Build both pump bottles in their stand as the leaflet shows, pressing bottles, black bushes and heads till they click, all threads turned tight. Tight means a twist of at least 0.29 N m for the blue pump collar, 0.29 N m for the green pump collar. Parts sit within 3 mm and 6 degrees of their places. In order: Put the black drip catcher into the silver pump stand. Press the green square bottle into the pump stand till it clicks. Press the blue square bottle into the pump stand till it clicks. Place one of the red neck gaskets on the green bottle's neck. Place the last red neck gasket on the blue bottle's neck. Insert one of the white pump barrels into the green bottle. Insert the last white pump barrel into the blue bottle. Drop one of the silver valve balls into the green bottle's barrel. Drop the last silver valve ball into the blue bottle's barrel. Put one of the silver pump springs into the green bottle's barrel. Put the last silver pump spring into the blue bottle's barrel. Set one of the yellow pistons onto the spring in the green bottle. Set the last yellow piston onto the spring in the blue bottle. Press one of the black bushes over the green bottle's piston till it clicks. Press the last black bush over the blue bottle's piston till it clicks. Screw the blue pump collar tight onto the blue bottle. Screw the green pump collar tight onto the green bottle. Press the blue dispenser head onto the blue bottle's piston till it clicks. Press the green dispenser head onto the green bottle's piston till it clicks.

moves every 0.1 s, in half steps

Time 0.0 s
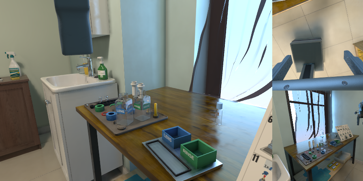C514 R485501295501600500535500406110e406404304

hold
B504500500
B513500500
B526500500
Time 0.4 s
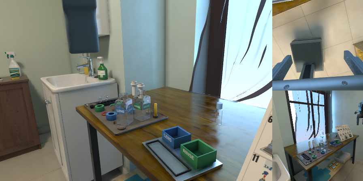C514 R488501295501600500535500406110e408404304

B539500500
B551500500
B560500501
B566500501
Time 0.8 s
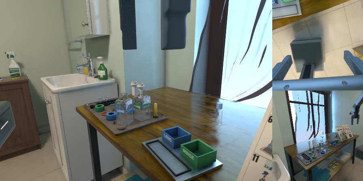C514 R507501303501600500535500406110e425404311

B569500501
B570500501
B567500501
B561500500
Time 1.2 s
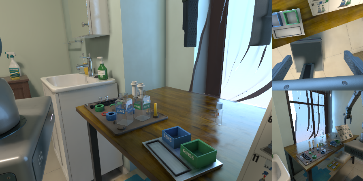C514 R533501313501600500536500407110e451404321

B552500500
B542500500
B529500500
B516500500
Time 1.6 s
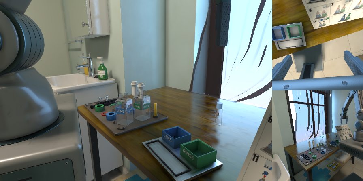C514 R548501319500600500536500407110e468404327

hold
hold
hold
hold
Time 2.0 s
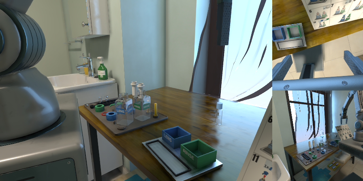C514 R548501319501600500536500407110e469404327

R499500503500500500470
R493504513
R484508531500498500500
R470516563500496500500
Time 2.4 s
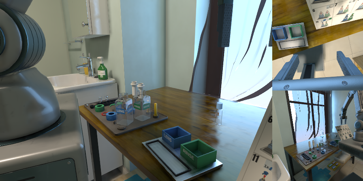C514 R546502323501600500536500407080e468403328

R457522590500496500500
R447528609500496500500
R442530618500494500500
R441530621500494500500
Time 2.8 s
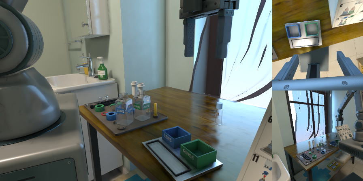C514 R535508344501600500540500408080e462402330

R440530622500494500500
R441530621500494500500
R441532621501494502500
R441530621501494502500
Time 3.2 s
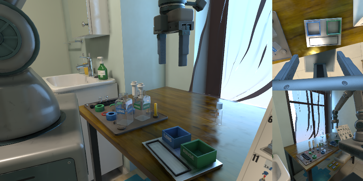C514 R523514369500600500543500410080e461402335

R441530621501494502500
R441530621500494500500
R441532621502494499500
R441532621502494499500
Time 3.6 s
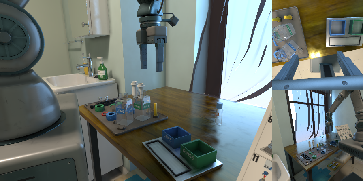C514 R511520393501600500547500412080e464404344

R442530623502494499500
R442530623500494500500
R442530623501494502500
R441530621501494502500
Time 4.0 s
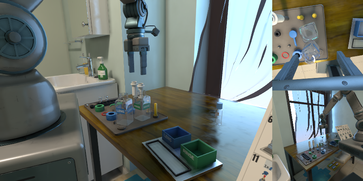C514 R499526418500600500550500414080e467409358

R442532618500494500500
R448534604502494499500
R459536585502496499500
R479534550
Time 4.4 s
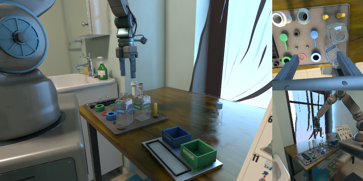C514 R489533437500600500553499415080e468416372

R491532523500498500500
R498520505
hold
hold
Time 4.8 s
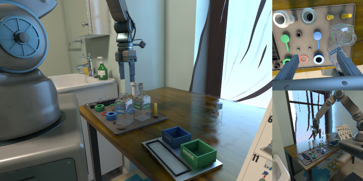C514 R489537439500600499554499416080e469419377

hold
hold
R491508514500500500468
R480516531
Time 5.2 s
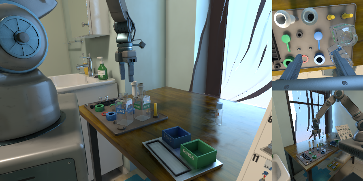C514 R488538440500600500554500416051e469419377

R457532561
R441544585
R428554603
R427558610
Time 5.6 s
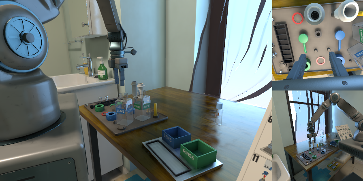C514 R476547457500600499554499416048e466429390

R425558611
R426560609
R439566591
R456572563
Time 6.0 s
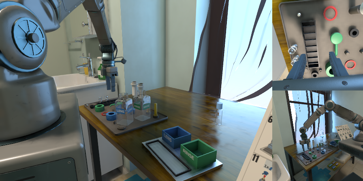C514 R462559477500600499554499416048e459446406

R481566533
R494552510
R503528501
hold
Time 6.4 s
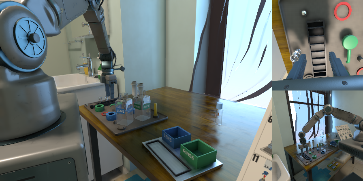C514 R460568480500600499554499416048e458455411

hold
R499498498502500499500
hold
hold
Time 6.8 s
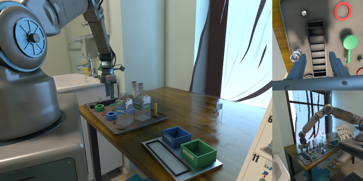C514 R460568480500600500554500416048e457455411

hold
R499514498
R498528496
R498538496
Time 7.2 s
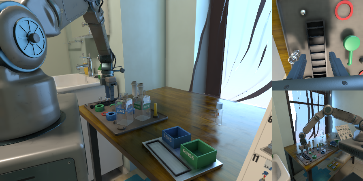C514 R460572479500600500554500416048e457456411

R501534497
R500522500
R500510500
hold
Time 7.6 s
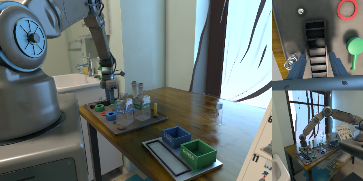C514 R460576479500600500554500416048e457459413

hold
R500500500500500500488
hold
hold
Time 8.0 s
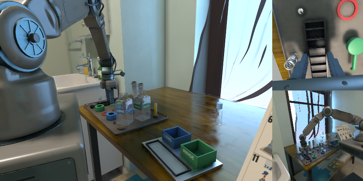C514 R460576479500600500554500416039e457459413

hold
R500500500500500500495
hold
hold
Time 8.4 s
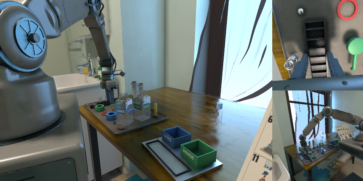C514 R460576479500600500554500416039e457459413

R500484500500500500504
R501466497500502500500
R502440495500508500500
R504426487500516500500
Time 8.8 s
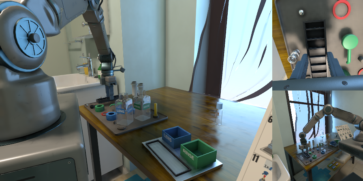C514 R460568479500600500551500414039e457455411

R511420460500526500500
R518422427500536500500
R526430398500540500500
R529438383500542500500
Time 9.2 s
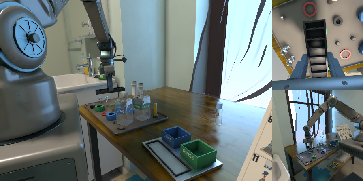C514 R464553464500600501529501404039e456438400

R532446375498542501500
R531446373498542501500
R533448372498542501500
R535452373498542501500
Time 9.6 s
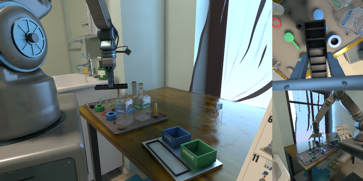C514 R471543439500600501500501400039e456421383

R541462372500544500500
R544472373500544500500
R550482372498546501500
R556492374498546501500
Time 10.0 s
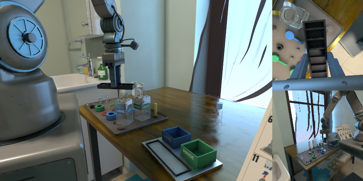C514 R480538413500600501469500405039e456410366

R559504376498544501500
R563514379499544498500
R567524382499544498500
R569534385497544499500
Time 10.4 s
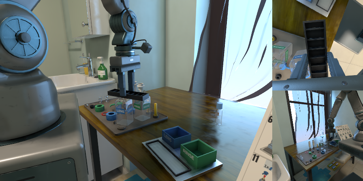C514 R493541389500600501442501419039e460407357

R571542390498542501500
R572546392500540500500
R573546394500540500500
R571546395499542498500
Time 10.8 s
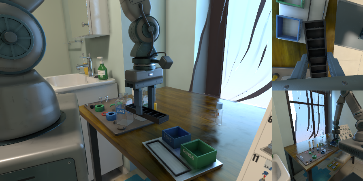C514 R508550368499600500421500439039e474410355

R564546408499538498500
R550546424499534498500
R532542454500524500500
R514536479500516500500
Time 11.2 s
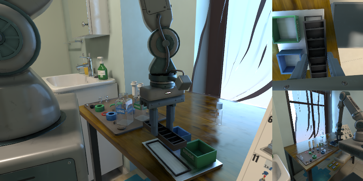C514 R517559354500600500410500457039e489416351

R504522495
hold
hold
hold
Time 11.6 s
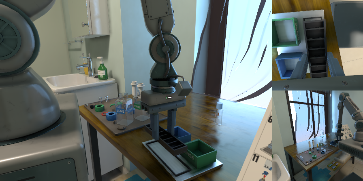C514 R517561354500600500409500458039e492418351

hold
R504510500498502501500
R511522499
R512540501
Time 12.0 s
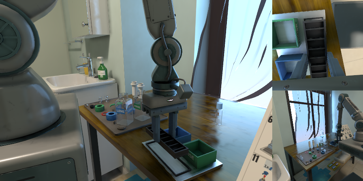C514 R519564354500600499409499459039e494420352

R506550499
R502548499
R500536500
R500524500
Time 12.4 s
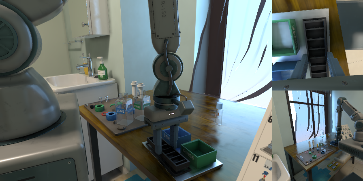C514 R519573354500600499409499459039e503427352

R500516500
R500508500
hold
hold
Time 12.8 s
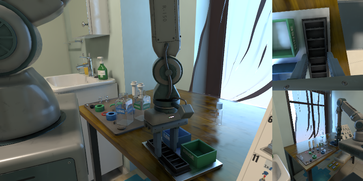C514 R519574354500600499409500459039e505429352

R500500500
hold
R500500500500500500511
hold
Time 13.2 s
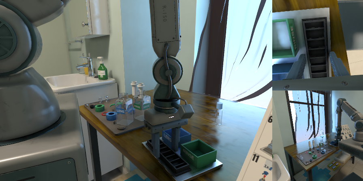C514 R519574354500600500409500459050e506429352

hold
hold
R500492500
R500476500
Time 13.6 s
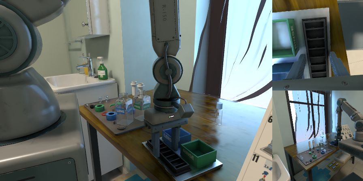C514 R519573354500600500409499459050e505428352

R500454500500492500500
R498434505500478500500
R495426525500458500500
R489428557500436500500
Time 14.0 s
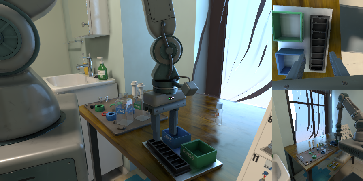C514 R518560357500600500419500442050e494419352

R482438591500422500504
R479448615500416500500
R475454626501414502500
R476458630501414502500
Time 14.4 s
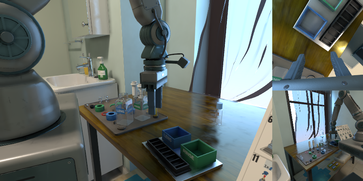C514 R514550380500600500464500407054e480414358

R476458630500414500500
R476458630500414500500
R476458630501414502500
R476458630501416502500
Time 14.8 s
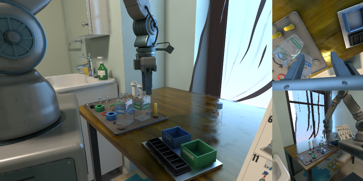C514 R509541406500600499523500403054e475413363

R478466618501422502500
R480480596500432500500
R488498563503446501500
R493516533503462501500
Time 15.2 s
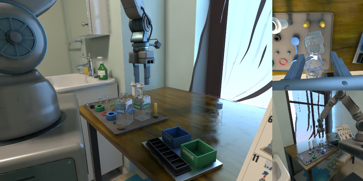C514 R505538423500600500563500422054e475417368

R499520512500478500500
R500512504500490500500
hold
R499500498
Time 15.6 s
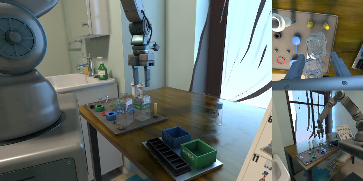C514 R505540424500600500568500427054e477418370

hold
R499504498
R499520498500502500500
R497540499e518518518
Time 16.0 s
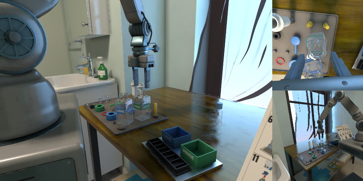C514 R505543424500600500568500426054e478419371

R498552501500502500500
R498548501
R499530498
R500514500
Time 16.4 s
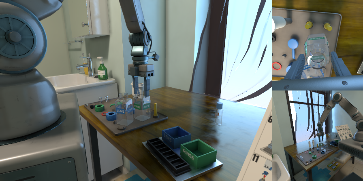C514 R504551424500600500567500426054e481423375

hold
hold
hold
R499498498500500500481
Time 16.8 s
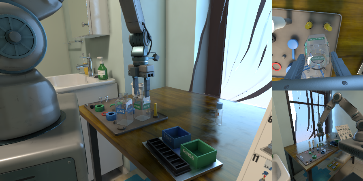C514 R504551424500600500567500426049e481423375

hold
hold
R500500500
hold
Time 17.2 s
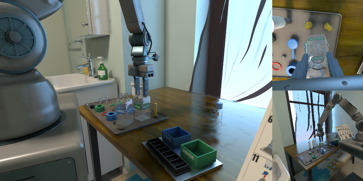C514 R504551424500600500567500426037e481423375

hold
R500482500500500500496
R500462500
R500434500500500500505
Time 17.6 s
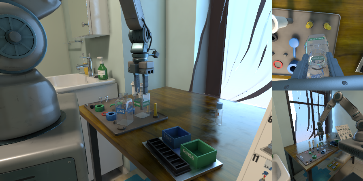C514 R504546424500600500567500426036e480421373

R501416497
R506408490500504500500
R513416473500508500500
R528444442500512500500
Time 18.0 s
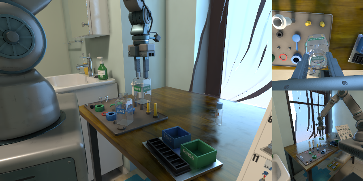C514 R506529421500600500565500424036e474414364

R543474410500512500500
R555498385500512500500
R559506375500514500500
R561508371498514501500
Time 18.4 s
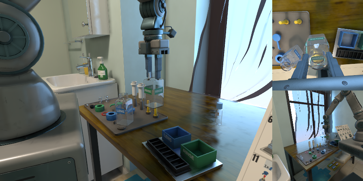C514 R517529398500600500557500418036e474409353

R561508371498514501500
R561508371500514500500
R561508371500514500500
R561508371500512500500
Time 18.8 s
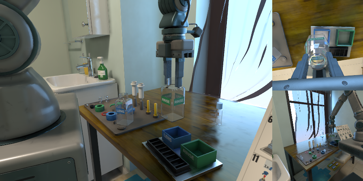C514 R530530373500600501550501413036e477408343

R560508374498512501500
R553514389498512501500
R542518412499512498500
R526526446499508498500
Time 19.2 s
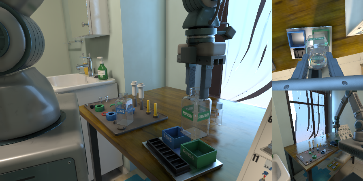C514 R540533352500600500542500409036e482409336

R512528476499506498500
R503520494
R500508500
hold
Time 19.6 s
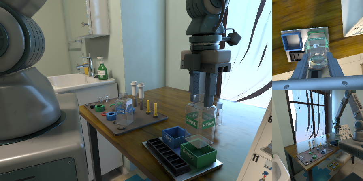C514 R540537350500600500541500409037e485411336

hold
R500500500
R500506500
R501518502
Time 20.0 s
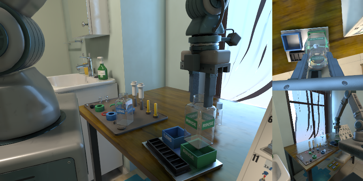C514 R540537350500600500541500409037e486411336

R501526502499502503500
R501526502
R500528500
R499540498
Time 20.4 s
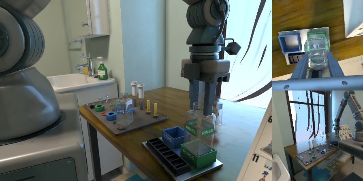C514 R540543350499600499540500408037e490413338

R500544500500500500505
R500536500
R500524500
R499524498
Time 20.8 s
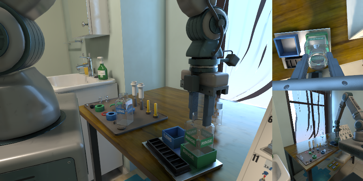C514 R540549351499600499540500408037e495417339

R500528500
R500538500500500500500
R499538498500500500505
hold
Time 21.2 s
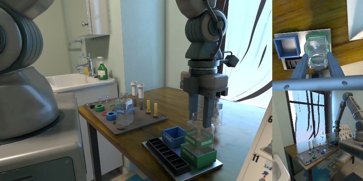C514 R541550351500600500540500408038e496417339

hold
hold
hold
R500518500
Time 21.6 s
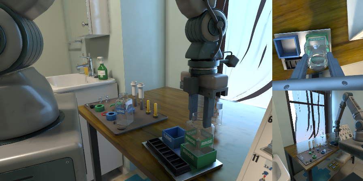C514 R541550351500600500540500408038e496417339

R500502500
R500498500
hold
hold
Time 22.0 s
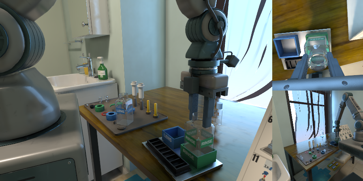C514 R541550351500600500540500408037e495417338

R500498500498500501500
hold
hold
R500500500
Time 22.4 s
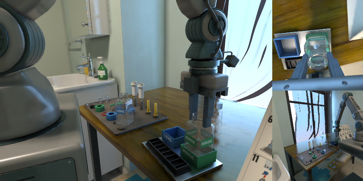C514 R540550351500600500540500408037e495417339

R500500500498500501513
hold
hold
R499502498
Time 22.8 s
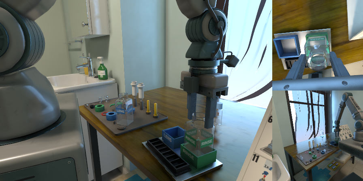C514 R541550351500600500540500408050e495417339

R499494498
R499478498
R500458500500498500500
R499440503500494500500
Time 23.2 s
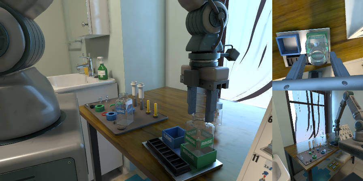C514 R540545351500600500541500409050e492415338

R488436515500488500500
R470444534500482500500
R448462561500478500504
R431482584500476500500
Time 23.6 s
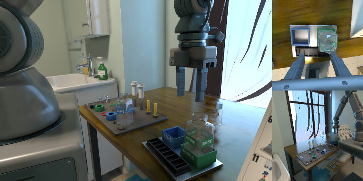C514 R533534359500600500552499415054e482409338

R418496597500474500500
R413502602500474500500
R414502604501474502500
R414504604501474502500
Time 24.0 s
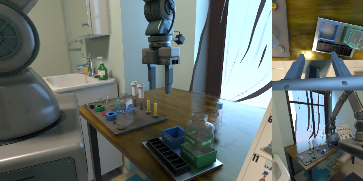C514 R516535379500600499566500425054e474407344

R414504604501472502500
R412502604500472500500
R412502604500474500500
R414502604502474499500
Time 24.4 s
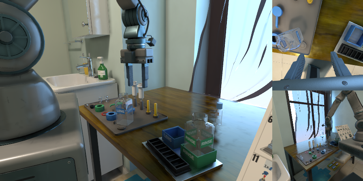C514 R498535400500600499579499439054e470408352

R422506593503476501500
R436512576501478502500
R455520553501482502500
R476526528500488500500
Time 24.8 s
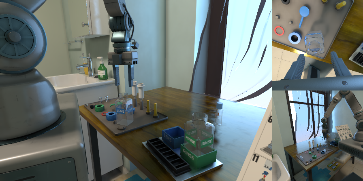C514 R486538414500600500587500451054e469410361

R493524508502494499500
hold
R502504499
hold
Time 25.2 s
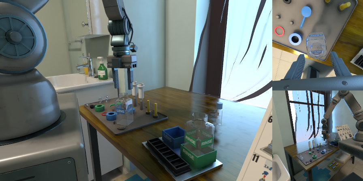C514 R486540414500600500588500452054e470412363

hold
R499520503
R497540504500502500500
R497554504
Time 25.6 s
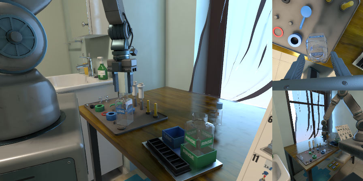C514 R486546415500600500588500452054e471414366

R498548501
R499532498
hold
R500502500
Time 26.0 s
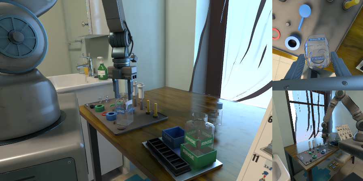C514 R486551415500600500587500452054e473417371

R500500500
R500500500500500500481
hold
hold
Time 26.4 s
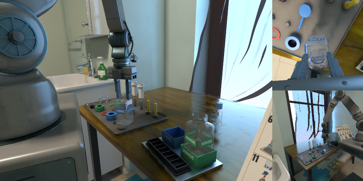C514 R486551415500600500587500452037e473417371

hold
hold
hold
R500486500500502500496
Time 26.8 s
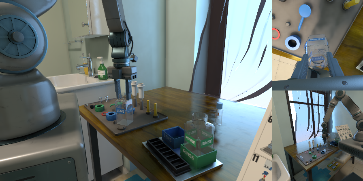C514 R486551415500600500587500451037e473417371

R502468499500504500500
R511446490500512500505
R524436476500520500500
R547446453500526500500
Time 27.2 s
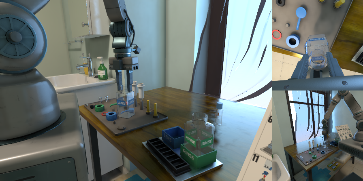C514 R489541412500600500582500443037e470412364

R570462432500530500500
R588476418498532501500
R594480412498532501505
R594484408500530500500
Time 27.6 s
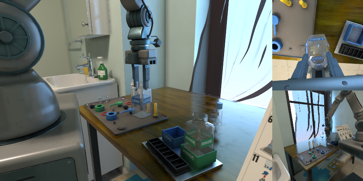C514 R506536396500600500568500427036e472409353

R594484408500530500505
R593482411500532500500
R591484414500530500500
R576494429499528498500
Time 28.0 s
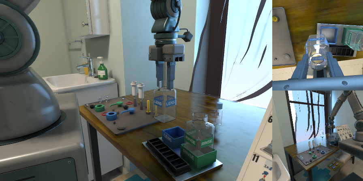C514 R525532378500600501551501414036e476408345

R556506444499522498500
R532518470499516498500
R515522485500512500500
R505516497
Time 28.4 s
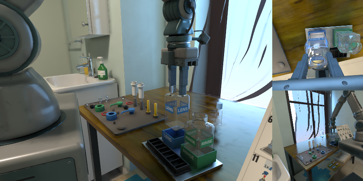C514 R531536372500600500541500409036e481410344

hold
R500500500
hold
hold
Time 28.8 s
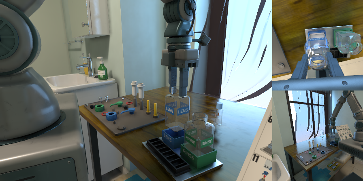C514 R531536372500600500541500409037e482410345

R498512501498502501505
R496524502
R499530503
R500528500
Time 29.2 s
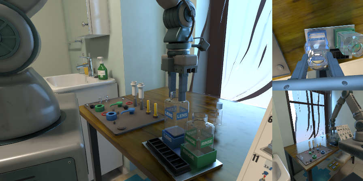C514 R531541373499600499540500409037e484412346

R500534500
R500542500
R500540500
R500530500
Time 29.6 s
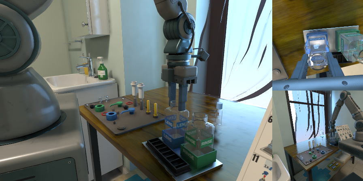C514 R531548373499600499540500409037e489415349

R499524498
R499526498
R500532500
R498540501500500500505
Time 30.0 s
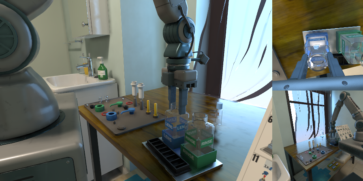C514 R531550373500600500540500409038e491417350

R498536501498500501500
hold
hold
hold
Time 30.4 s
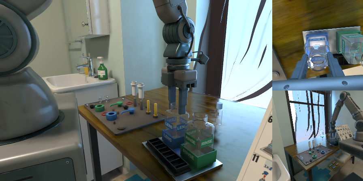C514 R531550373500600500540500409038e491417350

hold
R498516501
R498500501
R498496501
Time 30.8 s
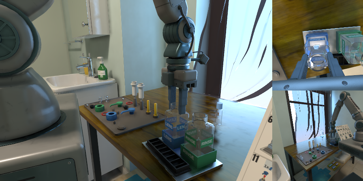C514 R531550373500600500540500409037e491416349

hold
hold
R500498500
R500500500498500501513
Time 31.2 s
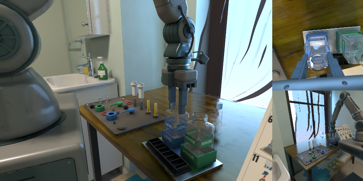C514 R531550373500600500540500409039e491416350

hold
hold
hold
R499498498
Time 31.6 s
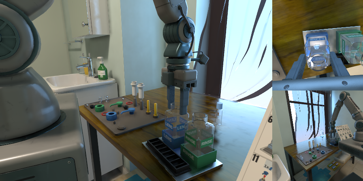C514 R531550373499600500541500409050e491416350

R499484498
R500466500
R497446504500496500500
R493438508500490500500
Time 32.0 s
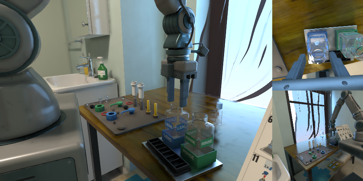C514 R530542373500600500542500409050e487413348

R476450524500482500500
R455474544500476500500
R431506567500470500500
R415530583500468500500
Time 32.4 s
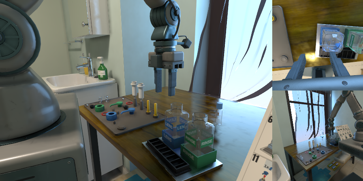C514 R520539383500600500557500418050e479410348

R406542592501468502500
R404544593501468502500
R404544593500468500500
R404544593500468500500
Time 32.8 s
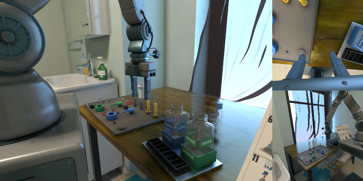C514 R501548401500600499574500433050e477413360

R405544595502468499500
R405544595502468499500
R404542593500468500500
R405542595501468502500
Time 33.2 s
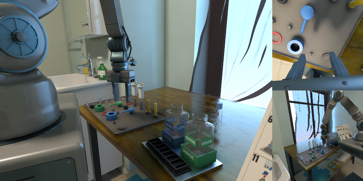C514 R481556420500600499587499451050e472420376

R407544594501468502500
R408544591502468499500
R417544582502470499500
R431544566502474499500
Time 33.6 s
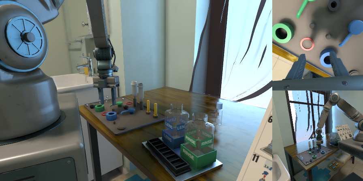C514 R464565438500600500595500470050e464429391

R460542539501480502500
R481536519501488502500
R497520506500494500500
R500508500
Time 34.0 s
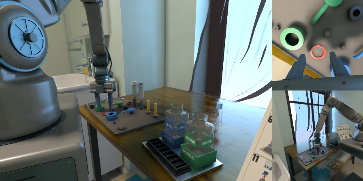C514 R460571442500600499598500478050e462436398

hold
hold
hold
R502512499
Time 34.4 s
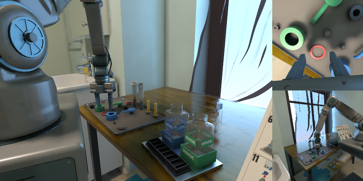C514 R460571441500600500598500478050e462436398

R502526499
R502534499
R502530499
R501520497
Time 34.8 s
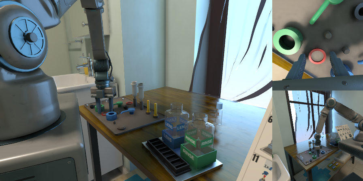C514 R460577441500600499597500478050e462440401

R500510500
hold
hold
R500502500500500500484
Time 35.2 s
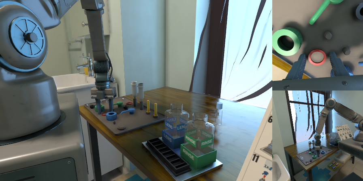C514 R460578441500600500598500478047e462441402

hold
hold
hold
hold
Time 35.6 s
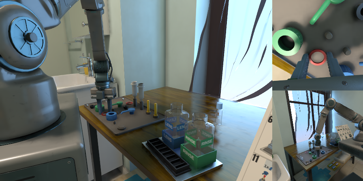C514 R460578441500600500598500478037e462441402

hold
R502484499500500500506
R502464499
R503438496502506499500
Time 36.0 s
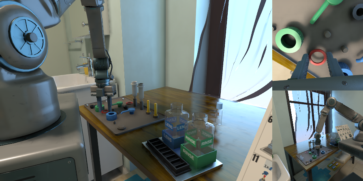C514 R460574441500600500598500478037e462439400

R510426488500512500500
R532426463500520500500
R557436436500526500500
R577448410500532500500
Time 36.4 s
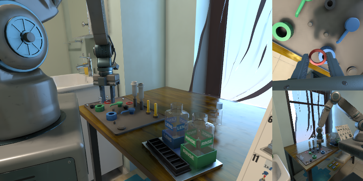C514 R468560432500600501593500464037e464427389

R587458398498532501500
R593464393498532501500
R596466394500532500500
R595466392500532500500
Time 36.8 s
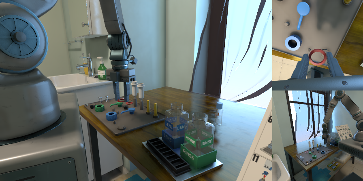C514 R487552411500600501583500444037e472418373

R593466393500532500500
R593466393498532501500
R594464395498532501500
R594466395498532501500
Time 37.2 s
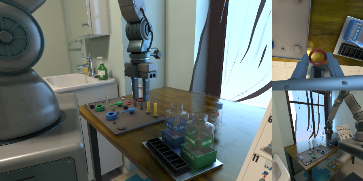C514 R505545390499600500568501427037e477412357

R594466395499532498500
R594466395499532498500
R594464395499532498500
R594466395500532500500
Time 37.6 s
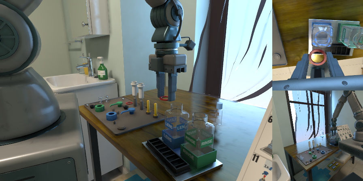C514 R524539369500600500550500414037e479409344

R592468395500530500500
R579476409500528500500
R562488429497524499500
R539508457497518499500
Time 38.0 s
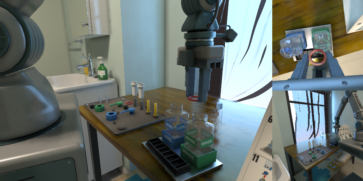C514 R539534352500600500534500406037e483409337

R519522481500512500500
R506520495500506500500
R502508499
hold
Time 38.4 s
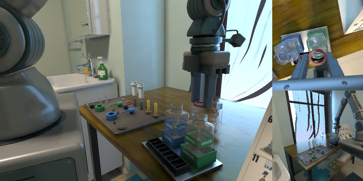C514 R541538351500600500530500405037e486411337

hold
hold
R498516501
R497530499499500503500
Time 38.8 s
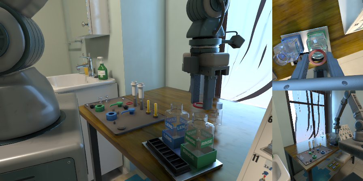C514 R540539351500600500530500405037e487411337

R497536499
R500530500
hold
R500506500
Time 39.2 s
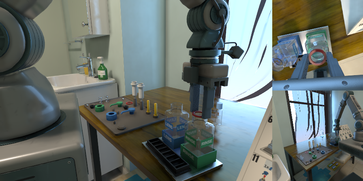C514 R541544351499600499530500405037e491414338

hold
hold
R500500500500500500513
hold
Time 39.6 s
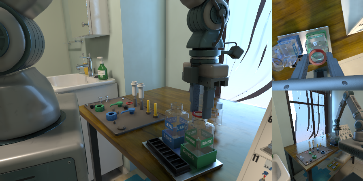C514 R540544351499600499530500405037e491414338

hold
hold
hold
hold
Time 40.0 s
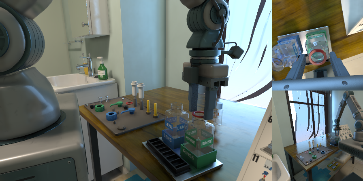C514 R540544351499600499530500405050e491414338

R500492500
R500476500500498500500
R496458509500490500500
R488446524500480500500
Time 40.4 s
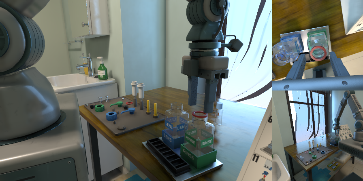C514 R540539352499600499534500406050e488412337

R476452553500472500496
R463472585500468500500
R454494610500466500500
R447504623500464500496
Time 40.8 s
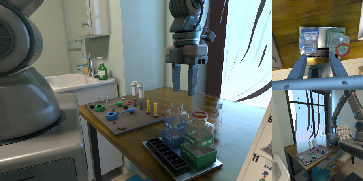C514 R532534369499600499554500416042e481409341

R446506625500464500500
R444506626502464499496
R445506628502464499500
R445506628502464499496
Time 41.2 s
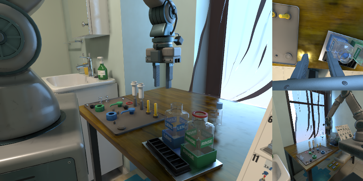C514 R521535395500600499573500432034e480411351

R445506628501464502500
R444506626501464502496
R446506625500464500500
R444504626502464499496
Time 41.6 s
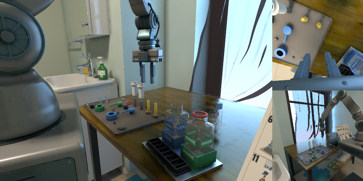C514 R510536420500600499588500452026e480416363

R445504628502464499500
R444506626500464500496
R447506627500462500500
R445506628503464501496
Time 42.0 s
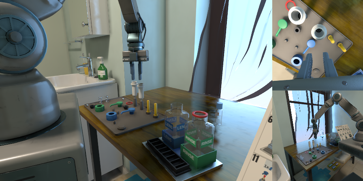C514 R498537446500600499597500476018e480424377

R444506626503464501500
R444506626502464499500
R449514619500464500500
R454528603500464500500
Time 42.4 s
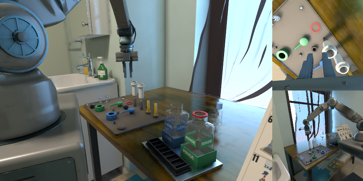C514 R487539470500600499600500501018e478436392

R468556573502468499500
R481590541503474501500
R493614517503484501500
R500622504
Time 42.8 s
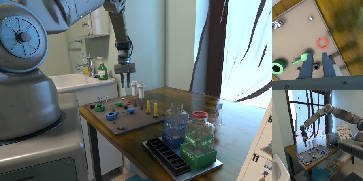C514 R484558478500600500599500517018e478451402

R500604500502498499500
R499574498
R502540499
R502516499
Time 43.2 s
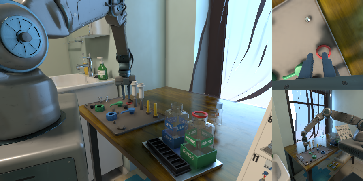C514 R484571478500600500599500517018e478460407

R499502498500500500500
R499500498
hold
hold
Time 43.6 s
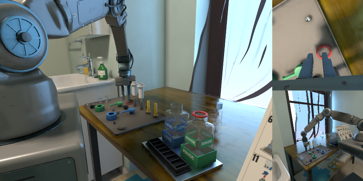C514 R484571478500600500599500517018e478461407

R501512497
R501524497
R500534496
R499530498
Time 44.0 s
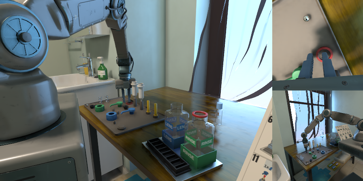C514 R484576477500600500599500517018e479463408

R499520498
hold
hold
R500500500500500500490
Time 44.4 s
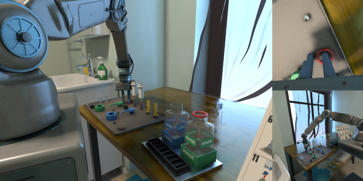C514 R484578477500600500599500517018e479465408

hold
hold
R502500499500500500497
hold
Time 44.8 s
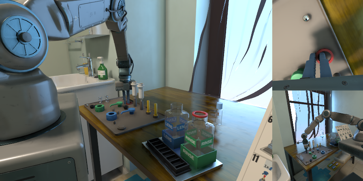C514 R484578477500600500599500517008e479465408

hold
hold
R500484500
R500464500
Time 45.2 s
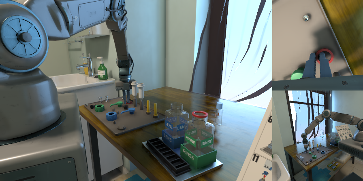C514 R484576477500600500599500517008e479464408

R500434500
R500414500
R501402502
R500402500
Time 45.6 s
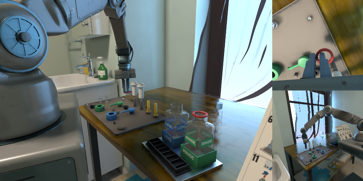C514 R484559477500600500599500517008e478454404

R499402498
R500404496500502500500
R507408483500508500500e502450465
R515420465500516500500
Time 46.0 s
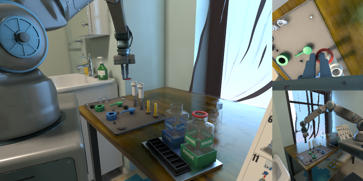C514 R484541475500600500599500514008e477444398

R532446431500522500500
R542472399498524501500
R551490378498526501500
R555496372500526500500
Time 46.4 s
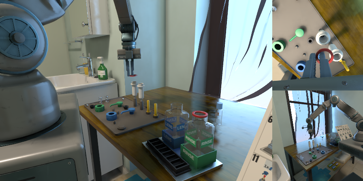C514 R493535456500600500600500497008e479430385

R555496367500526500500
R555496367500526500500
R555496367498526501500
R556496369498526501500
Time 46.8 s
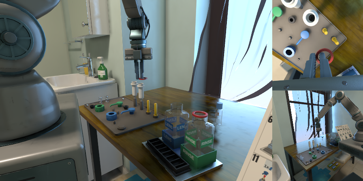C514 R504535429500600500598500479008e481419369

R554496370498524501500
R554496370500524500500
R553496368500526500500
R556496369500526500500
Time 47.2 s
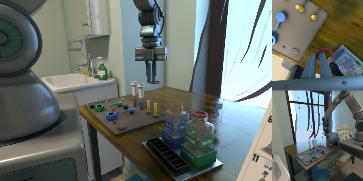C514 R515534403500600501592500462008e480413354

R554496370498526501500
R553498373498524501500
R545502391500522500500
R536510413500520500500
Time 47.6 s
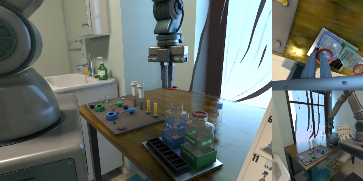C514 R526534380500600501585501448008e480409343

R522522448498514501500
R512528476497510499500
R503520494
hold
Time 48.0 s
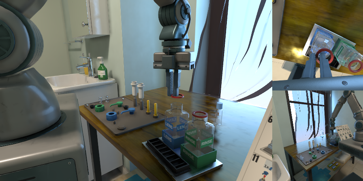C514 R528538375500600500582500442008e483411342

hold
R500514500501500502500
R498530501
R497536499499500503500
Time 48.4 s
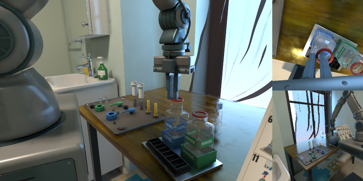C514 R528542375499600500582501442008e485412343

R497528499
R500516500
hold
hold
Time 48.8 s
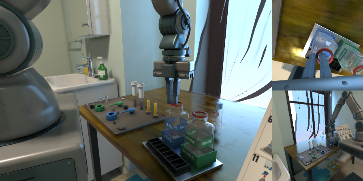C514 R527544375499600500582501442008e488414345

R500502500500500500510
hold
hold
hold
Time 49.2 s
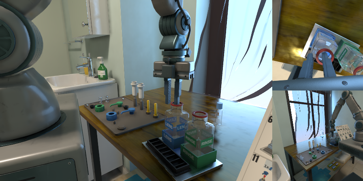C514 R527545375499600499582501442018e488414345

R500496500
R500482500
R499466503
R496446513500496500500
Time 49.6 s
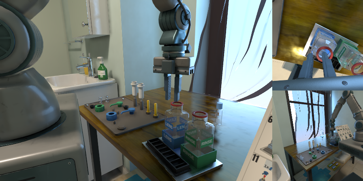C514 R527540375499600500582501442018e486412344

R490438532500494500522
R479452567500492500500
R468476598500492500500
R461496620500490500500
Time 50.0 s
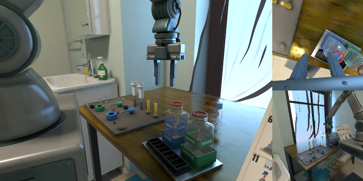C514 R522532389499600499585501447040e480410345

R458500630502490499500
R455502634502490499500
R455502634500490500500
R457502633500490500500
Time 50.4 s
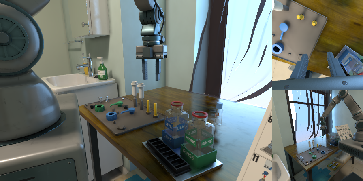C514 R513532416499600499588501453040e481414358

R457502633502490499500
R455502634502492499500
R455502634502492499500
R457502633501490497500
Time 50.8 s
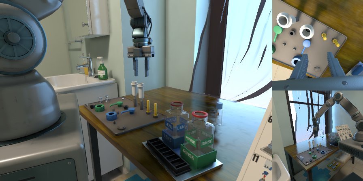C514 R504533443499600500591500459040e481422373

R458504630501490497500
R463508614500492500500
R470516590500492500500
R484524551502494499500
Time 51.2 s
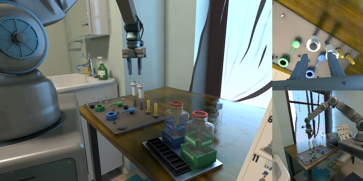C514 R497535464500600499593500464040e479433388

R492526524
R498518505
hold
hold
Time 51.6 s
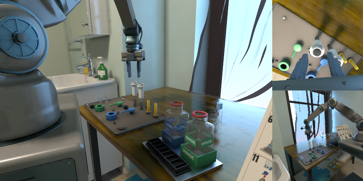C514 R496538466500600500594500465040e479436391

hold
R500500500
R500508500
R498524501
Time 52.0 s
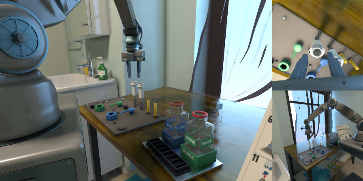C514 R496539466500600500594500465040e479436391

R498536501
R500538500
R499530498500498500500
R499518498
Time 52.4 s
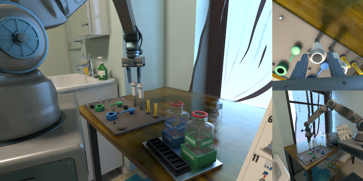C514 R496546466500600500594500465040e480439393

hold
hold
R502498499500500500482
hold
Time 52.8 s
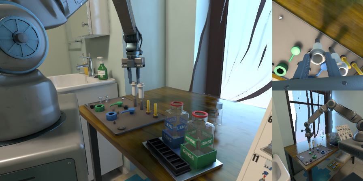C514 R496546466500600500594500466025e480440393

hold
R500500500
hold
R500500500500500500496
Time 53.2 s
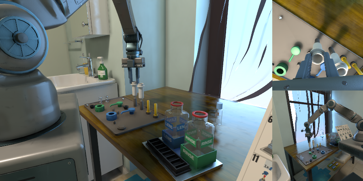C514 R496546466500600500594500466025e480440393

hold
hold
R500484500500500500504
R500464500
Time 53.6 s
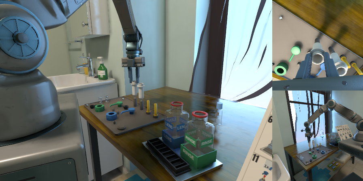C514 R496545466500600500594500466025e480440393

R500436500
R500418500
R500406500
R499404498500502500500
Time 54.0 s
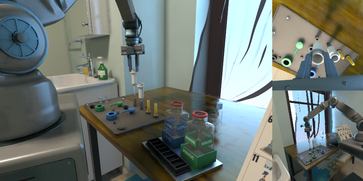C514 R496528466500600500594500466025e478433389

R501404497500504500500
R503406489500506500500
R512420467500512500500
R524438438500518500500
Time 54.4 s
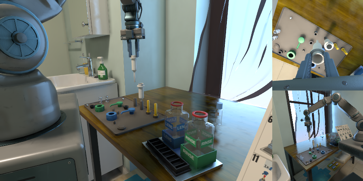C514 R497511462501600500592500460025e475426382

R537462406500520500500
R545478384499522503500
R548488371499522503500
R549488368498522501500
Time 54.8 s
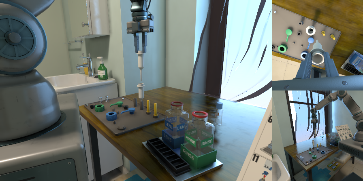C514 R507507439500600501585501447025e474415367

R550488370499522498500
R548488371500522500500
R550488370500522500500
R548488371498522501500
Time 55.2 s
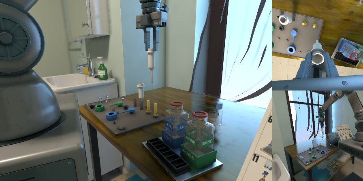C514 R517504413500600501575500434025e469407351

R548486371498522501500
R548488371498522501500
R550488370500522500500
R548488371500522500500
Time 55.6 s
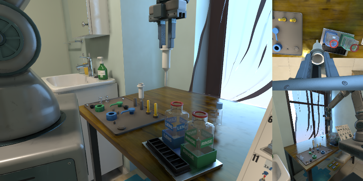C514 R526502387500600501565501424025e465404340

R549486373500522500500
R549488373498522501500
R548490376498522501500
R544498385498522501500
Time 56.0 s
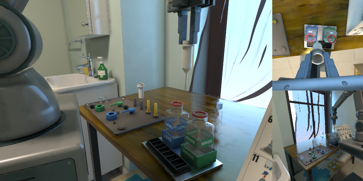C514 R536500362499600501552501415025e463402334

R533524408499520498500
R524554438499518498500
R513586468497512499500
R505600488498508501500
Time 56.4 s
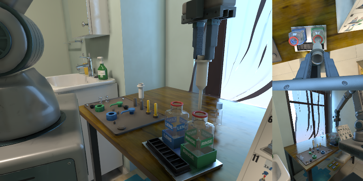C514 R541512351500600500543500410025e468404333

R499586498
R498556501
R500524500
hold
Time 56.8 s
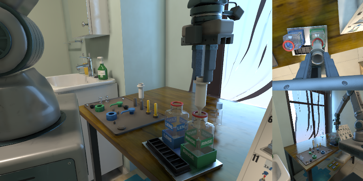C514 R541522351500600500542500409025e475406335

R500500500
hold
hold
R501516502499500498500
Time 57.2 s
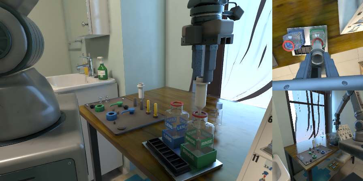C514 R540522351500600500542500409025e475406335

R500530500
R500534500
R502528499
R500536500
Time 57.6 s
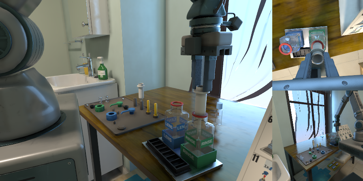C514 R541529351500600499542499409025e479408336

R500546500
R498556501
R500554500
R500546500
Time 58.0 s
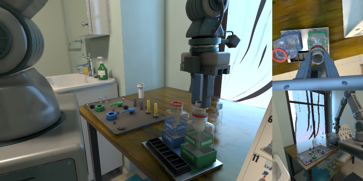C514 R541539351500600499542499409025e486411338

R500532500
R497516499
hold
hold
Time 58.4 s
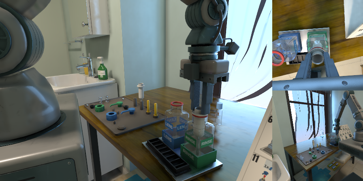C514 R540542351500600499542499409025e489413339

hold
R500500500500500500513
hold
hold
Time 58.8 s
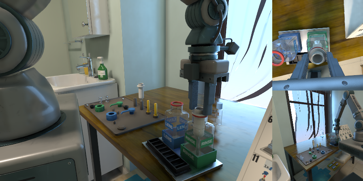C514 R540542351500600499542499409038e489413339

hold
R500498500
R500484500
R501468502500498500500
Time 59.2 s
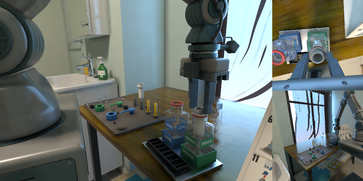C514 R540540351500600499542499409038e488413339

R498448513500494500500
R491438530500488500503
R479452563500484500500
R468476594500482500500
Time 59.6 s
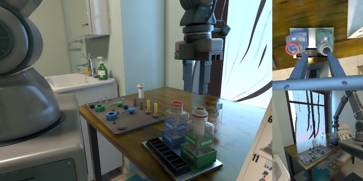C514 R537530359501600500549499413041e480409338

R460496618500480500500
R457502629500480500500
R455506630500480500500
R456506631501480502500
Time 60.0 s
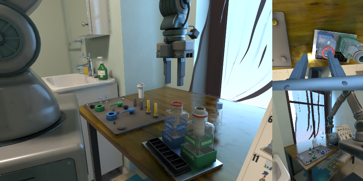C514 R529531384501600499561499421041e478409347

R456506631501480502500
R455504630500480500500
R454504632502480499500
R454504632502480499500
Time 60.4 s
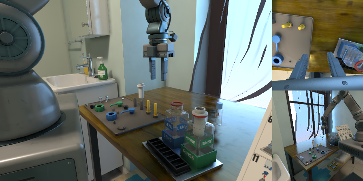C514 R519532411500600500571500430041e478413358

R456506631500480500500
R456506631500480500500
R456506631501480502500
R456506627503482501500
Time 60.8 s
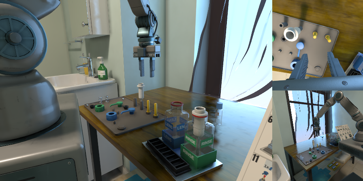C514 R510533437500600499580500440041e479421372

R463510610502484499500
R468516586502484499500
R482524552500488500500
R492528524500492500500
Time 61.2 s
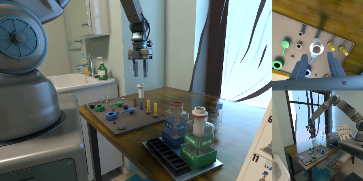C514 R505536452500600499585500448041e479429383

R498520505
R500508500
hold
hold
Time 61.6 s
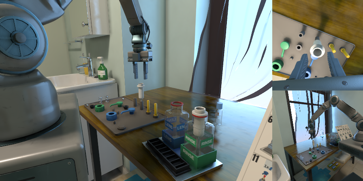C514 R505538453500600500586500449041e479430385

hold
R499514498
R499530498
R499540498
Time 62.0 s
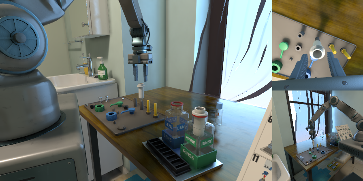C514 R505542453500600500586500449041e480431386

R500536500
R502522499
R502510499
hold
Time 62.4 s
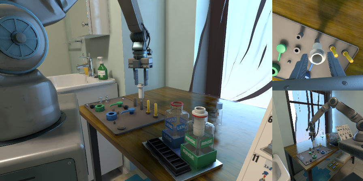C514 R505546453500600500586500449041e481434387

hold
R500500500500500500481
hold
hold
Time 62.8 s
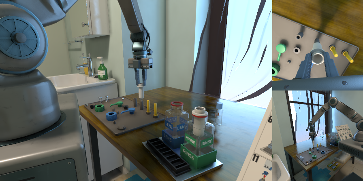C514 R505546453500600500586500449025e481434387

hold
hold
R500500500501500502496
hold
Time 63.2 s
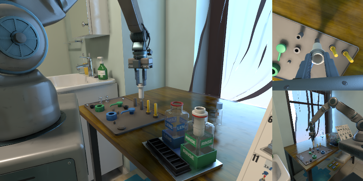C514 R505546453500600500586500449025e481434387

hold
hold
hold
hold
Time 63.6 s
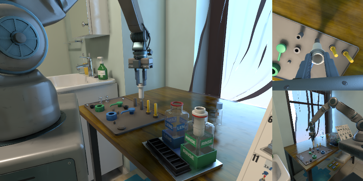C514 R505546453500600500586500449025e481434387

R500484500500500500504
R500464500
R500436500
R499416498
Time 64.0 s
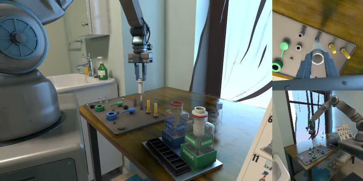C514 R505538453500600500586500449025e480431385

R502404490500506500500
R506404477500510500500
R519420445500516500500
R531438412500518500500
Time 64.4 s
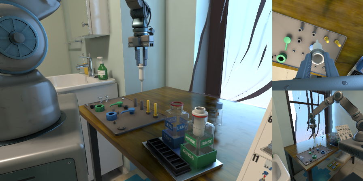C514 R507520445500600500582500442025e476422376

R539454385500520500500
R541458375500520500500
R539462371498520501500
R540462373498520501500
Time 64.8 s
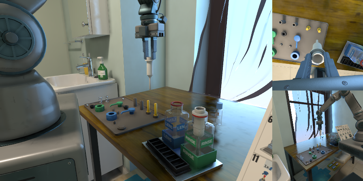C514 R515512421500600500573500432025e472411359

R541462372498520501500
R540462373500520500500
R541462370500520500500
R540464373500520500500
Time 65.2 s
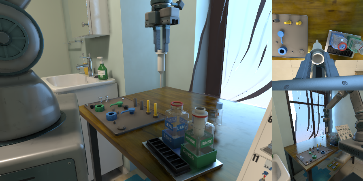C514 R523504395500600501563501422025e466405345

R540468378498520501500
R535476387498518501500
R526506412498518501500
R519540441500516500500
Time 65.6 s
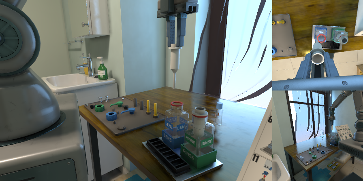C514 R530503375500600501552501415025e462403337

R509580470497512499500
R503598489
R500584500500502500500
R501556502
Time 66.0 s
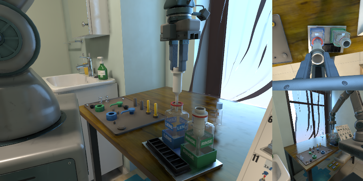C514 R531519372499600500549500413025e469405340

R500526500
hold
hold
hold
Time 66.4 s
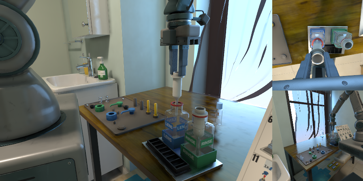C514 R531522372500600500549500413025e471406341

hold
R500516500497500499500
R500530500
R501536502
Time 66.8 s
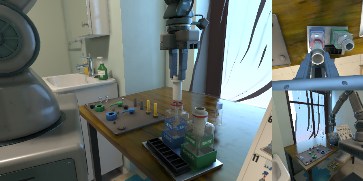C514 R531525372500600499549499413025e473407342

R500530500
R498534501
R500546500
R500556500
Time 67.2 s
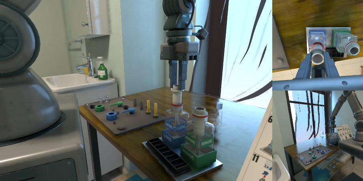C514 R531533373500600499549499413025e478409345

R499556498
R497546499
R500532500
R500518500
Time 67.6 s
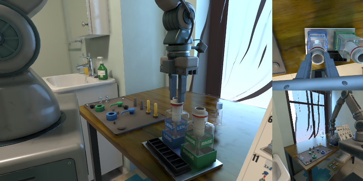C514 R531542372500600499549499413025e484412348

hold
R500500500
hold
hold
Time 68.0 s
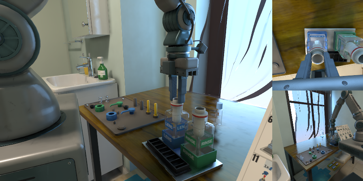C514 R531542372500600499549499413025e484413349

R500500500500500500513
hold
hold
hold
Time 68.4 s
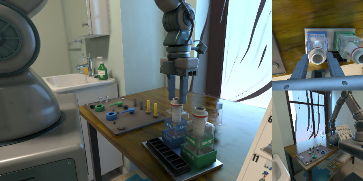C514 R531542372500600499549499413038e484413349

R500490500
R500476500
R497458508500496500500
R492446520500492500500
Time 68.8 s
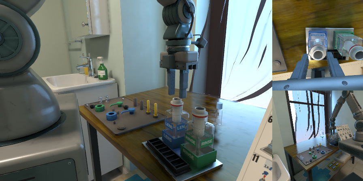C514 R530536373500600499550499414038e481411347

R481456546500488500494
R469484575500488500500
R458512601500486500494
R451528618500486500500
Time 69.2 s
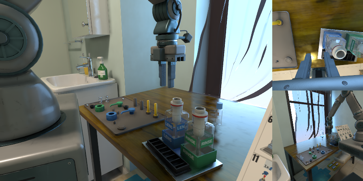C514 R524534389500600499558499418026e477410350

R446534625500484500500
R447536627500484500500
R447536627500484500500
R448536624502486499500
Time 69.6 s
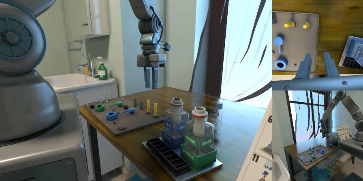C514 R513541415500600498566499425026e478416365

R448534624502486499500
R446534625503484501500
R447536627501484502500
R447536627502484499500
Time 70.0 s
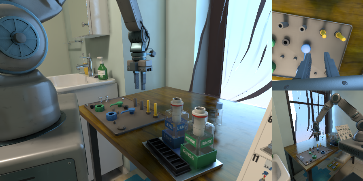C514 R502548440500600499574499432026e477426381

R447536627502486499500
R447534627502484499500
R449534626500484500500
R447534627502484499500
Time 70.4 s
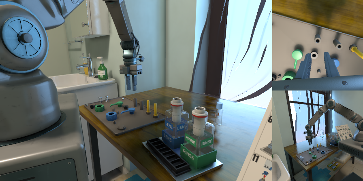C514 R491555465500600499581499441026e474440397

R446536625502486499500
R446536625503486501500
R451536618503486501500
R459538603502486499500
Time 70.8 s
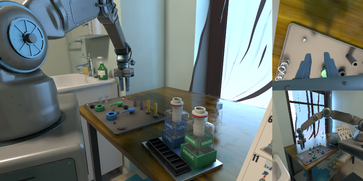C514 R480562489500600500586500449026e468461411

R470538572502488499500
R483536541500492500500
R495526516
R500514504503498501500
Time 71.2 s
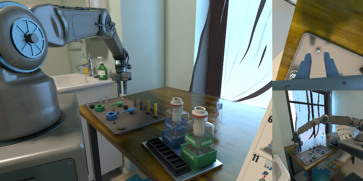C514 R477569497500600499588500453026e465477416

hold
hold
hold
R501516497
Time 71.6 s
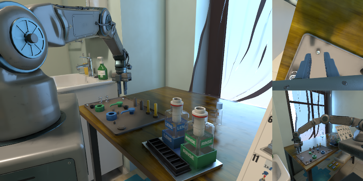C514 R477569497500600500589500453026e465476416

R503532496
R503542496
R502536499
R499524498
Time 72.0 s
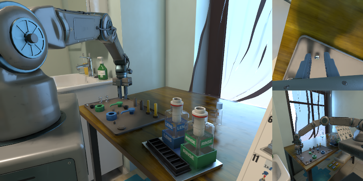C514 R477577496500600500588500453026e465481417

R500512500
hold
hold
hold
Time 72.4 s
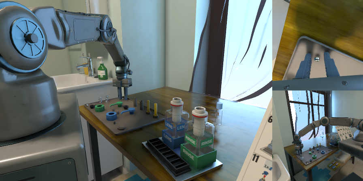C514 R477578496500600500588500453026e465482417

R499500498499500498483
hold
R500500500500500500500
hold
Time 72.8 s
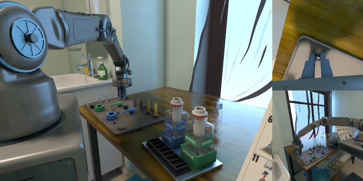C514 R477578496500600500588500453011e465482417

hold
hold
R499484498500500500497
R500466496500502500500
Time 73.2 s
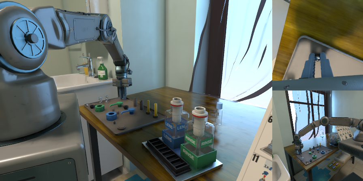C514 R477576496500600500588500453010e465481417

R507440483500506500500
R515428465500512500500
R530434432500516500500
R541450402500518500500
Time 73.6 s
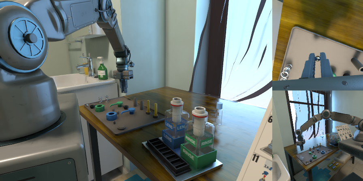C514 R481564487500600500584500446010e467465413

R553462382500518500500
R553464377498518501500
R552466376498518501500
R551466374498518501500
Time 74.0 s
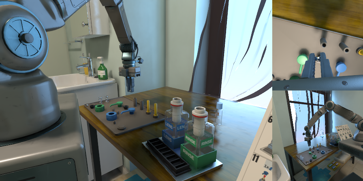C514 R492557463500600501577500436010e473444400

R551466374498516501500
R552466376498516501500
R552468376498518501500
R552468376500518500500
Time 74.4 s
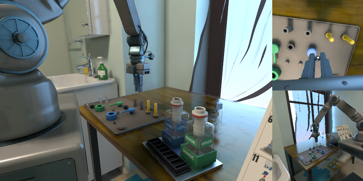C514 R503550438500600500569500427010e477429385

R552466376500518500500
R553466377498518501500
R553466377498518501500
R551468378498516501500
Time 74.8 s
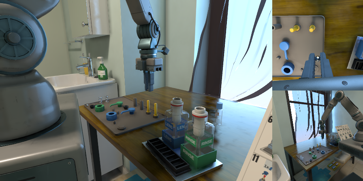C514 R513543414500600500559500419010e479419369

R551466377500516500500
R552466376500518500500
R552466376500518500500
R551468378498518501500
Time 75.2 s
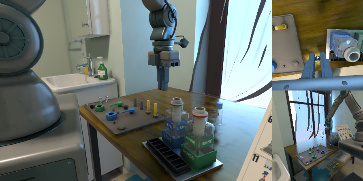C514 R524537389500600501549501413010e479412354

R551468378498518501500
R553468377498518501500
R551466378500518500500
R550468384499516498500
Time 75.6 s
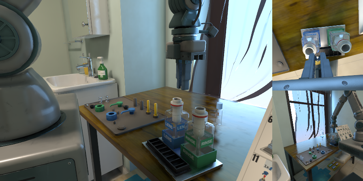C514 R535530365500600501538501407010e478408342

R541480402499514498500
R534494423498512501500
R522512455498510501500
R509522479500508500500
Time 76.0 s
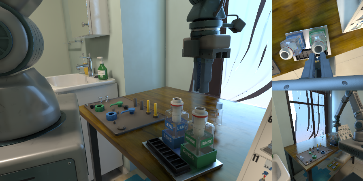C514 R541530351500600500531500405010e480408337

R500518496
hold
hold
R500500500
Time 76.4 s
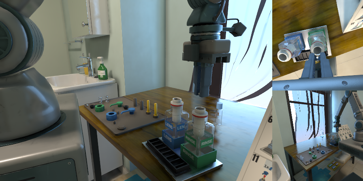C514 R541531351500600500529500404010e481409337

hold
R500506500
R500514500
R501526502
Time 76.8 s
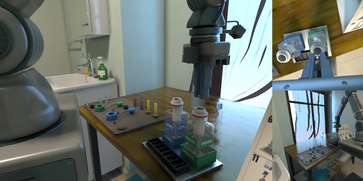C514 R541533351500600500529500404010e482409337

R503534501
R500534500
R500526500
R500516500
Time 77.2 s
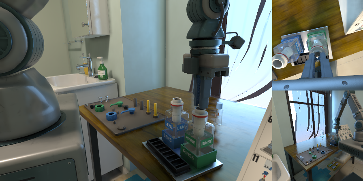C514 R541539351500600500529500404010e487412339

hold
hold
hold
R500500500500500500514
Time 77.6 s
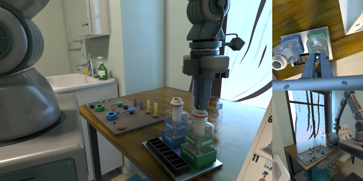C514 R541540351500600500529500404011e487412339

hold
hold
hold
R500496500
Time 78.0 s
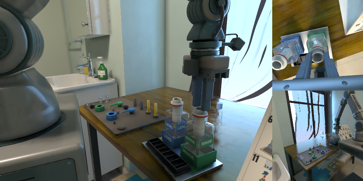C514 R541540351500600500529500404024e487412339

R498484501
R496468502
R485456515500498500500
R469456532500496500496
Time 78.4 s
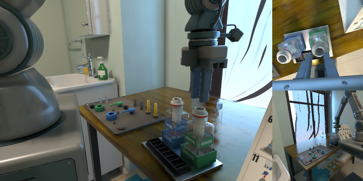C514 R539533353500600501530500405022e483410338

R448478561500494500500
R428506583500494500500
R415524596500494500500
R408528600500494500500
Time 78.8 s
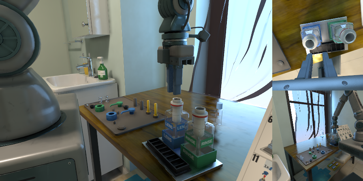C514 R524534369500600500534500406020e475407342

R408528600500494500500
R409530602500494500497
R410530604501494502500
R410528604501494502500
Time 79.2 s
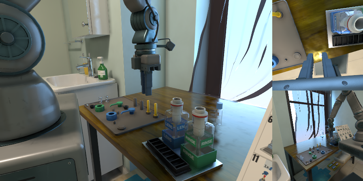C514 R506540389500600500538500407017e472409352

R409528602500494500500
R409528602500494500500
R407530603500494500500
R410528604500494500500
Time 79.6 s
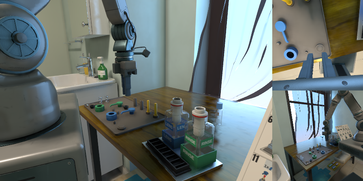C514 R487546410500600500542500409017e467412366

R410528604502494499500
R409528602502494499500
R409530602501494502500
R409530602501494502500
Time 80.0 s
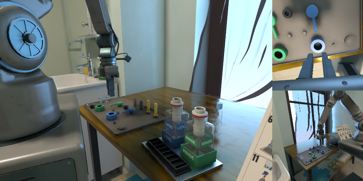C514 R469552431500600500545500411017e459419380

R410528604502494499500
R407528603502494499500
R408528605500494500500
R410530604501494502500
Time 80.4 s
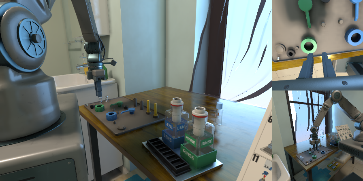C514 R450558451500600499549499413017e450429394

R410528604502494499500
R410530599502494499500
R421532586500494500500
R438534571501496502500
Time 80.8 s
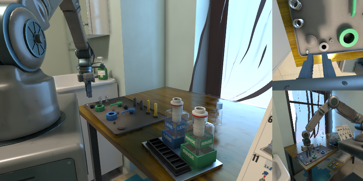C514 R433564470500600499552499415017e440443405

R462534545503496501500
R482532521
R497520506
hold
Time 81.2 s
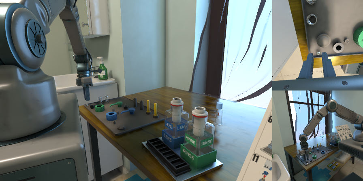C514 R429569474500600500553500415017e437451410

R502500499500500500500
hold
hold
R500514496
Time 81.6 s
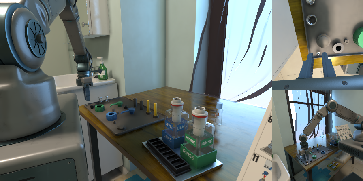C514 R429569474500600500553500415017e437451410

R500526491
R499534489
R500528496
R499518498
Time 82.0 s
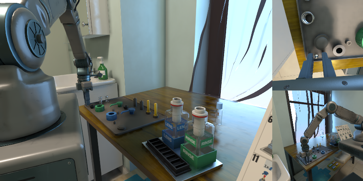C514 R429575473500600500553500415017e437454411

hold
hold
hold
hold
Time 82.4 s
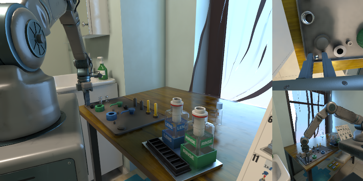C514 R429576473500600500553500415017e436454411

R500506500
R500510500
R500510500
R500506500
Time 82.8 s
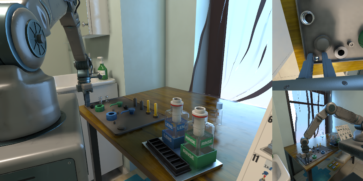C514 R429577473500600500553500415017e436455412

hold
hold
R500498500500500500492
hold
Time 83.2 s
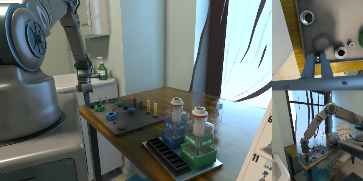C514 R429578473500600500553500415011e436456412

hold
hold
R500500500500500500497
hold
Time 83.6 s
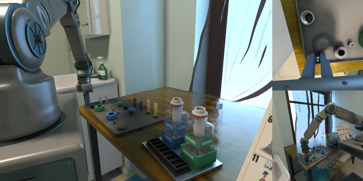C514 R429578473500600500553500415010e436456412

hold
R502482499
R504462495500502500500
R517436484500508500500
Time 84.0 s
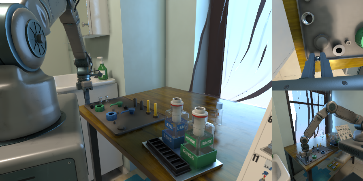C514 R429573472500600500553500415010e437453411

R535426464500514500500
R562432438500518500500
R586448414500520500500
R597458402500522500500
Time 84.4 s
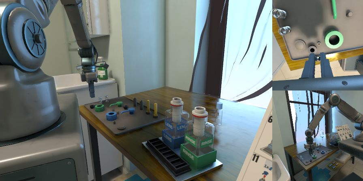C514 R443561459500600501542500409010e442438402

R601460400498522501500
R600460398498520501500
R601460400498520501500
R600460398500520500500
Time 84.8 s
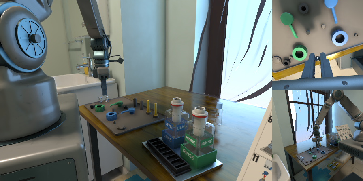C514 R463553439500600500528500404010e452425389

R600460398500520500500
R600462398500520500500
R601460400498520501500
R601460400497520499500
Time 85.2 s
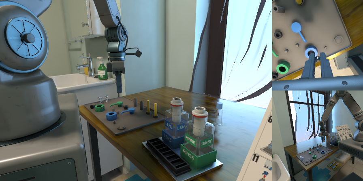C514 R484545419499600500514501401010e461415374

R599460401497522499500
R598462399500522500500
R601462400500520500500
R601462400500520500500
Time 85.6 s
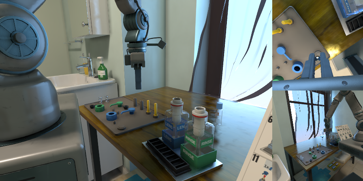C514 R504537399500600501500501400010e466410360

R599460401497520499500
R599460401497520499500
R598464403500520500500
R586474414500518500500
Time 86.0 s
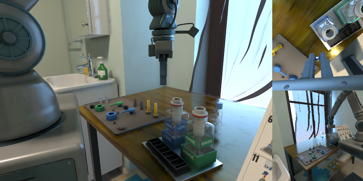C514 R524529380500600501486501401010e470407350

R567486433500516500500
R540506461499512498500
R519520481499508498500
R506520495
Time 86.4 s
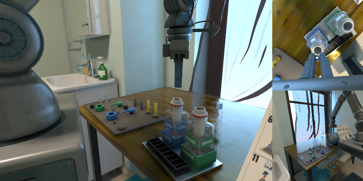C514 R531531372500600500479500402010e474408348

hold
hold
hold
hold
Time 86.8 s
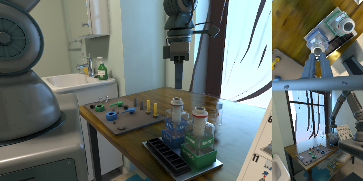C514 R531531372500600500479500402010e475409349

R499510498
R497520499
R498532501
R498536501
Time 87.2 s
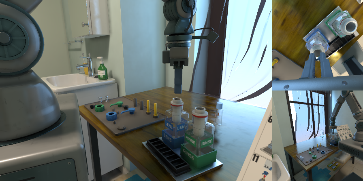C514 R531536372500600500479500402010e477410350

R498532501
R500520500
R500508500
hold
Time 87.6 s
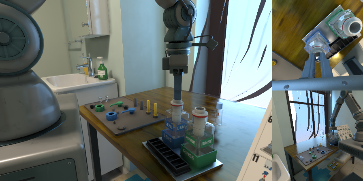C514 R531540372500600500479500402010e480412352

hold
hold
R500500500500500500514
hold
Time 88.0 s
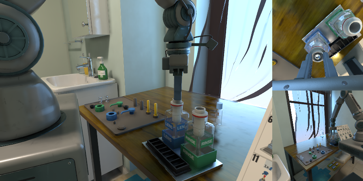C514 R531540372500600500479500402024e480412352

hold
hold
R500492500500498500500
R500476500500496500500
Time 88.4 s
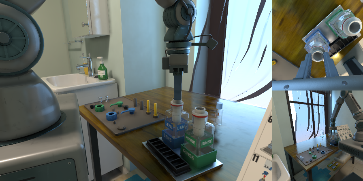C514 R531539372500600500479500402024e480412352

R494460510500490500500
R483454527500482500500
R465468554500474500509
R446494582500470500500
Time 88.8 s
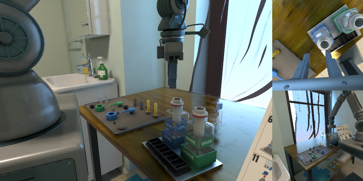C514 R526531379501600500493500400033e474409350

R433516605500468500500
R427528615498466501500
R424530619500466500500
R423530617501466502500
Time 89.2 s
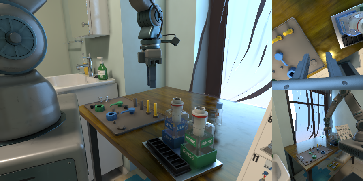C514 R511537402501600500516500401033e471411359

R424528619501466502500
R426528618500466500500
R424528619502466499500
R423528617502466499500
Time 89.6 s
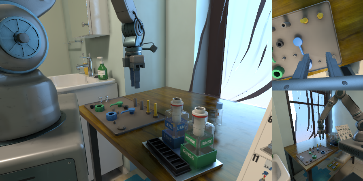C514 R496542426500600500539500408033e469417373

R423530617501466502500
R426530618500466500500
R426530618500466500500
R423528617500466500500
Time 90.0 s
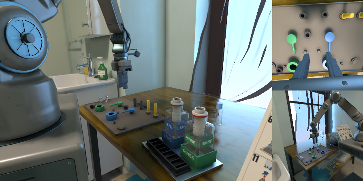C514 R481548449500600499559499419033e465426387

R423528617501466502500
R424528619503466501500
R424528619502466499500
R424530619502466499500
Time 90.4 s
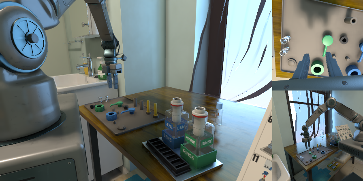C514 R465554473500600499576499436033e460440401

R429532610500468500500
R441534594501472502500
R458534567503476501500
R477534537503482501500
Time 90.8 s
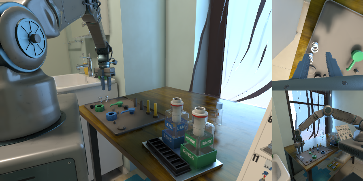C514 R454561490500600500587500451033e455458412

R491526514502490499500
R499514503
hold
hold
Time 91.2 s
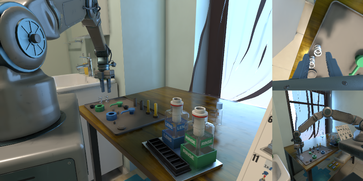C514 R453563491500600500589500453033e454461414

hold
R502516499
R501530497
R501540497
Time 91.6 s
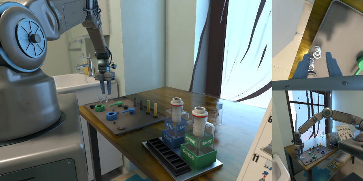C514 R454567490500600500588500453033e454463414

R499536498
R499524498
R500512500
hold
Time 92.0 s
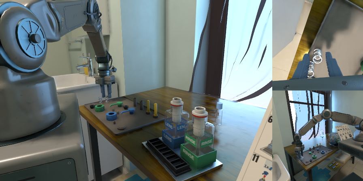C514 R453572490500600500588500453033e454466416

hold
hold
R500498500500500500482
hold
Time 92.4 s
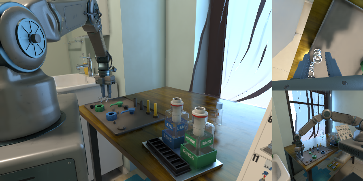C514 R453571490500600500588500453018e454466416

hold
hold
hold
hold
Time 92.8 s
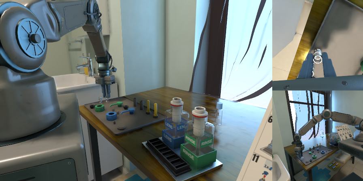C514 R453571490500600500588500453018e454466416

R499484498500500500496
R501464497
R503438494500504500500
R510426484500508500500
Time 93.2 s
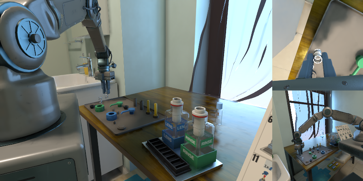C514 R454563490500600500588500452018e454462414

R529428456500512500500
R548442423500516500500
R565456396498518501500
R570464384498518501500
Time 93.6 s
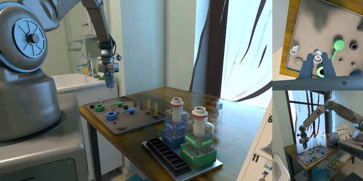C514 R464552474500600500582500443018e458444404

R574468378498518501500
R576470377500518500500
R576470377498518501500
R576470377498518501500
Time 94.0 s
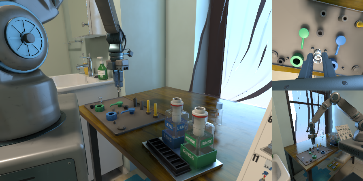C514 R479546450500600500574500433018e465428389

R574470378498518501500
R574470378500518500500
R575470380500518500500
R575470380497518499500
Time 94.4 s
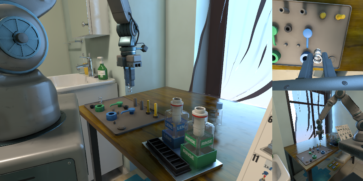C514 R494540426500600501565501424018e470417373

R575470380497518499500
R574470378498518501500
R574470378500518500500
R574472378500518500500
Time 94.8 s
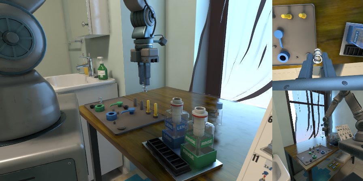C514 R509534401500600500556500417018e471411358

R573472381500518500500
R575470380498518501500
R575470380498518501500
R575470380500518500500
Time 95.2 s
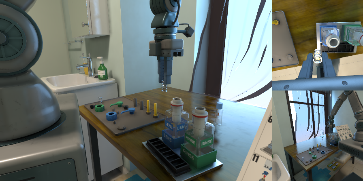C514 R524529377499600500545501411018e472407346

R575472380500518500500
R574472382499518498500
R563482400497516499500
R549494420497514499500
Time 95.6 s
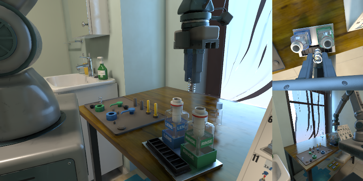C514 R538524355500600500534500406018e474406338

R530510453500510500500
R515522476500508500500
R503518494
hold
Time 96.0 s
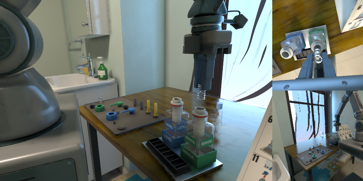C514 R541527351500600500529500404018e478408337

R500500500
R500500500
hold
R500508500
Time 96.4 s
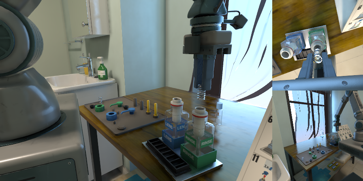C514 R541527351500600500530500404018e478408338

R500520500
R500530500
R498532501
R498532501
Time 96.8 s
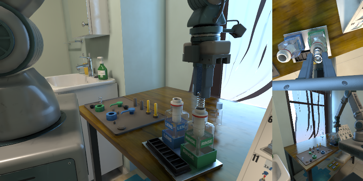C514 R541533351500600500530500404018e482409339

R500534500e524512515
R500534500
R500528500
R499518498
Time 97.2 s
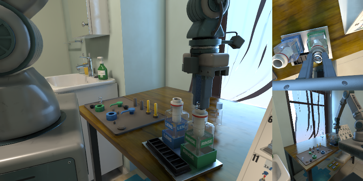C514 R541539351500600500530500404018e486412341

hold
R500502500
hold
hold
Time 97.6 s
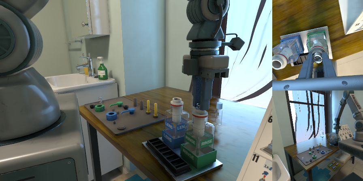C514 R541540351500600500529500404018e487412341

R500500500500500500513
hold
hold
hold
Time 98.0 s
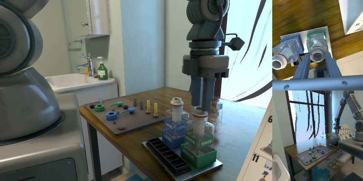C514 R541540351500600500529500404031e487412341

R500498500
R500484500500498500500
R497468504500496500500
R489456517500492500500
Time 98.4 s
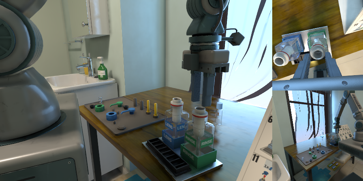C514 R540536351500600500531500405031e485411340

R476456535500486500503
R456476563500482500500
R438500589500482500500
R426520604500480500500
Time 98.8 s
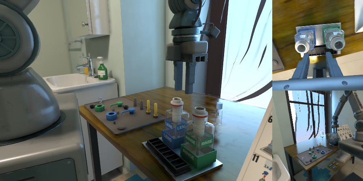C514 R531532365500600500542500409034e477408342

R422524611500480500500
R421524611500480500500
R422524613500480500500
R422524613500480500500
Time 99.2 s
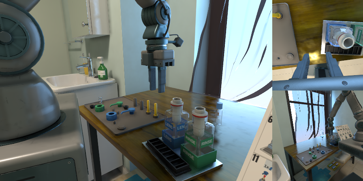C514 R515537387501600499554499416034e474409351

R422524613501480502500
R421524611501480502500
R423524612500478500500
R423524612502480499500
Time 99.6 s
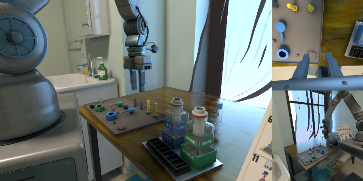C514 R499542410500600499566499425034e471412364

R422524613502480499500
R421524611503480501500
R422524613500478500500
R423524612500480500500
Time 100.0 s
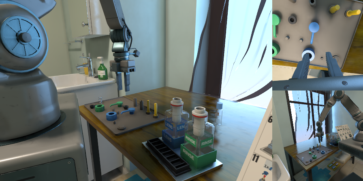C514 R483547432500600499576499435034e467419378

R422524613500480500500
R421524611501480502500
R423524612503480501500
R423524612502480499500
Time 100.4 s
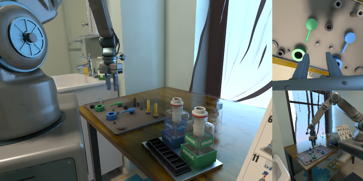C514 R467552455500600500584500446034e461429392

R422524613502478499500
R419524612500478500500
R424524610500480500500
R433528596502482499500
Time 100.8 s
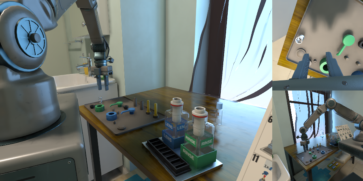C514 R451557477500600499591499458034e454444405

R446530578503484501500
R466532547503488501500
R487530523501492502500
R498520505
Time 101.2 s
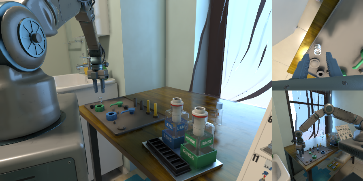C514 R445563486500600499594500466034e450455412

hold
R502500499502500499500
R499500498
hold
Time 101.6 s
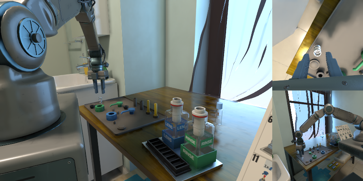C514 R445563486500600500594500466034e450456412

hold
hold
R499516498
R499532498
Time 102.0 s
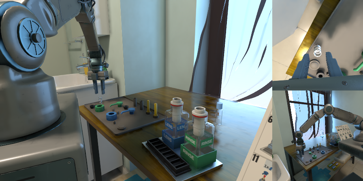C514 R445565485500600500594500466034e450456412

R499540498
R500534500
R502522499
R502512499
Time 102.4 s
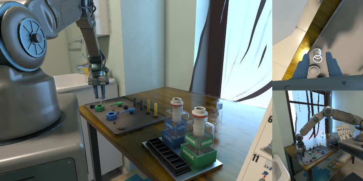C514 R445571485500600500594500466034e450461414

hold
hold
R500500500500500500482
hold
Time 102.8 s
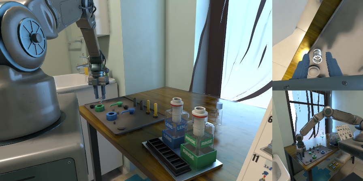C514 R445572485500600500594500466020e450461414

hold
hold
hold
R500498500500500500497
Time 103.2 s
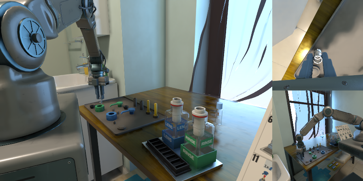C514 R445572485500600500594500466018e450461414

hold
hold
hold
R499484498500500500496
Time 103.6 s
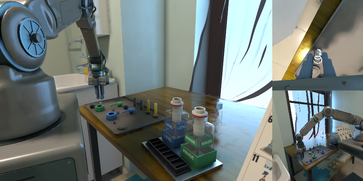C514 R445571485500600500594500466018e450461414

R499466498
R503440496500504500500
R509430486500508500500
R528428463500514500500
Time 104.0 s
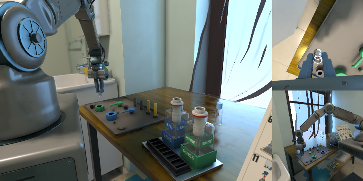C514 R446560484500600500593500463018e450454411

R550438436500516500500
R569450412500520500500
R577460397498520501500
R580466390498520501500
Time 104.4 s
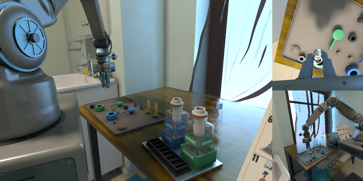C514 R459550466500600500587500451018e456437400

R582468389498520501500
R583468391498520501500
R583468391498520501500
R581466392499520498500
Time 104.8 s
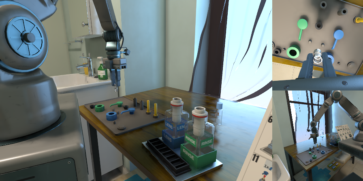C514 R476544444500600500579501439018e463424386

R580466390499520498500
R580466390500518500500
R583468391498520501500
R581468392498520501500
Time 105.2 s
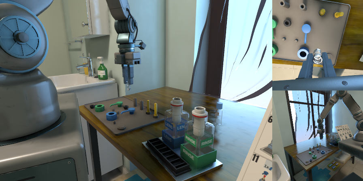C514 R493537423500600500570500429018e467415370

R579468393498520501500
R581468392500520500500
R583468391500520500500
R581466392500520500500
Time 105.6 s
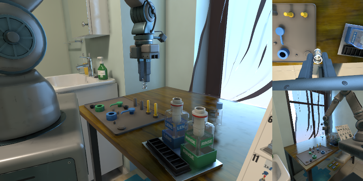C514 R509531401500600501560501420018e469409356

R581466392499520498500
R579468393497520499500
R577472397498518501500
R566480411500516500500
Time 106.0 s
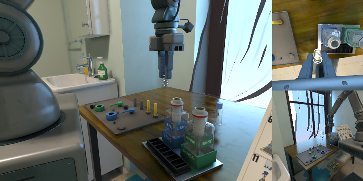C514 R525525380500600500549500413018e471406346

R552492432500514500500
R531510459499512498500
R515522481
R504518495500504500500
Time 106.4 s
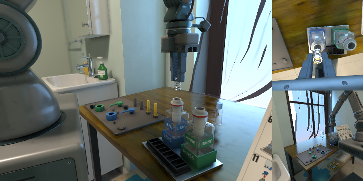C514 R531527373500600500543500410018e474407344

R502508499
hold
hold
hold
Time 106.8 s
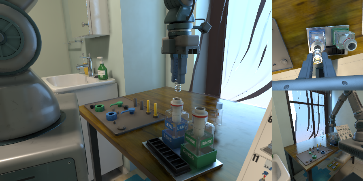C514 R531527373500600500542500409018e475407345

R498512501
R497526499
R497534499
R500530500
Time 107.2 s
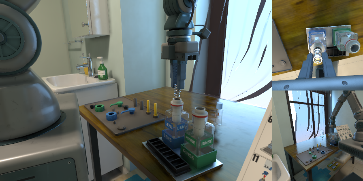C514 R531532373500600500542500409018e477409346

R500532500
R500534500
R499532498
R498524501
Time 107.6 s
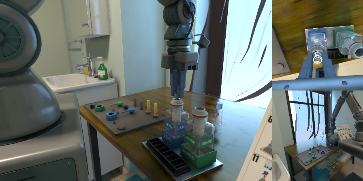C514 R531539372500600500542500409018e481411348

R500514500
hold
hold
hold
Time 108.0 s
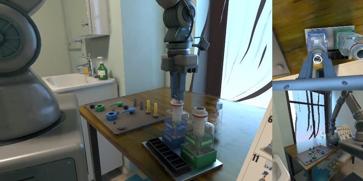C514 R531540372500600500542500409018e482412349

R500500500500500500513
hold
hold
hold
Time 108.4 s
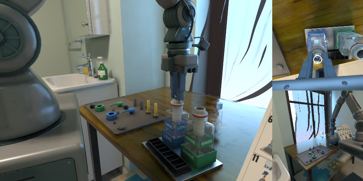C514 R531540372500600500542500409018e482412349

hold
hold
R500496500
R498482501500498500500
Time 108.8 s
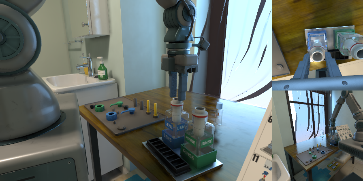C514 R531539373500600500542500409031e482412349

R498468505500496500500
R495460521500492500500
R490462541500488500496
R480488574500486500500
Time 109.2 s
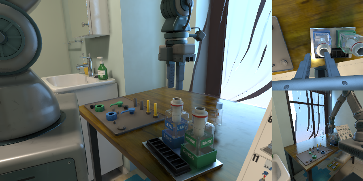C514 R529532378500600500548500412027e478409348

R471516601500484500500e501516554
R466536621500484500500
R464542629500482500500
R462542630500482500500
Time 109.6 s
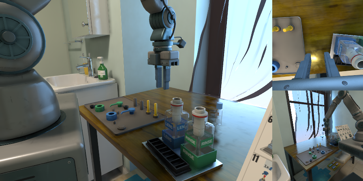C514 R522539402500600500558500418027e479414360

R462544630500482500500
R465542631500482500500
R465542627502482499500
R469542613502484499500
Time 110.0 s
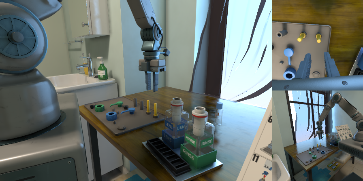C514 R515547428500600500567500426027e480424376

R472544594502486499500
R483542558500490500500
R492536529500492500500
R501522506
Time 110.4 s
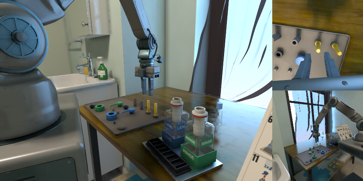C514 R511555439500600499572500431027e481432386

R500508500
hold
hold
hold
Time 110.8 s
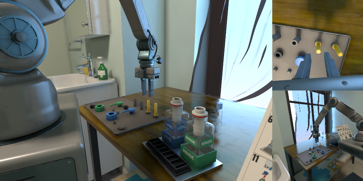C514 R511556438500600500572500431027e481433387

R502510499
R504522498
R504540498
R504550498
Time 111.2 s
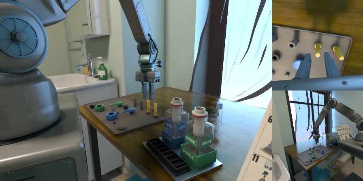C514 R512561438500600500572500431027e482435388

R502546499
R500532500
R500516500
R500506500
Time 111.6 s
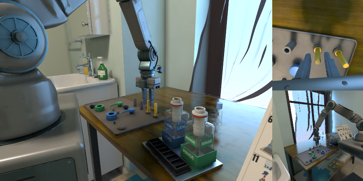C514 R512567438500600500572500431027e484440391

hold
R500500500502500499482
hold
R499500498500500500500
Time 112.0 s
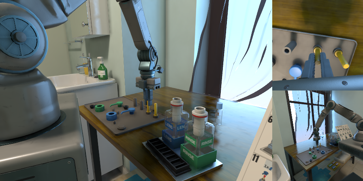C514 R512567438500600500572500431011e484440391

hold
hold
R500500500500500500497
R500500500500500500506
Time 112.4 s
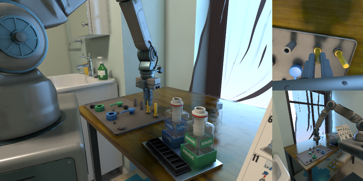C514 R512567438500600500572500431011e484440391

hold
hold
hold
hold
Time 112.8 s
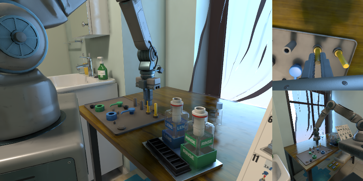C514 R512567438500600500572500431011e484440391

R500484500500500500504
R500466500
R500444500500502500500
R501432493500504500500
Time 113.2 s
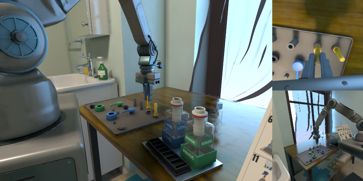C514 R512560438500600500572500430010e483436389

R508416476500510500500
R517408450500514500500
R526410421500518500500
R531420400500518500500
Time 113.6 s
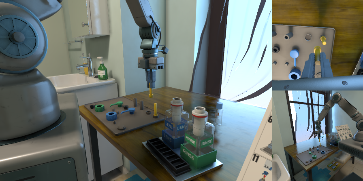C514 R516542427501600501564500424010e479424378

R534426388498518501500
R535430385498518501500
R536434384498518501500
R537440381500518500500
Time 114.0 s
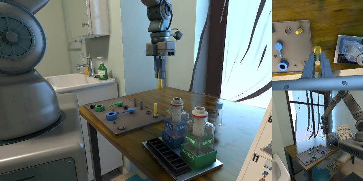C514 R523529404500600500554500416010e475413361

R540448378500520500500
R541458375500520500500
R541470372498518501500
R541478372498518501500
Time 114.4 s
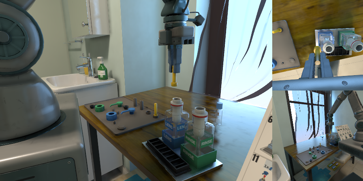C514 R531521379500600500543500410010e472407347

R541484370498518501500
R541488375500518500500
R534498392500516500500
R526508416500514500500
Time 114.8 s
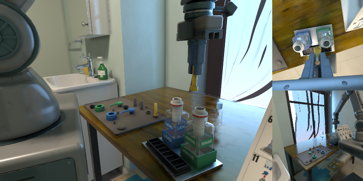C514 R539519355500600501532501405010e472405339

R516520449498510501500
R508526476497508499500
R502520495
R500508500
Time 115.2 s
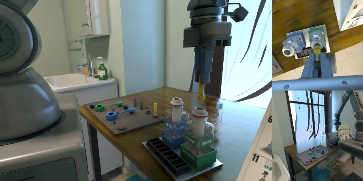C514 R540523351500600499528499404010e475406339

hold
hold
hold
R501512502
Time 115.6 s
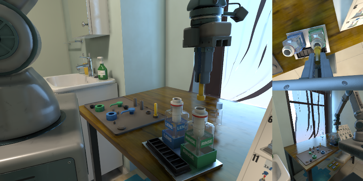C514 R540523351500600499528499404010e475406339

R501526502501500502500
R500534500
R500532500
R500532500
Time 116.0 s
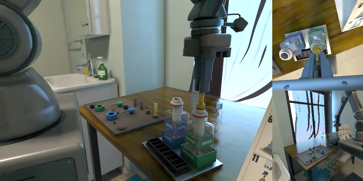C514 R541529351499600500528500404010e479408340

R500536500
R500534500
R500530500
R500524500
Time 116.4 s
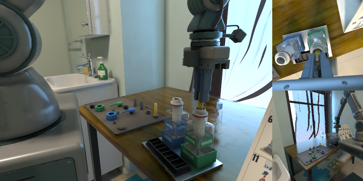C514 R541536351499600500528500404010e483410341

R500520500
hold
R500512500
hold
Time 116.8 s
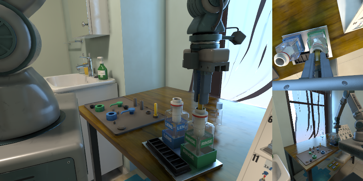C514 R541536351500600500528500404010e484411342

hold
R500506500
R500500500
hold
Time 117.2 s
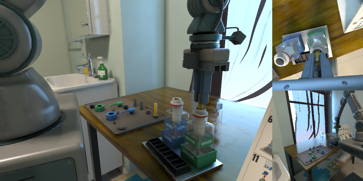C514 R541536351499600500528500404010e484411342

R500500500500500500513
hold
hold
hold
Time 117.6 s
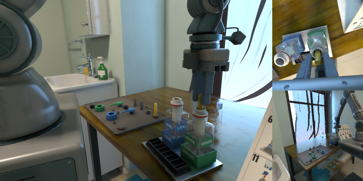C514 R541536351499600500528500404023e484411342

R502496499
R502484499
R500468500
R499448503500496500500
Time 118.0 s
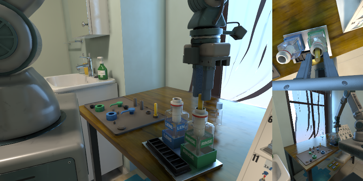C514 R541532351500600500528500404023e482410341

R497438508500494500500
R493448526500490500500
R486472550500488500503
R477504582500484500500
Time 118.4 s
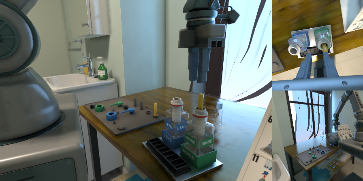C514 R539523358500600500535500406023e475407340

R471530603500482500500
R466546617500480500500
R466550621500482500500e518524565
R466550621500482500500e517528570
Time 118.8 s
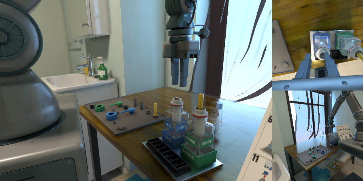C514 R532532381500600499546500411026e478410349

R465550622500482500500
R467550623502480499500
R466550621502480499500
R466550621502482499500
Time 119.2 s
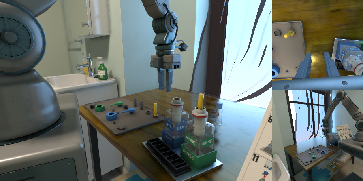C514 R525542405500600500558500418026e481417364

R466548620500482500500
R472548605500484500500
R477548585502484499500
R486544550502488499500
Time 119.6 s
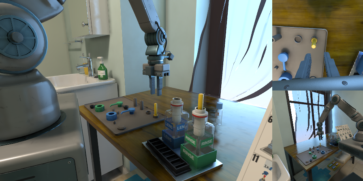C514 R519552425500600500567500425026e483427378

R494536523
R498520505
R500508500
R499500498502498499500
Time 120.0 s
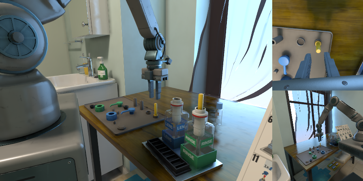C514 R519556427500600500568500426026e484430382

hold
hold
hold
R503508501
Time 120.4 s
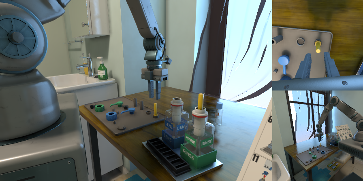C514 R519556427501600500568500427026e484430381

R505522502
R507540501
R504552500
R502546499
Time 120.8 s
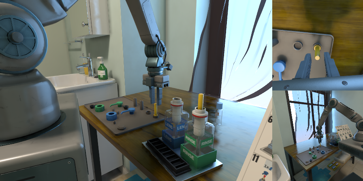C514 R520564427500600500568500427026e486434384

R500532500
R500516500500500500500
hold
hold
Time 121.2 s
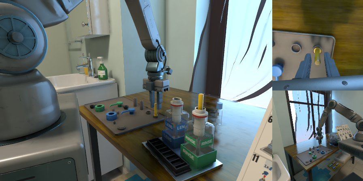C514 R520567427500600500568500427026e488437386

R500500500500500500482
hold
hold
hold
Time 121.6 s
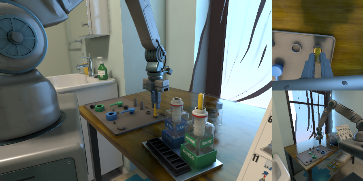C514 R520567427500600500568500427011e488437386

hold
hold
R500484500500500500497
R500464500500502500497
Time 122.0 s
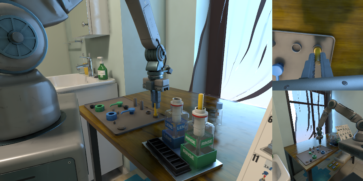C514 R520565427500600500568500427011e488437386

R503436492500504500497
R504420478500508500497
R512410444500510500497
R515412413500512500497
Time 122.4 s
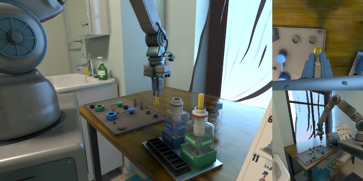C514 R521550420500600500564500423010e483427378

R521416390500514500497
R523422384501514502497
R523424384499514503497
R523426384498514501497
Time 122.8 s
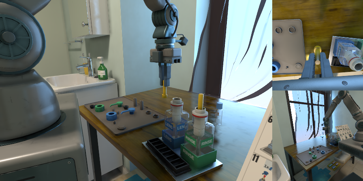C514 R526534397500600501556501417010e479414360

R521426385498512501497
R520430388500512500500
R519446407500512500500
R515468429498510501500
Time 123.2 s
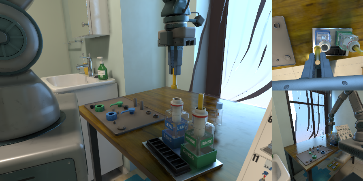C514 R530521376500600501549501413010e471406345

R508496460498506501500
R506514481498504501500
R502516495
hold
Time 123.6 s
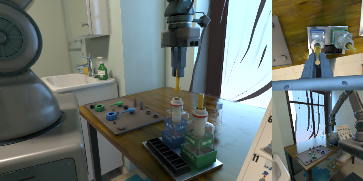C514 R531523373500600500547500412010e471406344

hold
hold
R500514500
R498528501
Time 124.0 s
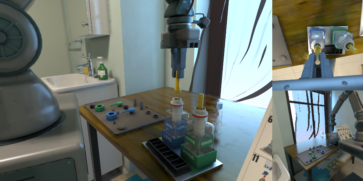C514 R531525372500600500547500412010e472406344

R498536501
R500532500
R500534500
R500536500
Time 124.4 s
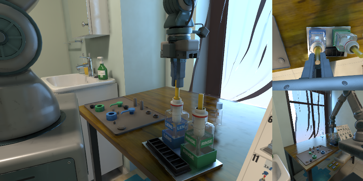C514 R531531373500600500547500412010e476408347

R500534500
R500530500
R500526500
R500522500
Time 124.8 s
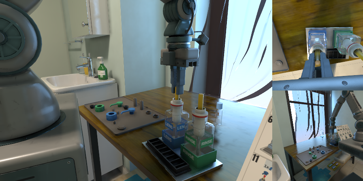C514 R531536373500600500547500412011e479410348

R500516500
hold
hold
R500508500
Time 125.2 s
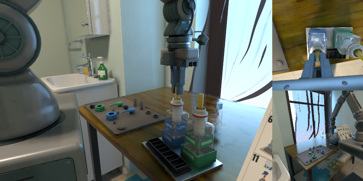C514 R531536373500600500547500412010e479410349

R500502500
R500500500
R500500500500500500513
hold
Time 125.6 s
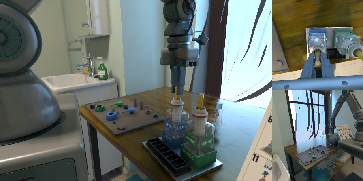C514 R531536373500600500547500412023e479410348

hold
hold
R500496500
R500484500
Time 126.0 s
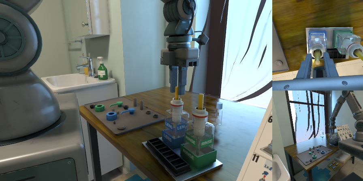C514 R531535373500600500547500412023e479410348

R498466501
R497446504500496500500
R494438510500492500500
R484456531500488500500
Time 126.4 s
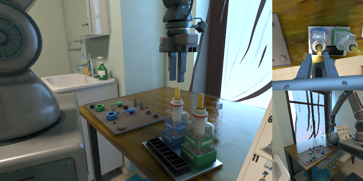C514 R530525374500600500550500414023e473407345

R470484554500486500514
R455520582500484500500
R445544601500484500500
R439558611500482500500e510526571
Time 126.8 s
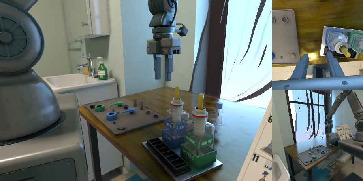C514 R520529391500600500559500419037e472408350

R439558616500482500500
R438558614500482500500
R439558613500482500500
R439558613502480499500
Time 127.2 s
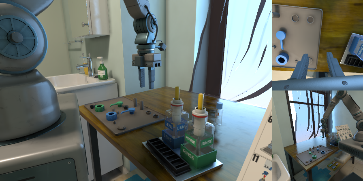C514 R508541414500600499569499428037e473415366

R438558614502480499500
R438558614502482499500
R439558613500482500500
R439556613500482500500
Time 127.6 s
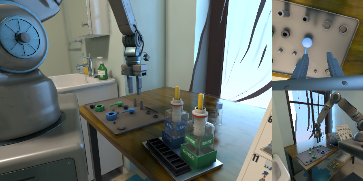C514 R495553436500600499578499437037e472425383

R439556611502482499500
R445556601502482499500
R453556583503484501500
R472550551501488502500
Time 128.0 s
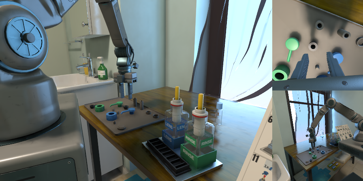C514 R484564455500600500585500447037e469438398

R487540523502492499500
R498522505502496499500
hold
hold
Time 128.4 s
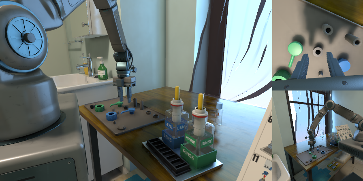C514 R484568457500600500586500449037e469443401

hold
hold
R502514499
R502530499
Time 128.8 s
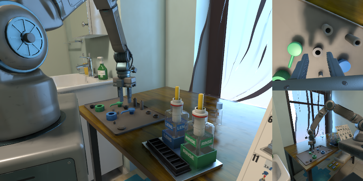C514 R484570457500600500586500449037e469443401

R502540499
R500534500
R500522500
R500510500
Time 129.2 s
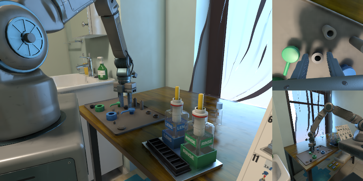C514 R484576457500600500586500449037e470448404

hold
hold
R500500500500500500485
hold
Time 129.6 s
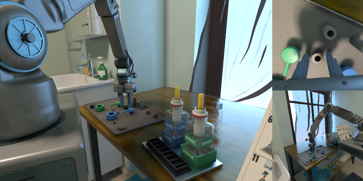C514 R484576457500600500586500449025e470448404

hold
hold
hold
R500500500500500500497
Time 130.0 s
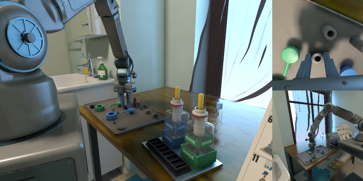C514 R484576457500600500586500449025e470448404

hold
hold
R501482497500500500496
R502462495500502500500
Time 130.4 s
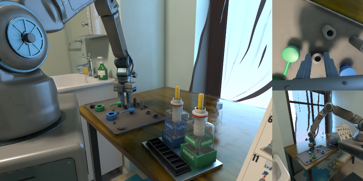C514 R484574457500600500586500449025e470448404

R509432482500510500505
R519414463500516500500
R537410433500520500500
R550418406498522501500
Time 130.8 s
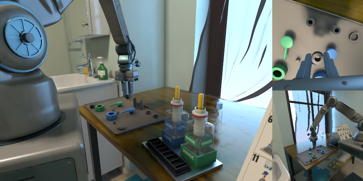C514 R489558447500600501580500440024e469435395

R556426392498524501500
R557426389498524501500
R557428389500522500500
R559430388500522500500
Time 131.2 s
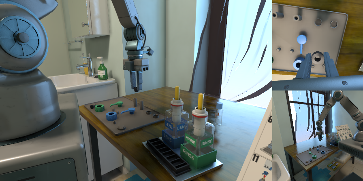C514 R501544425500600501569500428024e471420377

R561434387500522500500
R561438387498524501500
R561444384498524501500
R562450382498522501500
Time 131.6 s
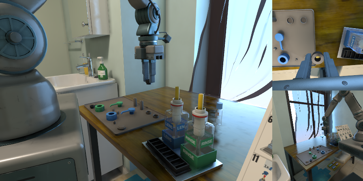C514 R513532403500600500557500418024e471411360

R563456379500522500500
R562462377500522500500
R564468376498524501500
R564472376498522501500
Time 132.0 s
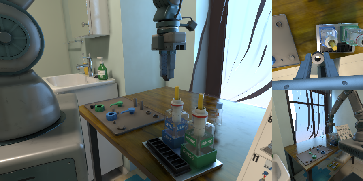C514 R526524378500600500543501410024e470406347

R567474377500522500500
R564478381499522498500
R555486394499520498500
R542498417497516499500
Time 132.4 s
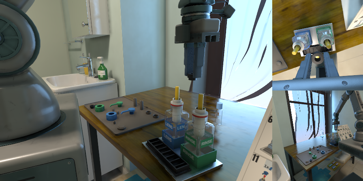C514 R538520355500600501530501405024e472405340

R526514450498512501500
R513522477500510500500
R504520495
hold
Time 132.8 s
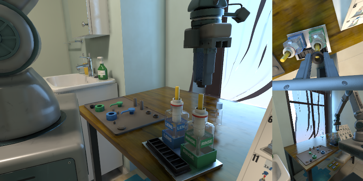C514 R541524351500600500524500403024e475407339

hold
hold
hold
R500514500
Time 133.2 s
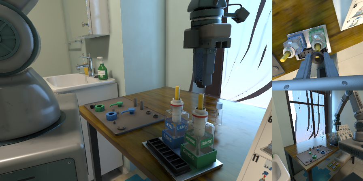C514 R541524351500600500525500403024e476407339

R500526500
R501534502
R501532502e520510517
R500542500
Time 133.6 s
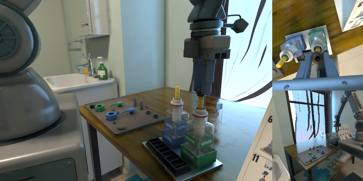C514 R541530351500600500525500403024e479409341

R500554500
R499548498
R499530498
R499512498
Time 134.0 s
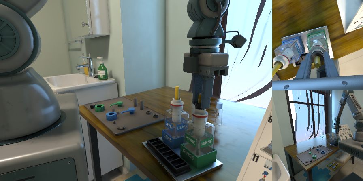C514 R541539351500600500524500403024e485412344

hold
R502502499
R500502500500500500510
R500502500500500500509
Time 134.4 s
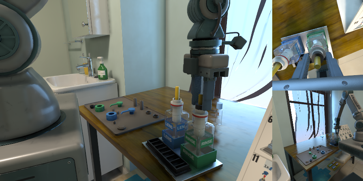C514 R541539351500600500524500403034e486412344

hold
hold
R500498500
R500486500
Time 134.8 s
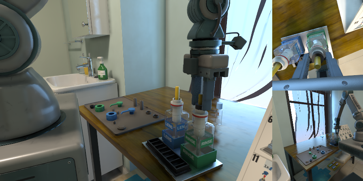C514 R541539351500600500524500403033e486412344

R500476500
R499480498
R499490498
R500498500
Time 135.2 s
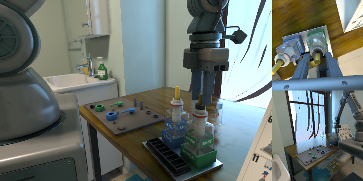C514 R541536351500600500525500403033e483411343

hold
hold
R500500500500500500496
hold
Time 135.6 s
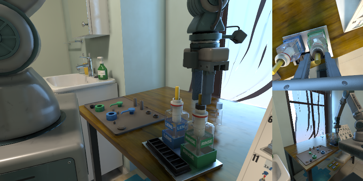C514 R541536351500600500524500403029e483411343

R500500500500500500496
hold
R500500500500500500496
hold
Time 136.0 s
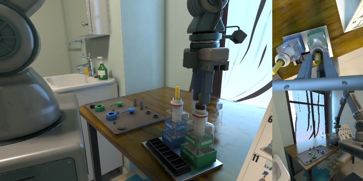C514 R541536351500600500524500403021e483411343

R500500500500500500496
hold
R499502498
R499508498
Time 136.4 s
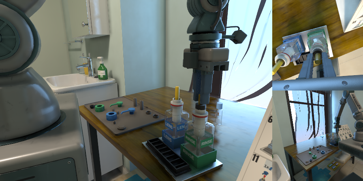C514 R541536351500600500525500403017e483411343

R500516500
R500524500
R500526500500500500497
R500534500
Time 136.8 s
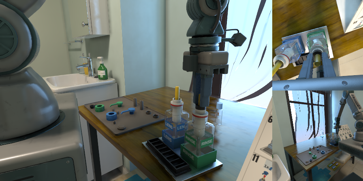C514 R541537351501600501524500403017e485411344

R500540500
R500542500
hold
hold
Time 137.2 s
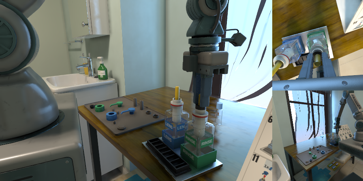C514 R541538351501600501524500403017e485411344

hold
hold
R500526500
R500506500
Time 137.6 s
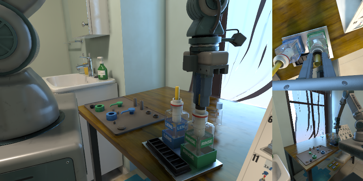C514 R541537351501600501524500403017e485412344

R500474500
R498438501498498501500
R490418507499492503500
R491442509499490503500
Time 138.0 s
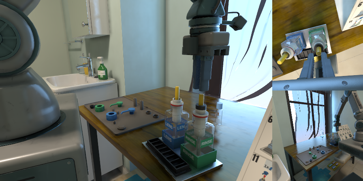C514 R540526351499600500528500404014e478408341

R495478507
hold
hold
R489502513500496500517
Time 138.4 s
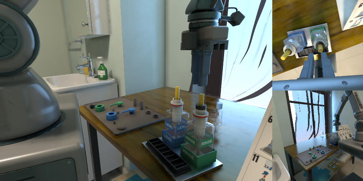C514 R539525352499600500529500404017e476407341

R473504530499490503500
R447506559498482505500
R427508581497476508500
R411512598496470509500
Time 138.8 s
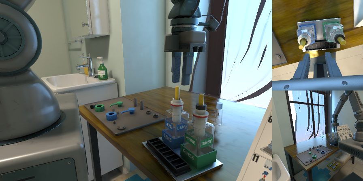C514 R528526365495600498542500409031e473406343

R405512604496468509500
R403514607496466509500
R404514606496466509500
R404518606493466508500
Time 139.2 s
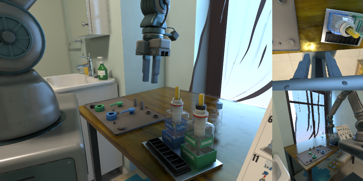C514 R508529386490599492562500421031e469407350

R406518605493468508500
R404524606493468508500
R408528605495466507500
R408532605493466508500
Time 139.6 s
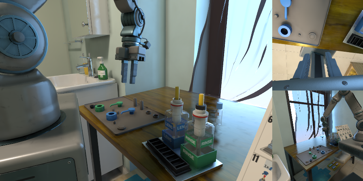C514 R489534407488598484578499438031e468411362

R410536604492466506500
R409540602492468506500
R411544601491466505500
R412548600491466505500
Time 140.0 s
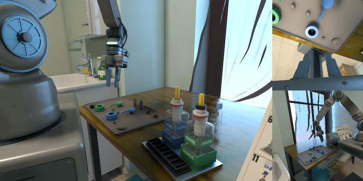C514 R471542427489596475591499458031e466420380

R414552599491466505500e469572595
R414554599493468504500
R414554599493468504500
R414556599492466502500
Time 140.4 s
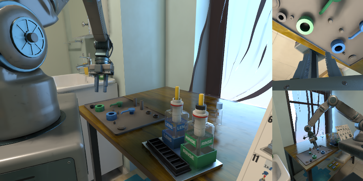C514 R453553447493594467598500479031e459436399

R417556595490468503500
R424554587491470500500
R437552574493472499500
R462548547496478500500
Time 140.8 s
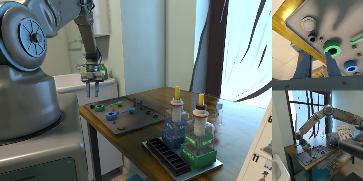C514 R439563463501592460600499500031e449458413

R483540523496486502500
R498524505
hold
R500500500502500499500
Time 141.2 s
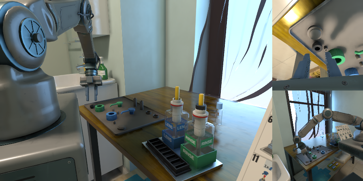C514 R438568465502591459600500504031e447466416

hold
hold
R501514497
R503528496
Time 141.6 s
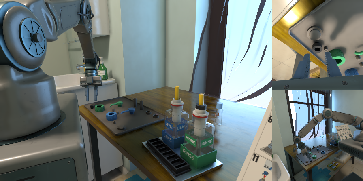C514 R438569465502591460600500504031e447466416

R503538496
R502532499
R499522498
R500510500
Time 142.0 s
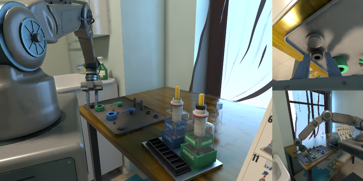C514 R438575465502591459600500504031e447470417

hold
hold
R500500500500500500491
hold
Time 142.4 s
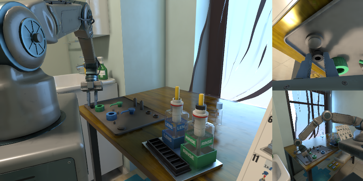C514 R438575465502591459600500504024e447470418

hold
hold
R499484498500500500496
R503464496500502500500
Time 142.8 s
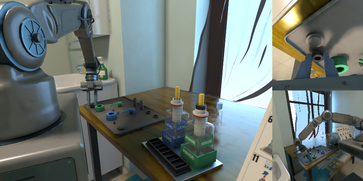C514 R438574465502591459600500504024e447470417

R513438486500510500505
R529424469500520500500
R554426444500526500500
R576440422500526500500
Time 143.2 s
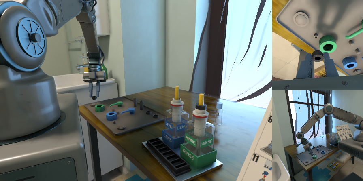C514 R445560457497592460600500491024e452455412

R590450408498528501500
R592452404498528501500
R592452404500528500500
R592454404500526500500
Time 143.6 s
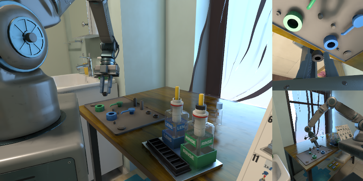C514 R464551438489592462596500472024e463438399

R593454406498528501500
R593454406498528501500
R591454407498528501500
R591454407500526500500
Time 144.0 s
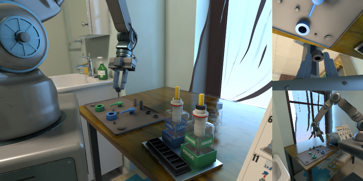C514 R482542420481591464589500454024e472426384

R594454408500528500500
R593454406500528500500
R591454407498528501500
R591454407497526499500
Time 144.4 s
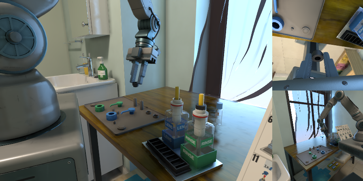C514 R501532401474591469578501438024e478418370

R592454409499526498500
R591454407500526500500
R592454409500528500500
R590458412498528501500
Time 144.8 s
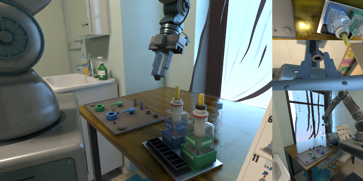C514 R520523383469592474565500424024e482415359

R578468425498524501500
R560484442500520500500
R534506466499514498500
R514520484499510498500
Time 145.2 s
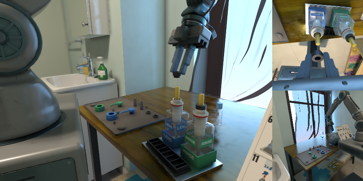C514 R530521373466591478555500416024e486415354

R503518496
R502508499
hold
hold
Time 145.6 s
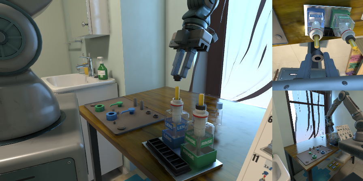C514 R531523372466591478554500416024e488416354

R498512501
R498522501
R498528501
R500526500
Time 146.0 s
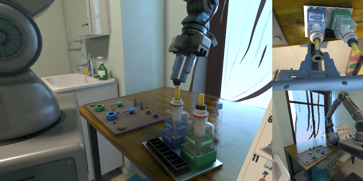C514 R531527373466591478554500416024e489417355

R500530500
R500536500
R500542500
R500542500e516518517
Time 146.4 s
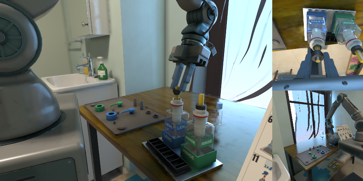C514 R531535373466591478554500416024e492420357

R500532500e510514515
R500520500
R500510500
R500506500500500500510
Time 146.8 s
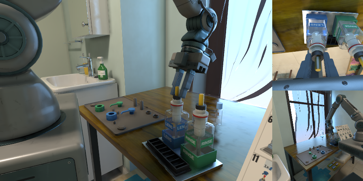C514 R531538373466591478554500416025e494422359

R500502500
hold
hold
R499500498502500499500
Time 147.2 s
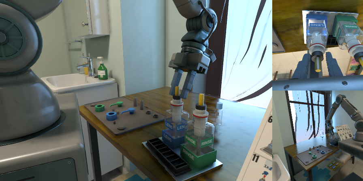C514 R531539373466591478554500416034e494423359

R500498500507500492500
R500496500512500480500
R499492498522500464500
R497490499529500456500
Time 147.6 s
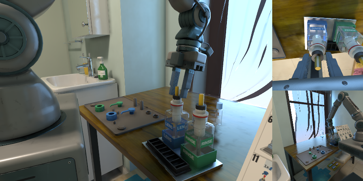C514 R531538373482598488554500416034e489417356

R499488498526500459500
R500490500518500470500
R501496502510500484500
R500498500503500494496
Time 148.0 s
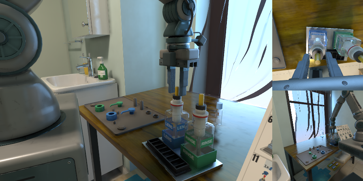C514 R530536373500600500554500416034e479410349

R500498500502500499500
R500498500500500500496
hold
R500500500500500500496
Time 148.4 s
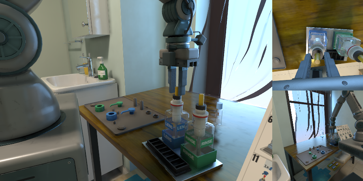C514 R530536372500600500554500416022e479410348

hold
R500500500500500500496
hold
R500502500500500500497
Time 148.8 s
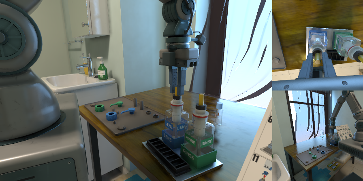C514 R530536373500600500554500416015e479410348

R500508500
R500516500
R500524500
R500528500
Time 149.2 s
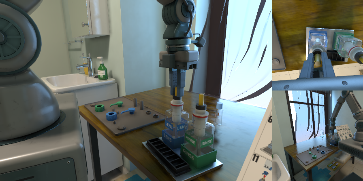C514 R530537373501600500554500416015e480411349

R500536500
R500542500
R500544500
hold
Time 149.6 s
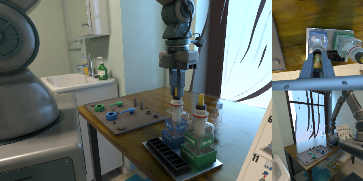C514 R530537373501600501554500416015e480411349

hold
R505504502500500500500
hold
hold
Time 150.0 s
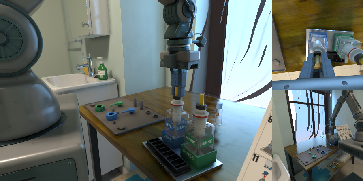C514 R531537373501600501554500416015e480411349

R497504499
hold
R500502500
R500500500
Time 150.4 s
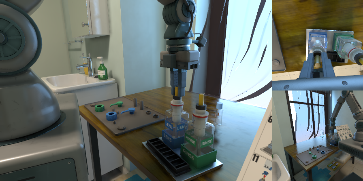C514 R531537373501600501554500416016e480411349

R500498500500500500504
R500488500
R500472500
R496452505500494500500
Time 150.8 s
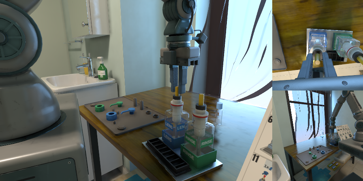C514 R531534373501600501554500416019e478410348

R489438510498488501500
R469446527498482501500
R445470547500478500540
R423498568501474502500
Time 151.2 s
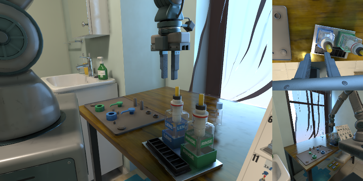C514 R524525380501600501564500423043e470406345

R408514582501470502500
R401526588498470501500
R399534587500470500500
R402546585500470500500
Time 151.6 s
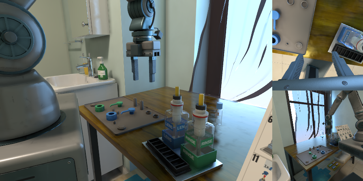C514 R504531397501600500579500439059e466406350

R408556582501470502500
R411568580501470502500
R414576577500470500500
R416580573500470500500
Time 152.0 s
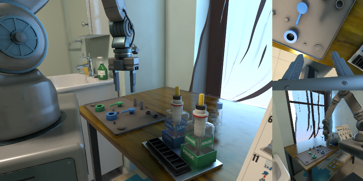C514 R486544413500600500590500456059e467412365

R418582572500470500500
R426582566501472502500
R433578558501474502500
R455566539500480500500
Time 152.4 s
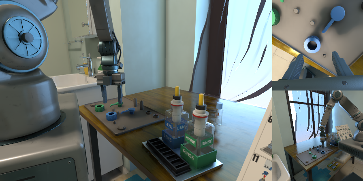C514 R471561425499600499597500474059e465423383

R477550521500486500500
R494530505
hold
hold
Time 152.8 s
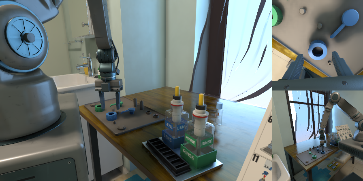C514 R469566427500600499598500478059e465428389

hold
hold
R501518502502498499500
R501538502
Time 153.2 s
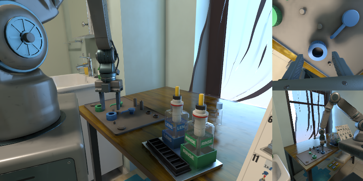C514 R469568427500600500598500479059e465428390

R501548502
R503544501
R500528500
R499512498
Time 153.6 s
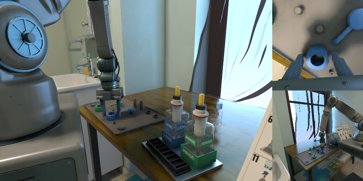C514 R470575427500600500598500479059e466434395

R500502500
hold
R500500500500500500481
hold
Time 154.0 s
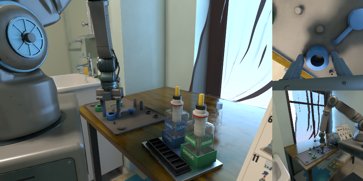C514 R470576427500600500598500479045e466435396

hold
hold
hold
R500500500500500500495
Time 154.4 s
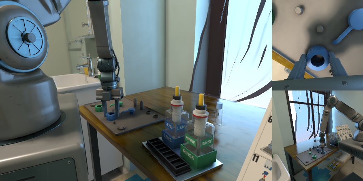C514 R470576427500600500598500479045e466435396

hold
hold
R500484500
R503466496500498500500
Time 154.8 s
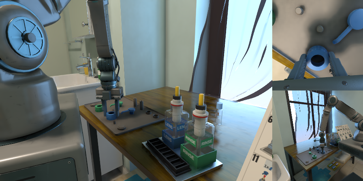C514 R470574427500600500598500479045e466434395

R512438489500490500500
R525420475500482500500
R551416455500478500500
R571424433498474501500
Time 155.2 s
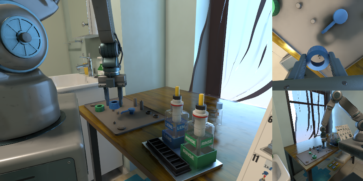C514 R477559421500600501600500491045e468423383

R585432421498474501500
R589432420500474500500
R589434420500474500500
R589434420500474500500
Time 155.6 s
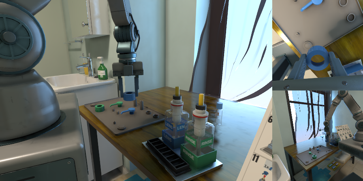C514 R494545405500600501600500510045e476414362

R589434420498474501500
R587434421498472501500
R587434421500472500500
R587436421500474500500
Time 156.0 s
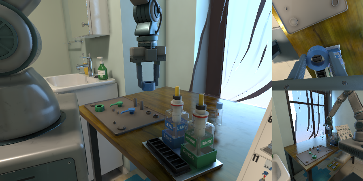C514 R512532389500600500596500528045e476408345

R587434421500474500500
R583438425498474501500
R571456438500478500500
R553476454500482500500
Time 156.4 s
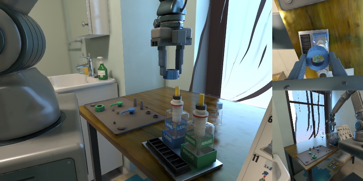C514 R528521375500600501590500543045e474406335

R531502473500486500500
R514516488499490498500
R503518496500494500500
R500506500500498500500
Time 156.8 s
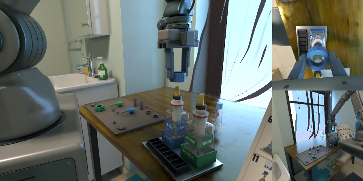C514 R531523373500600500587500549045e477406334

hold
R500500500
hold
R500508500
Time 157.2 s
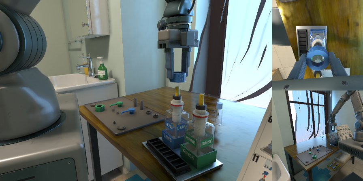C514 R531523373500600500587500549045e477407334

R501520502
R500540504
R500562504
R501566502
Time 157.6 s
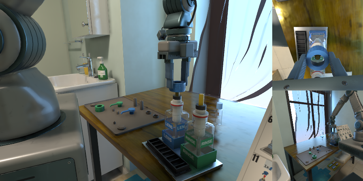C514 R531533373500600500587500549045e482409335

R500554500
R500532500
R498514501
hold
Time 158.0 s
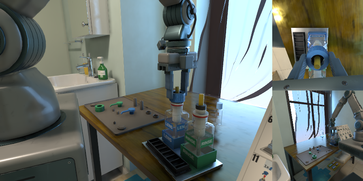C514 R531539373500600500587500548045e487412337

hold
R501504497500480500500
R501508497500460500500
R499508498500450500500
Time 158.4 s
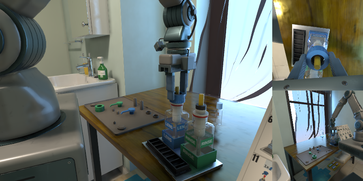C514 R531540373500600500578500563045e488412336

R499506498500450500500
R499504498500450500500e508502494
R500504500500450500500
R500504500500450500500
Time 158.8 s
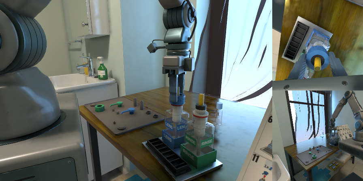C514 R531540373500600500552500586045e490413335

R500504500500450500500
R500504500501450502500
R500504500501454502500
R500504500500470500500
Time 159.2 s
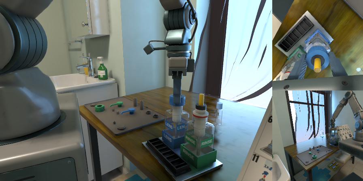C514 R531541373500600500521500598045e493414332

hold
R500500500500498500500
hold
hold
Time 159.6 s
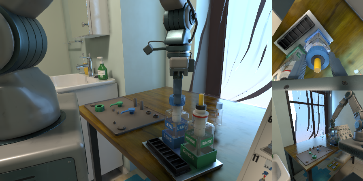C514 R531541373500600500519500598045e493414332

hold
R500504500
R500508500500502500500
R500510500500512500500
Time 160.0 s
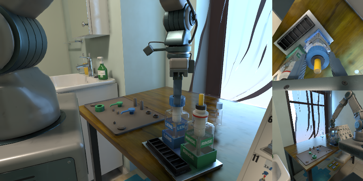C514 R531542373500600500520500598045e494415332

R500510500500528500500
R500510500500566500500
R501504502499602498500
R501504502499624498500
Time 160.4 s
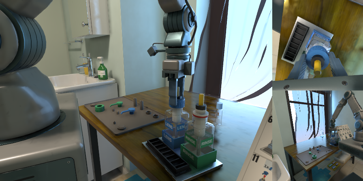C514 R530543373500600500565500576045e492414335

R501504502499628498500
R501504502499628498500
R500504500499628498500
R500504500499628498500
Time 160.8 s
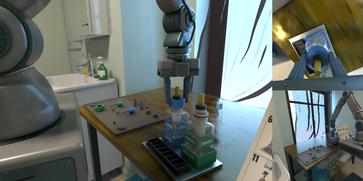C514 R530543373500600501600500499045e489413342

R500504500499630498500
R500504500499630498500
R500504500497628499500
R500504500497628499500
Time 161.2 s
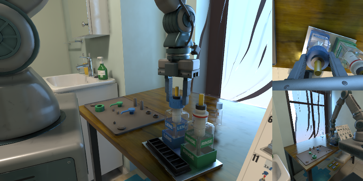C514 R531543373500600501564501423045e485413348

R500504500497628499500
R498504501497630499500
R498504501497628499500e478506545
R498504501497628499500
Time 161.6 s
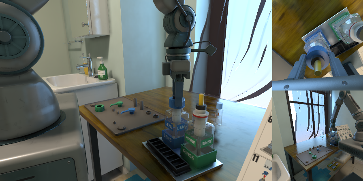C514 R531543373500600501482501402045e482413355

R498504501497628499500
R499504503498630501500
R499502503498630501500
R499502503498628501500
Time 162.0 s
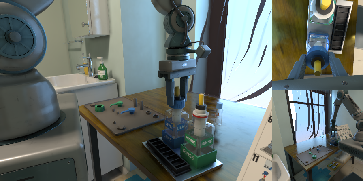C514 R531544372501600500412501452045e478415363

R499502503498628501500
R499502503500628500500
R499502503500620500500
R500502504500580500500
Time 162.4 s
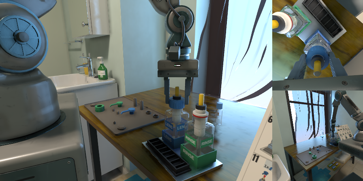C514 R530544372500600500405500532045e474417371

hold
R500502504500508500500
hold
hold
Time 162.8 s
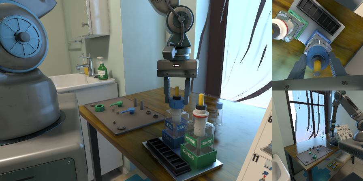C514 R530544372500600500408500539045e474418372

hold
R502500504500500500510
R502500504500492500500
R500500500500452500500
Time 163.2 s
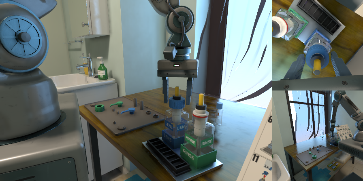C514 R531544373500600500406500535055e474418372

R499500498500406500500
R499500498501378502500
R500500500501374502500
R500498500500374500500
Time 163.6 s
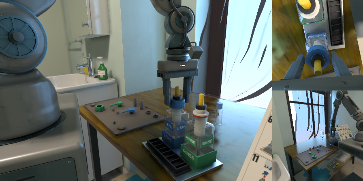C514 R531544373500600500410500456055e477416365

R500498500500374500500
R500500500501372502500
R500502500501374502500
R500500500501374502500
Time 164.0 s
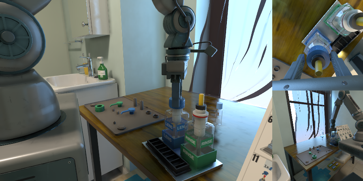C514 R531544373500600500476500403055e481414358

R498500501500374500500
R500500500500372500500
R500500500501372502500
R500500500501374502500
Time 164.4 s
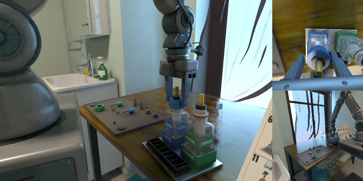C514 R530544373500600500560500420055e484413351

R502500499501374502500e516500474
R500500500500374500500
R500500500500374500500
R500500500500374500500
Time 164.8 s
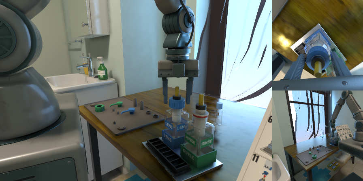C514 R531544373500600500600500494055e487413345

R499500498501374502500
R500500500501372502500
R500500500501374502500
R500500500500374500500
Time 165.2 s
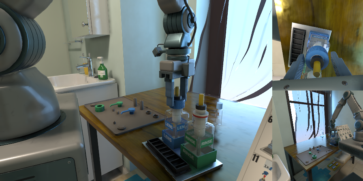C514 R531544373500600500568500573055e491414338

R500500500500382500500
R500500500500418500500
R500500500501462502495
hold
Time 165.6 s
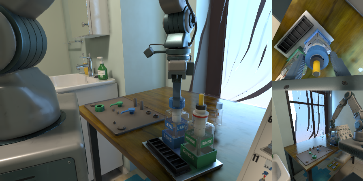C514 R530544373500600500526500596050e494415333

hold
R499500498500500500495
hold
R501500502500500500495
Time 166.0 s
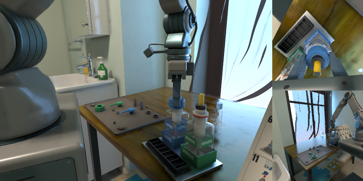C514 R530544373500600500526500597046e494415333

hold
hold
R501500502502508499500
R501500502499550498500
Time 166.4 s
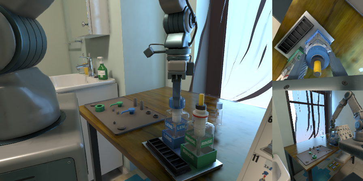C514 R530544373500600500530500595045e494415333

R501500502499596498500
R501500502499622498500
R501500502499628498500
R501500502499628498500
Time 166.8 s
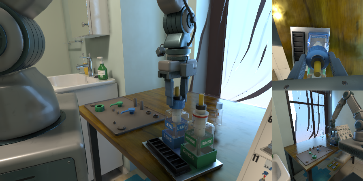C514 R530544373500600500590500543045e491414339

R501500502499628498500
R501500502499628498500
R500500500499628498500
R500500500499628498500
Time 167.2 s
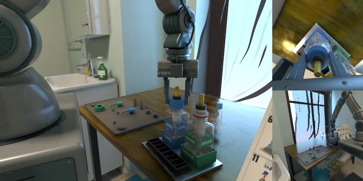C514 R531544373500600500591500458045e487413346

R500500500499628498500
R500500500499626498500
R500500500499626498500
R500500500499628498500
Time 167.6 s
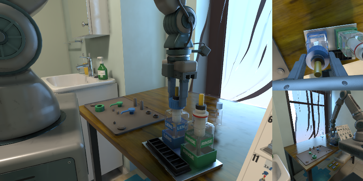C514 R531544373500600501526501403045e484413352

R498500501497628499500e477504546
R498500501497628499500
R499500503497628499500
R499500503497628499500
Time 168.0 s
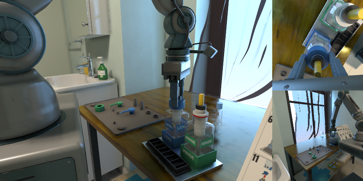C514 R531544372500600501441501419045e480414360

R499500503497626499500
R499500503498626501500
R499500503498628501500
R499500503500628500500
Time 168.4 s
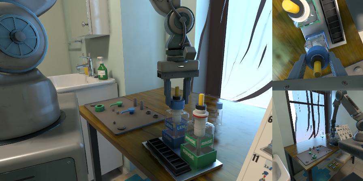C514 R531544372500600500400500494045e476416368

R499498503500620500500
R499498503500578500500
R501498502500534500500
hold
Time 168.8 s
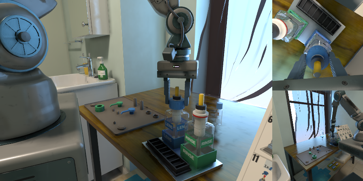C514 R530544372500600500408500539045e474418373

hold
R502498504500498500510
hold
hold
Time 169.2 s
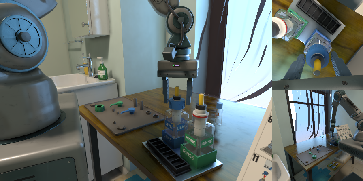C514 R531544373500600500408500539055e474418373

hold
R499500498500490500500
R497500499500450500500
R499500498501406502500
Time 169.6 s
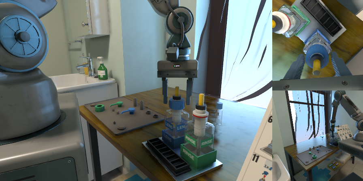C514 R530544373500600500402500519055e474418372

R501500497501380502500
R502500499501374502500
R498500501500372500500
R500500500500372500500
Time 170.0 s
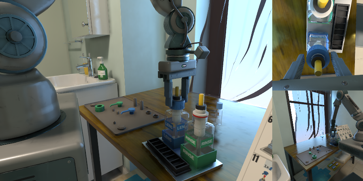C514 R530544373500600500422500437055e478415364

R500500500500374500500
R500500500501374502500
R500500500501374502500
R500500500501374502500
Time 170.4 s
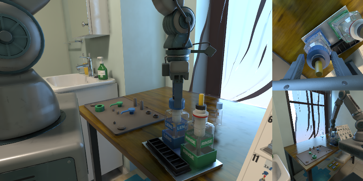C514 R531544373500600500498500400055e482414356

R500500500500374500500
R500500500500374500500
R499500498501374502500
R499500498501374502500
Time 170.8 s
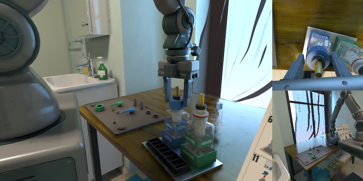C514 R531544373500600500576500435055e486413350

R500500500501374502500
R500500500500372500500
R500500500500372500500
R500500500500374500500
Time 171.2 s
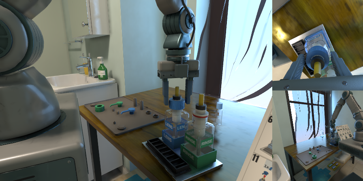C514 R531544373500600500599500517055e489414343

R500500500501374502500e516504471
R500502500501374502500
R500500500501374502500
R499500498500380500500
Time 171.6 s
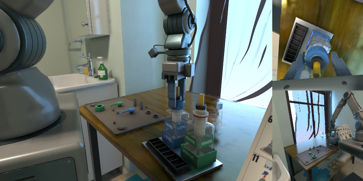C514 R531544373500600500551500586055e493415337

R500500500500418500500
R500500500500462500495
hold
R500500500500500500495
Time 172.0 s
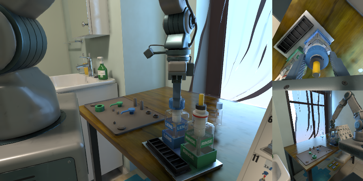C514 R530544373500600500526500597046e495415334

hold
R501500502500500500495
hold
R501500502502508499500
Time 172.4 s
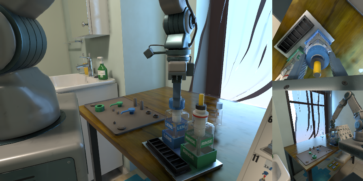C514 R530544373500600500526500597046e495415333

R501500502502550499500
R501500502500596500500
R501500502499622498500
R501500502499628498500
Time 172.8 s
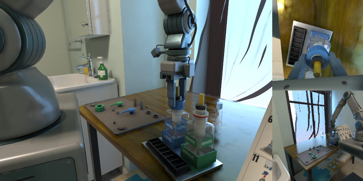C514 R530544373500600500578500562046e492414338

R501500502499628498500
R501500502501628497500
R501500502499628498500
R501500502499630498500
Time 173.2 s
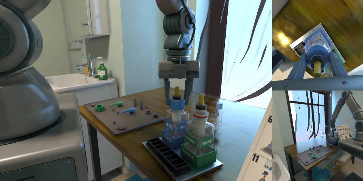C514 R530544373499600500598501479046e489414344

R501500502499630498500
R501500502499628498500
R501500502499628498500
R501500502498628496500
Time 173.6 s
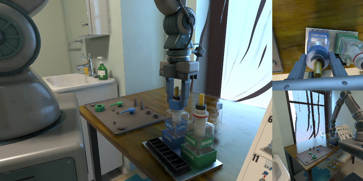C514 R530545373499600501546501411046e486414350

R501500502498628496500
R501500502497628499500
R501500502497630499500
R501500502497630499500e475508547
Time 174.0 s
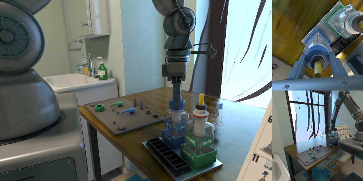C514 R531545373500600500461500408046e482414357

R501500502497628499500
R501500502500628500500
R501500502500628500500
R499498503500628500500
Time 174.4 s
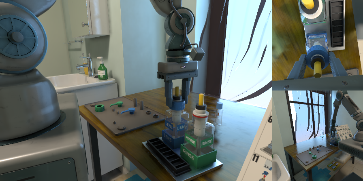C514 R531545372500600500404500471046e478416366

R499498503498628501500
R501498502500620500500
R501498502500580500500
R501498502500534500500
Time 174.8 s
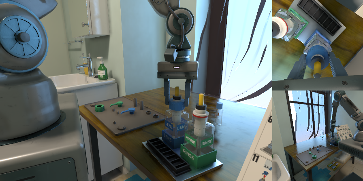C514 R530545372500600500407500537046e474419373

hold
hold
R501498502500500500510
hold
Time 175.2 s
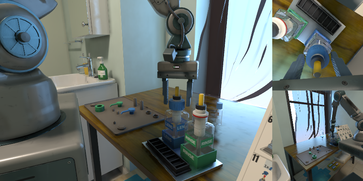C514 R531545373500600500408500538056e474419373

hold
hold
R500500500500492500500
R500500500500452500500
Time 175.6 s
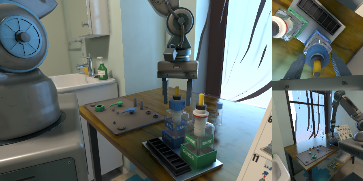C514 R531545373500600500406500534056e474419373

R500500500500406500500
R499500498500380500500
R499500498501374502500
R500500500501374502500
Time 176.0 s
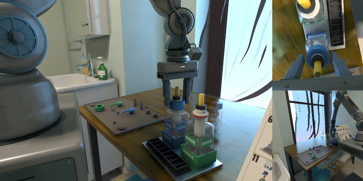C514 R530545373500600500410500455056e477416366

R500500500501372502500
R500500500500372500500
R500500500500374500500
R500500500500374500500
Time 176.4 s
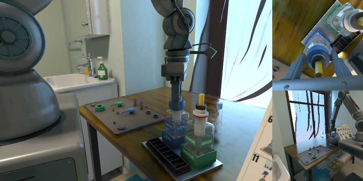C514 R531545373500600500477500403056e481414358

R500500500501374502500
R499500498501374502500
R500500500501374502500
R500500500500374500500
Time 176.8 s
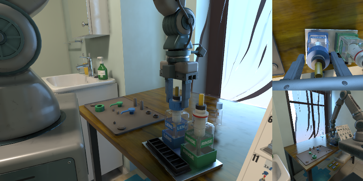C514 R531545373500600500560500420056e485414351

R500500500500374500500
R499500498501374502500
R499500498501372502500e516502471
R500500500500372500500
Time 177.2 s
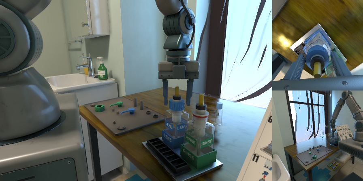C514 R531545373500600500600500495056e489414345

R498500501500374500500
R500500500500374500500
R502500499501374502500
R500500500501374502500
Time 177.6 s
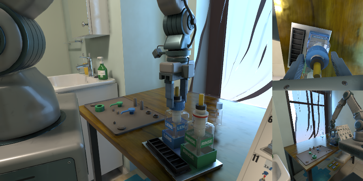C514 R531545373500600500568500573056e492415338

R500500500501382502500
R500500500500418500500
R500500500500462500494
R498500501500490500500
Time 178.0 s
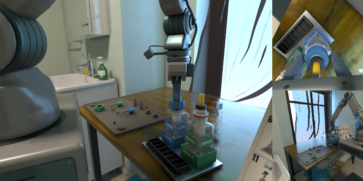C514 R530545373500600500526500597056e495416333

hold
hold
hold
R500500500500500500494
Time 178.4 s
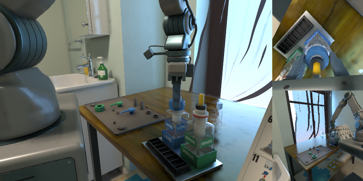C514 R530545373500600500526500597045e495416333

hold
R501500502500500500496
hold
hold
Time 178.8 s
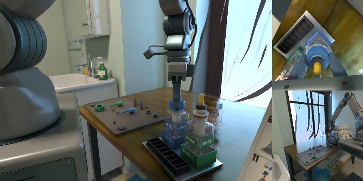C514 R530545373500600500526500597045e495416333

R501500502500508500504
R501500502500548500500
R501500502499590498500
R501500502499616498500
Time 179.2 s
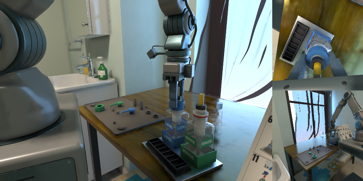C514 R530545373500600500561500579045e494415336

R501500502499622498500
R501500502499624498500
R500500500499622498500
R500500500499622498500
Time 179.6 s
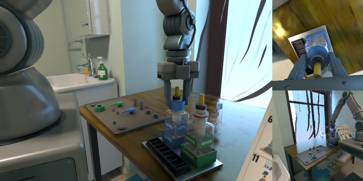C514 R530545373500600501600500506045e490414342

R500500500499622498500
R500500500499622498500
R500500500497622499500
R500500500497622499500
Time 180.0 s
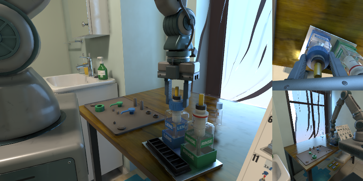C514 R531545373500600501571501430045e487414348

R500500500497622499500
R500500500497622499500
R498500501497622499500
R498500501497622499500
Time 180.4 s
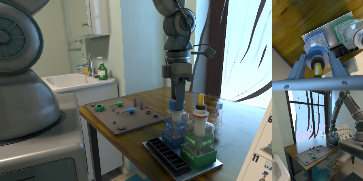C514 R531545373500600501495501400045e484414355

R498498501497622499500e476508549
R498498501496622502500
R499498503496622502500
R499498503498622501500
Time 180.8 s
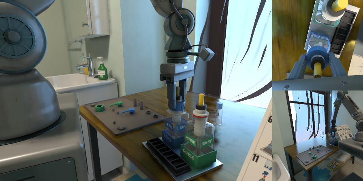C514 R531545372501600501422501438045e480415363

R499498503498618501500
R499498503498596501500
R499498503498568501500
R499498503498536501500
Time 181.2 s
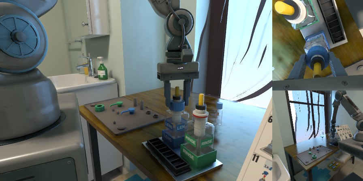C514 R531546372501600500400501492045e476417369

R500498504499516503500
hold
hold
R501498502
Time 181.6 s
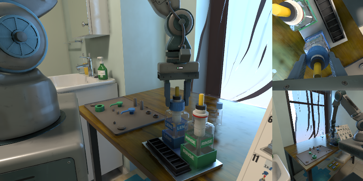C514 R531546372500600499400500495045e476418370

R500498500501502502513
hold
hold
R499500498500500500500
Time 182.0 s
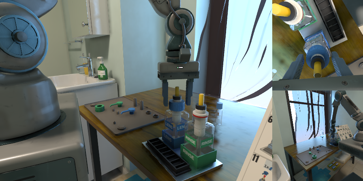C514 R531545372500600500400500496058e476417370

R499498498
R500484500
R500468500500496500500
R494448505500480500500
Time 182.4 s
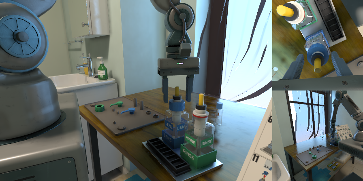C514 R530541372500600500400500494058e474416369

R486440512500460500500
R468456533500442500500
R447484555501430502503
R425512577499420503500
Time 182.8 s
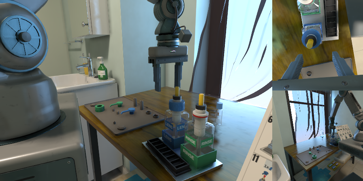C514 R523534380500600500411500454061e467411363

R414528590500414500500
R408534596500414500500
R408536596500414500500
R408534596501414502500
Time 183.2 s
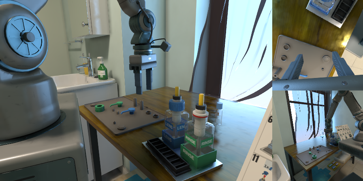C514 R504541399501600499453500412061e462411367

R406534597501412502500
R405534595501412502500
R408534596500414500500
R408534596500414500500
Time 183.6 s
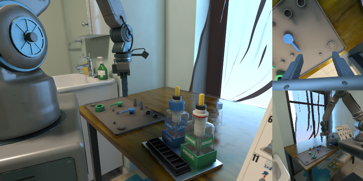C514 R485548418501600499511499401061e458415376

R408534596501414502500
R408536596501414502500
R408536596501414502500
R406534597500412500500
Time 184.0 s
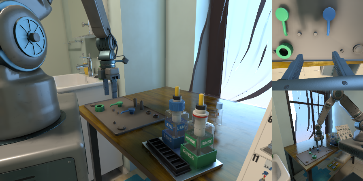C514 R466555437500600499566500425061e454423387

R410534595500414500500
R421536582501422502500
R435538566501432502500
R462536540501448502500
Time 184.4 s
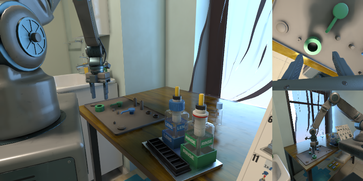C514 R451562453500600500595500468061e451433398

R482532518500466500500
R498520505502484499500
R500508500
hold
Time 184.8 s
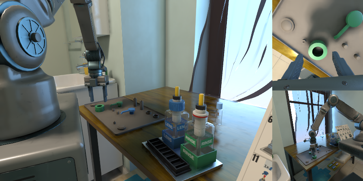C514 R450566454501600500598499479061e451437401

hold
hold
hold
R503520501
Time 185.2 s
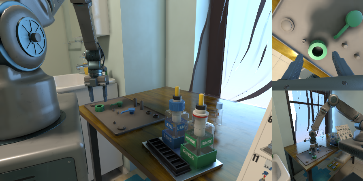C514 R450566454501600500598500479061e451437401

R503538501
R501550502498500501500
R501544502
R500528500
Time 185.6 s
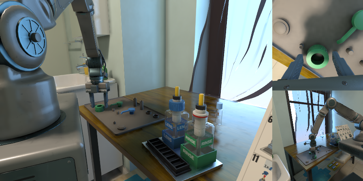C514 R450575454500600500598500479061e452443405

R502512499
R500502500
hold
R500500500500500500480
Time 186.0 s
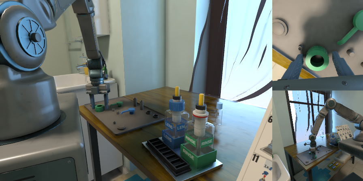C514 R451576454500600500598500479058e452444406

hold
hold
hold
R499500498500500500494
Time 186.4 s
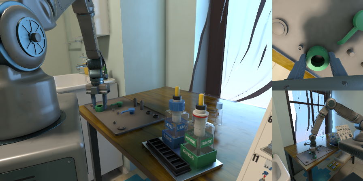C514 R450576454500600500598500479045e452444406

hold
hold
hold
R500482500500500500505
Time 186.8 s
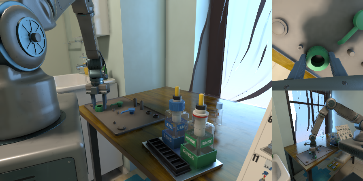C514 R450576454500600500598500479045e452444406

R504460498500498500500
R514432484500494500500
R529416465500490500500
R553414438501488502500
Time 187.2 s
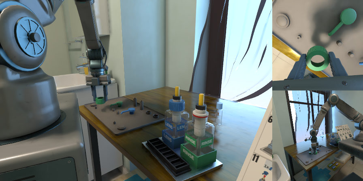C514 R454562450500600500599500483045e454435399

R572424417501488502500
R583432405498488501500
R584434402498488501500
R583434400498488501500
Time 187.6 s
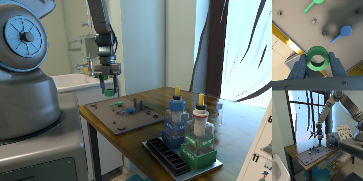C514 R471548431500600500600500492045e463420381

R585436399500488500500
R585438399499488498500
R586442401498488501500
R587446398498488501500
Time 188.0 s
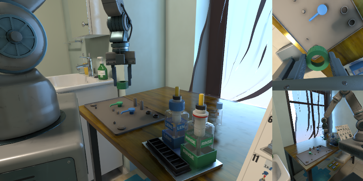C514 R488536411500600500600500500045e467410361

R588450397498486501500
R589456395500486500500
R590460396500488500500
R591466394500488500500
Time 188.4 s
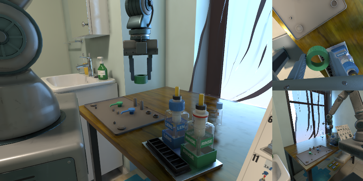C514 R506527391500600501600500509045e467405345

R591470394499486498500
R593474393499486498500
R595476392498488501500
R593478393498488501500
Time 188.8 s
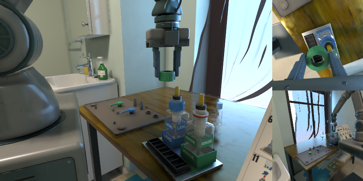C514 R525522369499600500598501518045e468404337

R591482394500488500500e524506481
R579488409499488498500e527506486
R562498429499490498500
R539514457499492498500
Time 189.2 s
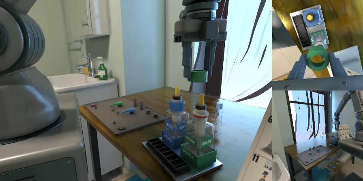C514 R540520352500600500597500525045e474405333

R518524479500494500500
R506518495
hold
hold
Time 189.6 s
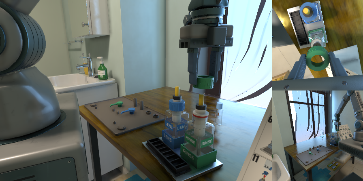C514 R541523351500600500596500527045e478406333

R498500501
hold
hold
R500514500499500498500
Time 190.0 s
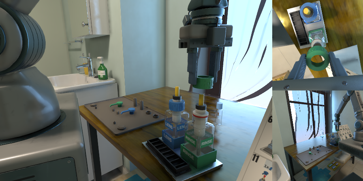C514 R541523351500600500596500527045e477406333

R498530501
R498554501
R498568501
R499562498
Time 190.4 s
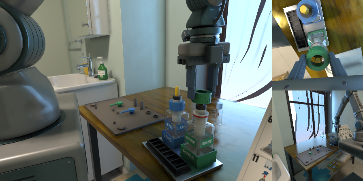C514 R541535351500600500596500527045e483409334

R500544500
R500522500
hold
hold
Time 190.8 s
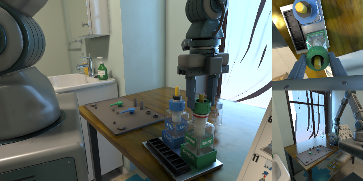C514 R541539351501600500596499527045e488411335

hold
hold
R500504500500480500500
R499508498500462500500
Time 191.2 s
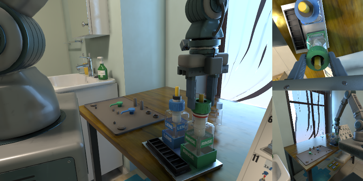C514 R541539351501600500594499535045e488411335

R499508498500450500500
R499506498500450500500
R500506500500450500500
R500506500500450500500
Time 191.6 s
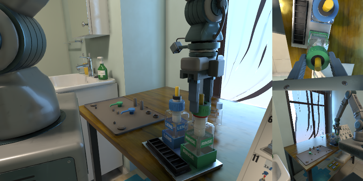C514 R541541351501600500576500565045e489412333

R500504500500450500500
R500504500501450502500
R500504500501452502500
R500504500500454500500
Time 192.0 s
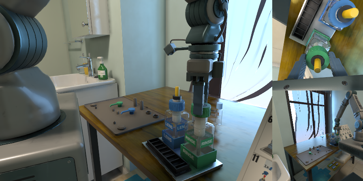C514 R541542351500600500550500587045e491413330

R500502500502470499500
R500500500502488499500
R500500500500498500500
R500500500
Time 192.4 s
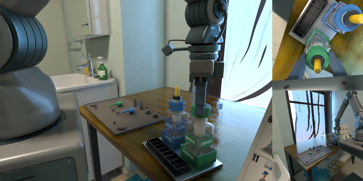C514 R540542351501600500541499591045e491413328

hold
hold
R498500501
R498502501
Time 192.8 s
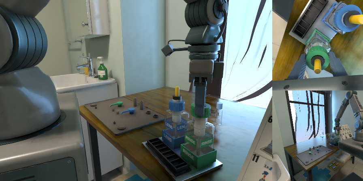C514 R540542351501600500542500591045e491413328

R498506501
R500510500500506500500
R500510500500518500500
R500508500500546500500
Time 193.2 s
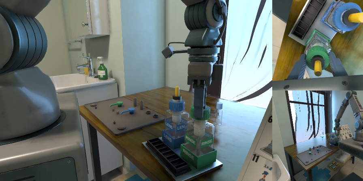C514 R540543351501600500549499587045e492413329

R501504502500586500500
R500504500500616500500
R500504500500626500500e492500545
R500504500500628500500
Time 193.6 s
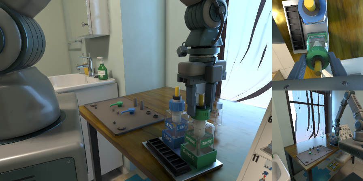C514 R540543351501600500595499530045e491413335

R500504500498628501500
R500504500498630501500
R498504501497630499500
R497504499497628499500
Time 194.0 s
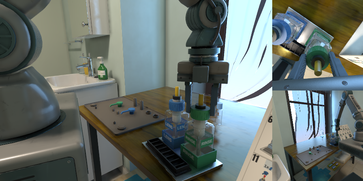C514 R541543351500600499584499445045e489413343

R497504499500628500500
R498504501500628500500
R498504501500630500500
R496504502500628500500
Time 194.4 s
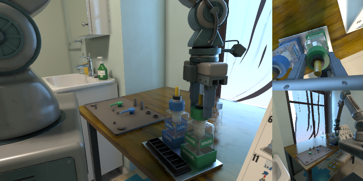C514 R541544351500600500512500401045e488415350

R496504502498628501500e489512549
R496504502498628501500
R496504502498630501500
R496504502498630501500
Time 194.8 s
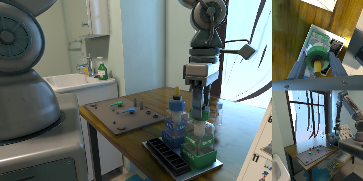C514 R541544350499600501431500427045e486417358

R497504504498628501500
R497504504498628501500
R497502504498628501500e489524557
R497502504498628501500
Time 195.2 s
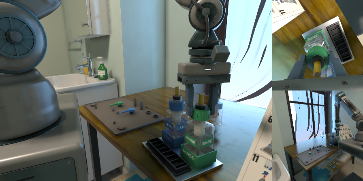C514 R540544350500600501400500506045e484420367

R498502505500628500500
R500502504500602500500
R500502504500556500500
hold
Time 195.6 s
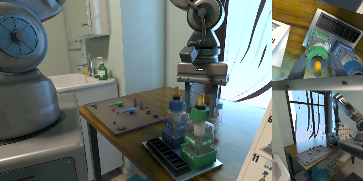C514 R540544350500600500419500559045e482424375

hold
hold
R500500504500500500510
R500500504500492500500
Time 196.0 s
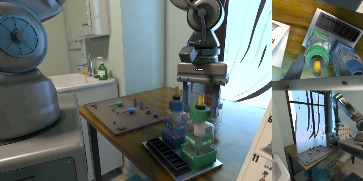C514 R540544351500600500419500559055e482424376

R501500502500452500500
R499500498501408502500
R499498498501380502500
R500500500501374502500e510478454
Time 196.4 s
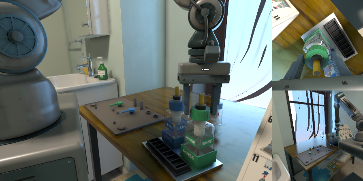C514 R540544351499600500400499500055e484421369

R500500500502372499500
R500500500503372501500
R499500498500374500500
R500500500500374500500
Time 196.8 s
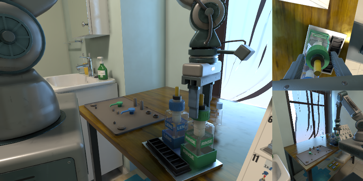C514 R540544351500600500436500423055e486417360

R500500500500374500500
R501498497501374502500e508492464
R500500500501374502500
R498500501501374502500
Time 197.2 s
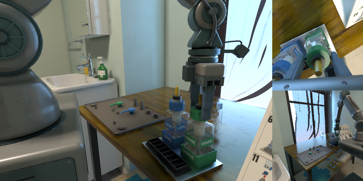C514 R540544351499600500518500402055e487415352

R500500500500372500500
R501500497500372500500
R500500500500374500500
R500500500501374502500
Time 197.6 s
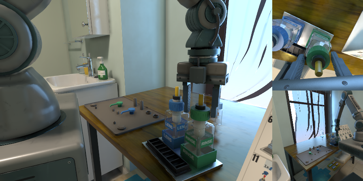C514 R540544351500600499587499451055e489414344

R500500500501374502500
R500500500500374500500
R500500500502374499500
R500500500503374501500
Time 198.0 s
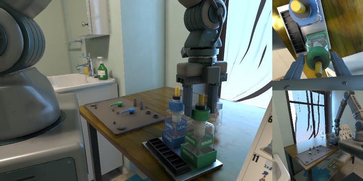C514 R540544351501600500594499535055e491413337

R502500499501374502500e510502468
R500502500500380500500
R498500501500418500500
R500500500500462500495
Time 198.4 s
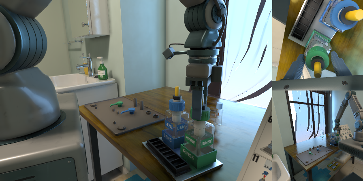C514 R540544351501600500550500587055e492414330

hold
hold
R498500501500500500495
hold
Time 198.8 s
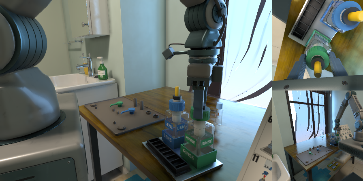C514 R540544351501600500548500588046e493414330

R501500502500500500495
hold
hold
R500500500500508500500
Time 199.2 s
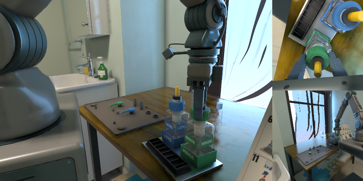C514 R540544351501600500548500587046e493414330

R500500500500550500500
R500500500500596500500
R500500500500622500500
R500500500499626498500
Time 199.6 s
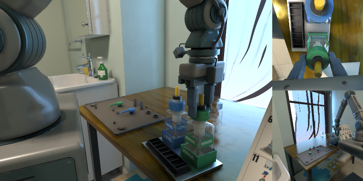C514 R540544351501600500591500541046e492414334

R500500500499628498500
R500500500499628498500
R498500501499628498500
R498500501499628498500e489502544
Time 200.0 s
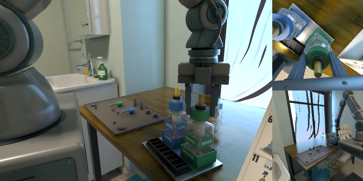C514 R541544351500600500590500456046e490414341

R498500501499628498500
R498500501497628499500
R498500501497626499500
R498500501497626499500
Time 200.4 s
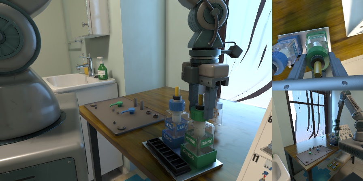C514 R541544351500600500523500403046e489415349

R496500502497628499500
R496500502497628499500
R496500502498628501500e487512549
R496498502498628501500
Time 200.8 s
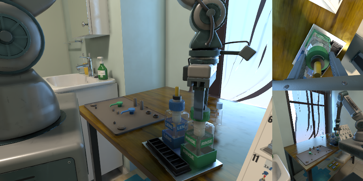C514 R541544350500600500439500420046e487417357

R496498502498626501500
R497498504498626501500
R497498504500628500500
R497498504500628500500
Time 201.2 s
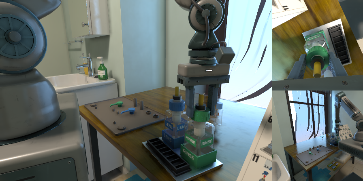C514 R540545350500600501400500496046e485420366

R497498504500628500500e488526556
R500498504500620500500
R500498504500578500500
R500498504500532500500
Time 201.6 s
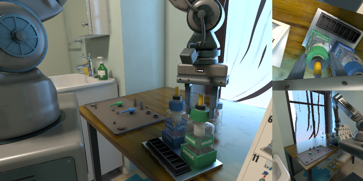C514 R540545350500600500419500559046e483424376

hold
hold
R500498504500498500510
hold
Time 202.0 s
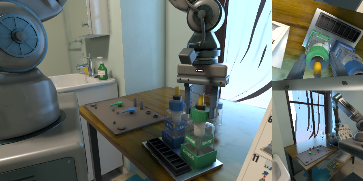C514 R540545351500600501420500560056e483425376

hold
hold
R499500498500492500500
R499500498501452502500
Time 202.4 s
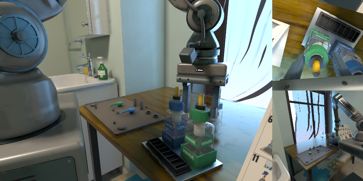C514 R540545351500600500417500556056e483424376

R499500498501406502500
R499500498500378500500
R500500500500374500500
R500500500500374500500
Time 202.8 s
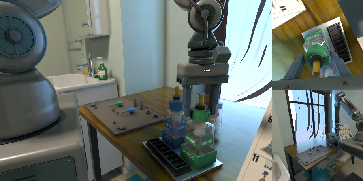C514 R540545351500600500402500478056e484420367

R502500499501374502500e509484457
R499500498501372502500
R498500501501372502500
R500500500500374500500
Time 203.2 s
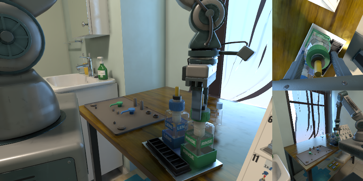C514 R540545351499600500455499411056e487417358

R499500498500374500500
R499500498501374502500
R500500500501374502500
R502500499501374502500
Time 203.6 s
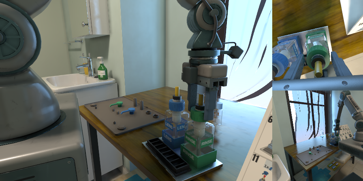C514 R540545351500600499539499408056e488415350

R500500500500374500500e506494468
R500498500500374500500
R500500500501374502500
R500500500501372502500
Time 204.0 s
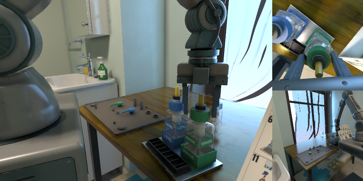C514 R540545351500600499596500471056e490414343

R500500500501372502500
R500500500502374499500
R500500500502374499500
R500500500500374500500
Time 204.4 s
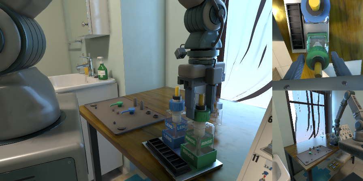C514 R540544351501600500583499555056e492414335

R500500500501382502500e509502470
R500500500501420502500
R500500500500462500495
R500500500
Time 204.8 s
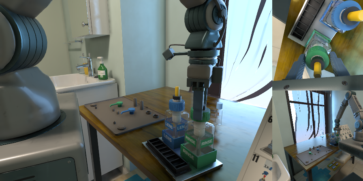C514 R540544351501600500548500587051e493414330

R500500500500498500495
hold
R500500500500500500496
hold
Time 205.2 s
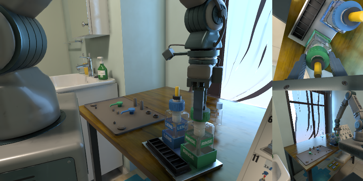C514 R540545351501600500548500588045e493414330

R501500502500508500495
R500500500500550500500
R500500500500596500500
R500500500499622498500
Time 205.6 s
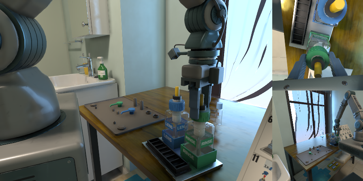C514 R540545351501600500580500560045e492414333

R500500500499626498500
R500500500499628498500
R500500500499628498500
R500500500499628498500
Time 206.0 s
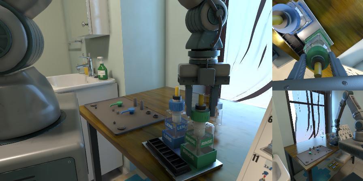C514 R541545351500600500597500477045e491414340

R497500499497628499500
R497500499497628499500
R497500499497626499500
R497500499497626499500e488508547
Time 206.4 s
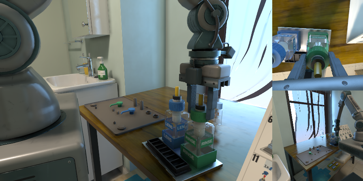C514 R541545351500600500544500410045e489415347

R497500499497628499500
R496498502498628501500
R496498502498628501500
R496498502498626501500
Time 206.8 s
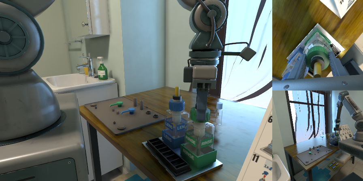C514 R541545350500600501458501409045e487416355

R496498502498626501500e488514551
R496498502498628501500
R497498504498628501500
R497498504498628501500
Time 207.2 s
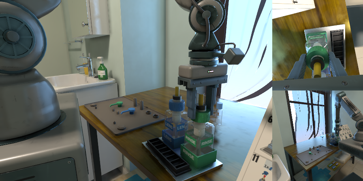C514 R541545350500600501403501474045e485419364

R497498504499626503500
R497498504501628502500
R498498505501620502500
R500498504501578502500e491522539
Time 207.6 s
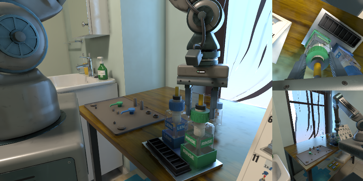C514 R540545350500600501416500554045e483424374

R500498504500532500500
hold
hold
R500498504500498500510
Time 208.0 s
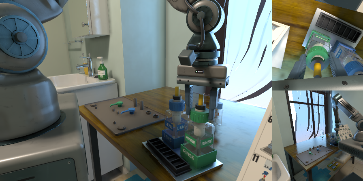C514 R540545350500600501420500560045e483425377

hold
R499498503
hold
R499500498501492502500
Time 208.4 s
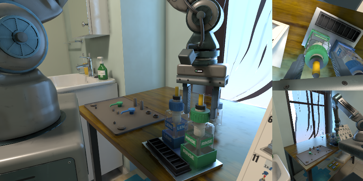C514 R540545351500600501419500559055e482425377

R499500498501452502500
R500500500500406500500
R499500498500378500500
R500500500500374500500
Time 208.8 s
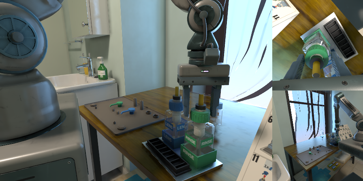C514 R540545351500600500400500500055e484422370

R500500500500374500500
R500500500501372502500
R499500498501372502500
R502500499500374500500
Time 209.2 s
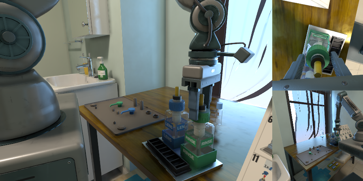C514 R540545351499600500436500423055e486418360

R499500498500374500500
R500498500501374502500e508490464
R500500500501374502500
R500500500500374500500
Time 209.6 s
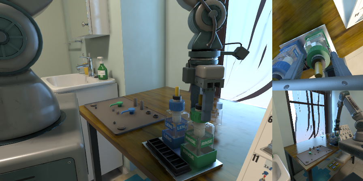C514 R540545351499600499518500402055e488416353

R499500498500374500500
R499500498501374502500
R500500500501372502500
R500500500500372500500
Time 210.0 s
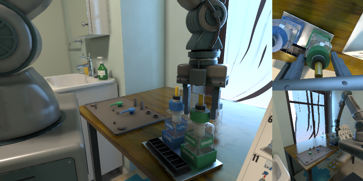C514 R540545351500600499587500451055e490415344

R500500500500374500500
R500500500501374502500
R500500500501374502500
R500500500503374501500e507500467
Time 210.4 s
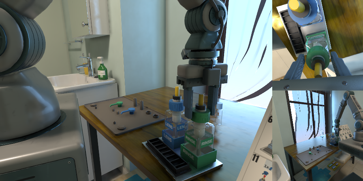C514 R540545351500600499593500536055e492414337

R500500500502374499500
R500500500500380500500
R500500500500418500500
R500500500500462500494
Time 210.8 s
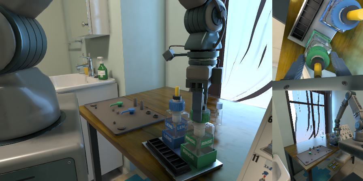C514 R540545351501600500550499587055e493414331

hold
hold
R500500500500500500494
hold
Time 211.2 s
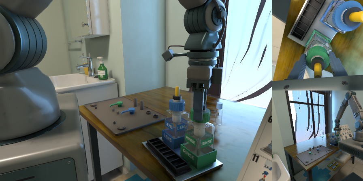C514 R540545351501600500548499588046e493414330

R501500502500500500495
hold
hold
R500500500500508500504
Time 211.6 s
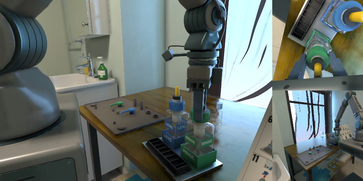C514 R540545351501600500548499588045e493414330

R500500500500548500500
R500500500500592500500
R500500500500616500500
R500500500500622500500
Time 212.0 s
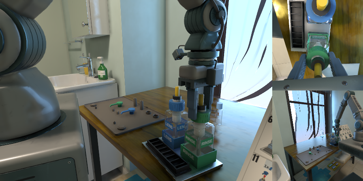C514 R540545351501600500590499544045e492414334

R500500500500622500500
R500500500500622500500
R499500498499622498500
R497500499497622499500
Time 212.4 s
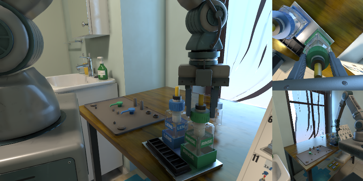C514 R541545351500600500593500462045e491414341

R497500499497622499500
R497500499499622498500e490504546
R497500499499622498500
R496500500497622499500
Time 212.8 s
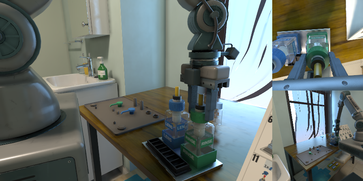C514 R541545351500600500533500406045e489415349

R496498500498622501500
R496498500498622501500
R496498502498622501500
R496498502498622501500
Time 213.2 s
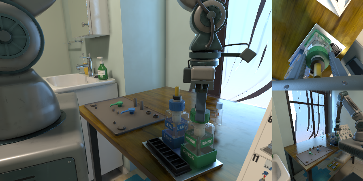C514 R541546350500600501452500413045e488417356

R496498502498622501500
R496498502498622501500
R497498504498622501500e486520555
R497498504498618501500
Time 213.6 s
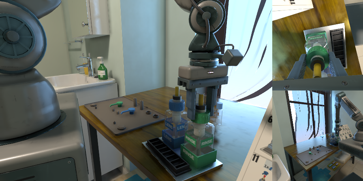C514 R541546350500600501402500478045e486420365

R497498504498596501500
R497498504501568502500
R500498504501538502500
R498498501
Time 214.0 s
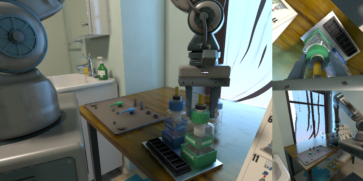C514 R541546351500600501402500519045e485422371

hold
hold
R497498499500510500490
R497498499500518500500
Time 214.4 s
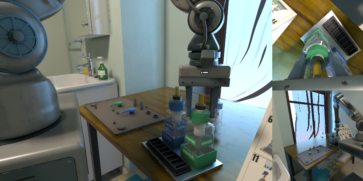C514 R541546351500600501402500522045e484423372

R497498499500516500500
hold
hold
hold
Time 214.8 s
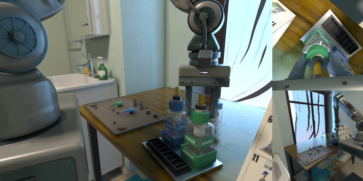C514 R541546351500600501403500526045e484423372

hold
R497498499500504500514
hold
hold
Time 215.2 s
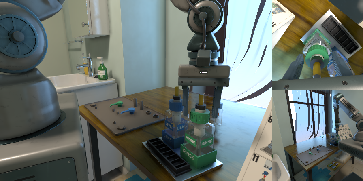C514 R540545351500600501404500527059e484423372

hold
R500492500
R500476500
R500456500500498500500
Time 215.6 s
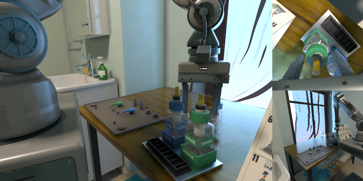C514 R540543351500600501404500527059e483422372

R500440500500492500500
R495434512500478500500
R485434528500456500500
R470450554498438501489
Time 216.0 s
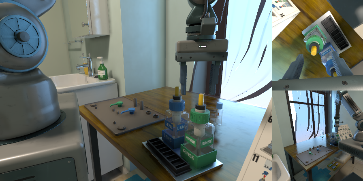C514 R538530354500600501400500507059e474415367

R454474585498428501500
R442496609500424500500
R436506619500422500500e452490507
R434510620500422500500e458498515
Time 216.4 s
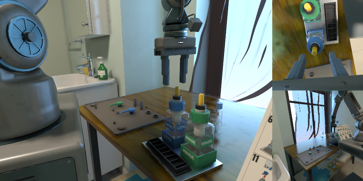C514 R527528376500600500410500456048e463411366

R434516620500420500500
R436524619501420502500
R438532618501420502500
R439542616500420500500
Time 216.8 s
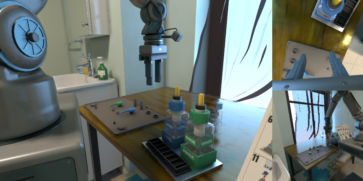C514 R514534400500600500448499415048e458413371

R439548616500420500500
R441556612501420502500
R442560609503420501500
R443564607503422501500
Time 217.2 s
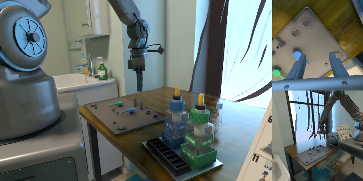C514 R501545422500600500501500400048e458420382

R443564607502424499500e495552564
R452568593500426500500
R464574569500430500500
R479572538501448502500
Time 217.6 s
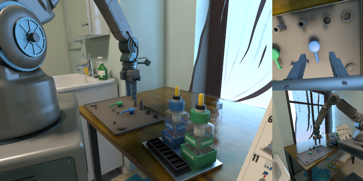C514 R492559439500600499549499413048e458431394

R492558515503472501500
R500536504
R500516500
hold
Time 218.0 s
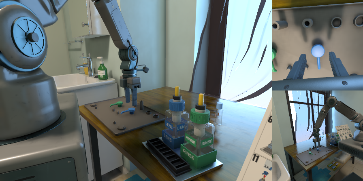C514 R492566440500600500555500416048e461436398

R499500498500500500500
hold
hold
hold
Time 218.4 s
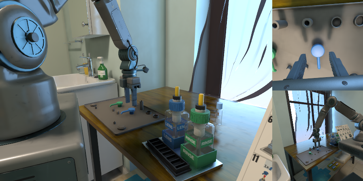C514 R492566440500600500555500417048e461436398

R503516501500502500500
R504534500
R504544500500502500500
R502540499
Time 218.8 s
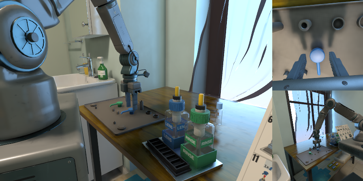C514 R492572440500600500554500416048e463439400

R500526500
hold
R500502500
hold
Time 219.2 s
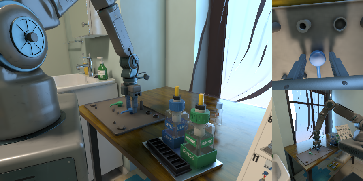C514 R492575440500600500554500416048e464442402

R500500500500500500482
hold
hold
hold
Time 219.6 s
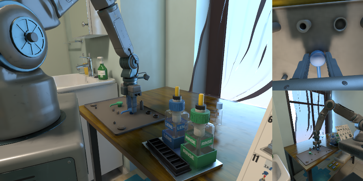C514 R492575440500600500554500416033e464442402

hold
R499500498500500500496
hold
hold
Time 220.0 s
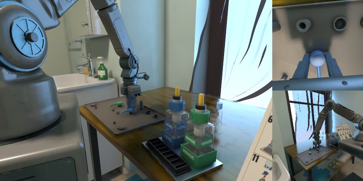C514 R492575440500600500554500416033e464442402

hold
R500484500500500500504
R500466500
R503440496500502500500
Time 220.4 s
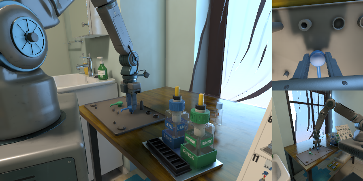C514 R492571440500600500554500416033e463440400

R506426490
R520416465500504500500
R535416437498506501500
R550422411498506501500
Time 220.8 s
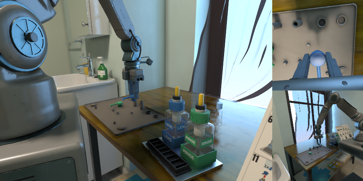C514 R497554432500600500551500414032e462428391

R558430400498506501500
R560434394500506500500
R562434393500506500500e509450423
R560434394
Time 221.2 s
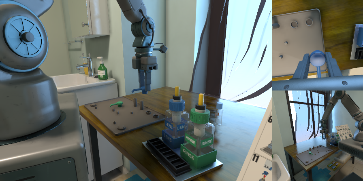C514 R509541410500600501548500412032e465417375

R558434395498504501500
R560434394498506501500
R560436394500506500500
R561436396500506500500
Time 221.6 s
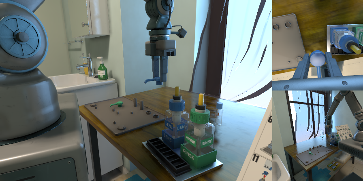C514 R521528390500600501545501411032e466409359

R556440401500506500500
R547454417
R536474436497504499500
R522500464
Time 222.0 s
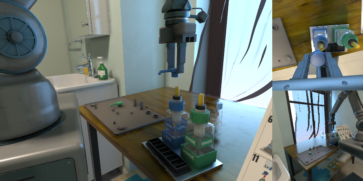C514 R530520374500600500542500409032e466406350

R511516483
R502518495500502500500
hold
R500500500
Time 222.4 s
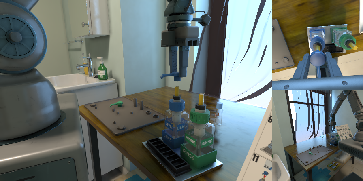C514 R531522373500600500541500409032e468406350

hold
hold
R500514500500500500490
R500526500
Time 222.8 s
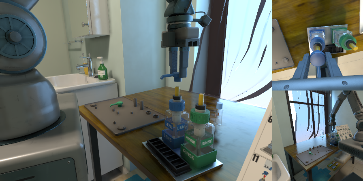C514 R531524373500600500541500409032e468407351

R500532500
R500524500
R497520499
R500518500
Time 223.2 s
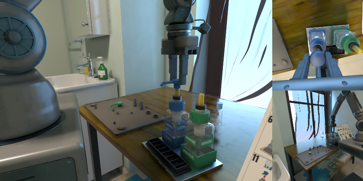C514 R531528373500600500541500409032e471408353

R500520500
R500518500
R500518500
hold
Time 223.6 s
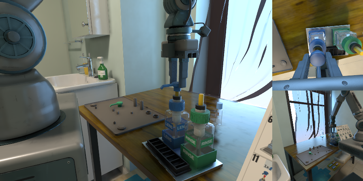C514 R531530373500600500541500409032e472409354

hold
R500504500
R501500502
hold
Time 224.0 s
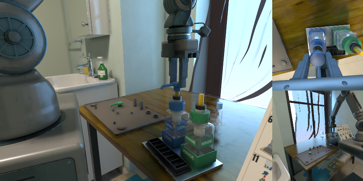C514 R531530373500600500541500409032e472409354

R501500502500498500513
hold
hold
hold
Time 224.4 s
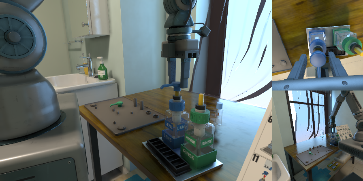C514 R531530373500600500542500409045e472409354

R500496500
R500484500
R500468500
R497452506
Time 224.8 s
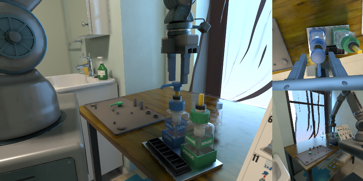C514 R531526373500600500542500409045e470408353

R489446517500498500500
R475468543e470490500
R462498565500496500503e479500520
R449528588500496500500
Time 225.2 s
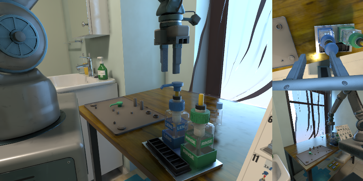C514 R525521383500600500544500410048e465406352

R440544601500496500500
R437550608500496500500
R436552610500494500500
R436552610
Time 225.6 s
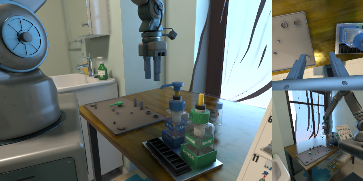C514 R512531404500600499547499412048e464410363

R435552609502496499500
R436550610502496499500
R436550610500494500500e479544576
R436550610501494502500e475548578
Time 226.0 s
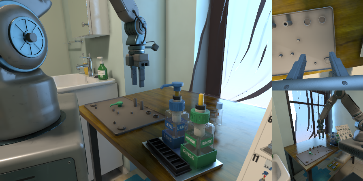C514 R499542426500600499550499413048e461418378

R437552608
R437552608502496499500
R437552608502496499500
R436550610502494499500
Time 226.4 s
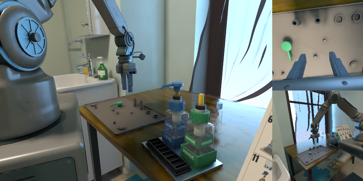C514 R486552448500600500552500414048e455429393

R438550607
R445550594500496500500
R455550578500496500500
R473544548
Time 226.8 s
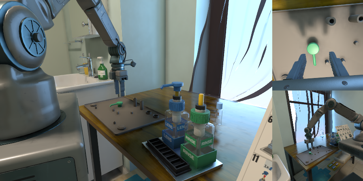C514 R476562465500600499554499416048e450443405

R489536522503498501500
R499520503
R502508499
hold
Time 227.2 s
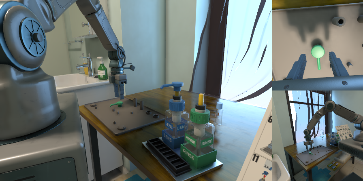C514 R475566467500600500555500416048e450447408

hold
R502516499
R501534497500502500500
R499546498
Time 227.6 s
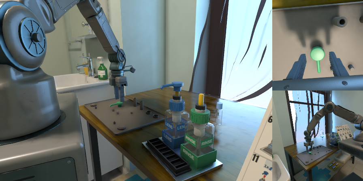C514 R475570466500600500554500416048e451449409

R500540500500502500500
R500526500
R500512500
hold
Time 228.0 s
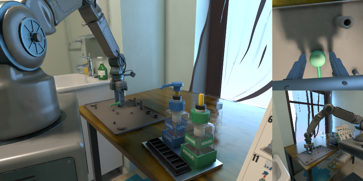C514 R475575467500600500553500415048e451453411

hold
R500500500500500500481
hold
hold
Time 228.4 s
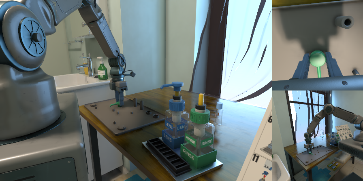C514 R475575467500600500553500415033e451453411

hold
hold
R499500498500500500496
hold
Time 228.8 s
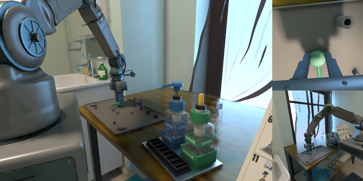C514 R475575467500600500553500415033e451453411

hold
hold
R502484499500500500504
R502464499
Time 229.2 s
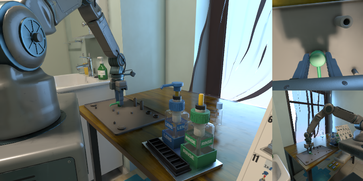C514 R475573467500600500553500415033e451452410

R503438496
R505424488500502500500
R521414462
R539414432500504500500
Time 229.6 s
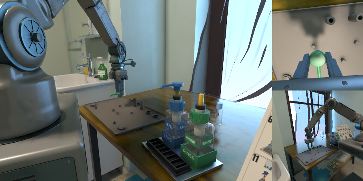C514 R477558462500600500553500415032e451442404

R555420406e515416434
R558428395498504501500
R559432392498504501500
R562432391
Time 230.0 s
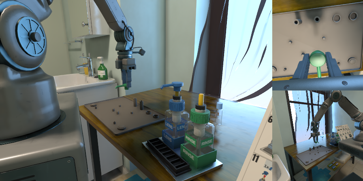C514 R489544442500600501550501414032e454426390

R561434389500504500500
R561436389
R563440388497504499500
R563444388497504499500
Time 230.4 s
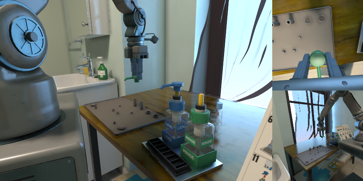C514 R502531419500600500548500412032e458414373

R564450385498504501500
R563454383
R567458382500504500500
R567462382
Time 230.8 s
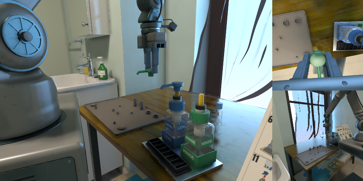C514 R515522396500600501546501411032e461407358

R566468380498504501500
R568472379498504501500
R568476379e512494467
R567476382499504498500e513498473
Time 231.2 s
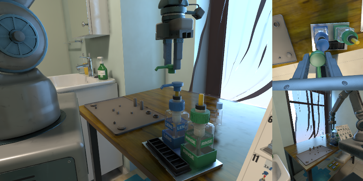C514 R529517372500600500544501410032e463404348

R564478385499504498500
R560484394500504500500
R548508419
R529532448498502501500
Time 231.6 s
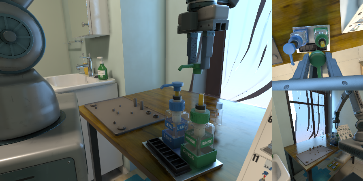C514 R539516353500600501542501409032e468405344

R515546476
R504542491
R500526500
hold
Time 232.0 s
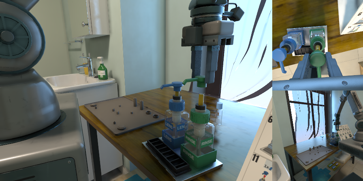C514 R541523351500600500542500409032e474407347

hold
hold
hold
R501514497500502500490
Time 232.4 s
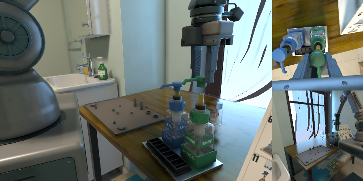C514 R541523351500600500542500409032e473407347

R501526497
R501530497
R500524500
R500520500
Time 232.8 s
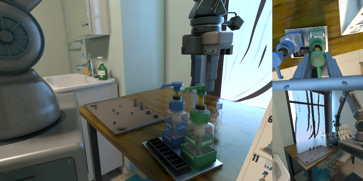C514 R541528351500600500541500409032e477409349

R500518500
R500520500
R498524501
R497520499
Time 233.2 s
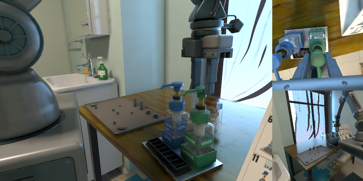C514 R541529351500600500541500409032e478410349

hold
hold
hold
R498526501
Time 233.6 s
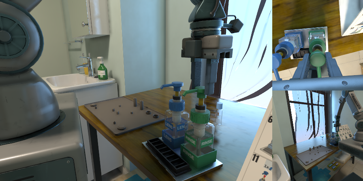C514 R541529351500600500541500409032e478410349

R498532501
R497538499
R497536499
hold
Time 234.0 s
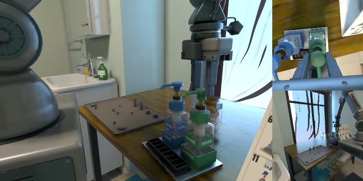C514 R541531351501600500541500409033e479410350

hold
hold
R497518499
R500504500
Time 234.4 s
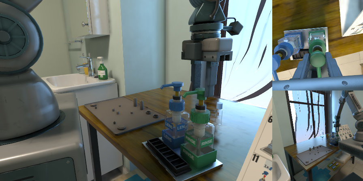C514 R541531351501600500541500409032e479410350

R500500500
R499500498500500500513
R499502498500500500500
hold
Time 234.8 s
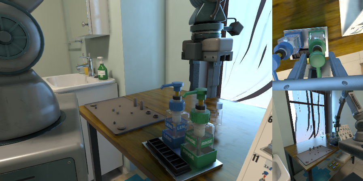C514 R541531350500600500541500409045e479410349

hold
R500496500
R500486500
R499470503
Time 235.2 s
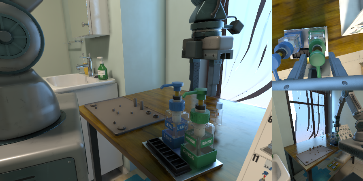C514 R541529350500600500541500409045e478410349

R496446509
R491426518
R483420536
R475426551500500500540
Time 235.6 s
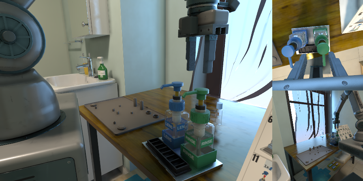C514 R538515355500600500541500409050e469405345

R476446549500500500540
R484464533500500500540
R494484514500500500525
R498496505
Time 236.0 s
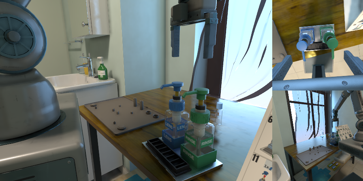C514 R536508361500600500541500409110e463403342

hold
hold
hold
R500500500
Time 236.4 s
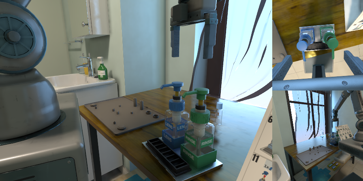C514 R536509361500600500541500409110e463403342

hold
hold
hold
hold
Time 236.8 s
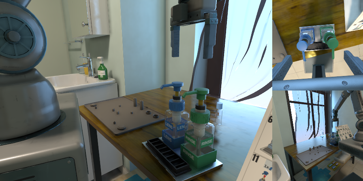C514 R536509361500600500541500409110e463403342

hold
hold
hold
hold
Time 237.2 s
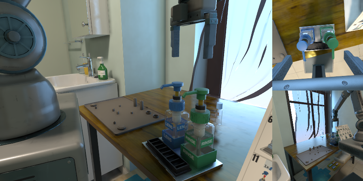C514 R536509361500600500541500409110e463403342

hold
hold
hold
hold
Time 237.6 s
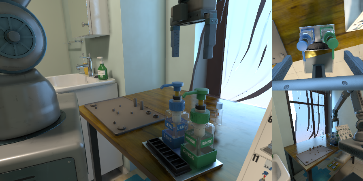C514 R536509361500600500541500409110e463403342

done
